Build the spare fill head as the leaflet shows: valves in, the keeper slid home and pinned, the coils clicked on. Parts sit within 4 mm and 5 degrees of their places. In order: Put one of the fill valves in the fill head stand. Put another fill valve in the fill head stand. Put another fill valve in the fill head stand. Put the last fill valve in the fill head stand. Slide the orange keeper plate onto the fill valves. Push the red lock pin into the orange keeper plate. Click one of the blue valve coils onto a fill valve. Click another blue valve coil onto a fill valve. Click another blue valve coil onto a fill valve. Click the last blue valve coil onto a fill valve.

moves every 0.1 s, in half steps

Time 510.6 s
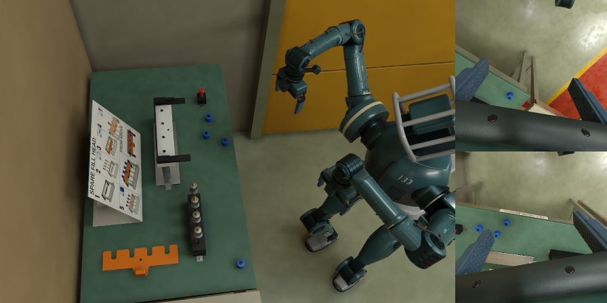C558 R573807502500600500550500414110e628769550 L605823411500600499550500414110e651780353

hold
R500494500 L500494500
R500482500e500482500 L500482500e500482500
R500466500e500464500 L500466500e500464500
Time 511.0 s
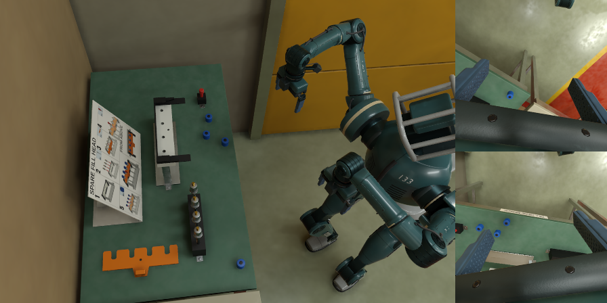C558 R573804502500600500550500414110e628768550 L605820411500600499550500414110e651779354

R500454500e500456500 L500454500e500456500
R500450500e500456498 L500450500e500456502
R500452500e500456498 L500452500e502456502
R500456500e500458500 L500456500e500458500
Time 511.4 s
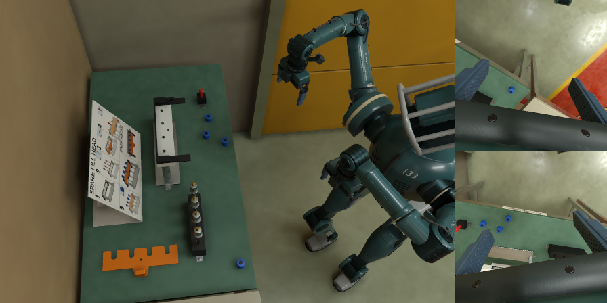C558 R573793502500600500550500414110e628758549 L606809411500600499550499414110e652769354

R500462500e500460502 L500462500e500460498
R500472500e499462504 L500472500e498462498
R500486500e499476504 L500486500e498478498
hold
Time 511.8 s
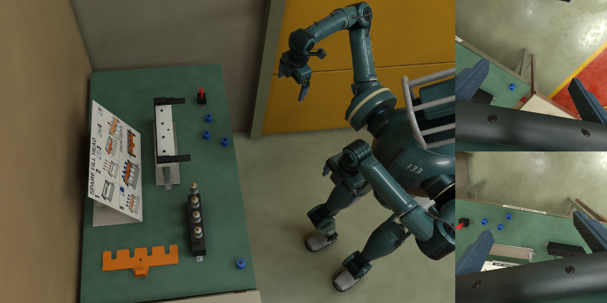C558 R573788502500600500550500414110e628750550 L606804411500600499550499414110e651761353

hold
hold
hold
hold
B502498499
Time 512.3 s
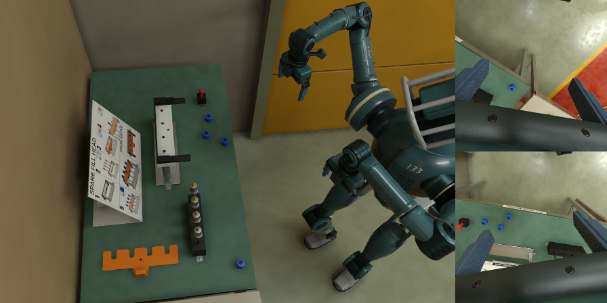C558 R573788502500600500550500414110e628751550 L606804411500600499550500414110e651761353

B504495497
B508492494
B511488492
B515484490
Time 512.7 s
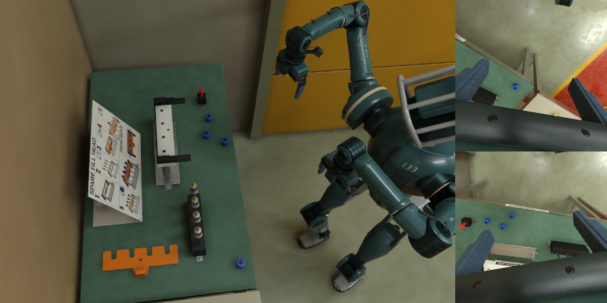C558 R570788505500600500549500413110e625751552 L601804413499600499549500413110e645761355

B518481488
B521478485
B523474483
B526471482
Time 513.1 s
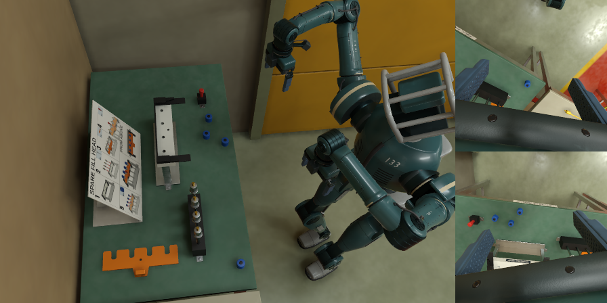C558 R560788514500600500545500411110e617751558 L587804421499600499545500411110e629761361

B528469481
B530468479
B531465477
B533464476
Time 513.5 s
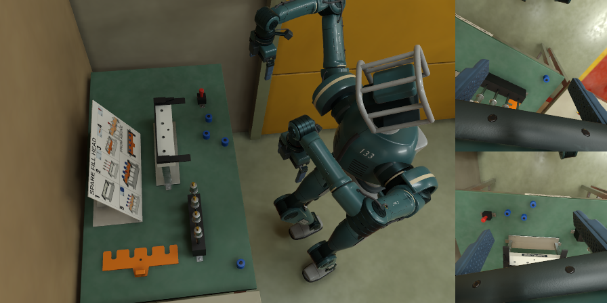C558 R546788527500600500539500408110e606751568 L566804433499600499539500408110e605761371

B534462476
B535461475
B535461475
B536461475
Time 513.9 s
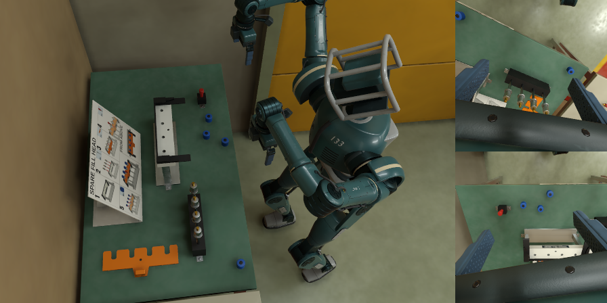C558 R530788545500600500532500405110e593751581 L544804449499600499532500405110e577761384

B535461475
B535461475
B534462476
B533464476
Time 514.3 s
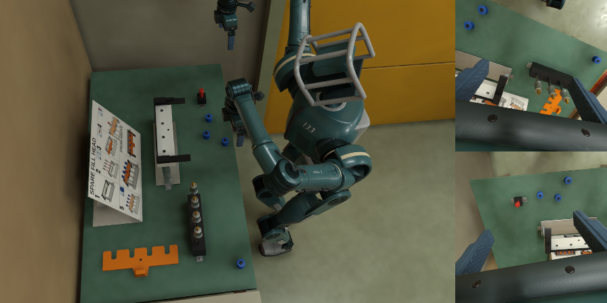C558 R516788564500600500525500403110e581751595 L522804467499600499525499403110e551761399

B531465477
B530467479
B528469481
B526472482
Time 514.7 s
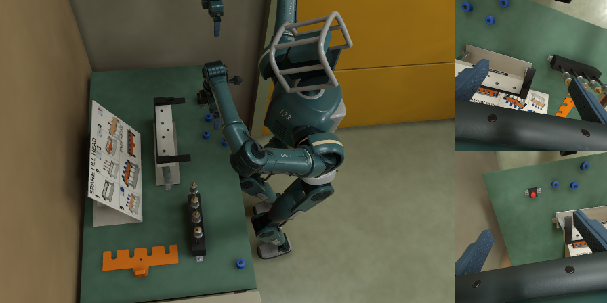C558 R505788581500600500519500402110e572751607 L505804484499600499519499402110e529761414

B523475484
B520478485
B517481487
B514485490
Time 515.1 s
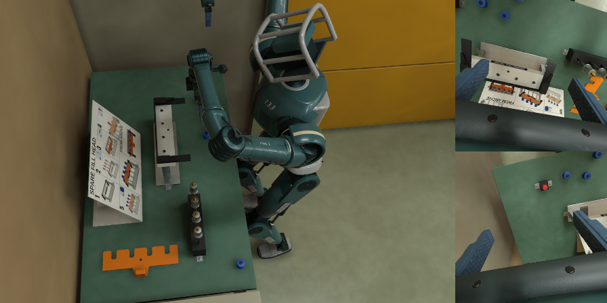C558 R499788592500600500515500401110e567751616 L495804495499600499515499401110e514761426

B511488493
B508492495
B505495497
hold
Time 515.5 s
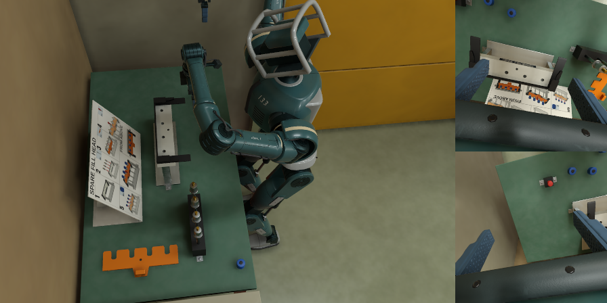C558 R495788597500600500512500401110e564751620 L489804501499600499512499401110e509761430

hold
hold
hold
R498502502500500502500
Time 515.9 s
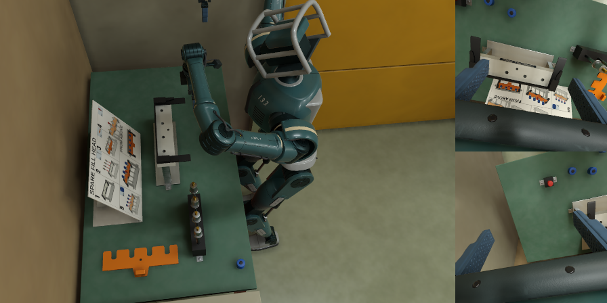C558 R495788597500600500512500401110e564751620 L489804501499600499512500401110e509761430

R493502503499498504500
R488502502501498508500
R481504503500496512500e506500499
R477504505502494514500e508502499
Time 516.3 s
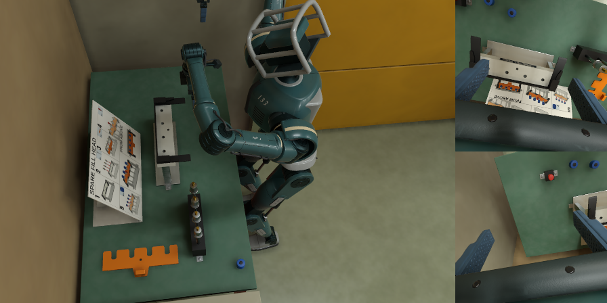C558 R493789598495600500514501401110e565751620 L489804501499600499512500401110e509761430

R472504508503494519500e508506503
R466504509503492523500e511508506
R462502510502490527500e513508506
R458500510504490529500e513510506
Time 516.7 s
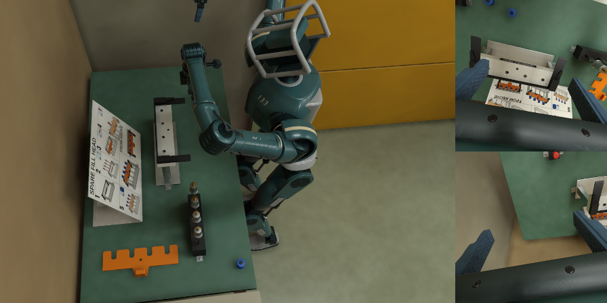C558 R486789600478598501520506402110e567753621 L489804501499600499512500401110e509761430

R454496509505488533500e513512508
R450492510507484535500e515514508
R448486510508482538500e515514508
R446480508512480542500e517516509
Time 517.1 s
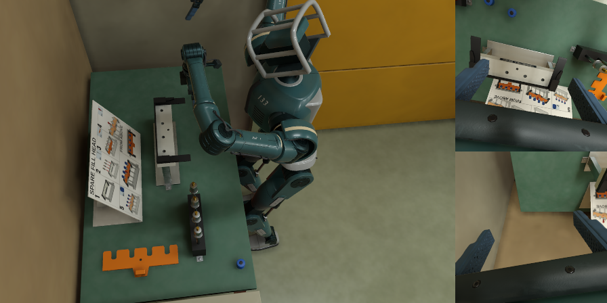C558 R476788602457590502526515405110e570755623 L489804501499600499512500401110e509761430

R445474504513478545500e519518509
R447468500515476547500e519520509
R450460496517474549500e519520511
R455452489518472551500e519522511
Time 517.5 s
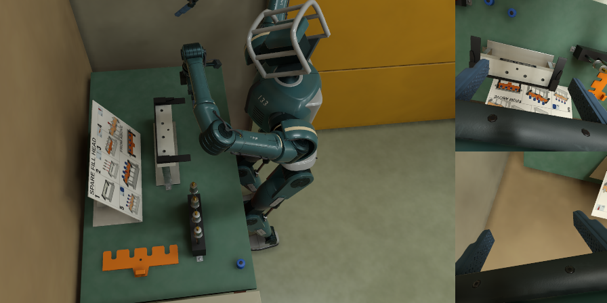C558 R463781603426567500534539414110e574759625 L489804501499600500512500401110e509761430

R462446482520470554500e519524511
R469438475524468556500e518528513
R479432468527466559500e516530513
R490428460531466562500e514532514
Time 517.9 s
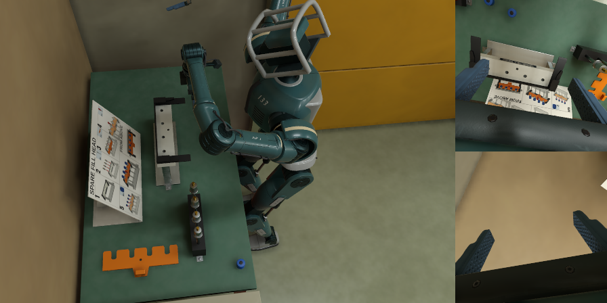C558 R456768598406532489531567432110e577765628 L489804501499600499513500401110e509762430

R503424452534464566500e509538518
R517424442538462571500e505542521
R531428434543460574500
R546438428547460576500
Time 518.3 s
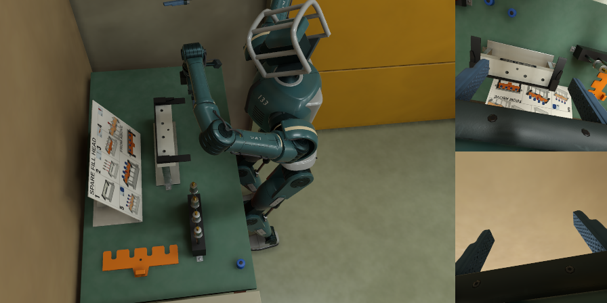C558 R459752586407489465503593463110e578773631 L489804501499600499512500401110e509761430

R556454426547462576500e480558527
R565472423547464572500e474558526
R569492422548466568500e468550521
R573512422548466568500e465542517
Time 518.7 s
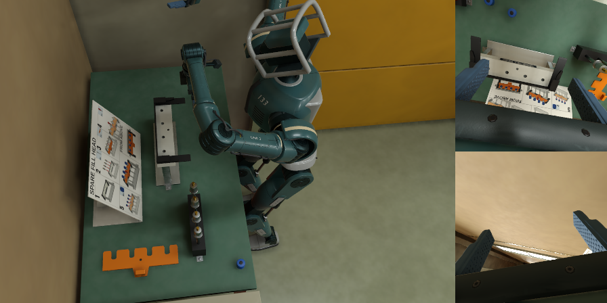C558 R472745569435464433458590493110e573785637 L489804501499600499512500401110e509761430

R575530425550464569500e463540516
R576548427550464567500e455540513
R576566431551464565500e456536511
R574580439551462563500e452534509
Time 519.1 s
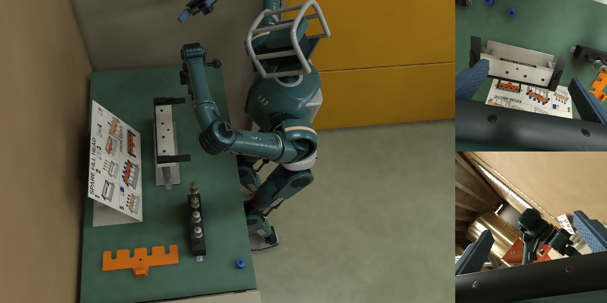C558 R488755553473472408419558506110e564793640 L489804501499600499512500401110e509761430

R569594450552460559500e452528507
R560604463552462557500e451522502
R551610474552462555500e451518500
R543612486552462553500e450512498
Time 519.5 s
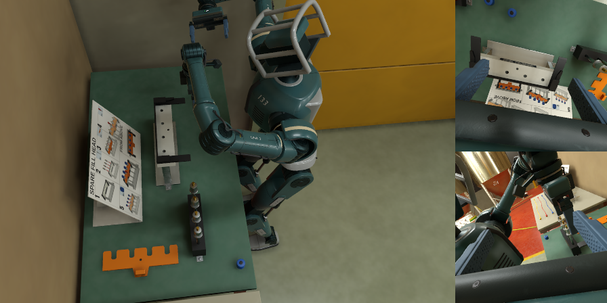C558 R502777543506507400402517495110e554798640 L489804501499600499512500401110e509761430

R531614499551462548500e450510496
R519610511551462546500e450510494
R509606522552464545500
R497596532550468540500
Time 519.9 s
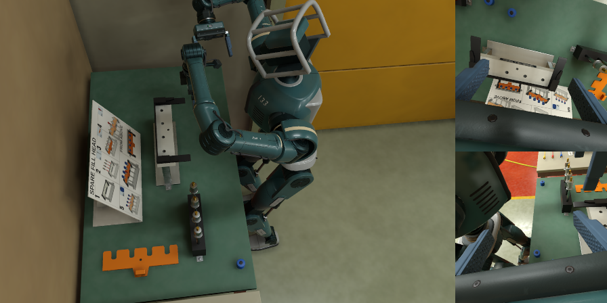C558 R507801545523549416406489468110e544801639 L489804501499600499512500401110e509762430

R488586539549470538500e459502492
R481574542549472534500e461494490 Le500498500
R477564545548474532500
R472556550548476530500
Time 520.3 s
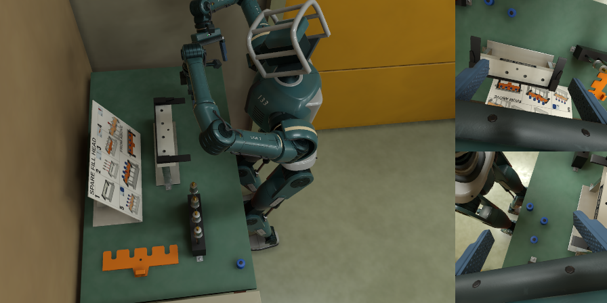C558 R503818553521580444419482444110e536800638 L489804501499600499512499401110e509761430

R470542548543480525500
R469530546539482522500
R469522542535484520500e475490490
R472516538532488517500e481486491
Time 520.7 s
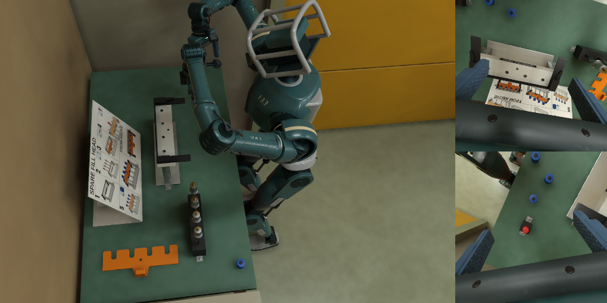C558 R497825563512596473431489429110e530799636 L489804501499600499512500401110e509761430

R474510534530490517500
R477506531526492514500
R482502526521492511500
R485500520517494509500
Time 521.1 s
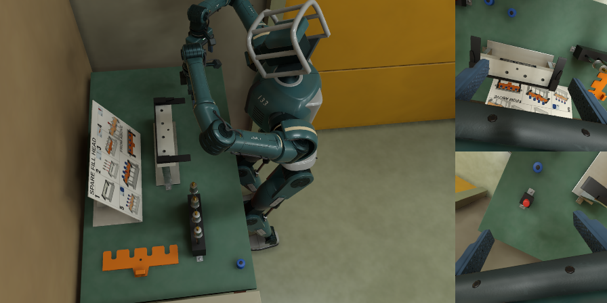C558 R492827570503600493437497423110e526797634 L489804501499600499512500401110e509761430

R488500514513496506500
R493500509508498503500
hold
R500500502
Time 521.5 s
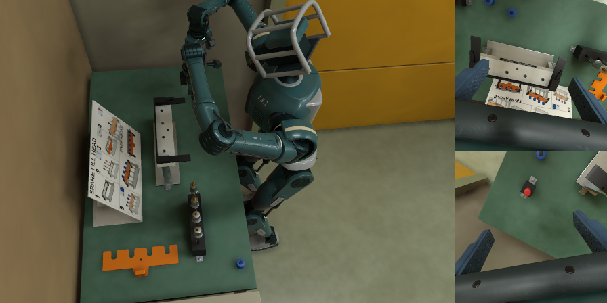C558 R490827572500600500438500421110e525797634 L489804501499600499512500401110e509761430

hold
hold
L499478484500490500460
L498458461500478500460
L498466435500472500460
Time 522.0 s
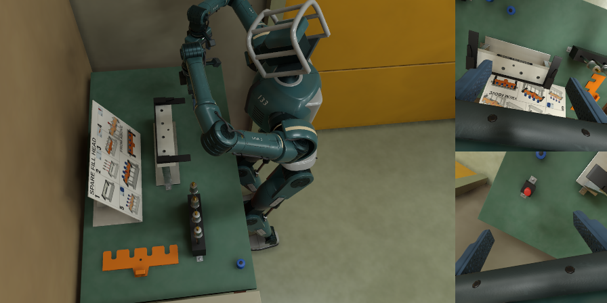C558 R490827573500600499438500421110e525797634 L489799497499600499520500402098e511760427

L497488413500468500460
R498500498502500500500 L498514407500466498465
L500534409500466498500e534518422
R500500500 L501548413498466500500
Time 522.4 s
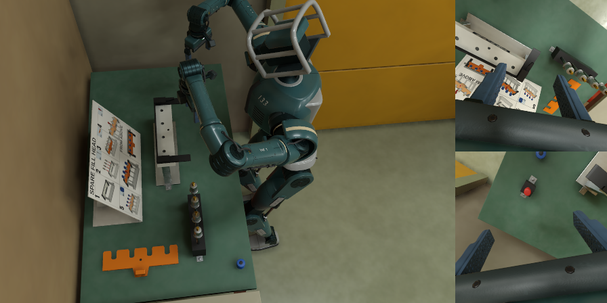C558 R490827572500600500438500422110e525797633 L489800480500600500541500409066e518762411

L501552417498466500500
L500558421500466500500
L500562423500466500500
L502564425498466500500
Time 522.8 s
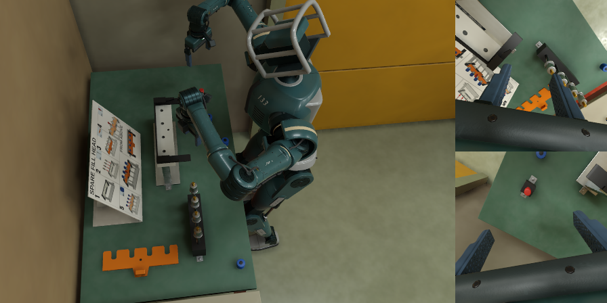C558 R490827572500600500438500421110e525797633 L489814460500600500566500424054e525770396

L501566427500466500500e540538450
L501568429500466500500e542536454
L502570434500468500500e541536460
L505572442500470500500
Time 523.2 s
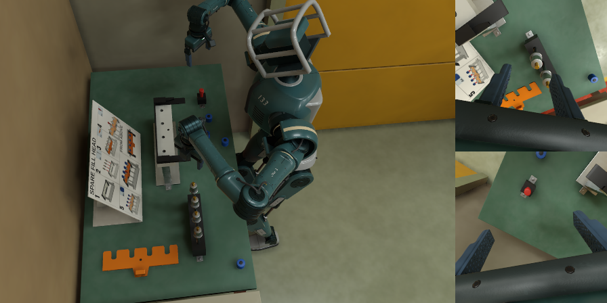C558 R490827572500600500438500422110e525797633 L489829445500600500583500444054e534779386

L505568454498472500500
L505556470498476500500
L502544484500482500500
L501526492
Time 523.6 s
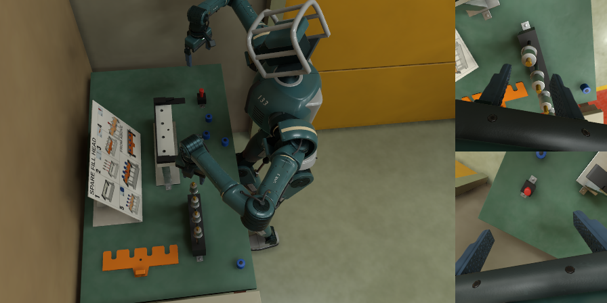C558 R490827572500600500438500422110e525797633 L490842438500600500592500460054e539785381

hold
hold
hold
hold
L497524504
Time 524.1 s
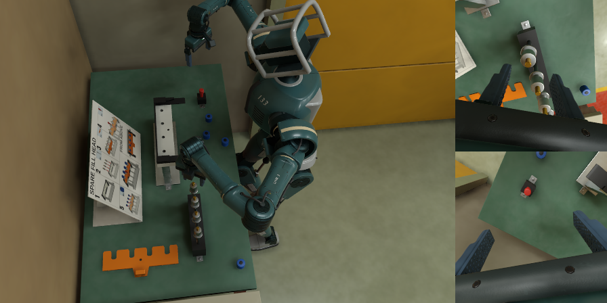C558 R490827572500600500438500421110e525797633 L490843438500600500592500460054e539786381

L495552507
L495566507
L497564504
L500554502e489512504
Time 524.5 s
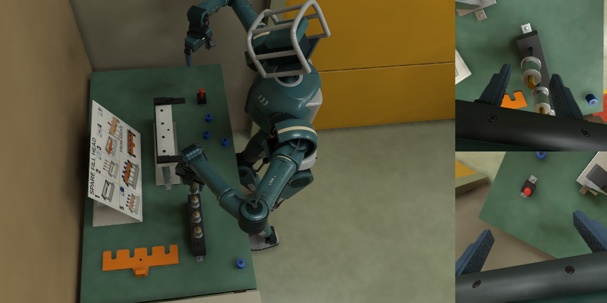C558 R490827572500600500438500421110e525797633 L489857439500600500592500460054e536791382

L500540500
L500520500
hold
hold
hold
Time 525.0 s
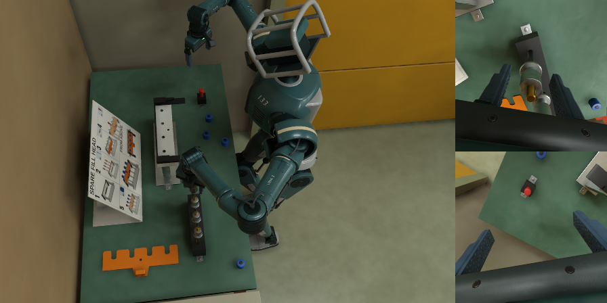C558 R490827572500600500438500421110e525797633 L489861439500600500592500460054e535792382

L500500500500500500460
L500500500500500500460
L500500500500500500460
L500500500500500500461
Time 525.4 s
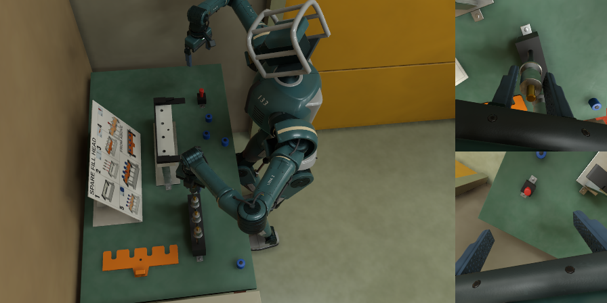C558 R490827572500600500438500421110e525797633 L489861439500600500592500460030e535792382

hold
hold
hold
hold
L498470500
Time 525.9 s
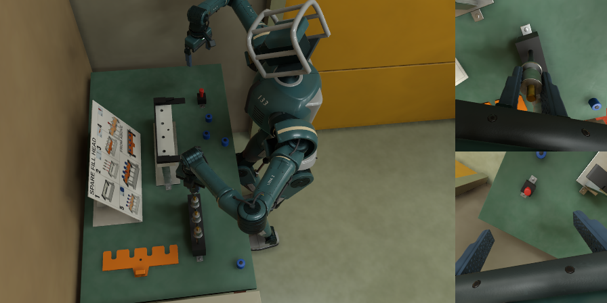C558 R490827572500600500438500421110e525797633 L489861439500600500592500460025e535792382

L498438500
L500420500
L500414502
L497410506
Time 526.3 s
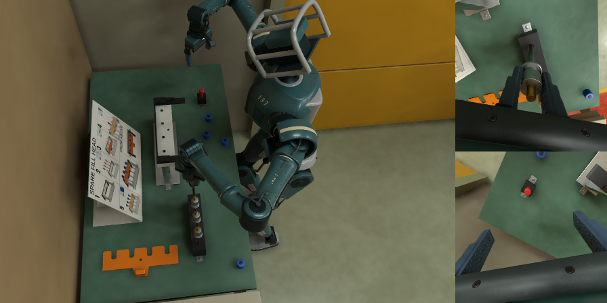C558 R490827572500600500438500422110e525797633 L489845439500600500592500460025e537787382

L494410511e496460514
L489412531e482450526
L481416554
L475426569
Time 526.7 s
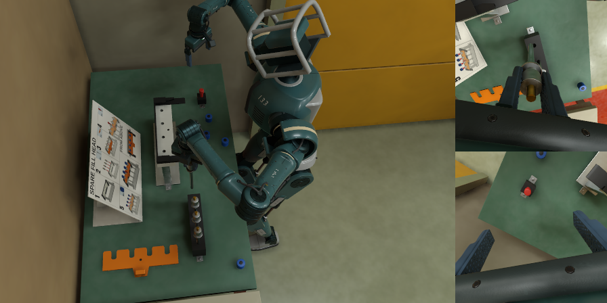C558 R490827572500600500438500422110e525797633 L487828444500600500592500460025e533777387

L472436579
L469444584
L468450586
L468454586e455462578
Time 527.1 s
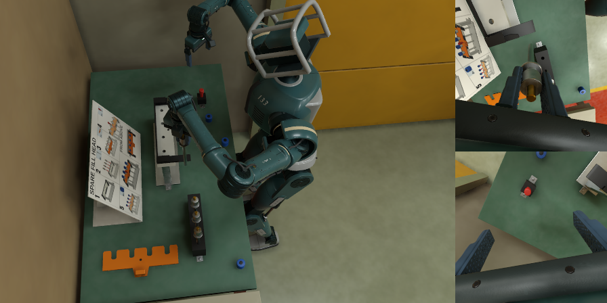C558 R490827572500600500438500422110e525797633 L480813463500600500592499460025e521768402

L468456590e459464583
L467462592e460472587
L467468594e462480589
L467478594e465486594
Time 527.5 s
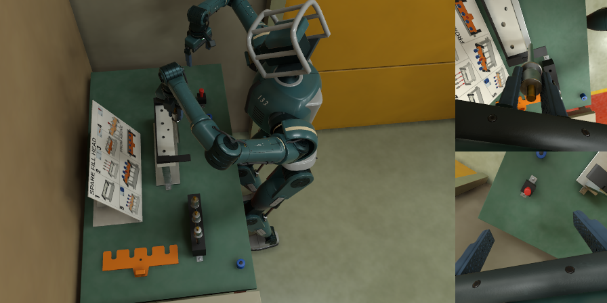C558 R490827572500600500438500422110e525797633 L473805483500600500592499460025e512762421

L465488596e468494598
L463498595e472502601
L461508595
L459518595
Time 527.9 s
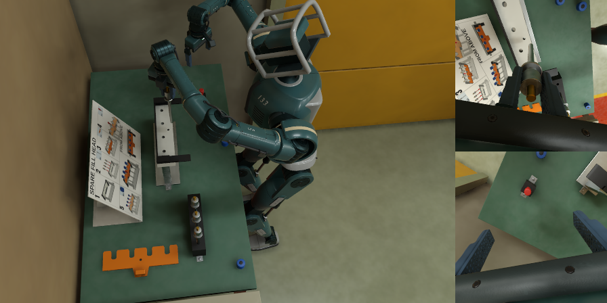C558 R490827572500600500438500422110e525797633 L465804505501600500592499460025e506762444

L458522591
L459524581
L463526571
L469526554
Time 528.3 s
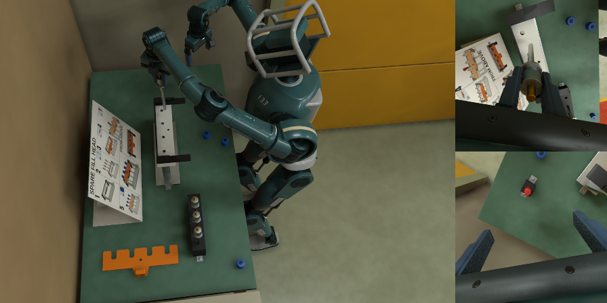C558 R490827572500600500438500422110e525797633 L457809523501600500592499460025e504769467

L478522539
L487514518
hold
L498500498
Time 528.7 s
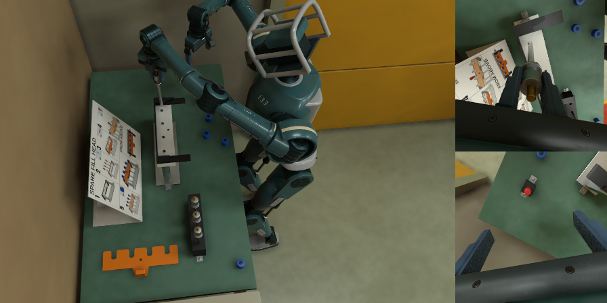C558 R490827572500600500438500421110e525797633 L454812528500600500592500460025e505774476

hold
L500502500
L498514502
L496524501
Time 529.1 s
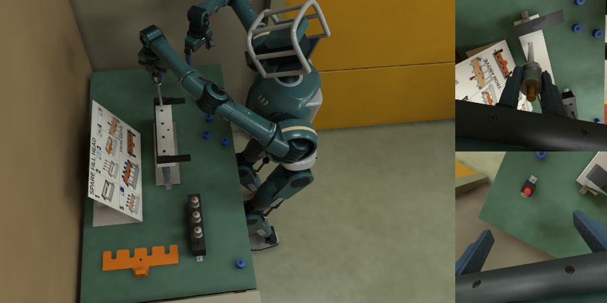C558 R490827572500600500438500421110e525797633 L453813528500600500592500460025e504774476

L498528502
L500526500
L500524500
L500520498
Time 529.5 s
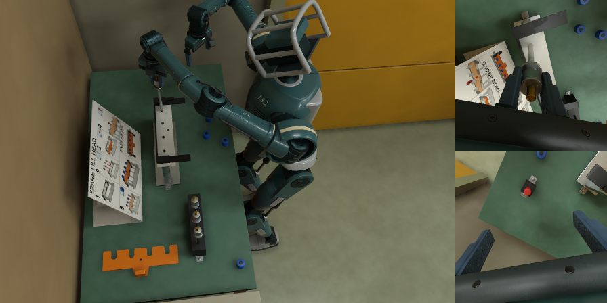C558 R490827572500600500438500422110e525797633 L453819528500600500592500460025e503776474

L500510500
hold
hold
L500500500
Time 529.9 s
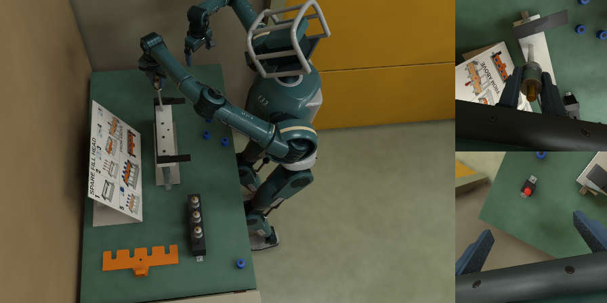C558 R490827572500600500438500422110e525797633 L453821528500600500592500460025e503777474

L500504500
L500522500
L500544500502500500500
L500564500
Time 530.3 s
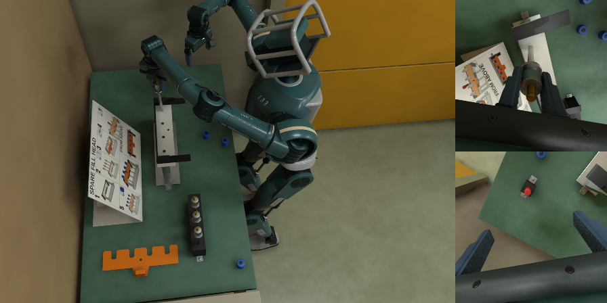C558 R490827572500600500438500422110e525797633 L453826528500600500592500460025e501779472

L500576500
L502586500
L502588500
L502582500
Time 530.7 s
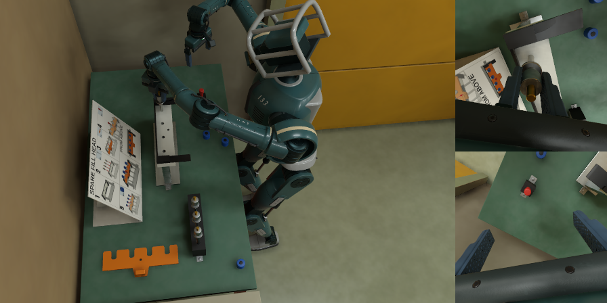C558 R490827572500600500438500421110e525797633 L453844528500600500592500460025e498786468

L500568502
L500550502
L502532502
L502516502
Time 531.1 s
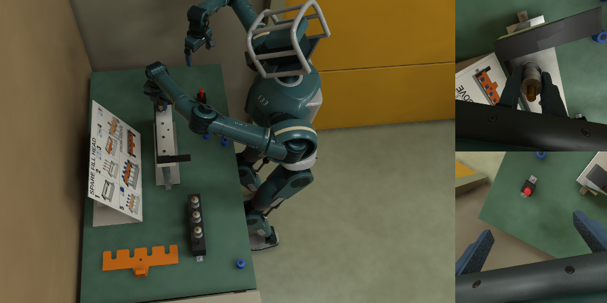C558 R490827572500600500438500422110e525797633 L453855528500600500592500460025e497792468

hold
hold
L502502502500500500517
hold
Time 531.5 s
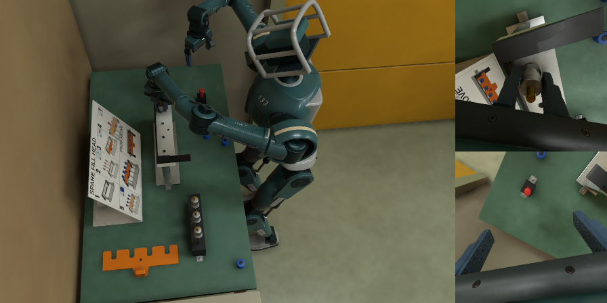C558 R490827572500600500438500422110e525797633 L453857529500600500592500460033e497793468

hold
hold
hold
hold
hold
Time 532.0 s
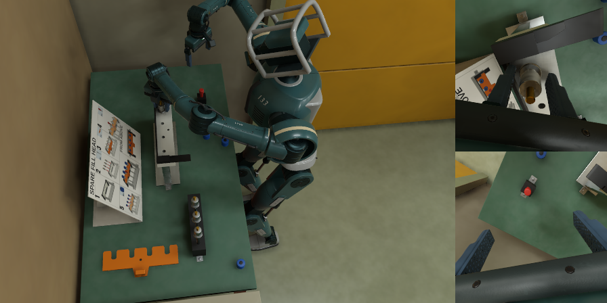C558 R490827572500600500438500422110e525797633 L453857529500600500592500460042e497793468

L498468498
L499438496
L501428478
L505434456500500498512
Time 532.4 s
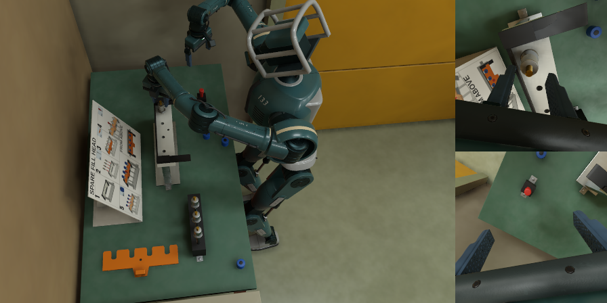C558 R490827572500600500438500421110e525797633 L453844525500600500592500460042e497787466

L509448429
L516464407
L522474398
L526480397
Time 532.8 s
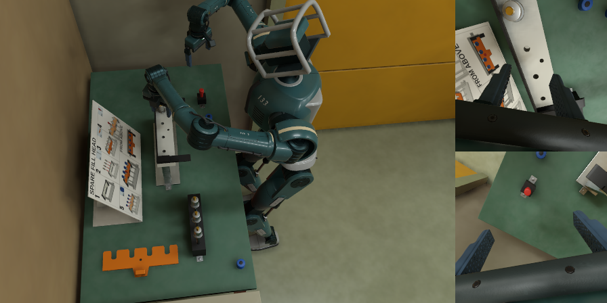C558 R490827572500600500438500421110e525797633 L457837505500600501592500460054e498779446

L532484400
L536488400e529478403
L536492398
L536498398
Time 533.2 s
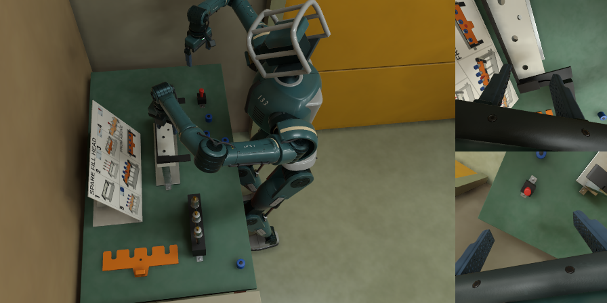C558 R490827572500600500438500422110e525797633 L465834483500600501592501460054e504775423

L534508398
L534514398
L536516400
L540516401e561510420
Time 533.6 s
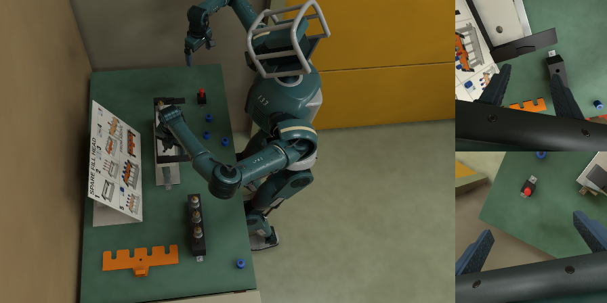C558 R490827572500600500438500422110e525797633 L472837464500600501592500460054e515778403

L542518401498500500500e569512424
L543516404e572520428
L545516404e577524433
L545516406e580526440
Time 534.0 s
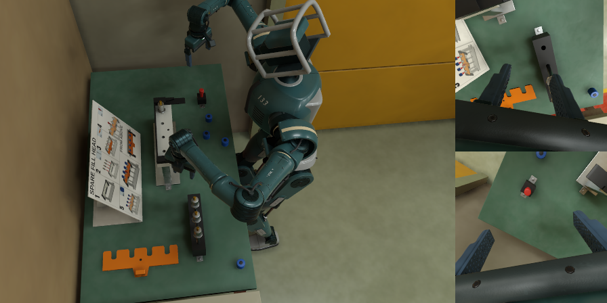C558 R490827572500600500438500422110e525797633 L481840443500600501592501460054e531781387

L544518414e577530449
L538520425e571528459
L532530440
L523542459
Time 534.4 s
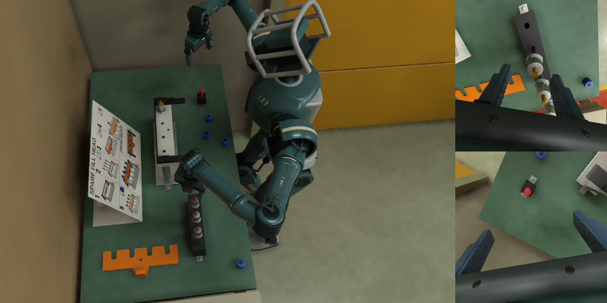C558 R490827572500600500438500421110e525797633 L490846426500600501592501460054e546788378

L511558479
L503564494
L500558500
L500544500
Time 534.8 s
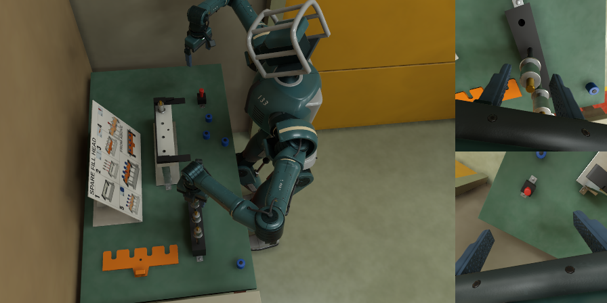C558 R490827572500600500438500422110e525797633 L491859424500600501592500460054e547793376

L500524500
hold
hold
hold
L500500500500500500460
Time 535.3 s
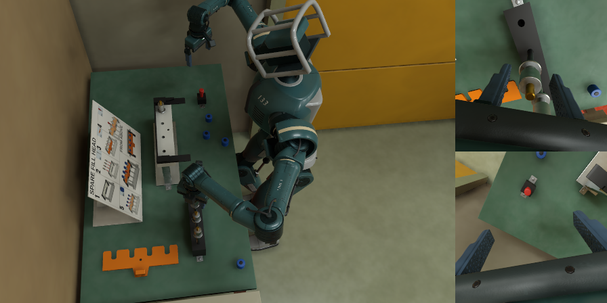C558 R490827572500600500438500422110e525797633 L491861424500600501592500460054e547794376

L500500500500500500460
L500500500500500500460
L500500500500500500460
L500500500500500500466
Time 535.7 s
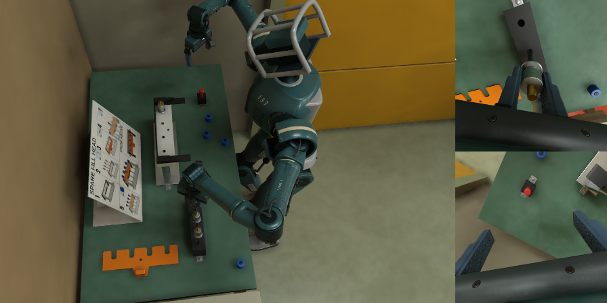C558 R490827572500600500438500421110e525797633 L491861424500600501592500460026e547794376

hold
hold
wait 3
L500468500
L500436500
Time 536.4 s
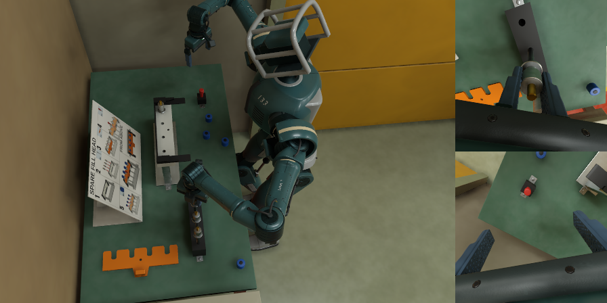C558 R490827572500600500438500421110e525797633 L491857424500600501592500460025e548793376

L500416500e508472501
L498410502e503468505
L492408511e493466509
L488410524e479464515
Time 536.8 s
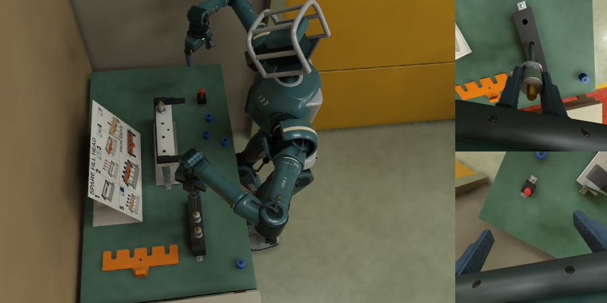C558 R490827572500600500438500421110e525797633 L490837425500600501592500460025e548787377

L478416547e459456526
L469424568e443450538
L465434582e436448549
L464444588e434450557
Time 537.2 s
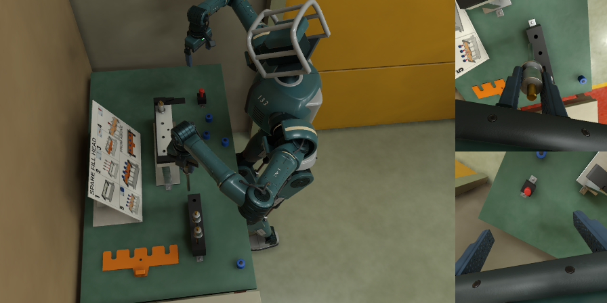C558 R490827572500600500438500422110e525797633 L485823438500600500592500460025e537776385

L463452591e436456563
L461454593e439460569
L461458595e442464574
L463466595e445468578
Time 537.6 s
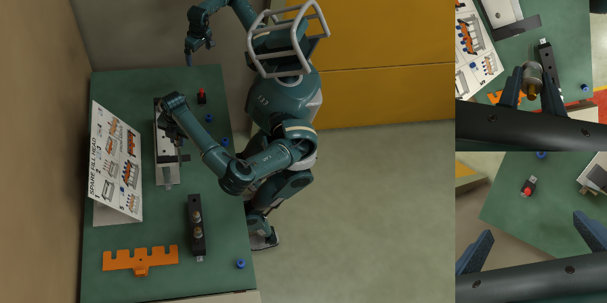C558 R490827572500600500438500422110e525797633 L475812461501600500592500460025e523767401

L463472597e449474583
L462476599e452480588
L462480601e455486594
L462486601e461492597
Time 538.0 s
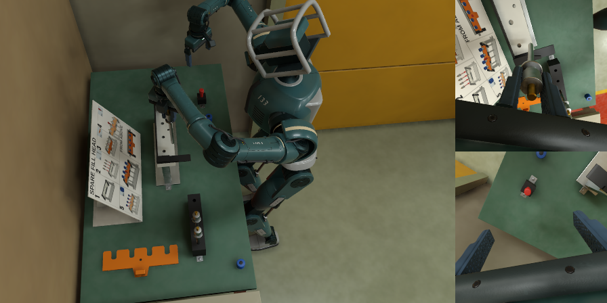C558 R490827572500600500438500421110e525797633 L467807483501600500592499460025e512762421

L460496601e464500602
L458504599e468508602
L459514591e474516599
L463520581
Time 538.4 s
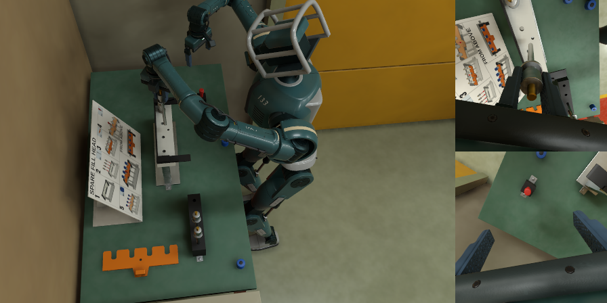C558 R490827572500600500438500421110e525797633 L459808504501600500592499460025e505764443

L473528558
R500498500 L482532536
L490522515
hold
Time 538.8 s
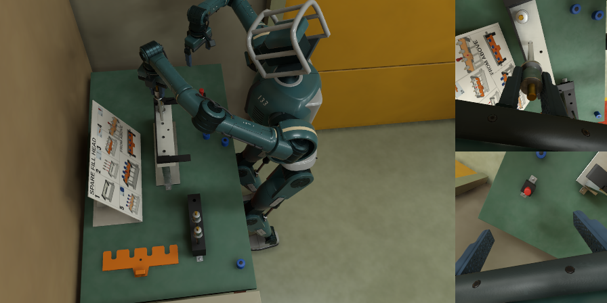C558 R490827572500600500438500421110e525797633 L455813511500600500592500460025e502768454

L500500498
hold
L500502498
L500514500
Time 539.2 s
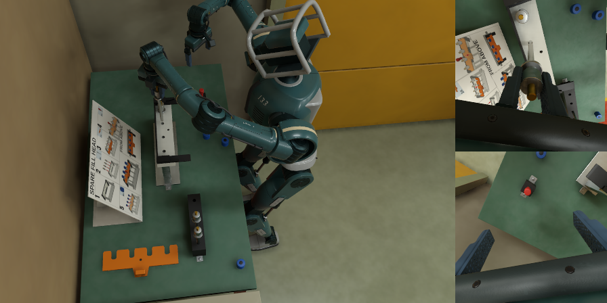C558 R490827572500600500438500421110e525797633 L455814511500600500592500460025e502768453

L500528502
L500532502
L500528500
L500516500
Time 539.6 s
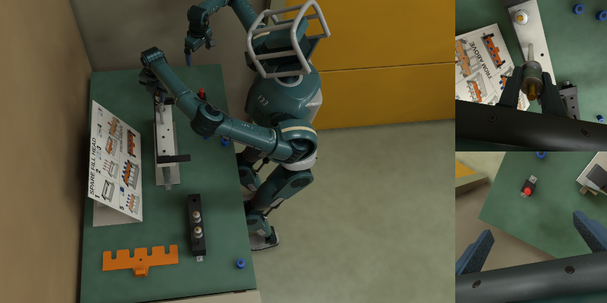C558 R490827572500600500438500421110e525797633 L455821511500600500592500460025e501771452

hold
hold
L500520500
L500546500
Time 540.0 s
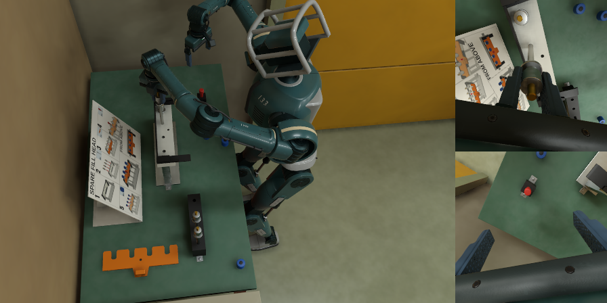C558 R490827572500600500438500422110e525797633 L455824511500600500592500460025e500772452

L500566500
L500576500
L500586500
L502590500
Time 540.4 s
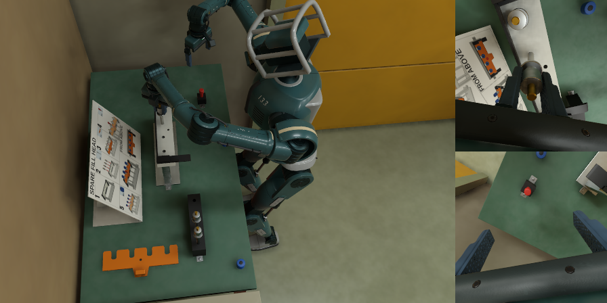C558 R490827572500600500438500421110e525797633 L455842511500600500592500460025e498779450

L502580500e490532498
L502568500e491528503
L502550500e494524501
L502534500e495516503
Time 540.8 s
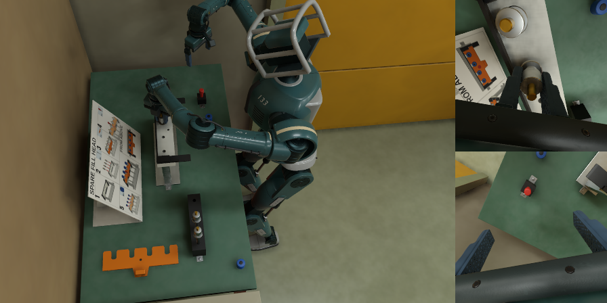C558 R490827572500600500438500421110e525797633 L455855511500600500592500461025e496786450

L502516500
hold
hold
L502500500500500498517
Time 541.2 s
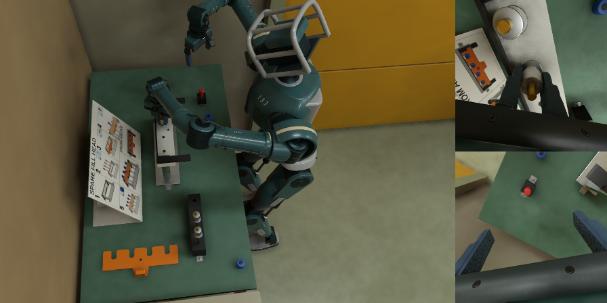C558 R490827572500600500438500421110e525797633 L455857511500600500592500461026e496787450

hold
L500500500
hold
hold
hold
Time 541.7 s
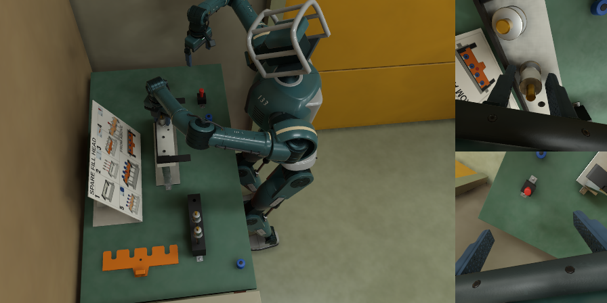C558 R490827572500600500438500422110e525797633 L455857511501600500592499461042e496787450

L500470500
L500440498
L501424482
L504428460500500500512
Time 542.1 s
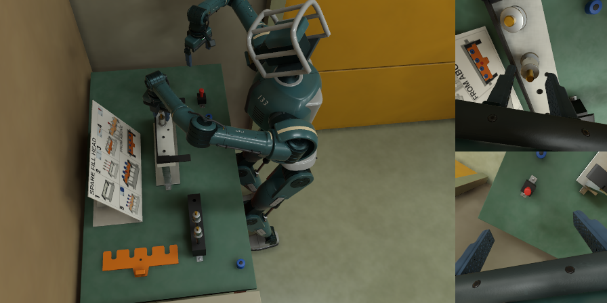C558 R490827572500600500438500422110e525797633 L455846510501600500592499460042e497782448

L510442435
L520460414
L525472403500500500500e529472405
L532478400e537474405
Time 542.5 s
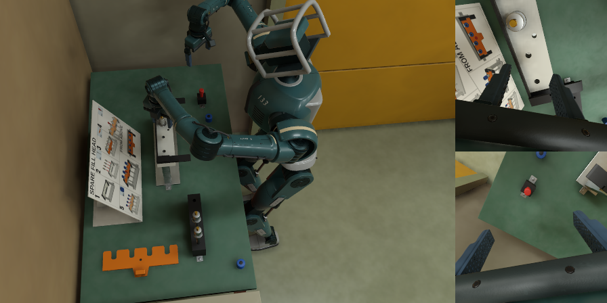C558 R490827572500600500438500421110e525797633 L459836492500600501592500460054e502775431

L536486400
L538492401
L538502401
L538510401
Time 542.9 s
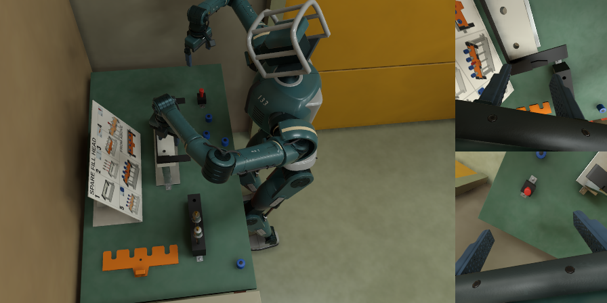C558 R490827572500600500438500421110e525797633 L467834471500600501592500460054e511773411

L537516403e557510420
L537518403e560512426
L537516403e566518427
L539516403e569522432
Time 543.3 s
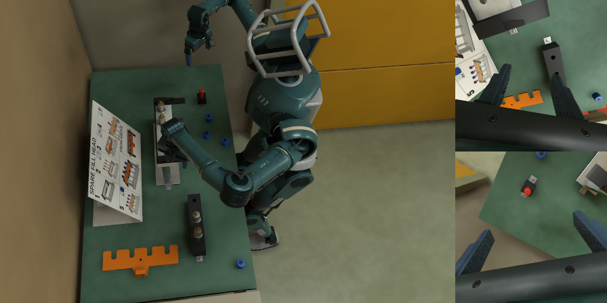C558 R490827572500600500438500422110e525797633 L476838450500600501592500460054e525776393

L539514403
L541514403
L541514403
L541514405
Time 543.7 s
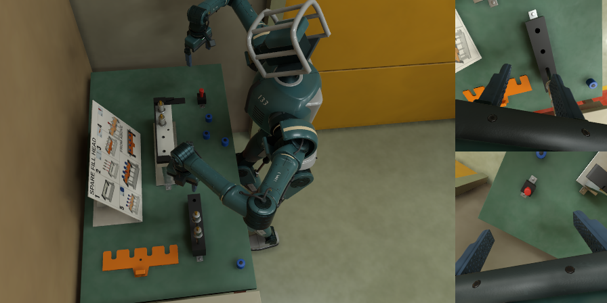C558 R490827572500600500438500421110e525797633 L485841428500600501592500460054e542783380

L538514415
L534516426
L525528443498500500500
L516544462
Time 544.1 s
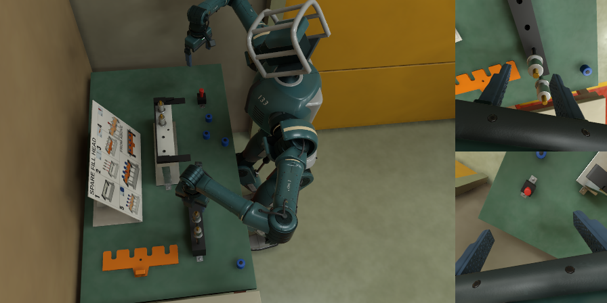C558 R490827572500600500438500422110e525797633 L492846412500600501592500460054e556791374

L509556481
L503562492e502510498
L500556498e498502500
L500542500
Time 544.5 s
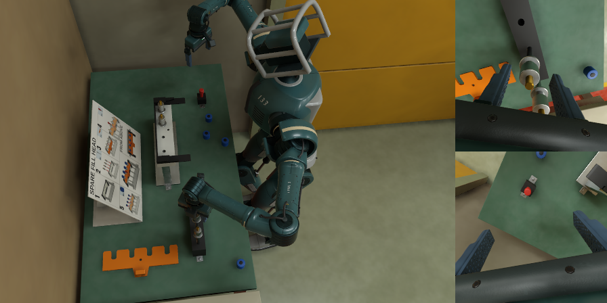C558 R490827572500600500438500421110e525797633 L493857410500600501592500460054e558794373

L500522502
L500508502
hold
hold
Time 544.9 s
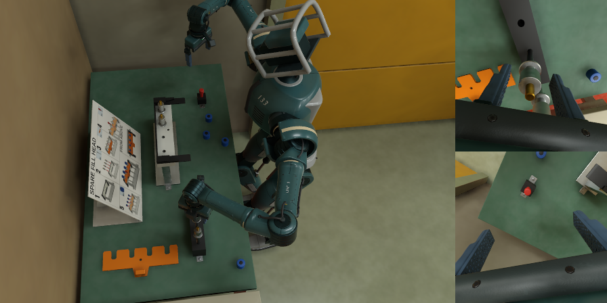C558 R490827572500600500438500422110e525797633 L493861410500600501592500460054e557794374

L500500500500500500460
L500500500500500500460
L500500500500500500460
L500500500500500500460
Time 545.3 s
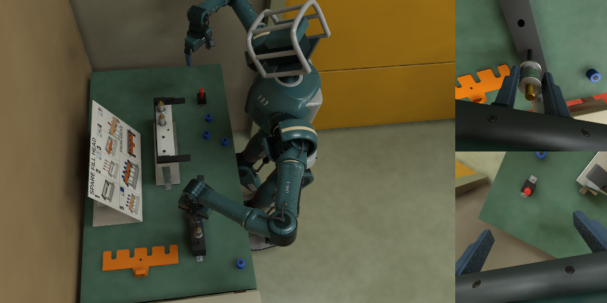C558 R490827572500600500438500421110e525797633 L493861410500600501592500460027e557794374

hold
hold
hold
hold
L500470500
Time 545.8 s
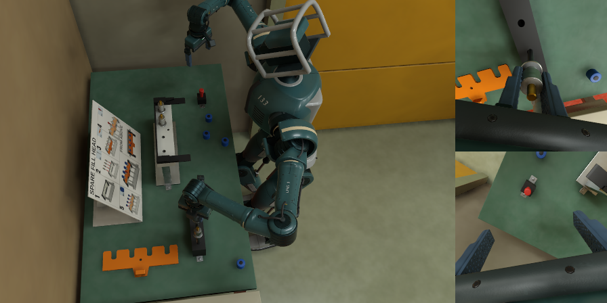C558 R490827572500600500438500422110e525797633 L493861410500600501592500460025e557794374

L500438500
L500420500
L498416502
L494420515
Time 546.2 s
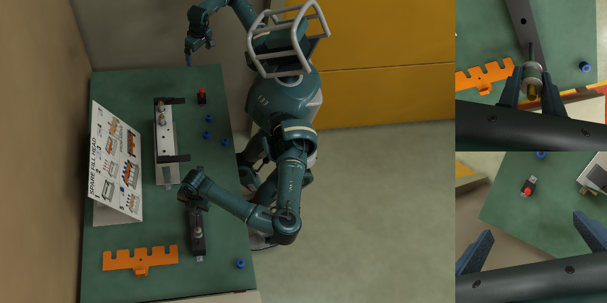C558 R490827572500600500438500421110e525797633 L493843410500600501592500460025e558792374

L487426534
L476438561e452452521
L467450582e439446529
L466456590e431448538
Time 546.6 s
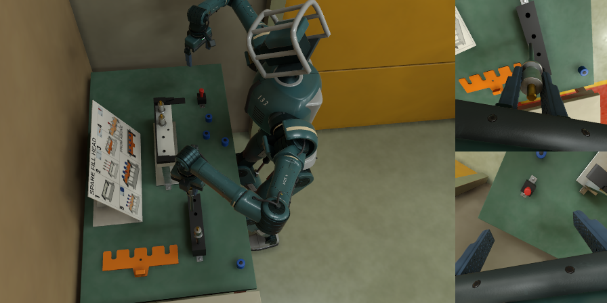C558 R490827572500600500438500422110e525797633 L487831424500600500592500460025e548782378

L464458589e432450544
L464454588
L464452588
L464450586
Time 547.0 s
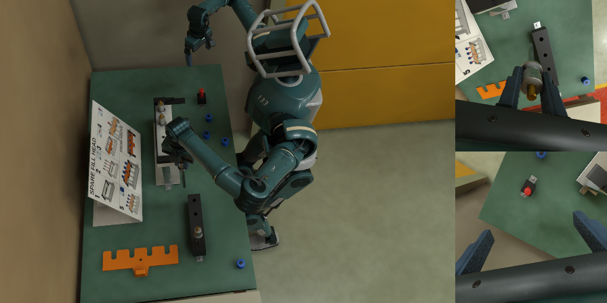C558 R490827572500600500438500421110e525797633 L480822441501600500592500460025e533772389

L465450584
L465452584e451462567
L464456588e452464573
L461466591e451472577
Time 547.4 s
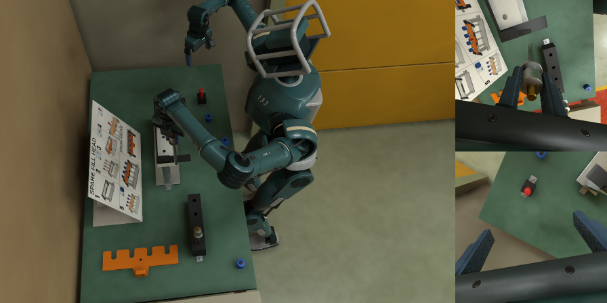C558 R490827572500600500438500422110e525797633 L472810462501600500592500460025e522764404

L461478593e453482582
L459488593e454490586
L459496595e456496588
L462506589e460504585
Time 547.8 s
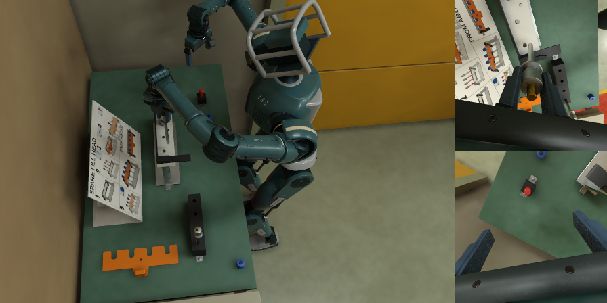C558 R490827572500600500438500422110e525797633 L463808483501600500592499460025e511761424

L465514580e468512576
L473522558e477514555
L482526536
L492516515
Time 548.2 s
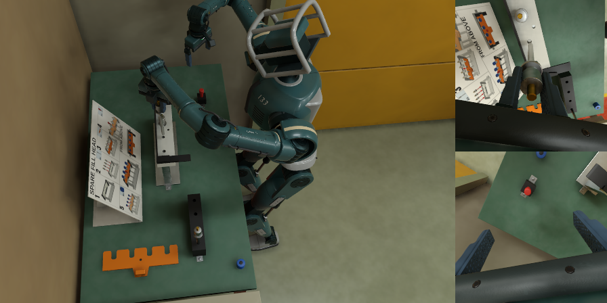C558 R490827572500600500438500421110e525797633 L458813494501600500592499460025e505764437

L497506504
hold
hold
L500514500
L500530502
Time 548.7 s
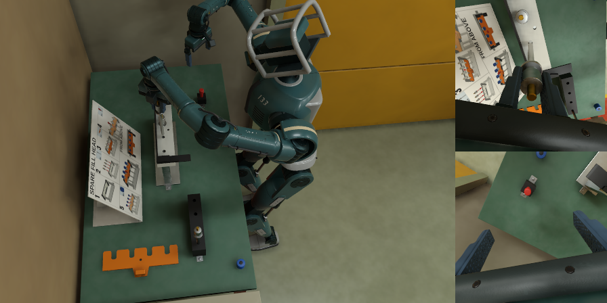C558 R490827572500600500438500421110e525797633 L458815494500600500592500460025e505765437

L498534502
L500528500
L500516500
hold
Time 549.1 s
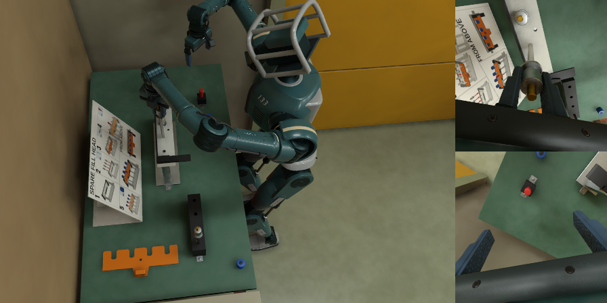C558 R490827572500600500438500422110e525797633 L457821495500600500592500460025e504767436

hold
L502498500
L502502500
L500520500
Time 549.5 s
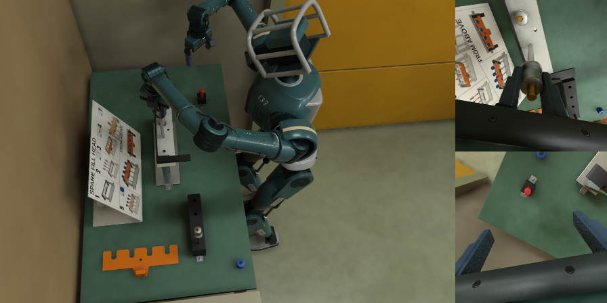C558 R490827572500600500438500422110e525797633 L457821495500600500592500460025e504767436

L498544500
L498566500
L500578500
L502586500e489532494
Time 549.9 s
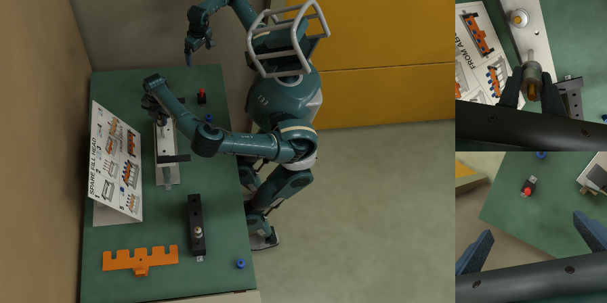C558 R490827572500600500438500421110e525797633 L457837495501600500592500460025e501773435

L502588500e488532498
L502582500e488534500
L500570502e490532502
L502550500e491526503
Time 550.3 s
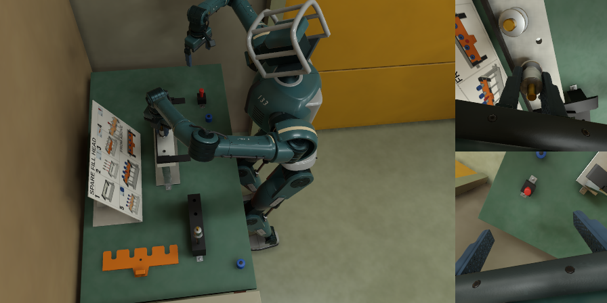C558 R490827572500600500438500421110e525797633 L457854495501600500592500460025e499780435

L502534500e496516501
L502516500
hold
hold
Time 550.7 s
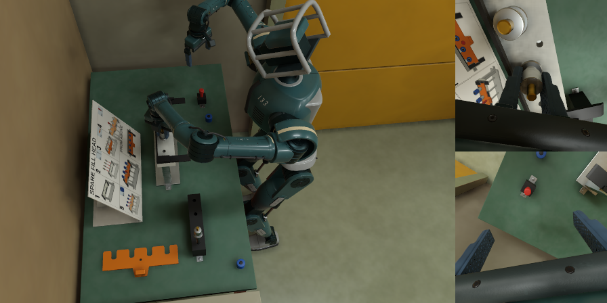C558 R490827572500600500438500422110e525797633 L457857495500600500592500461025e498782436

L502500500502500500517
hold
L500500500
hold
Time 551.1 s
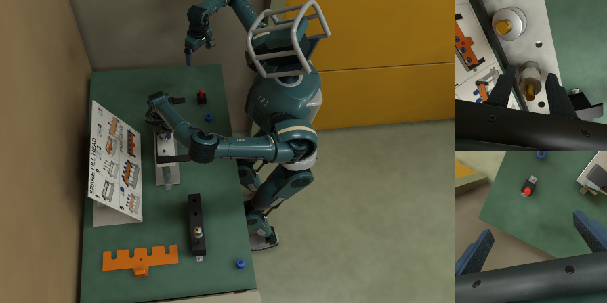C558 R490827572500600500438500421110e525797633 L457857495500600501592500461042e498782435

hold
hold
L500470500
L498440498
L500426484
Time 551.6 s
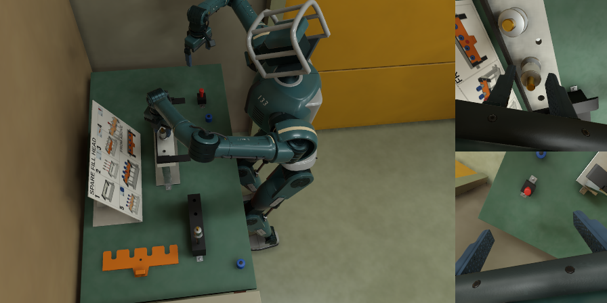C558 R490827572500600500438500421110e525797633 L457850495500600501592500461042e499780434

L504428462498500498512
L510442435
L518460414500500500500
L527472405e544478416
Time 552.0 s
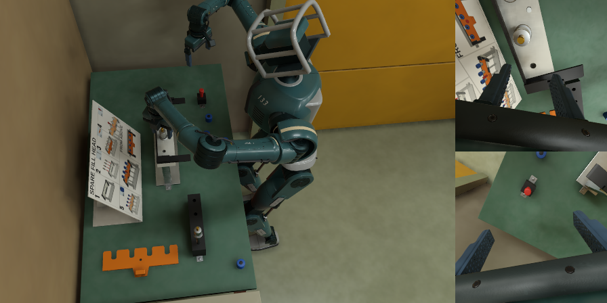C558 R490827572500600500438500421110e525797633 L460838482500600501592500460054e505774423

L531478404e549482419
L536486402e553492417
L537492403e557500420
L537502403
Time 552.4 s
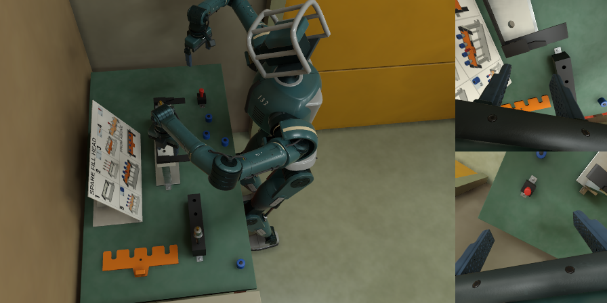C558 R490827572500600500438500421110e525797633 L467834461500600501592501460054e516771405

L539510403
L539514405
L537516405
L537518405e570524442
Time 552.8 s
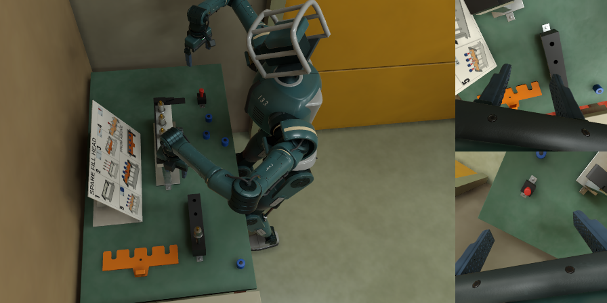C558 R490827572500600500438500421110e525797633 L476837440500600501592500460054e531777389

L539516405e575524447
L541514403e578530452
L541514405
L541514405
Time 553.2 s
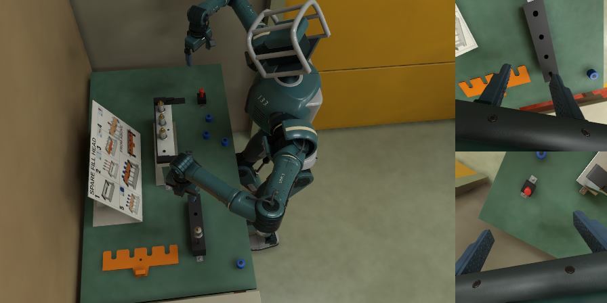C558 R490827572500600500438500421110e525797633 L484841419500600501592501460054e547783378

L541514407
L537514417
L531516428
L523528445
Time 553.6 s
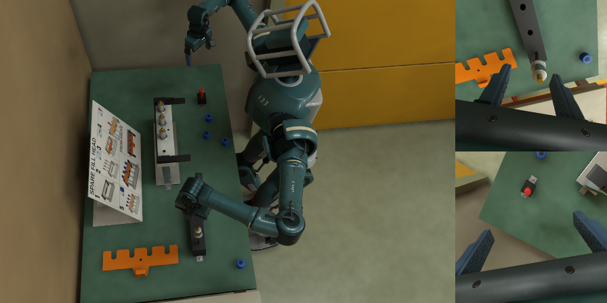C558 R490827572500600500438500422110e525797633 L492844401500600502592501460054e562792373

L516544462
L509556481
L503562494
L500556500
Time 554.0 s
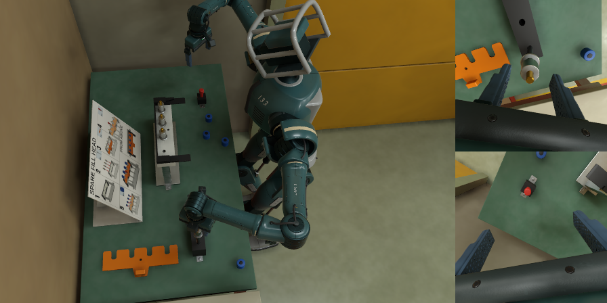C558 R490827572500600500438500422110e525797633 L495855395500600501592500460054e565797372

L500542502
L500522502
L500508500
hold
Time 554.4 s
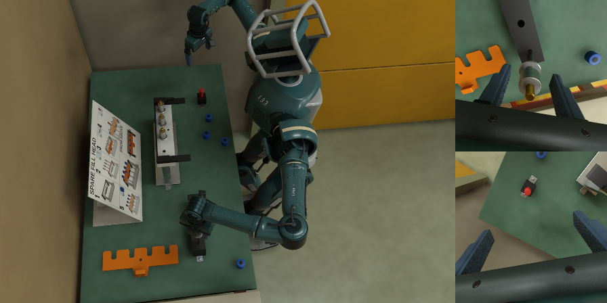C558 R490827572500600500438500421110e525797633 L494861396500600501592500460054e565798372

hold
L500500500500500502460
L500500500500500502460
L500498500500500500460
L500498500500500500460
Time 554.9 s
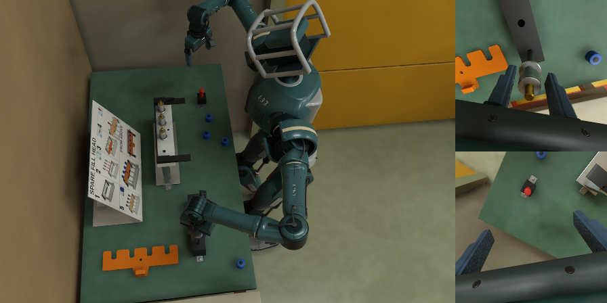C558 R490827572500600500438500421110e525797633 L494861396500600501592501460036e565798372

L500500500500500500464
hold
hold
hold
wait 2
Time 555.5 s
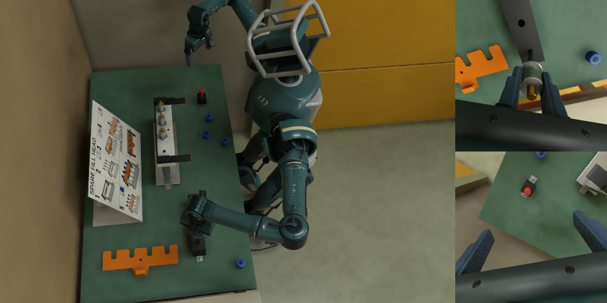C558 R490827572500600500438500421110e525797633 L494861396499600501592501460025e565798372

L500472500
L500440500
L500422500
L497416504
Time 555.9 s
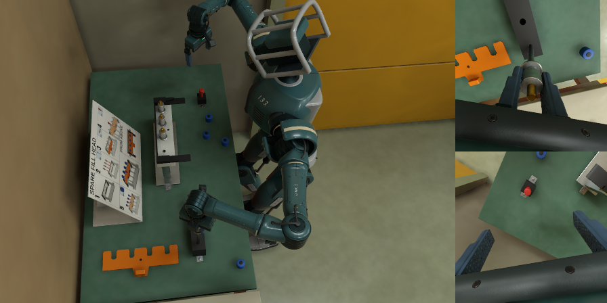C558 R490827572500600500438500422110e525797633 L495848396499600501592501460025e566797372

L492418515
L487424530
L477438555
L466450576e443450517
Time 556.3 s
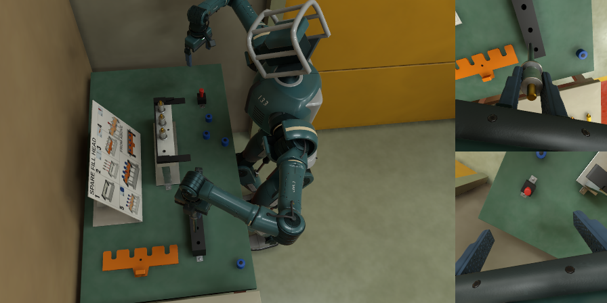C558 R490827572500600500438500422110e525797633 L491833404500600501592501460025e560791373

L462454585e435444524
L462454587e435448530
L464456588e436452535
L464454588e435454540
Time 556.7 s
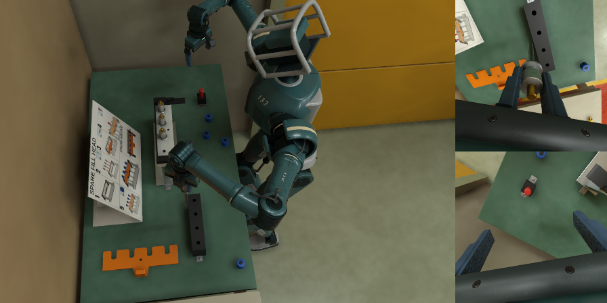C558 R490827572500600500438500422110e525797633 L483823423500600500592500460025e546779380

L464452586e438454545
L466452586e441456552
L466454586e443458556
L466458588e444462560
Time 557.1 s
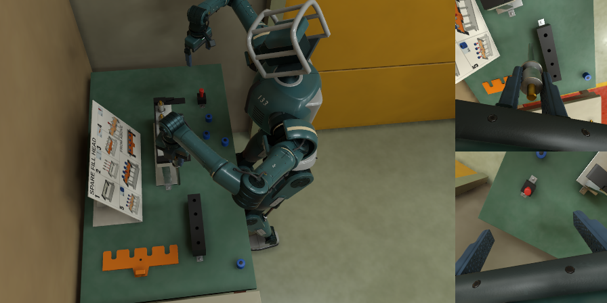C558 R490827572500600500438500422110e525797633 L475813442500600500592500460025e532769391

L464468589e443466566
L463476591e447474569
L461484593e446480575
L459492593e447486579
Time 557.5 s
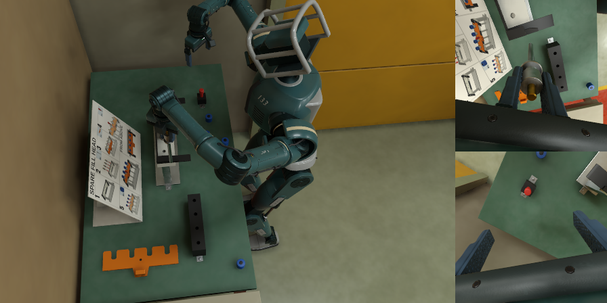C558 R490827572500600500438500422110e525797633 L467808462500600500592500460025e520763407

L462504587e452494575
L464514575e459502567
L474524553
L483528532
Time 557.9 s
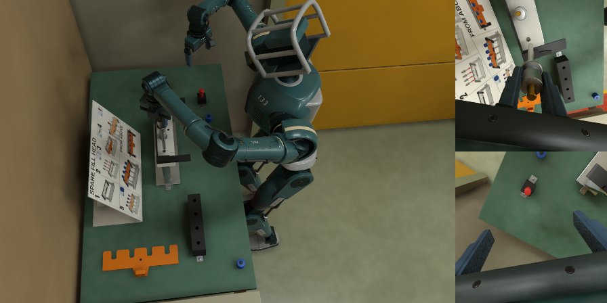C558 R490827572500600500438500422110e525797633 L460812477500600500592500460025e511763421

L492518515
L497504504500500500500
hold
hold
L500516500
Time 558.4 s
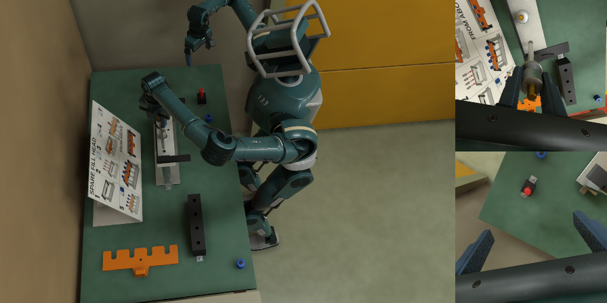C558 R490827572500600500438500421110e525797633 L460814478500600500592500460025e510764423

L500532502
L500534500
L500526500
L500514500
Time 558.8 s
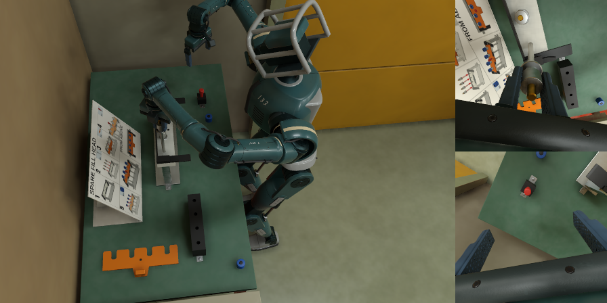C558 R490827572500600500438500421110e525797633 L459820478500600500592500460025e508767422

hold
hold
hold
L500522500
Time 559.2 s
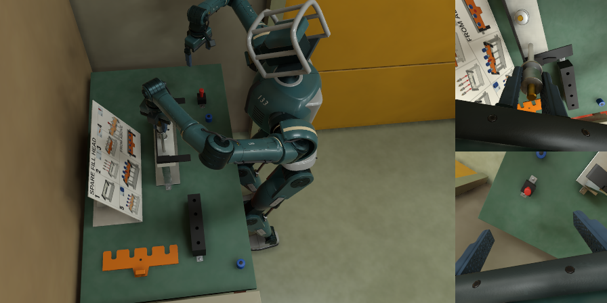C558 R490827572500600500438500422110e525797633 L459821478500600500592500460025e508767422

L500546500
L500568500500500498500
L500578500e488528496
L500586500e488530498
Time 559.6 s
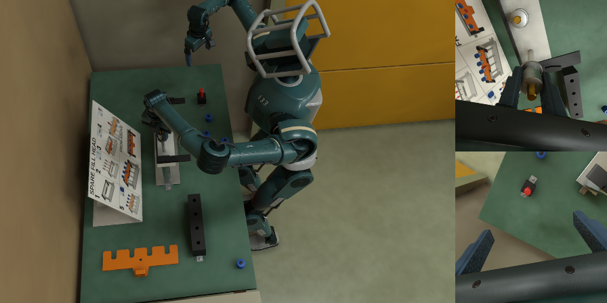C558 R490827572500600500438500421110e525797633 L459837478501600501592499461025e506773421

L502588502e486534498
L502580500e486534500
L502568500
L502552500
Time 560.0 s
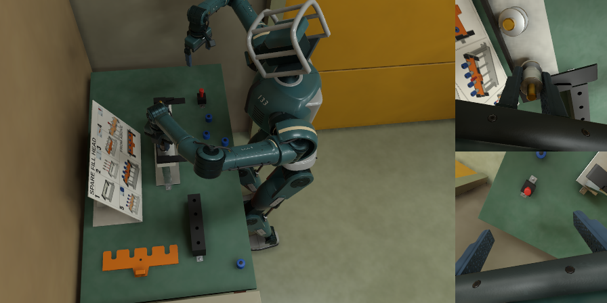C558 R490827572500600500438500421110e525797633 L459854478500600501592500461025e503780421

L502534500
L502516500
L502504500
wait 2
L502502500500500500517
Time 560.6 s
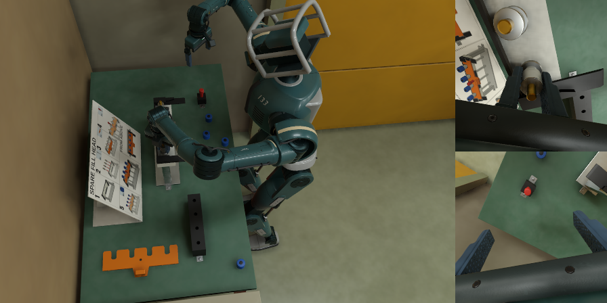C558 R490827572500600500438500421110e525797633 L459857478500600500592500461025e502782421

hold
L500502500
hold
hold
hold
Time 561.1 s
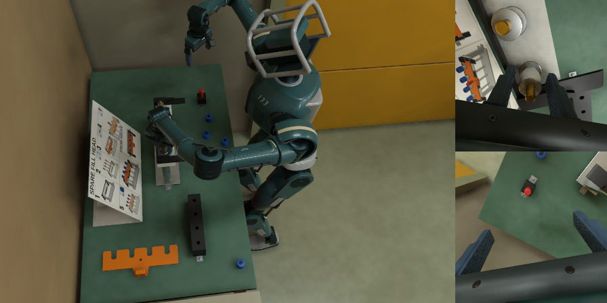C558 R490827572500600500438500422110e525797633 L459857478500600500592500461042e502782421

hold
hold
L500476500
L500450500
L500432500
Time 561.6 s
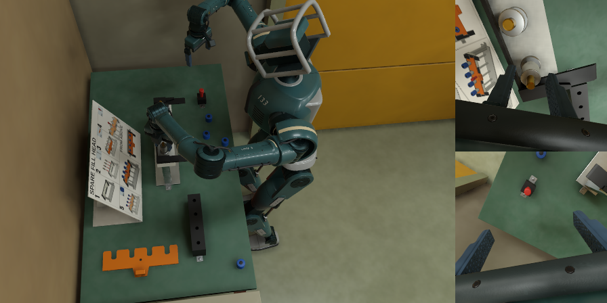C558 R490827572500600500438500422110e525797633 L459850478500600500592500461042e503780420

L500428500
L498440500
L498458500
L500480500
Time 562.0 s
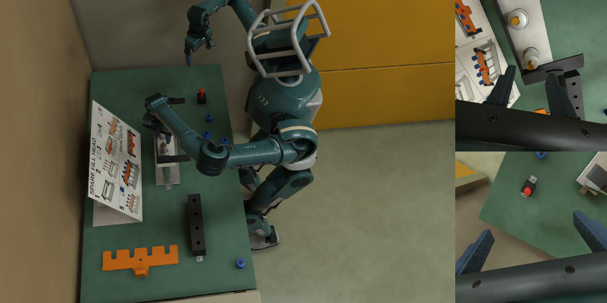C558 R490827572500600500438500421110e525797633 L459838478500600501592500460042e505775420

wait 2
L500500500
hold
B500503500
B500510499
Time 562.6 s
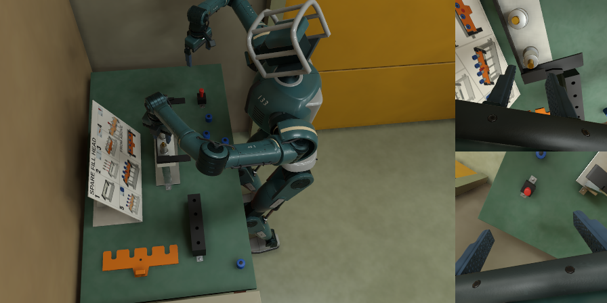C558 R490827572500600500438500422110e525797633 L459838478500600500592500460042e505775420

B500517499
B500523499
B501528499
B501532499
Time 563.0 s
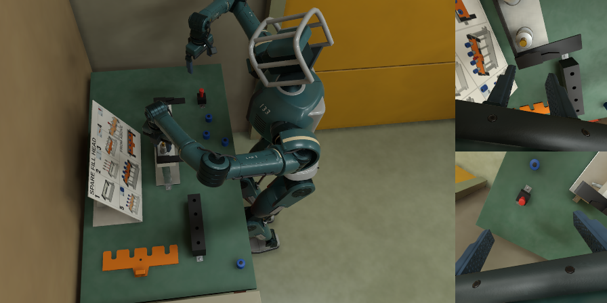C558 R492827561500600500438500422110e526797624 L460838467500600500592500460042e506775411

B500534499
B500533499
B500531499
B500528499
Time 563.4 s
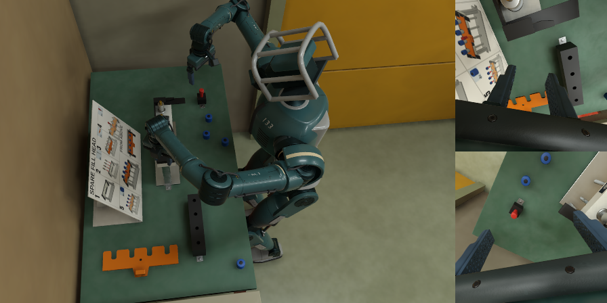C558 R494827547500600500438500422110e528797610 L462838453500600500592500460042e507775397

B500524499
B500519499
B500512499
B500505499
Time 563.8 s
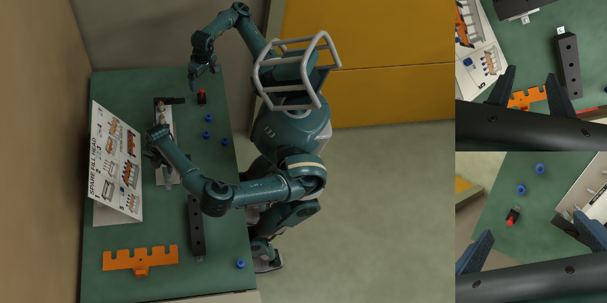C558 R495827540500600501437500422110e530797601 L463838446500600501591500460042e508775388

hold
hold
hold
hold
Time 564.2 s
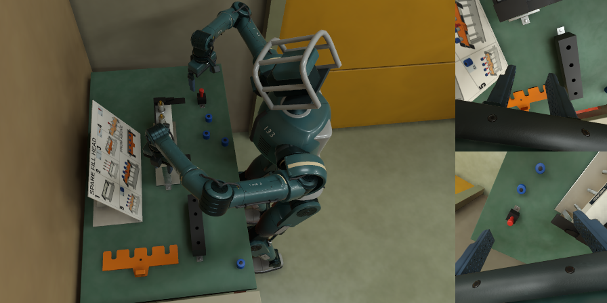C558 R495827540500600500437500422110e530797601 L463838447500600500591500460042e508775388

R498518526500500500460 L495500469500496500520
R498538554500500500460 L490502436500492500500
R497556570500500500460 L487512413500488500500
R496568576500500500460 L485526402500484500500
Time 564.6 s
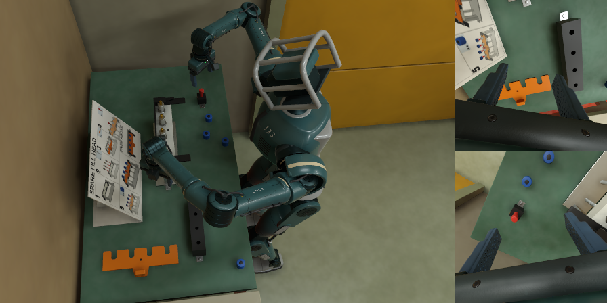C558 R494834550500600500437500422089e540800605 L461839435500600501594500465062e511776381

R494574578500498500461 L482536398500482500500
R494576576 L480538398500482500500e523520455
R495580570 L477542401498482500500
R499588561500500500500 L474548407498482502500
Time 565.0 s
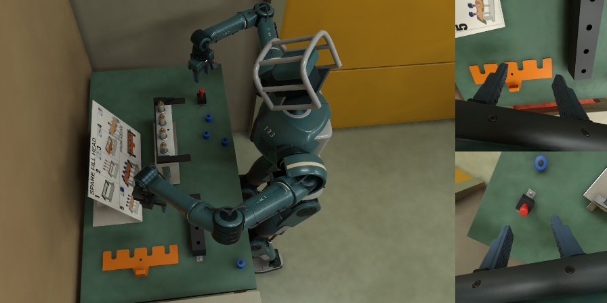C558 R493854569500600500438500422050e555802608 L456849411500600501598500479062e516781370

R499590548 L471558412500484500500
R498588536 L471566416500484500500
R501572522500500500500 L472572421500482502500
R502554512 L476572423500482502500
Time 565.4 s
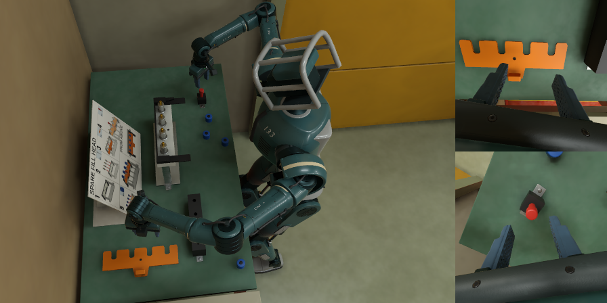C558 R493870575500600501438501422050e558802608 L450861395500600501600500491062e517790366

R501530504 L476572423498482500500
L475572425498484500500
L475570429500484502500
L478566436500486502500
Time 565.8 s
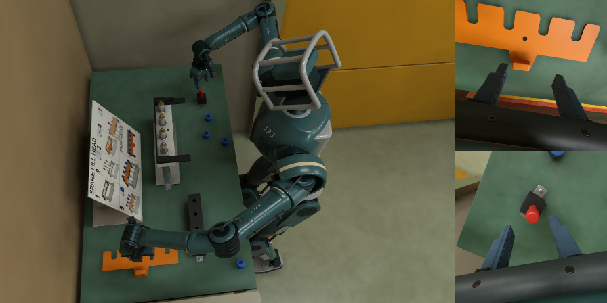C558 R493874576500600501438500422050e558802608 L444879376500600501600500505062e515800367

L481556453500488502500
L486542472500492502500
L492522487498496500500
hold
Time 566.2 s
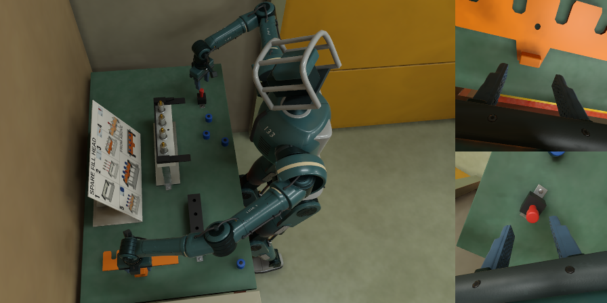C558 R493874576500600501438500422050e558802608 L442886371500600501599500510062e513808370

hold
L500500500500500502500
L500500500
hold
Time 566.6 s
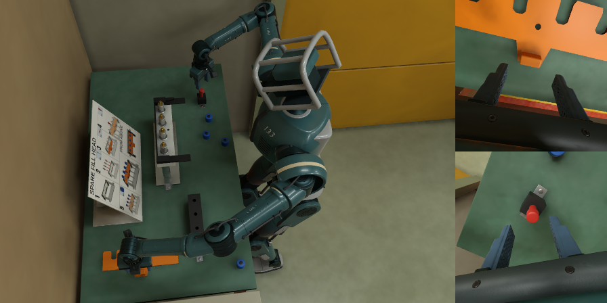C558 R493874576500600501438500422050e558802608 L442886371499600500599501510062e513808370

L500502500
L498520502
L497542504
L497554504
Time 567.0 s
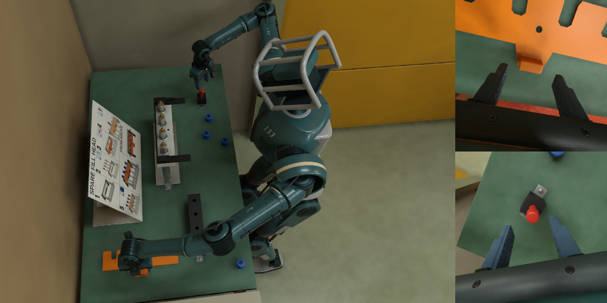C558 R493874576500600501438500422050e558802608 L441892371499600500599500510062e512810372

L498554502
L500544502
L502530502
L500516502
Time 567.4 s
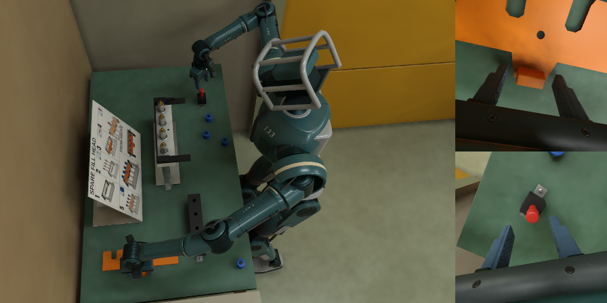C558 R493874576500600501438500422050e558802608 L441901372499600500599501510062e510817376

hold
hold
hold
L500500498500498500460
L500500498500498500460
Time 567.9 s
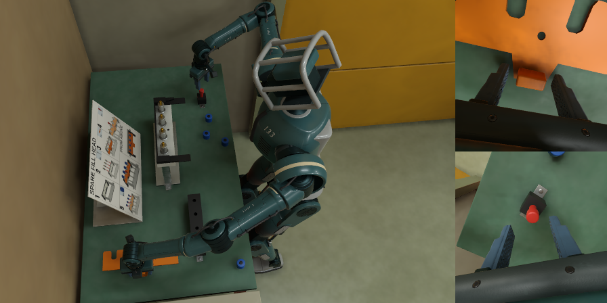C558 R493874576500600501438500422050e558802608 L441901371499600500599501511055e510817376

L500500500500500500460
L500500500500500500460
L500500500500500500460
L500500500500500500490
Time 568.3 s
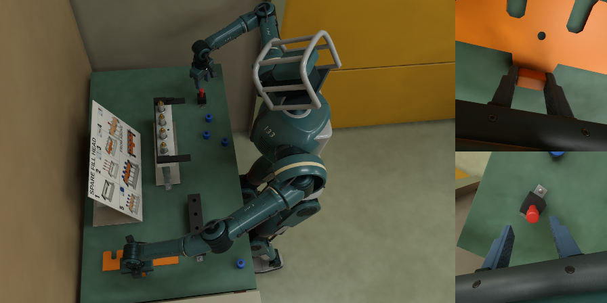C558 R493874576500600501438500422050e558802608 L441901371499600500599501511035e510818376

L500500500500500500490
L500500500500500500490
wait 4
L502468502
L505434507e507446471
L517414523502500500500e519428458
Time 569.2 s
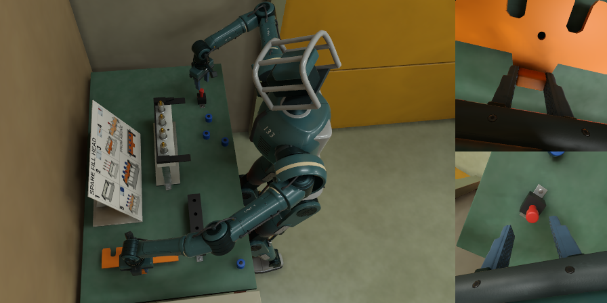C558 R493874576500600501438500422050e558802608 L442892373499600500599501511035e511812373

L532414541e527426454
Re502504502 L542420557
L548428566500494498500
L549434572502484498500
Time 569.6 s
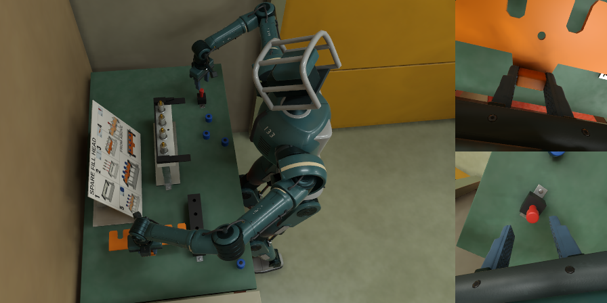C558 R493874576500600501438500422050e558802608 L451876385499600500599501514035e518797364

L547436576502474498500
L546442578500468498500
L544442582500466500500
L542442583502466500500e502456510
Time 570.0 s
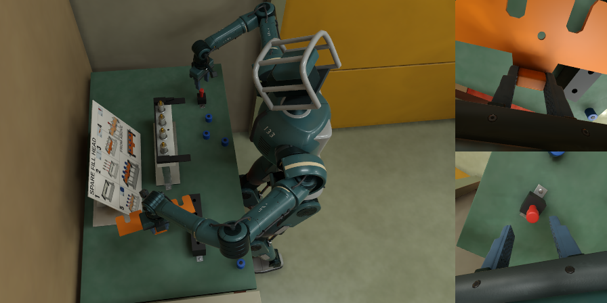C558 R493874576500600501438500422050e558802608 L462863402499600500593501537035e521788362

L537442585502466498500e495456519
L535446588502466498500e490458527
L534448590502466500500
L532450590500466500500
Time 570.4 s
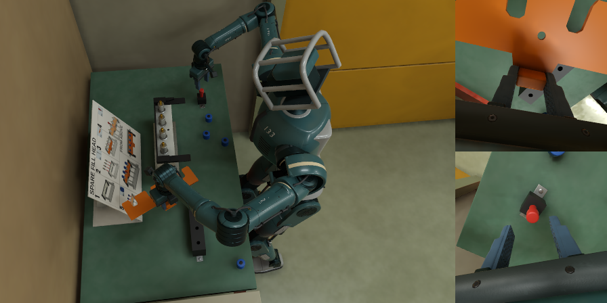C558 R493874576500600501438500422050e558802608 L469852421499600500580501560035e520778368

L530450594500466498500
L530456596502466498500
L531460598502466500500
L533466598502466500500e482462564
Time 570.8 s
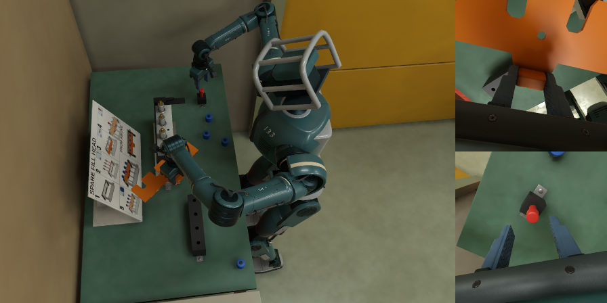C558 R493874576500600501438501422050e558802608 L476842442499600500562500579035e515771379

L533472598500466500500
L535478599500466500500
L537484601502468500500
L537490601502468500500
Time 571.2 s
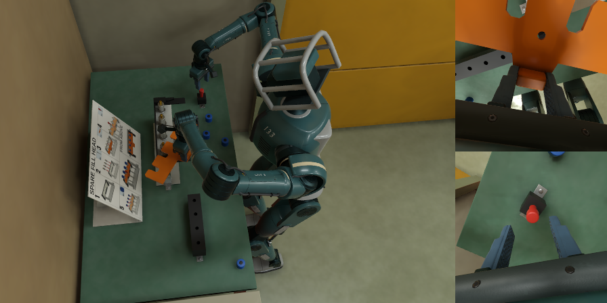C558 R493874576500600501438500422050e558802608 L484838464499600500540500592035e511764395

L537494601502466500500
L535500601502466500500
L535506603502466500500e499486597
L531512602500466500500
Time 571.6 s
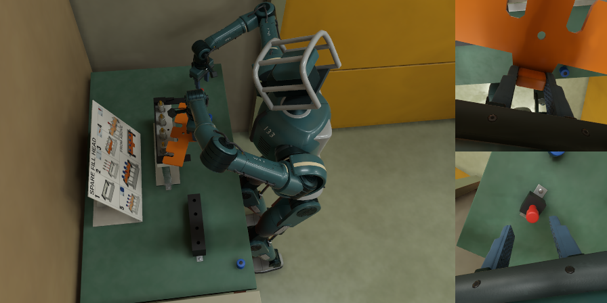C558 R493874576500600501438500422050e558802608 L492839486500600500515500599035e510760415

L525518601500468500500
L516530594502470500500
L510540580502470502500
L504544553502478502500
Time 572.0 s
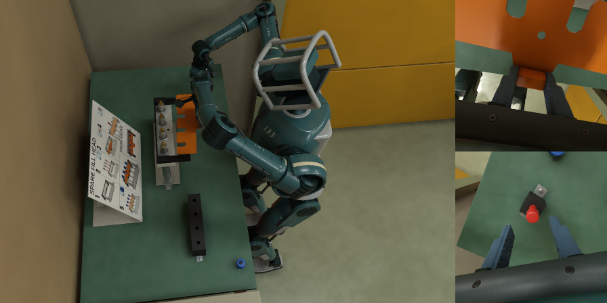C558 R493874576500600501438500422050e558802608 L495846505499600500492500600035e510764436

L500542528502488500500e491530529
L496526510502494500500e490522511
L498508502e498506502
hold
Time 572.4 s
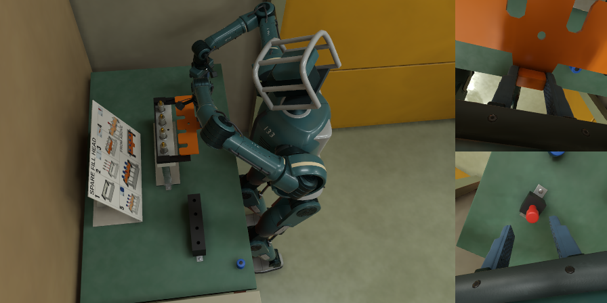C558 R493874576500600501438500422050e558802608 L495851508499600501488499599035e509768440

hold
L498512498496500499500e491518503
L498526498494500499500e485534508
L496526499496502501500e489528506
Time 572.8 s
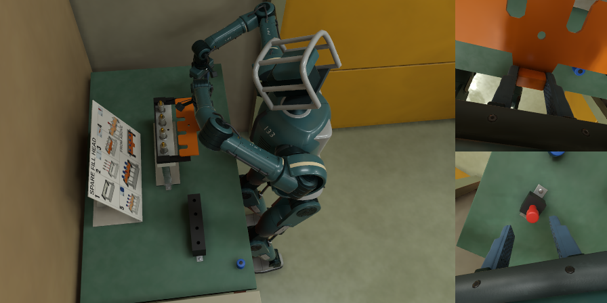C558 R493874576500600501438500422050e558802608 L495855507500600498488502599035e508772440

L492516499
L480506497
L470500497
L462498496
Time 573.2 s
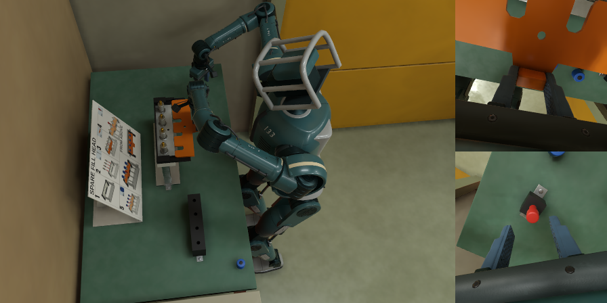C558 R493874576500600501438500422050e558802608 L490856507500600498489502599035e506775440

L456498495
L455498493
L457498493
L457496493
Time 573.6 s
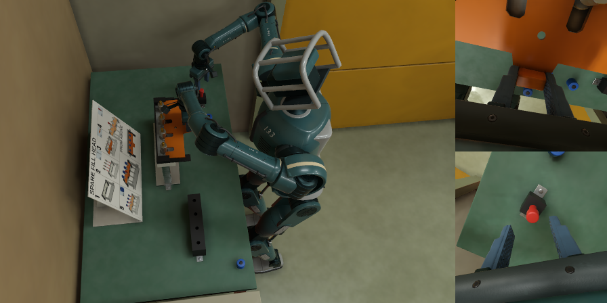C558 R493874576500600501438500422050e558802608 L480856506501600499488501599035e505778440

L459496494
L466496497e495520505
L474496496e493520503
L486494496e495510503
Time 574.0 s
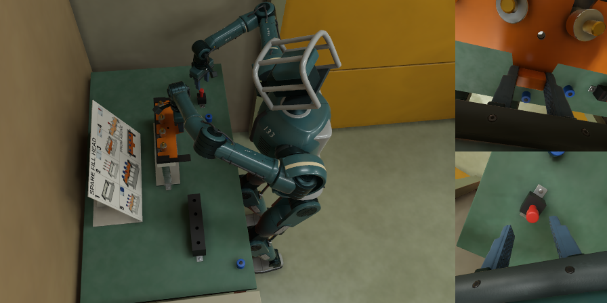C558 R493874576500600501438500422050e558802608 L474856505500600499489501599035e503783440

L496494497495500503500e501500504
Le503496507
hold
L496498497498500502522
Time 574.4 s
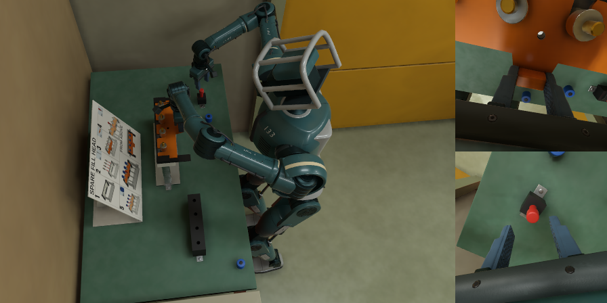C558 R493874576500600501438500422050e558802608 L474856505501600499489501599035e503784439

hold
hold
L502502502498500502500
hold
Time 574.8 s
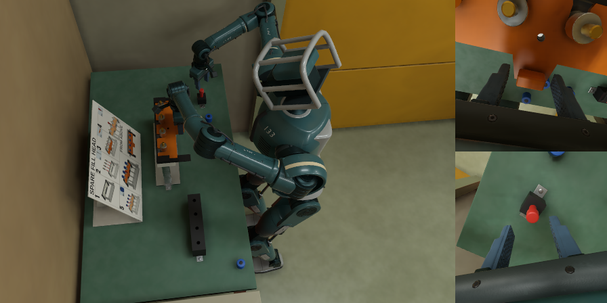C558 R493874576500600501438500422050e558802608 L473856505500600498488502599057e503784440

L500500500
hold
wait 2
R496520501 L503470496
R493542503 L508444485
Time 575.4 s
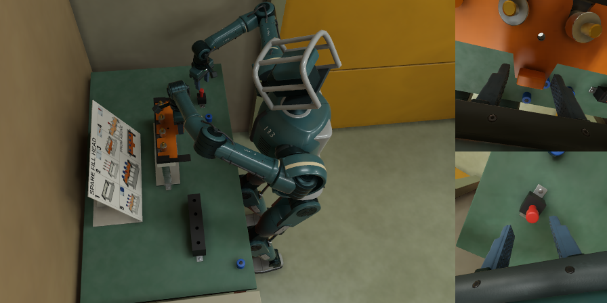C558 R492875576500600501438500422050e557802608 L474853505500600497488503599057e504782440

R495552503 L524452453
R498550502 L540476423
R498542498 L549490406
R498530500 L552500403
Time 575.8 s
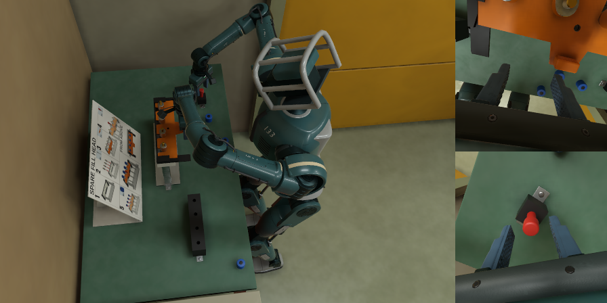C558 R492886577500600501438501422050e553803607 L481846490499600498488502599057e504772423

R502516500 L550508402
L550512402e520472410
R500498500 L548518402
L547522404500500498500
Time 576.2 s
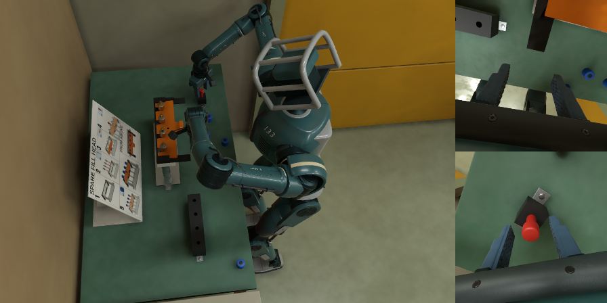C558 R492888577500600501438501422050e553803607 L492849469499600498488502599057e508766403

L543528404
L541532403
L541536407500500500500
L539542409
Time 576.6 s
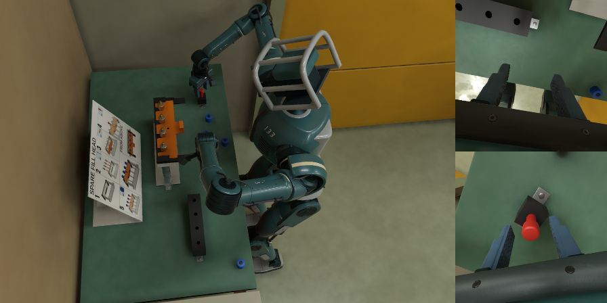C558 R492888577500600501438501422050e553803607 L501856448499600499488501599057e514767383

L537546409
L539548409500500498500e544536416
L541546409e554564403
L541546409500500500500e569588393
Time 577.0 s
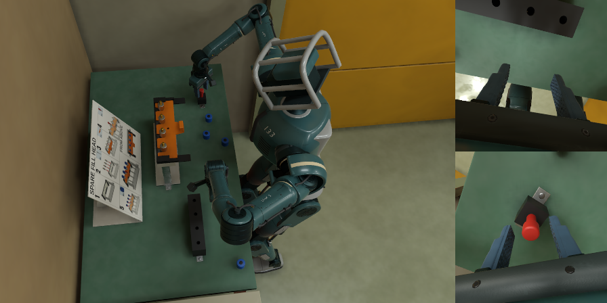C558 R492888577500600501438501422050e553803607 L510866428500600500488500599057e524776364

L542544409e589596398
L544542410e612592408
L546542412500500500500e631584423
L546540412e642576443
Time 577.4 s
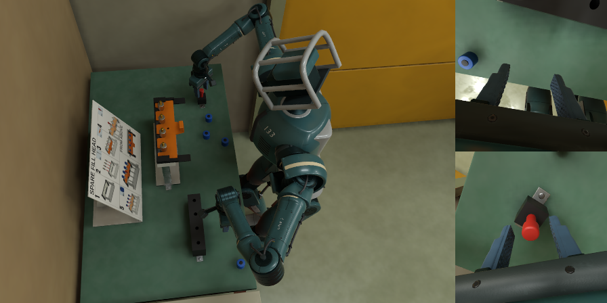C558 R492888577500600501438501422050e553803607 L519876409499600501489499599057e548797344

L547540408
L547540408
L544536416
L540534425
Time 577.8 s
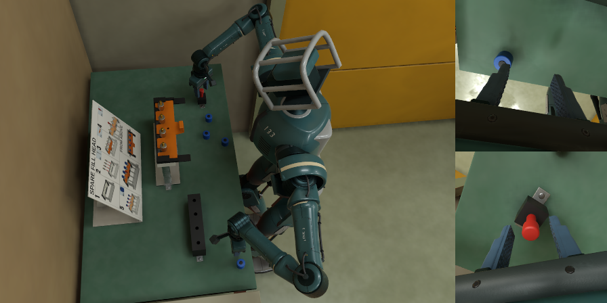C558 R492888577500600501438501422050e553803607 L529884390499600501489499599057e579805339

L532530440
L525526457e550496506
L514516478
hold
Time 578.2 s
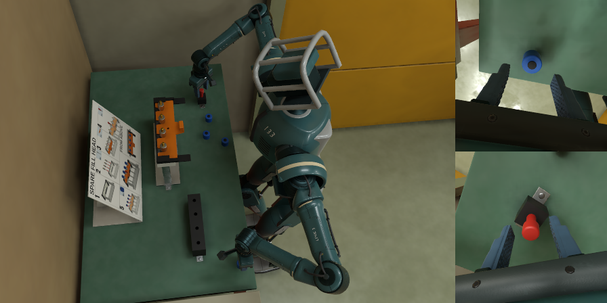C558 R492888577500600501438501422050e553803607 L534889380499600501488499599057e592805341

hold
hold
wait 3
L498500502
hold
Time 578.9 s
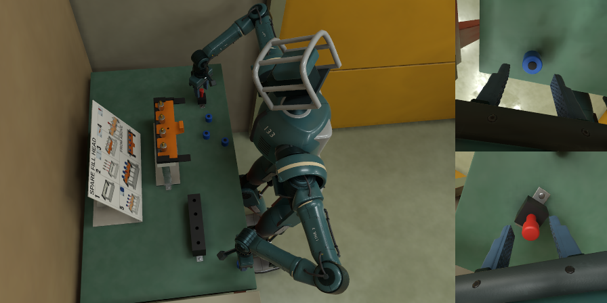C558 R492888577500600501438501422050e553803607 L534889380499600500488499599057e591805341

hold
hold
R500500500500498500460
R500500500500498500460
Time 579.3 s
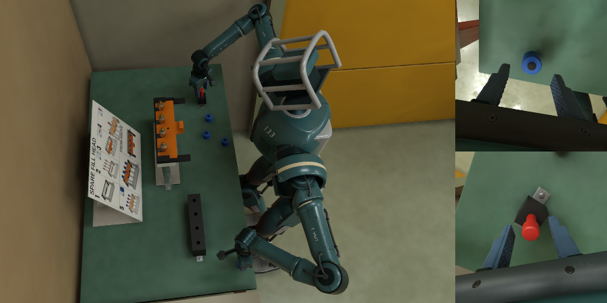C558 R492888577500600501438501421043e553803607 L534889380499600500488499599057e591805341

R500500500500500500460
R500500500500500500461
hold
hold
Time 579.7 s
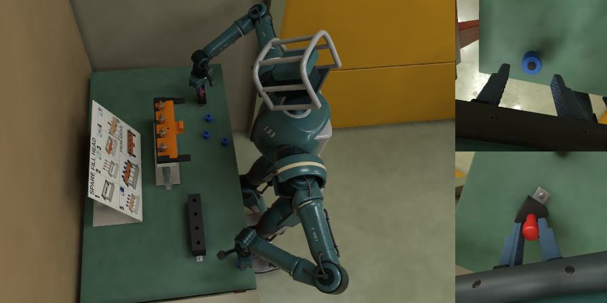C558 R492888577500600501438501421020e553803607 L534889380499600500488499599057e591805341

hold
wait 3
R500472500
R498440500500502500500
R499422492500504500500
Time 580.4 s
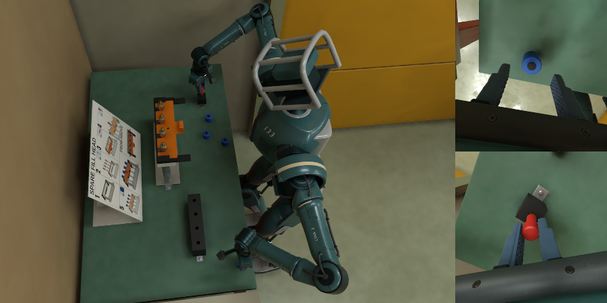C558 R492882577500600501438500422020e555802608 L534889380499600500488499599057e591805341

R501416482500506500500
R499416465500514500500
R494418448500520500500
R488424435500524500500
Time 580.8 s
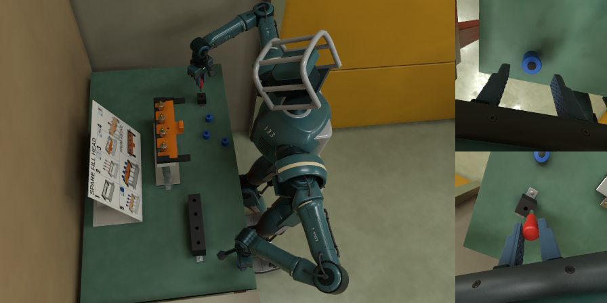C558 R491863569499600500431500428020e555802608 L534889380499600500488499599057e591805341

R483430430500524500500
R477434428500524500500
R471438425500524500500e414494479 Le500500498
R466444422500524500500e408488469
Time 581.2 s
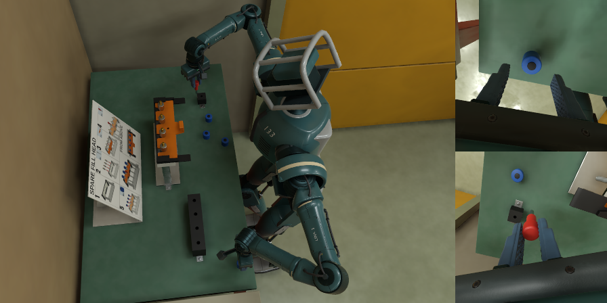C558 R486848553500600500419500442020e539802605 L534889380499600500488499599057e591805341

R462448421500524500500e405484461
R460454421500524500500e408482455
R458458419500526500500
R457466414500524502500
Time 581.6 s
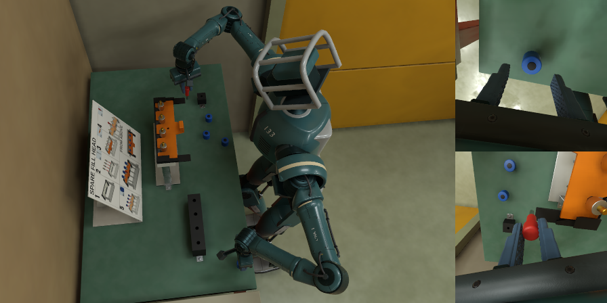C558 R477837535501600500409501458020e519798595 L534889380499600500488499599057e591805341

R457472412500524502500
R458480408500524502500
R458486408500524502500
R458500419500522502500e446484431
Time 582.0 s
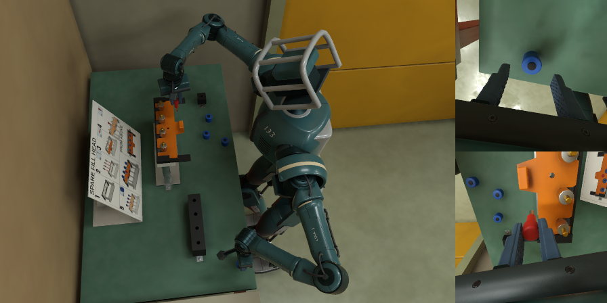C558 R468833516501600501403501475020e502795579 L534889380499600500488500599057e591805341

R460512429498520500500
R471524451498516500500
R482530473500512502500
R491522491
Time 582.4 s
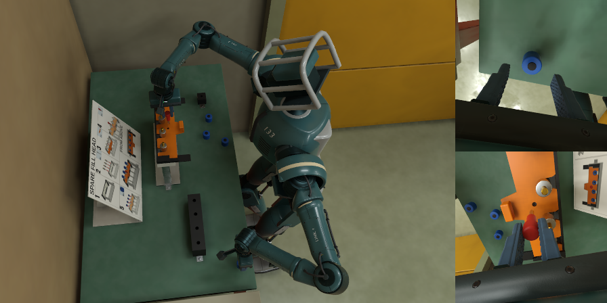C558 R461837504501600501401501488020e495795569 L534889380499600500488499599057e591806341

hold
R500502500
R500500500
R500502500498500500500
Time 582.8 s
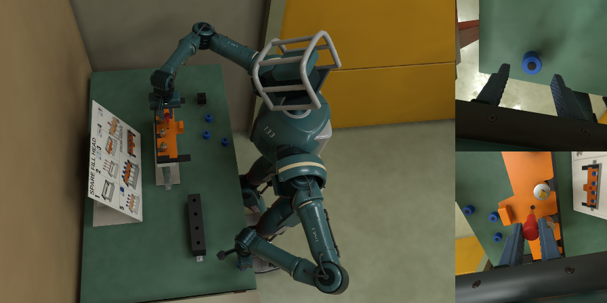C558 R461838504500600500401500488020e495795569 L534889380499600500488499599057e591806341

R498514502496500499500
R497526504494500501500
R497532504
R500530500
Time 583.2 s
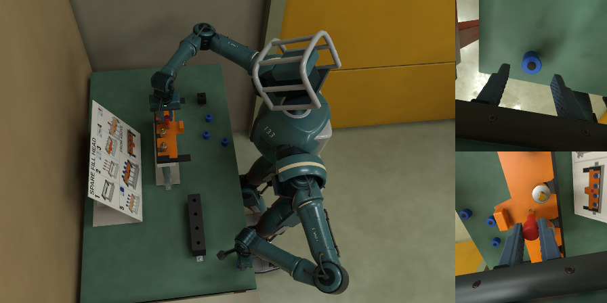C558 R460843504500600497401500489020e496798571 L534889380499600500488499599057e591806341

R500528498
R500528498
R500526500
R498524498
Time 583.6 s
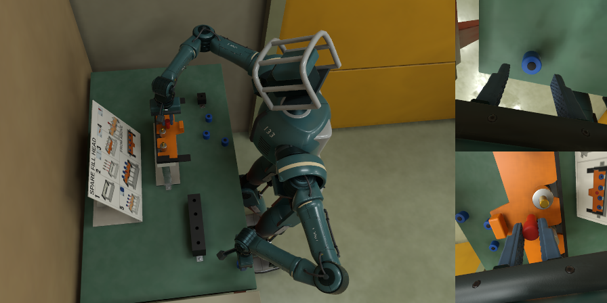C558 R460850504500600498401500489020e496801571 L534889380499600500488499599057e591806341

R500514498
R500504498
hold
hold
R500504498498500500514
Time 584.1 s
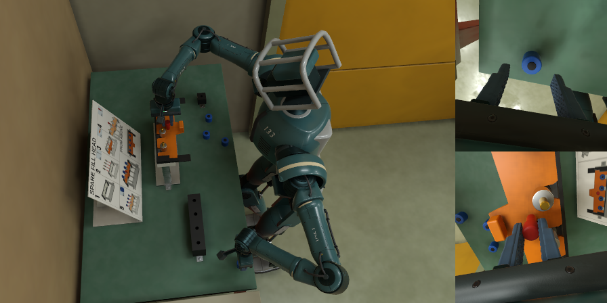C558 R460850504500600498401499489020e495801571 L534889380499600500488499599057e591806341

hold
hold
hold
hold
hold
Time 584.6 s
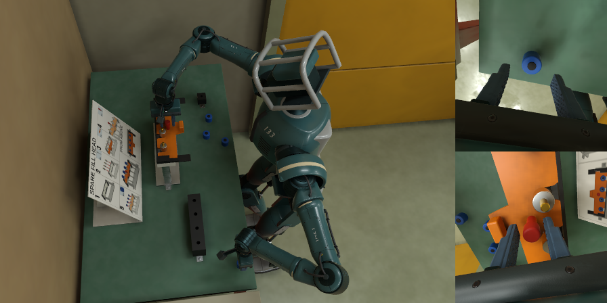C558 R460851504500600497401499489034e496802571 L534889380499600500488499599057e591806341

hold
hold
R502468502500498500500
R509440507500498500522
R539444522502496500500
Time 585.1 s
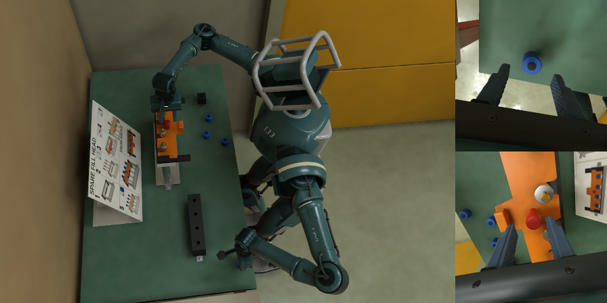C558 R462843505500600497401499487045e496799572 L534889380499600501488499599057e591806341

R571470539502492500500
R583500549500490500500
R585530552500490500500
R580554547502490500500e556518559
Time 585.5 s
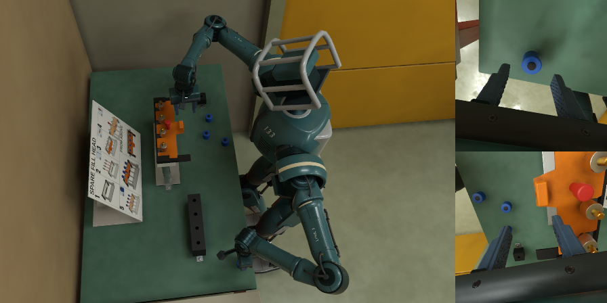C558 R480845515499600498402498480056e506799584 L534889380499600501488499599057e591806341

R572570542502488498500e553518551
R563580534500488498500
R554588531500490500500
R543594525500490500500
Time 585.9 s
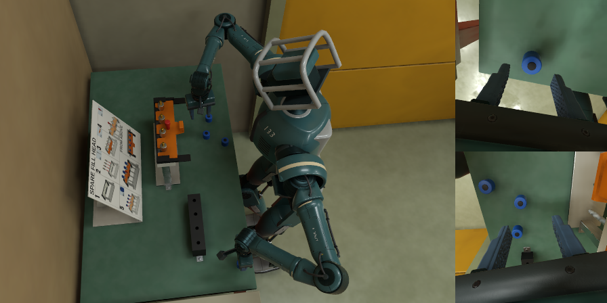C558 R493864523499600498404498472056e517805594 L534889380499600501488499599057e591806341

R536598518500490500500
R524596512500490500500
R517590509500492500500
R509574505500494500500
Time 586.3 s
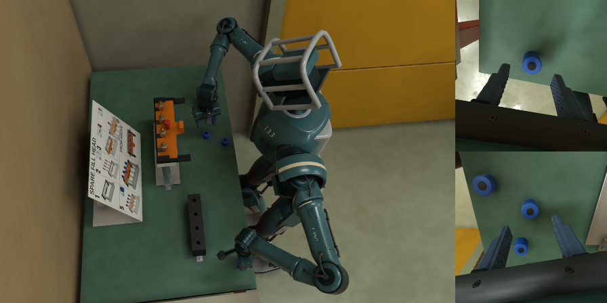C558 R498884526499600499406499466056e521812596 L534889380499600500488499599057e591806341

R504554503500494500500
R500530500
hold
hold
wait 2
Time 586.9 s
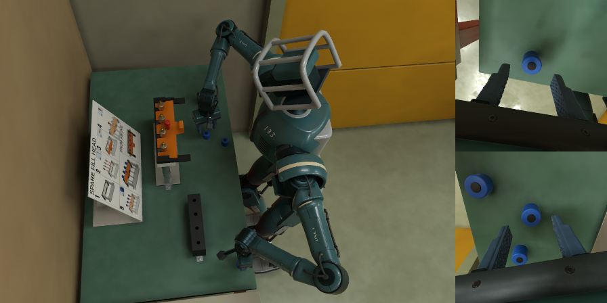C558 R498890526499600499407499464056e520815595 L534889380499600500488499599057e591806341

R500520500
R500540502
R500550502e491512493
R500550500
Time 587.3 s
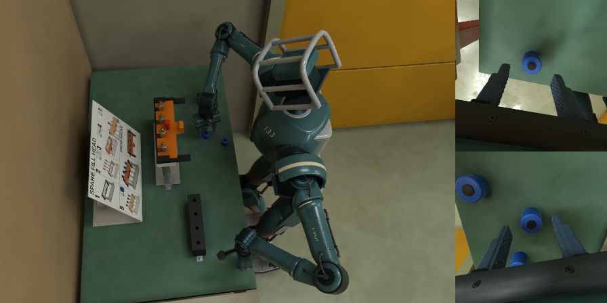C558 R498897526499600499407499464056e519817594 L534889380499600500488499599057e591806341

R498540500
R500530500
R500514500
R500504500
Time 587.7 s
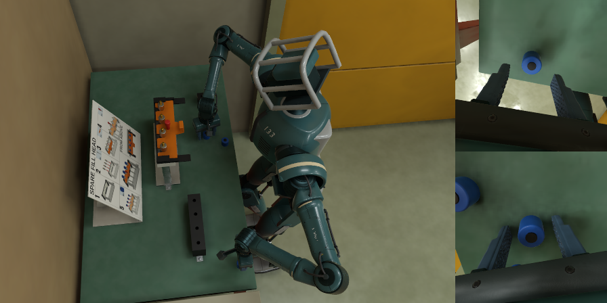C558 R498903526499600499407499464056e518820593 L534889380499600500488499599057e591806341

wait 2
R500500500500500500460
R500500500500500500460
R500500500500500500460
R500500500500500500460
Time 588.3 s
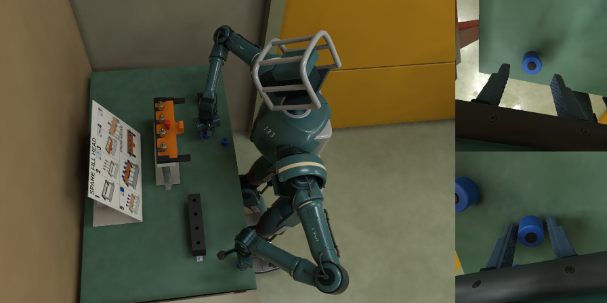C558 R498904526499600499407499464042e518820593 L534889380499600500488499599057e591806341

R500500500500500500463
hold
hold
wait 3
R498470500
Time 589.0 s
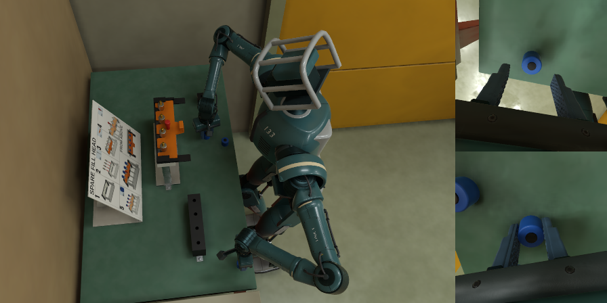C558 R498904526499600499407499464030e518820593 L534889380499600500488499599057e591806341

R496438501
R486418502
R471412504
R459410504
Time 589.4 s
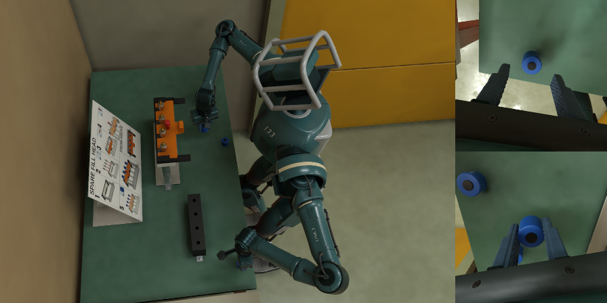C558 R495887526499600499407498464030e520814595 L534889380499600500488499599057e591806341

R455410503
R453412505
R451412504e485466492
R451412504
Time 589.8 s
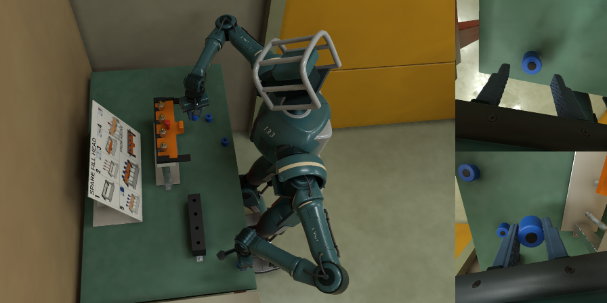C558 R484867527499600498407498464030e518807595 L534889380499600500488499599057e591806341

R451412504
R451414504
R446416506
R439422505
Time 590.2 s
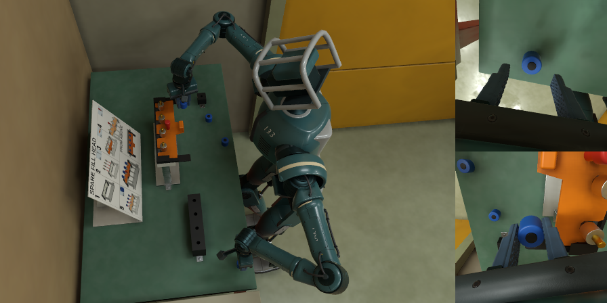C558 R475850528499600498407498464030e514801592 L534889380499600500488499599057e591806341

R431430503
R425452500
R425476498
R439502499e472492471
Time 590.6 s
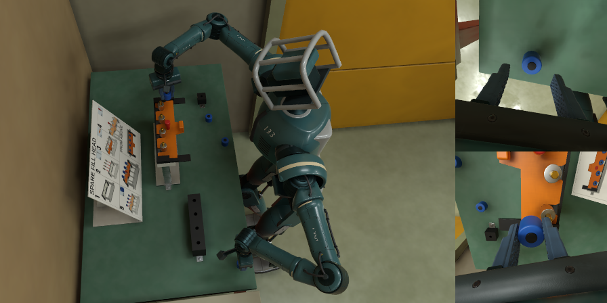C558 R458837529499600498407499464030e506797585 L534889380499600500488499599057e591806341

R460516498
R480514499
R494506501
hold
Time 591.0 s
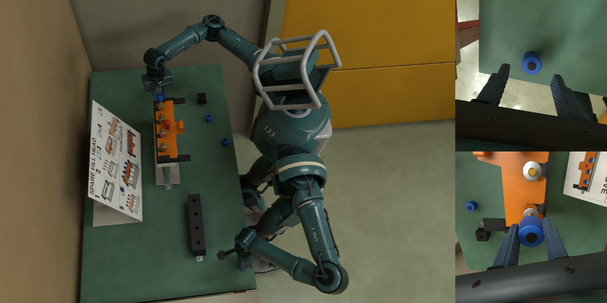C558 R452839529499600498407498464030e504797582 L534889380499600500488499599057e591805341

hold
R500516500502500502500
R500530500
R500534500
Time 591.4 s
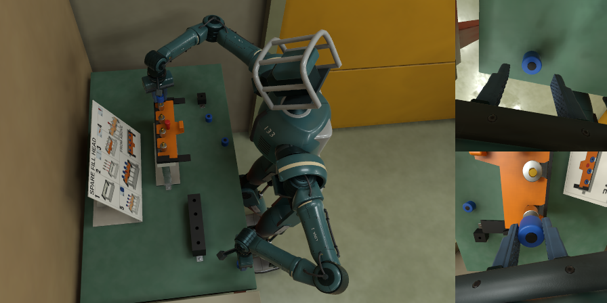C558 R452843529497600499407497464030e504798583 L534889380499600500488499599057e591805341

R500532500
R500528498
R500526498
R500524500
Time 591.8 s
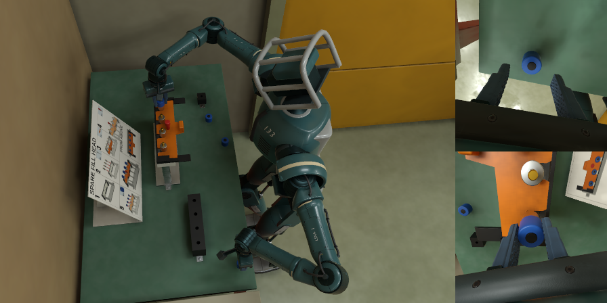C558 R452848528498600499407497464030e504801583 L534889380499600500488499599057e591805341

R500526500
R500528500
R500524498 L498500500
R500516498
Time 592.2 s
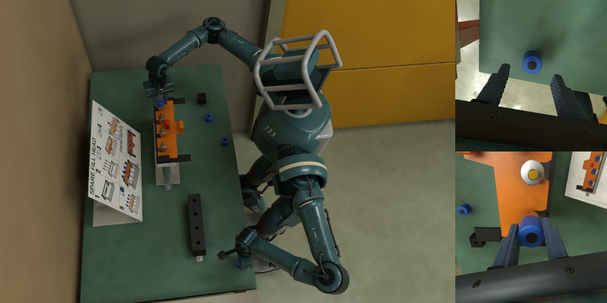C558 R452849529497600499407497464030e504801583 L534889380499600501488499599057e591805341

R500506498
R500496500
R500490500
R500488500
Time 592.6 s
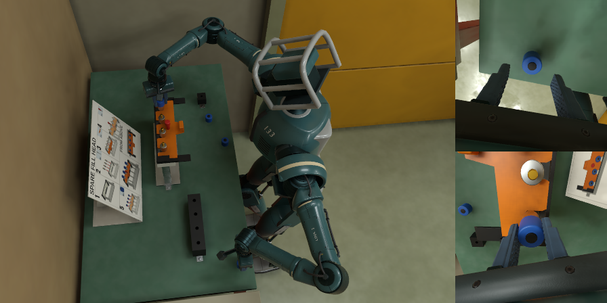C558 R452849529498600499407498464030e504801583 L534890380499600500488499599057e591805341

hold
hold
R500496498
R500500498500500500516
hold
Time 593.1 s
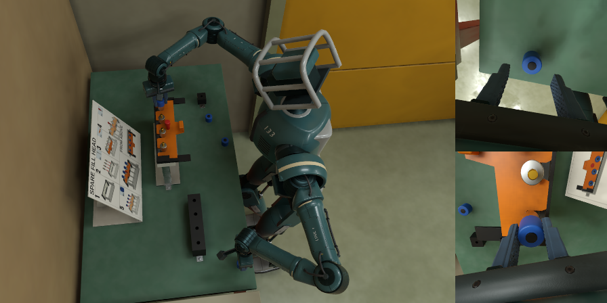C558 R452848528497600499407497464035e504801583 L534889380499600500488499599057e591805341

hold
hold
hold
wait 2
R500472502
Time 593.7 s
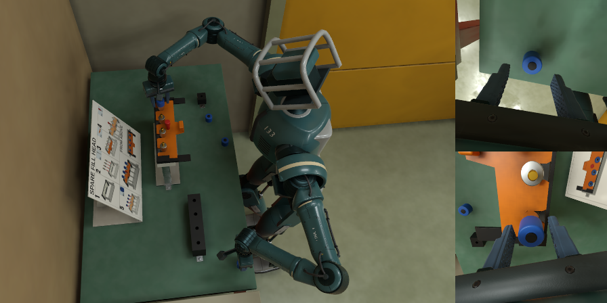C558 R452848528498600499407497464046e504801583 L534889380499600500488499599057e591805341

R506444503
R536444516
R570464531500500500510
R589490540
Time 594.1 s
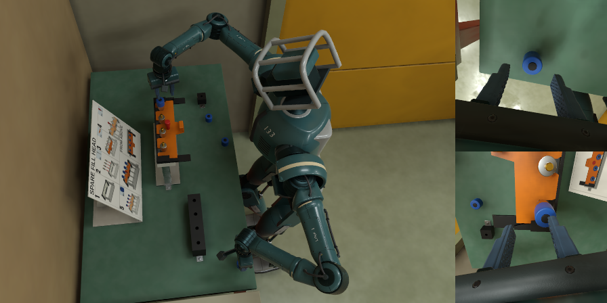C558 R460838532497600499407497464047e509798588 L534889380499600501488499599057e591805341

R593512541
R591536541
R585554538
R576568532
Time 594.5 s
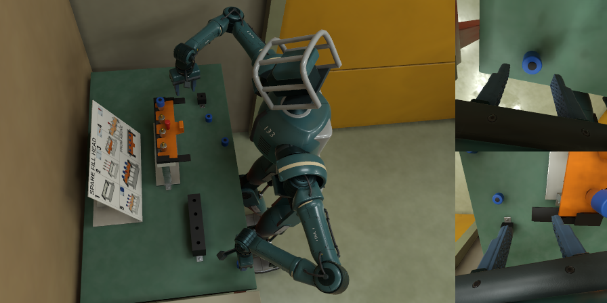C558 R479844540497600499407497464056e526801599 L534889380499600501488499599057e591805341

R568578529500500498500
R561584526
R557586523
R550590520
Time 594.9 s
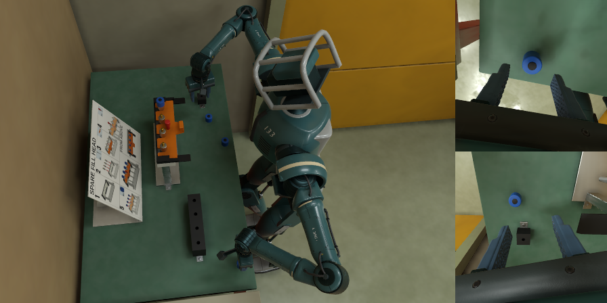C558 R493863546498600499407498464056e540804605 L534889380499600501488499599057e591805341

R542592517
R530590513
R521582509498500498500
R511568506
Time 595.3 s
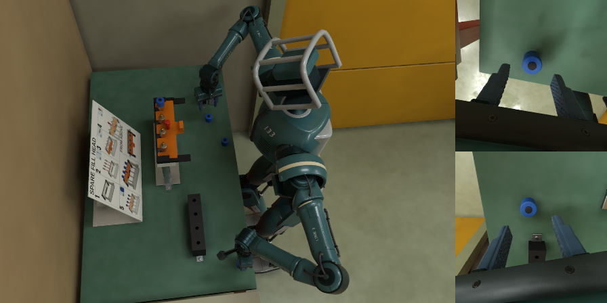C558 R500882549499600499407498464056e544806606 L534889380499600500488499599057e591805341

R506552503500500500500
R502528500
hold
R500500500
hold
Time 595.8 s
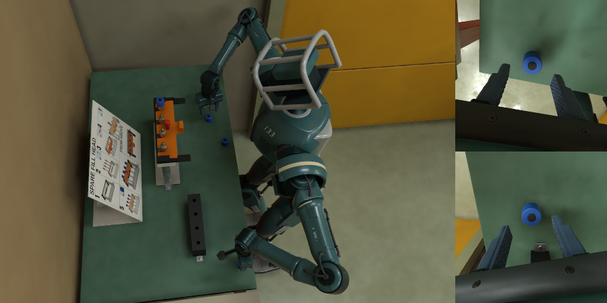C558 R501890549499600499407498464056e543807605 L534889380499600500488499599057e591805341

R500504500
R498520500
R498538500
R498548500
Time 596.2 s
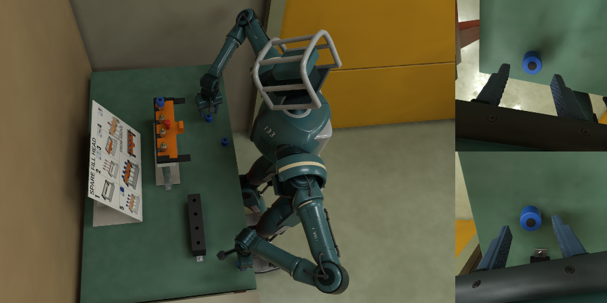C558 R500895549499600500407499464056e541808605 L534889380499600500488499599057e591805341

R500550500e475510492
R500542500
R498528500
R502516500
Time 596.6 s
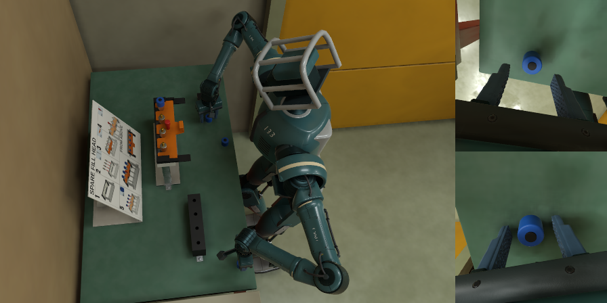C558 R500903549499600500407499464056e537811603 L534889380499600500488499599057e591806341

R500504500
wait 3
R500500500500500500460
R500500500500500500460
R500500500500500500460
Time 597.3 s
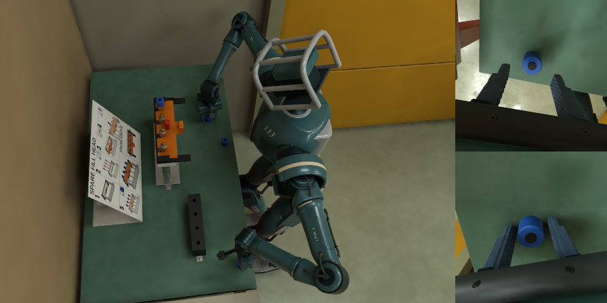C558 R500904549499600500407499464041e537811603 L534889380499600500488499599057e591806341

R500500500500500500460
R500500500500500500463
hold
hold
hold
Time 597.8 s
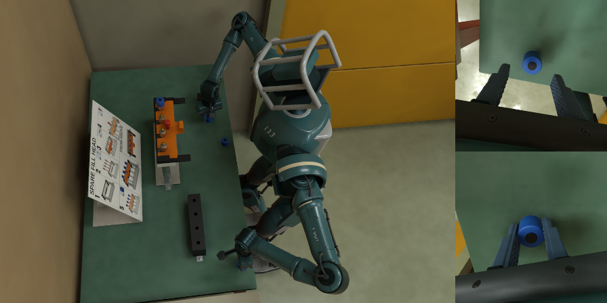C558 R500904549499600500407499464030e537811603 L534889380499600500488499599057e591806341

R498466498
R495432493500498500500
R483412479500494500500
R471408465500492500500
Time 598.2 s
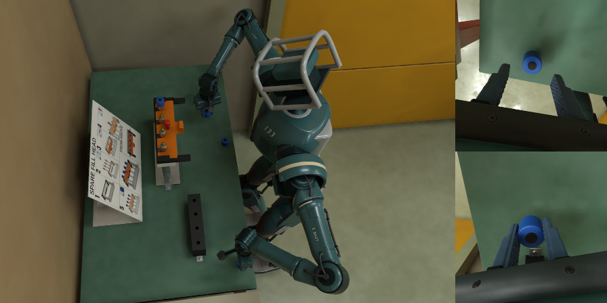C558 R498889546498600499408498461030e539808604 L534889380499600500488499599057e591806341

R461408453500490500500
R457412451500490500500
R453412452500492500500
R451412454500492500500
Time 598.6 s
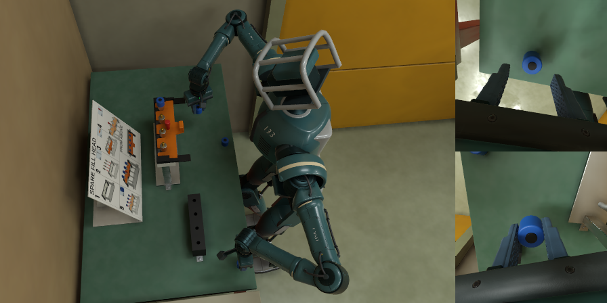C558 R488869536498600499411498455030e529806601 L534889380499600500488499599057e591806341

R450412458500490500500e438474470
R447412461500490500500
R445410463500492500500
R443414463500492500500
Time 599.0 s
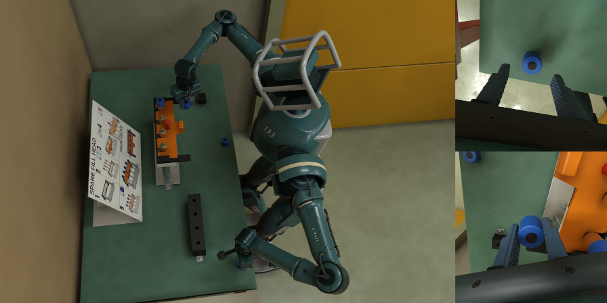C558 R476849527498600498414498449030e516801593 L534889380499600500488499599057e591806341

R436424458500492500500
R431434451500492500500
R427456446500492500500
R429478448500492500500
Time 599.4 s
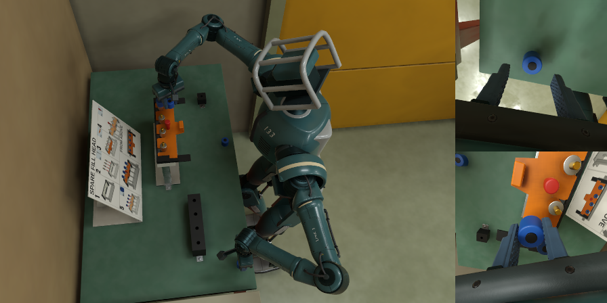C558 R461837516499600498417499444030e503796581 L534889380499600500488499599057e591806341

R443504461500494502500
R461522476500496502500
R481520491
R494508497
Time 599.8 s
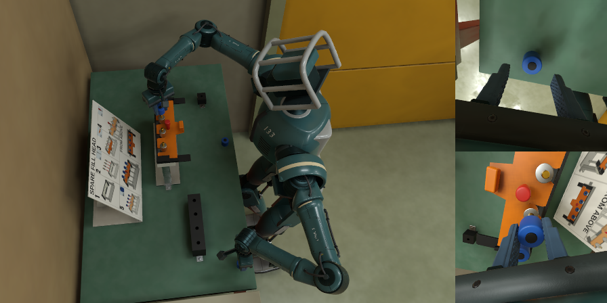C558 R454839512499600498419498441030e497796573 L534889380499600500488499599057e591806341

hold
hold
R500516502502500500500
R500532502502500502500
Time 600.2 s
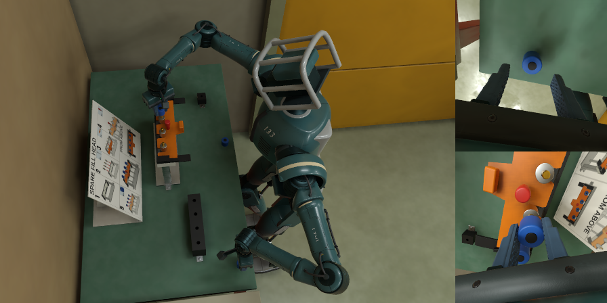C558 R454842512499600499419498441030e497797573 L534889380499600500488499599057e591806341

R500536500
R500530500
R500528500
R500526500
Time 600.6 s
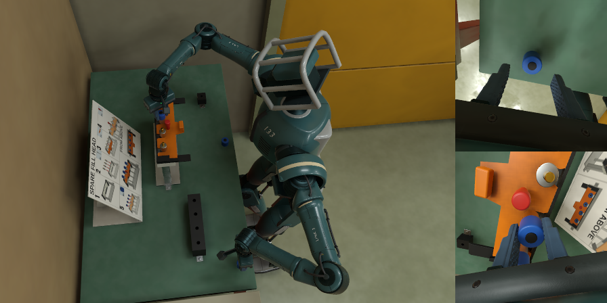C558 R454849512498600499419498441030e497800574 L534889380499600500488499599057e591806341

R500524500
R500528500
R500530500
R500526500
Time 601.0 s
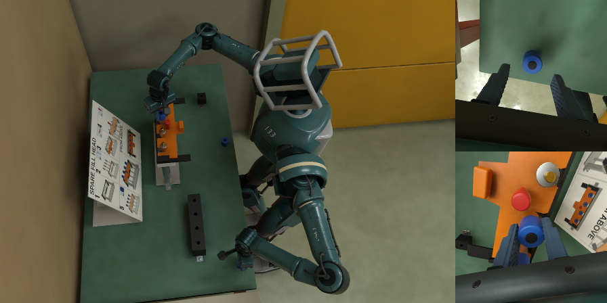C558 R454849512497600499419497442030e497800574 L534889380499600500488499599057e591806341

R500516500e498500498
R500506500e498496498
R500498500e498496498
R500492500e499492496
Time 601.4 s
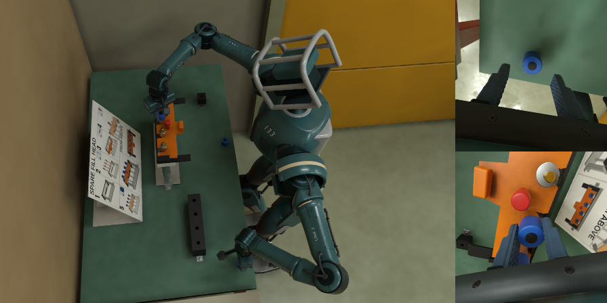C558 R454849512498600499419498441030e497800574 L534889380499600500488500599057e591805341

R500490500e498492498 Le504504499
hold
hold
hold
R500498498
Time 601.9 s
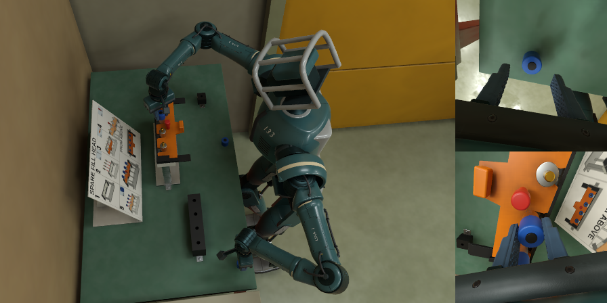C558 R454848512498600499419498441030e497799574 L534889380499600500488499599057e591805341

R500502498500500500516
hold
hold
hold
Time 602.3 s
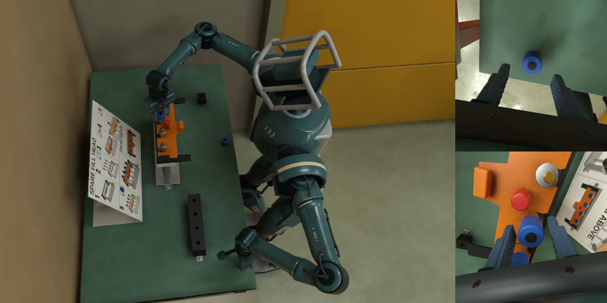C558 R454848512498600499419498441046e497799574 L534889380499600500488499599057e591805341

hold
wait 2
R500470500
R508440501500498500510
R542442505498496498500
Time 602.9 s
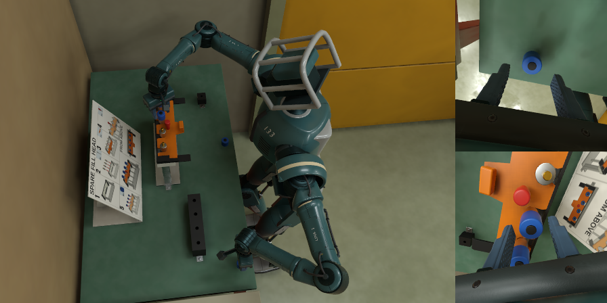C558 R455842512498600499419498441051e497797574 L534889380499600500488499599057e591805341

R580464508495492495500
R599494511493490493500
R603520512493490493500
R597546513493492493500
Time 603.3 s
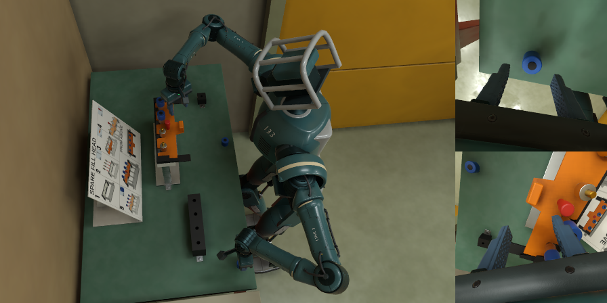C558 R474840514502600495423498436056e505797583 L534889380499600501488499599057e591805341

R591562514493492493500
R585574515491490491500e546528542
R581580515491490491500e547528536
R577582512493490491500e542526531
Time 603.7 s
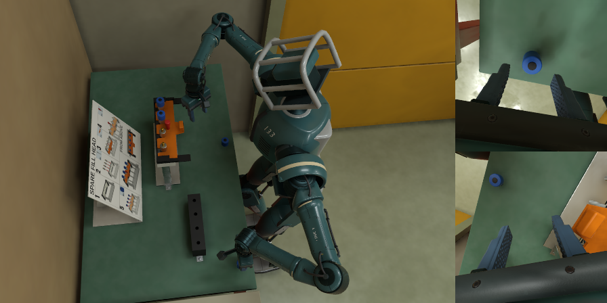C558 R493855517508599490428498431056e515803592 L534889380499600501488499599057e591805341

R575580510493490493500
R573582509493490493500
R570584507493490491500
R560584503493492491500
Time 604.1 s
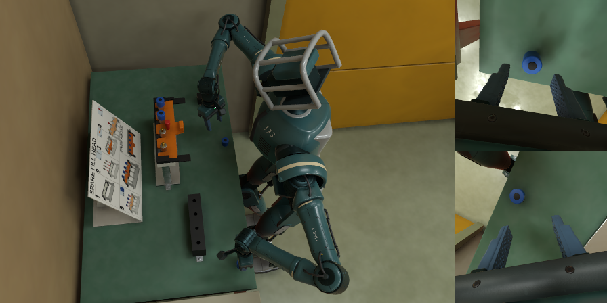C558 R509874519514598486433499426056e523810597 L534889380499600500488499599057e591805341

R549578500493492493500
R533566499495494495500
R518552501496496497500
R508530499
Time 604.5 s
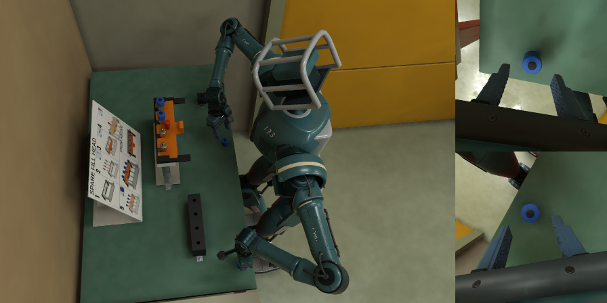C558 R516889519519597483437498423056e525815598 L534889380499600500488499599057e591805341

hold
hold
hold
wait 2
R498498502
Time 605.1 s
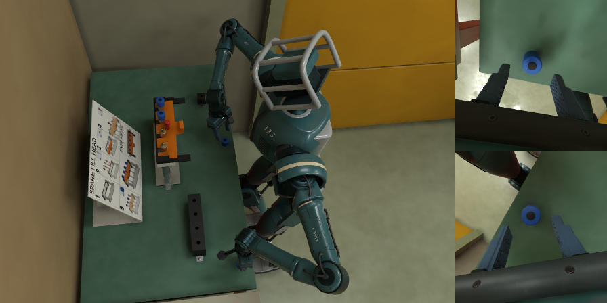C558 R517890519519597483437498422056e525815598 L534889380499600500488499599057e591805341

hold
R498500500
hold
hold
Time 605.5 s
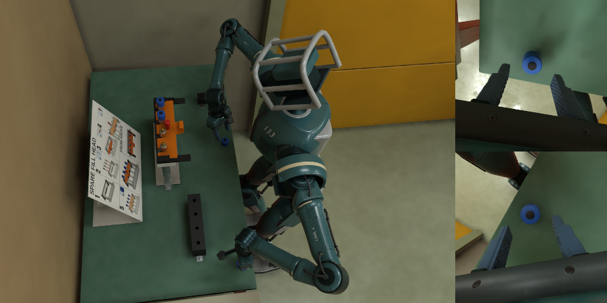C558 R516890519519597483437498422056e525815598 L534889380499600500488499599057e591805341

R505520497
R509540493
R511548492
R509548491e484518485
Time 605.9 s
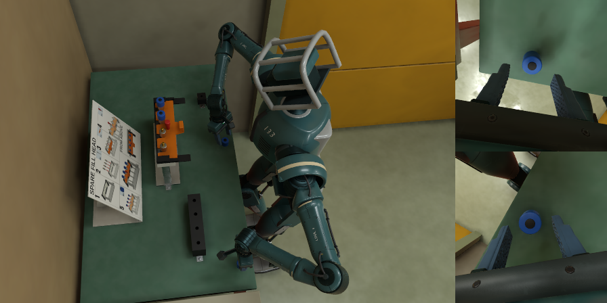C558 R518898518519597483437499422056e523819596 L534889380499600500488499599057e591805341

R507538493
R505526495
R505514497
hold
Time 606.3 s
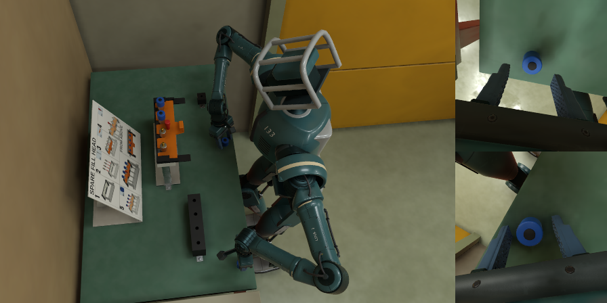C558 R519903517519597483437499422056e521821594 L534889380499600500488499599057e591805341

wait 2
R500500502500500498460
R500500500500500498460
R500500500500500500460
R500500500500500500460
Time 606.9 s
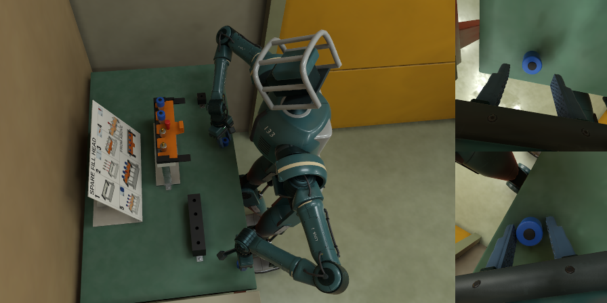C558 R519903517520597483437499422037e521821594 L534889380499600500488499599057e591805341

R500500500500500500463
R500500500
hold
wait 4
R498470500
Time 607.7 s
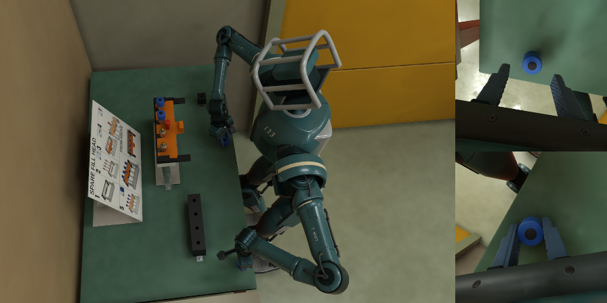C558 R519903517520597483437499422030e521821594 L534889380499600500488499599057e591805341

R494440499
R481420491500510500500
R466414485500520500500
R453414478500526500500
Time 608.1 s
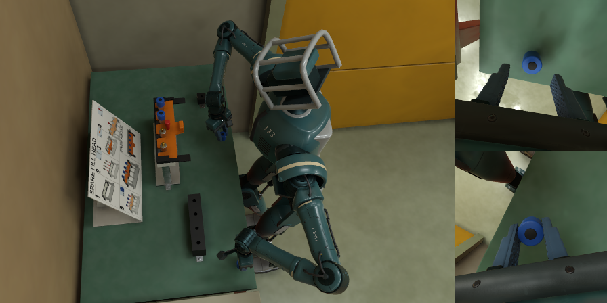C558 R516889515518597482433499426030e522816596 L534889380499600500488499599057e591805341

R447418478500532500500
R443422479500534500500
R438422480500534500500e476472486
R438422480500534500500e476468488
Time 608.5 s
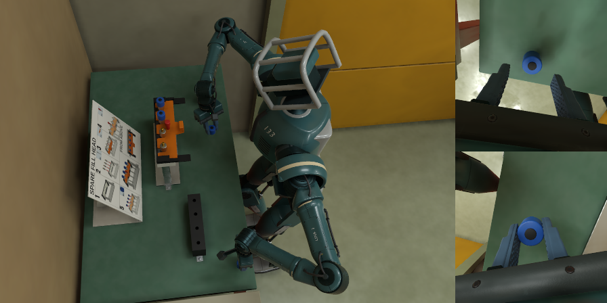C558 R502869510513597477416499446030e517810594 L534889380499600500488499599057e591805341

R438422484500534500500
R437422486500534500500
R435424486500536500500
R430430483500534502500
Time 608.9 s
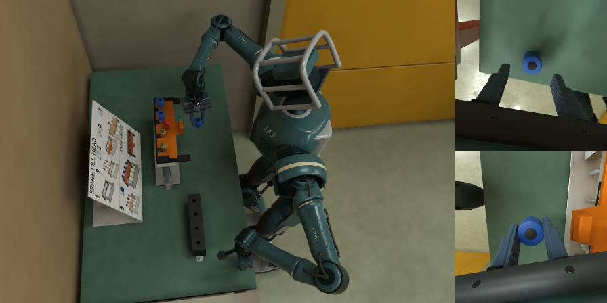C558 R489852507507596474404499471030e512804590 L534889380499600500488499599057e591805341

R424438478500534502500
R417452473500534500500
R412464468500534500500e457476453
R412476464500532502500
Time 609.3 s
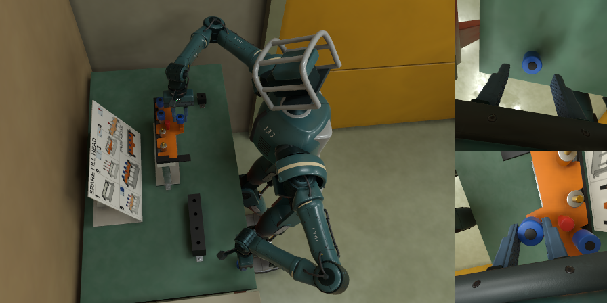C558 R471840501501596473400500496030e504799582 L534889380499600500488499599057e591806341

R420486465499530504500
R436496472500524502500
R452502480500518502500
R475502490
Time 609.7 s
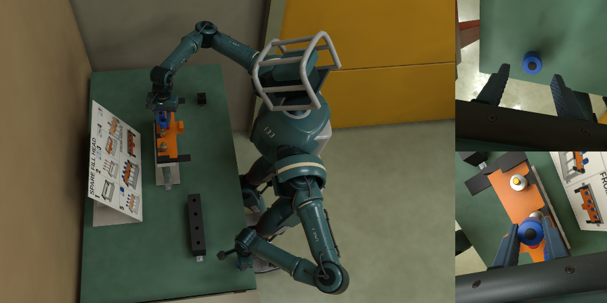C558 R456839495495596473401499514030e497798573 L534889380499600500488499599057e592806341

hold
R500500500
hold
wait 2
R502500500
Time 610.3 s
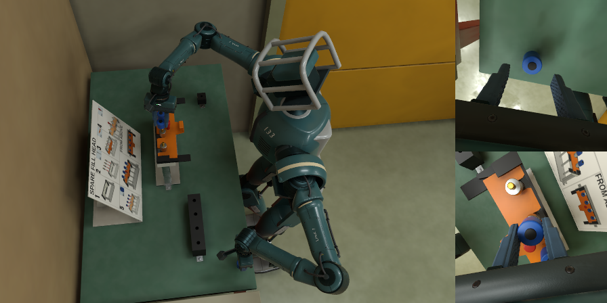C558 R455839495494596473401498515030e497798573 L534889380499600500488499599057e592806341

hold
hold
hold
R500516500498500500500
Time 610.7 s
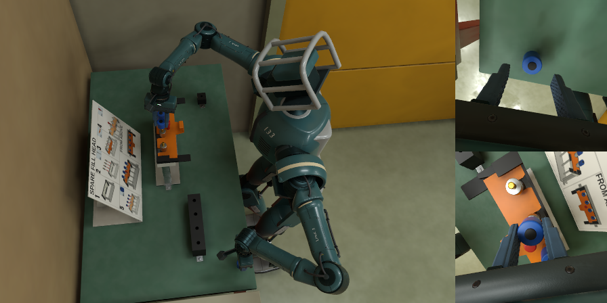C558 R456839495494596473401498515030e497798573 L534889380499600500488499599057e592806341

R500530502
R500534502
R500532500
R500530498
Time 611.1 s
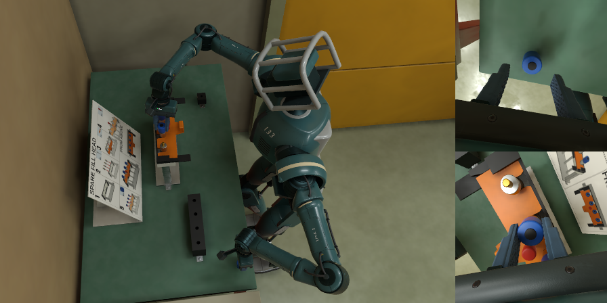C558 R456846495494596473401499515030e497801574 L534889380499600500488499599057e592806341

R500526500
R500524500
R500528500
R500530500500500498500
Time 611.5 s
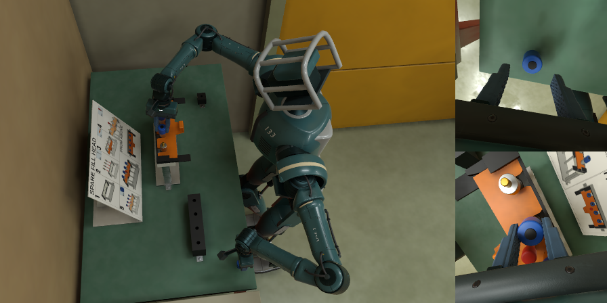C558 R456848495493596472401498515030e497802574 L534889380499600500488499599057e591806341

R500526500
R500518500
R500508500
R500500500
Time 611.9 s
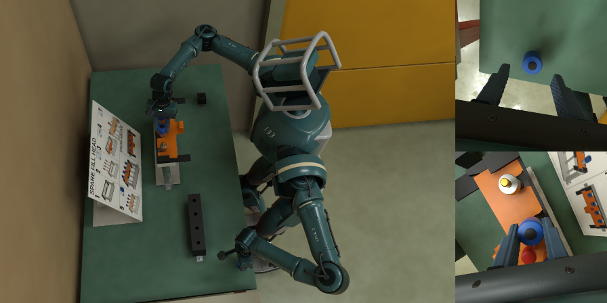C558 R456848495494596472401499515030e497802574 L534890380499600500488499599057e591806341

R500492500
hold
R500492500
hold
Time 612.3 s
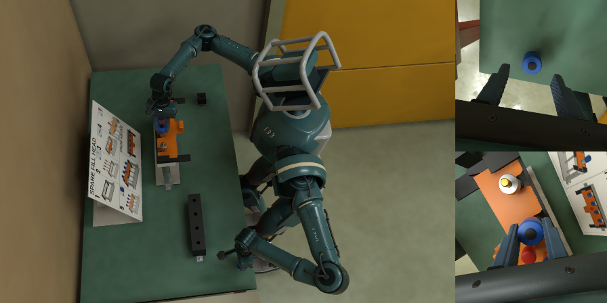C558 R456847495495596472401499515030e497802574 L534889380499600500488499599057e592806341

hold
R500498500
R500502500500500500516
hold
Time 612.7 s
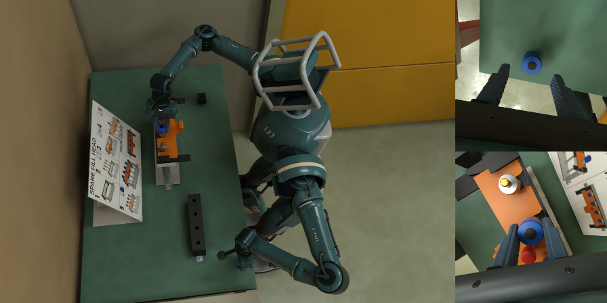C558 R455848495494596472401499515035e497802574 L534889380499600500488499599057e592806341

hold
hold
hold
hold
R500474500 L500520502
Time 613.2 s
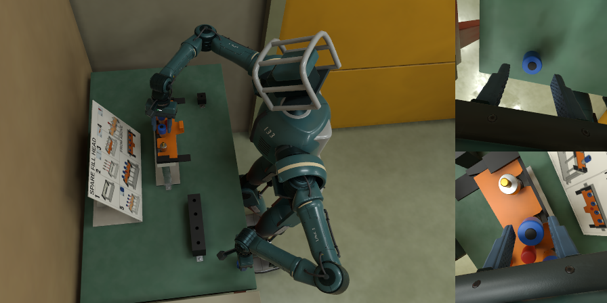C558 R456847495495596472401499515046e497802574 L534890380499600500488499599057e592806341

R506446503502500500500 L498540502e467494493
R529440523508500499500 L498548500e459496494
R554450545514502498534 L500548502e460500494
R570462559517502497500 L502540502
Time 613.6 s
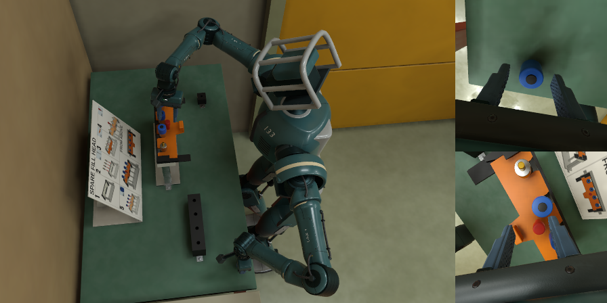C558 R464835501495598479401498516051e500796577 L534900381499600500488500599057e583806339

R575468564519500497500 L500528500
R576472569519500497500 L500514500
R574478568519502497500
R573496564519502497500
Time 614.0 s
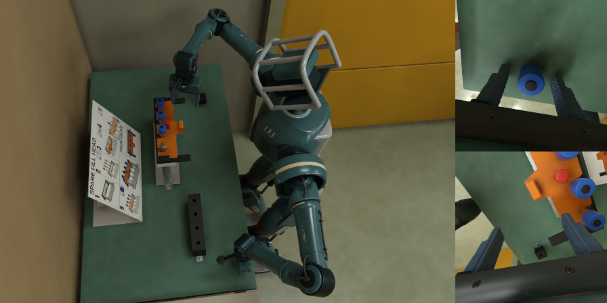C558 R480830515497600492401498516080e508793586 L534903381499600500488499599057e580806339

R566514557517500497500 L500500500
R550524540
R532528525505500497500
R516520513
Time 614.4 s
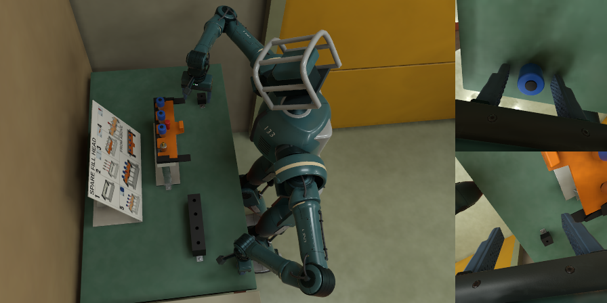C558 R490835523498600499401499516080e516795592 L533903381499600500488499599057e580806339

hold
hold
R500500500
L500500500500500500460
L500500500502500500460
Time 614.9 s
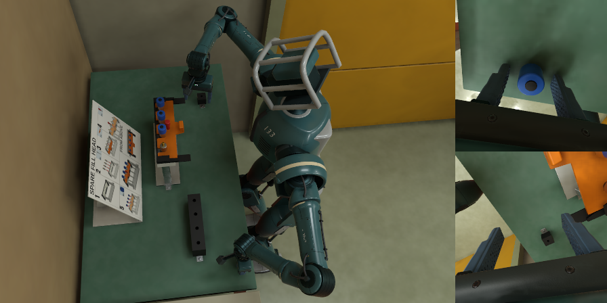C558 R490835523499600499401499516080e516795593 L533903381499600500488499599053e580806339

L500500500502500500460
L500500500500500500460
L500500500500500500465
hold
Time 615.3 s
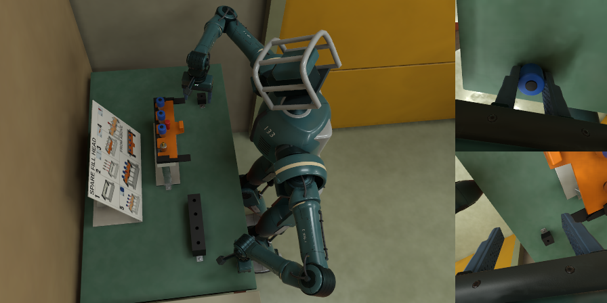C558 R490835523499600499401499516080e516795593 L533903381499600501488499599030e581806339

hold
hold
L493470505
L485440516
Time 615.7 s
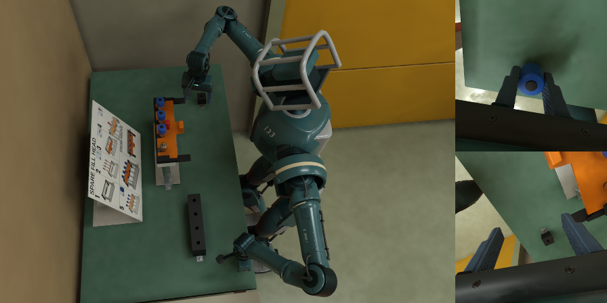C558 R490835523499600499401499516080e516795593 L532898381499600501488499599030e582806339

L469430540498508500500
L452434559498516500500
L442438572500522500500
L442442576502524500500
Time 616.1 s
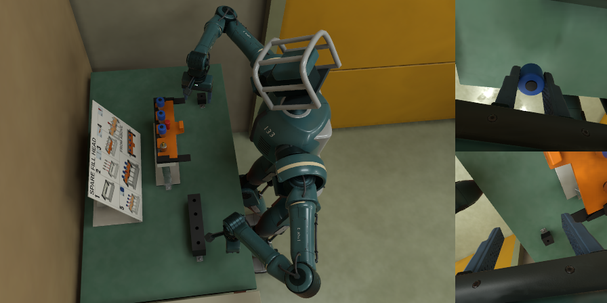C558 R490835523499600499401499516080e516795593 L522884394499600501501499600030e571805339

L442444574500524500500
L442444574500524500500
L442442574502526500500
L442440574502526500500
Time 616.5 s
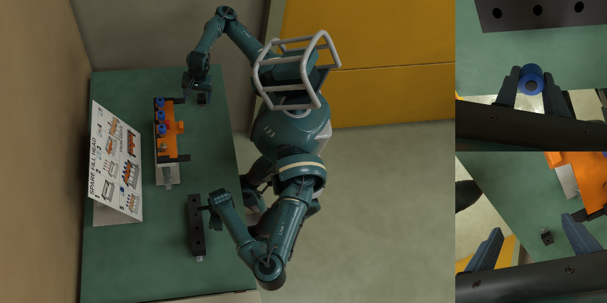C558 R490835523499600499401499516080e516795593 L510872410499600501520499598030e547802344

L442438572500524500500
L444438572500524500500
L444436570500526500500
L443436568500526500500
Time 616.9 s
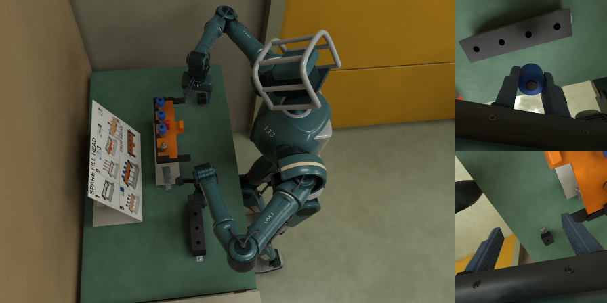C558 R490835523499600499401499516080e516795593 L498858426500600500539500592030e528796355

L441442570502524500500
L440448574502524500500
L439454578500524500500e439472578
L439460582500524502500e445472582
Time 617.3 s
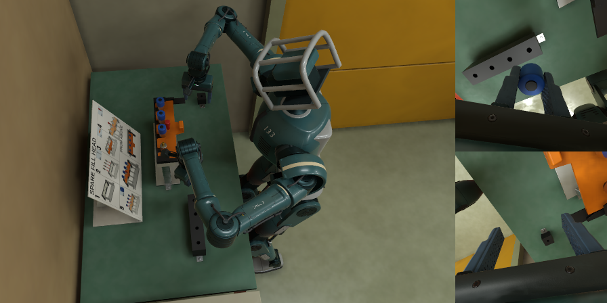C558 R490835523499600499401499516080e516795593 L485846442500600500555500584030e514790371

L438466583500526502500
L436472583502526500500
L436478585502524500500
L438482585500524502500
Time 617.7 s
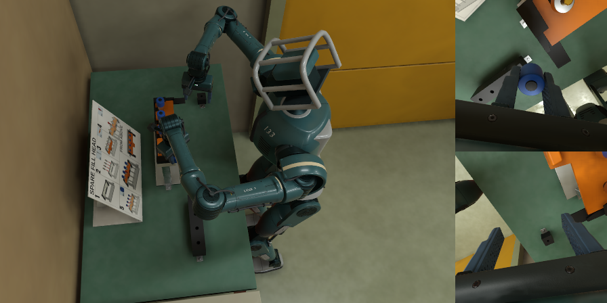C558 R490835523499600499401499516080e516795593 L471840461501600500570499571030e503787391

L441486582500522502500
L446490577502520502500
L456496562502516502500
L467500543500512502500
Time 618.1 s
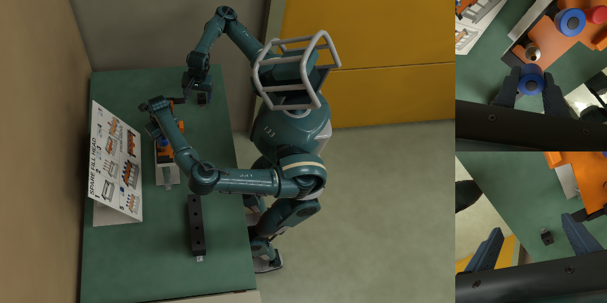C558 R490835523499600499401499516080e516795593 L461838475501600501579499562030e499788411

L480502521
hold
hold
hold
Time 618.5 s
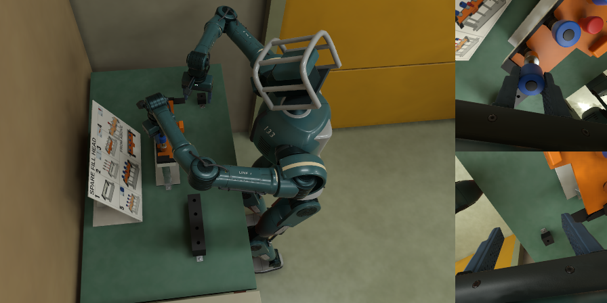C558 R490835523499600499401499516080e516795593 L459839478500600500580500560030e499788415

hold
hold
L500516502500500502500
L502532502
L502536502
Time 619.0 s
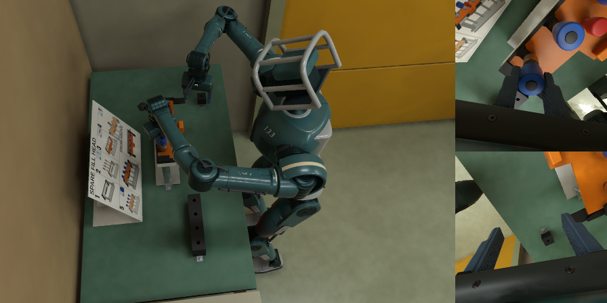C558 R490835523499600499401499516080e516795593 L459843478499600500580500560030e498790415

L500532500
L500530500
L500526500
L500524500
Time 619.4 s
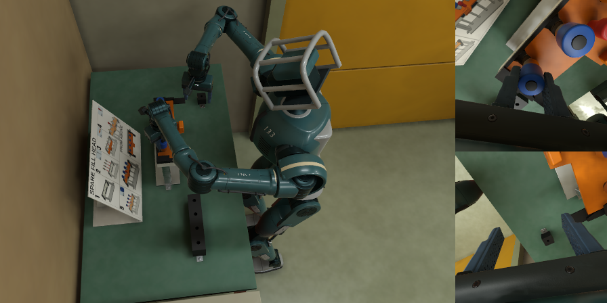C558 R490835523499600499401499516080e516795593 L459848478499600500580501560030e498793414

L500528500
L500528500
hold
L500516500
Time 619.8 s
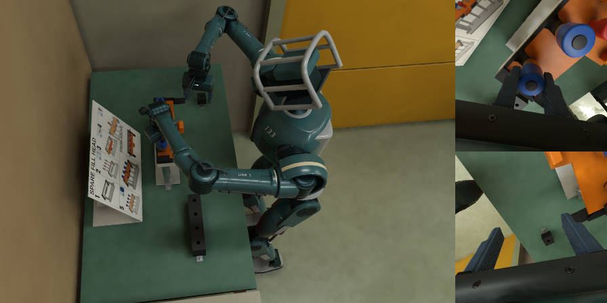C558 R490835523498600499401499516080e516795593 L459848478499600501580500560030e498793414

L500506500
L500498500
L500492500
L500490500
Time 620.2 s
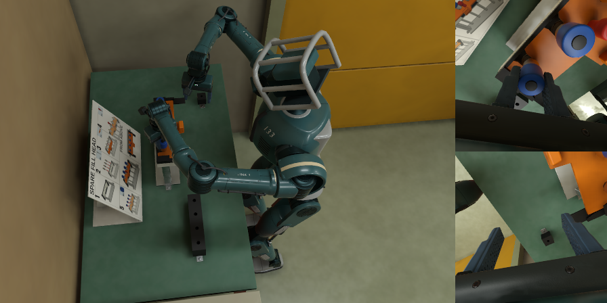C558 R490835523499600499401499516080e516795593 L459848478500600500580500560030e498793414

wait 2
L500496500
L500500500500500502516
hold
L500500500500500500500
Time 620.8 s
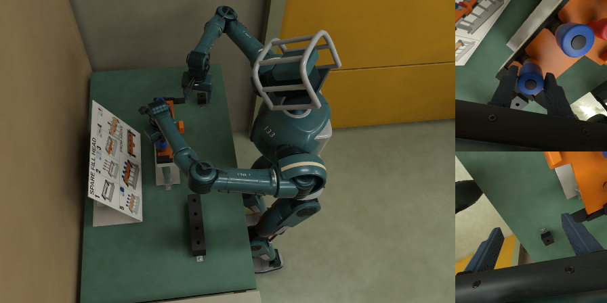C558 R490835523499600499401499516080e516795593 L459848478499600500580501560041e498793414

hold
hold
L502502500
hold
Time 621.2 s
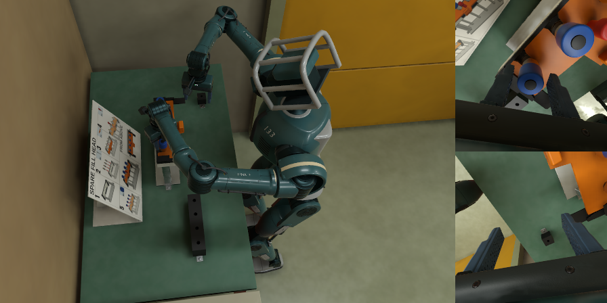C558 R490835523499600499401499516080e516795593 L459848478499600500580501560046e498793414

hold
hold
L500470500
L503442496
L518432474
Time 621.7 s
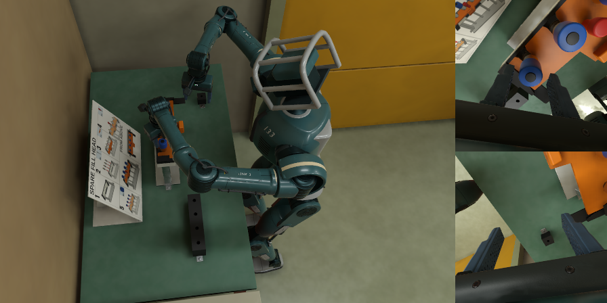C558 R490835523499600499401499516080e516795593 L459842478499600500580501560046e498790414

L538440449500500500534
L549448433
L556456426
L559464420
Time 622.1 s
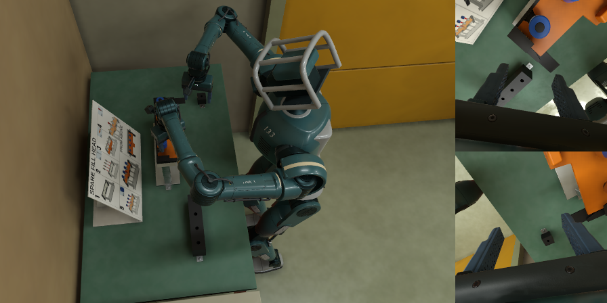C558 R490835523499600499401499516080e516795593 L469830465498600501580501560066e502783398

L559472418
L559488418
L560504416e546500412
Re504490503 L560516416
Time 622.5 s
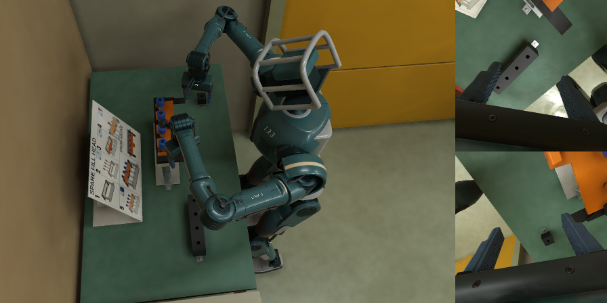C558 R490835523499600499401499516080e516795593 L482827447498600501580501560080e511782378

L559522418
L556526424
L549526433
L539524447
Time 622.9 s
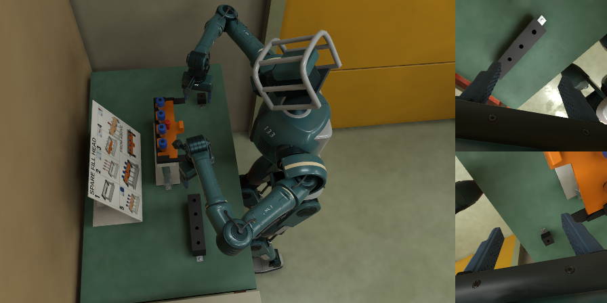C558 R490835523499600499401499516080e516794593 L493831432498600501580501560080e523786361

L528522462
L513514480
L503506492
hold
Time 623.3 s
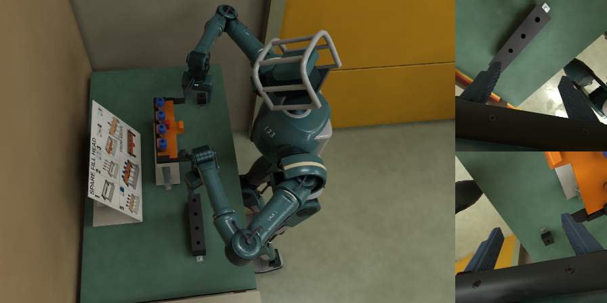C558 R490835523499600499401499516080e516794593 L498835425498600500580501560080e527788357

L500500500
hold
hold
hold
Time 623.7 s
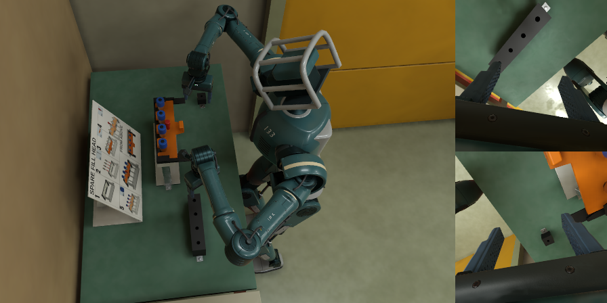C558 R490835523499600499401499516080e516794593 L498835425499600500580501560080e527788357

hold
hold
hold
hold
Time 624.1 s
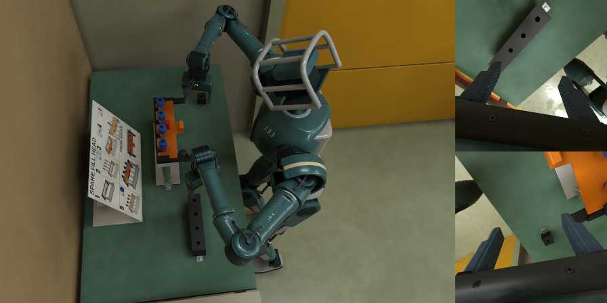C558 R490835523499600499401499516080e516794593 L498835425499600500580501560080e527788357

done
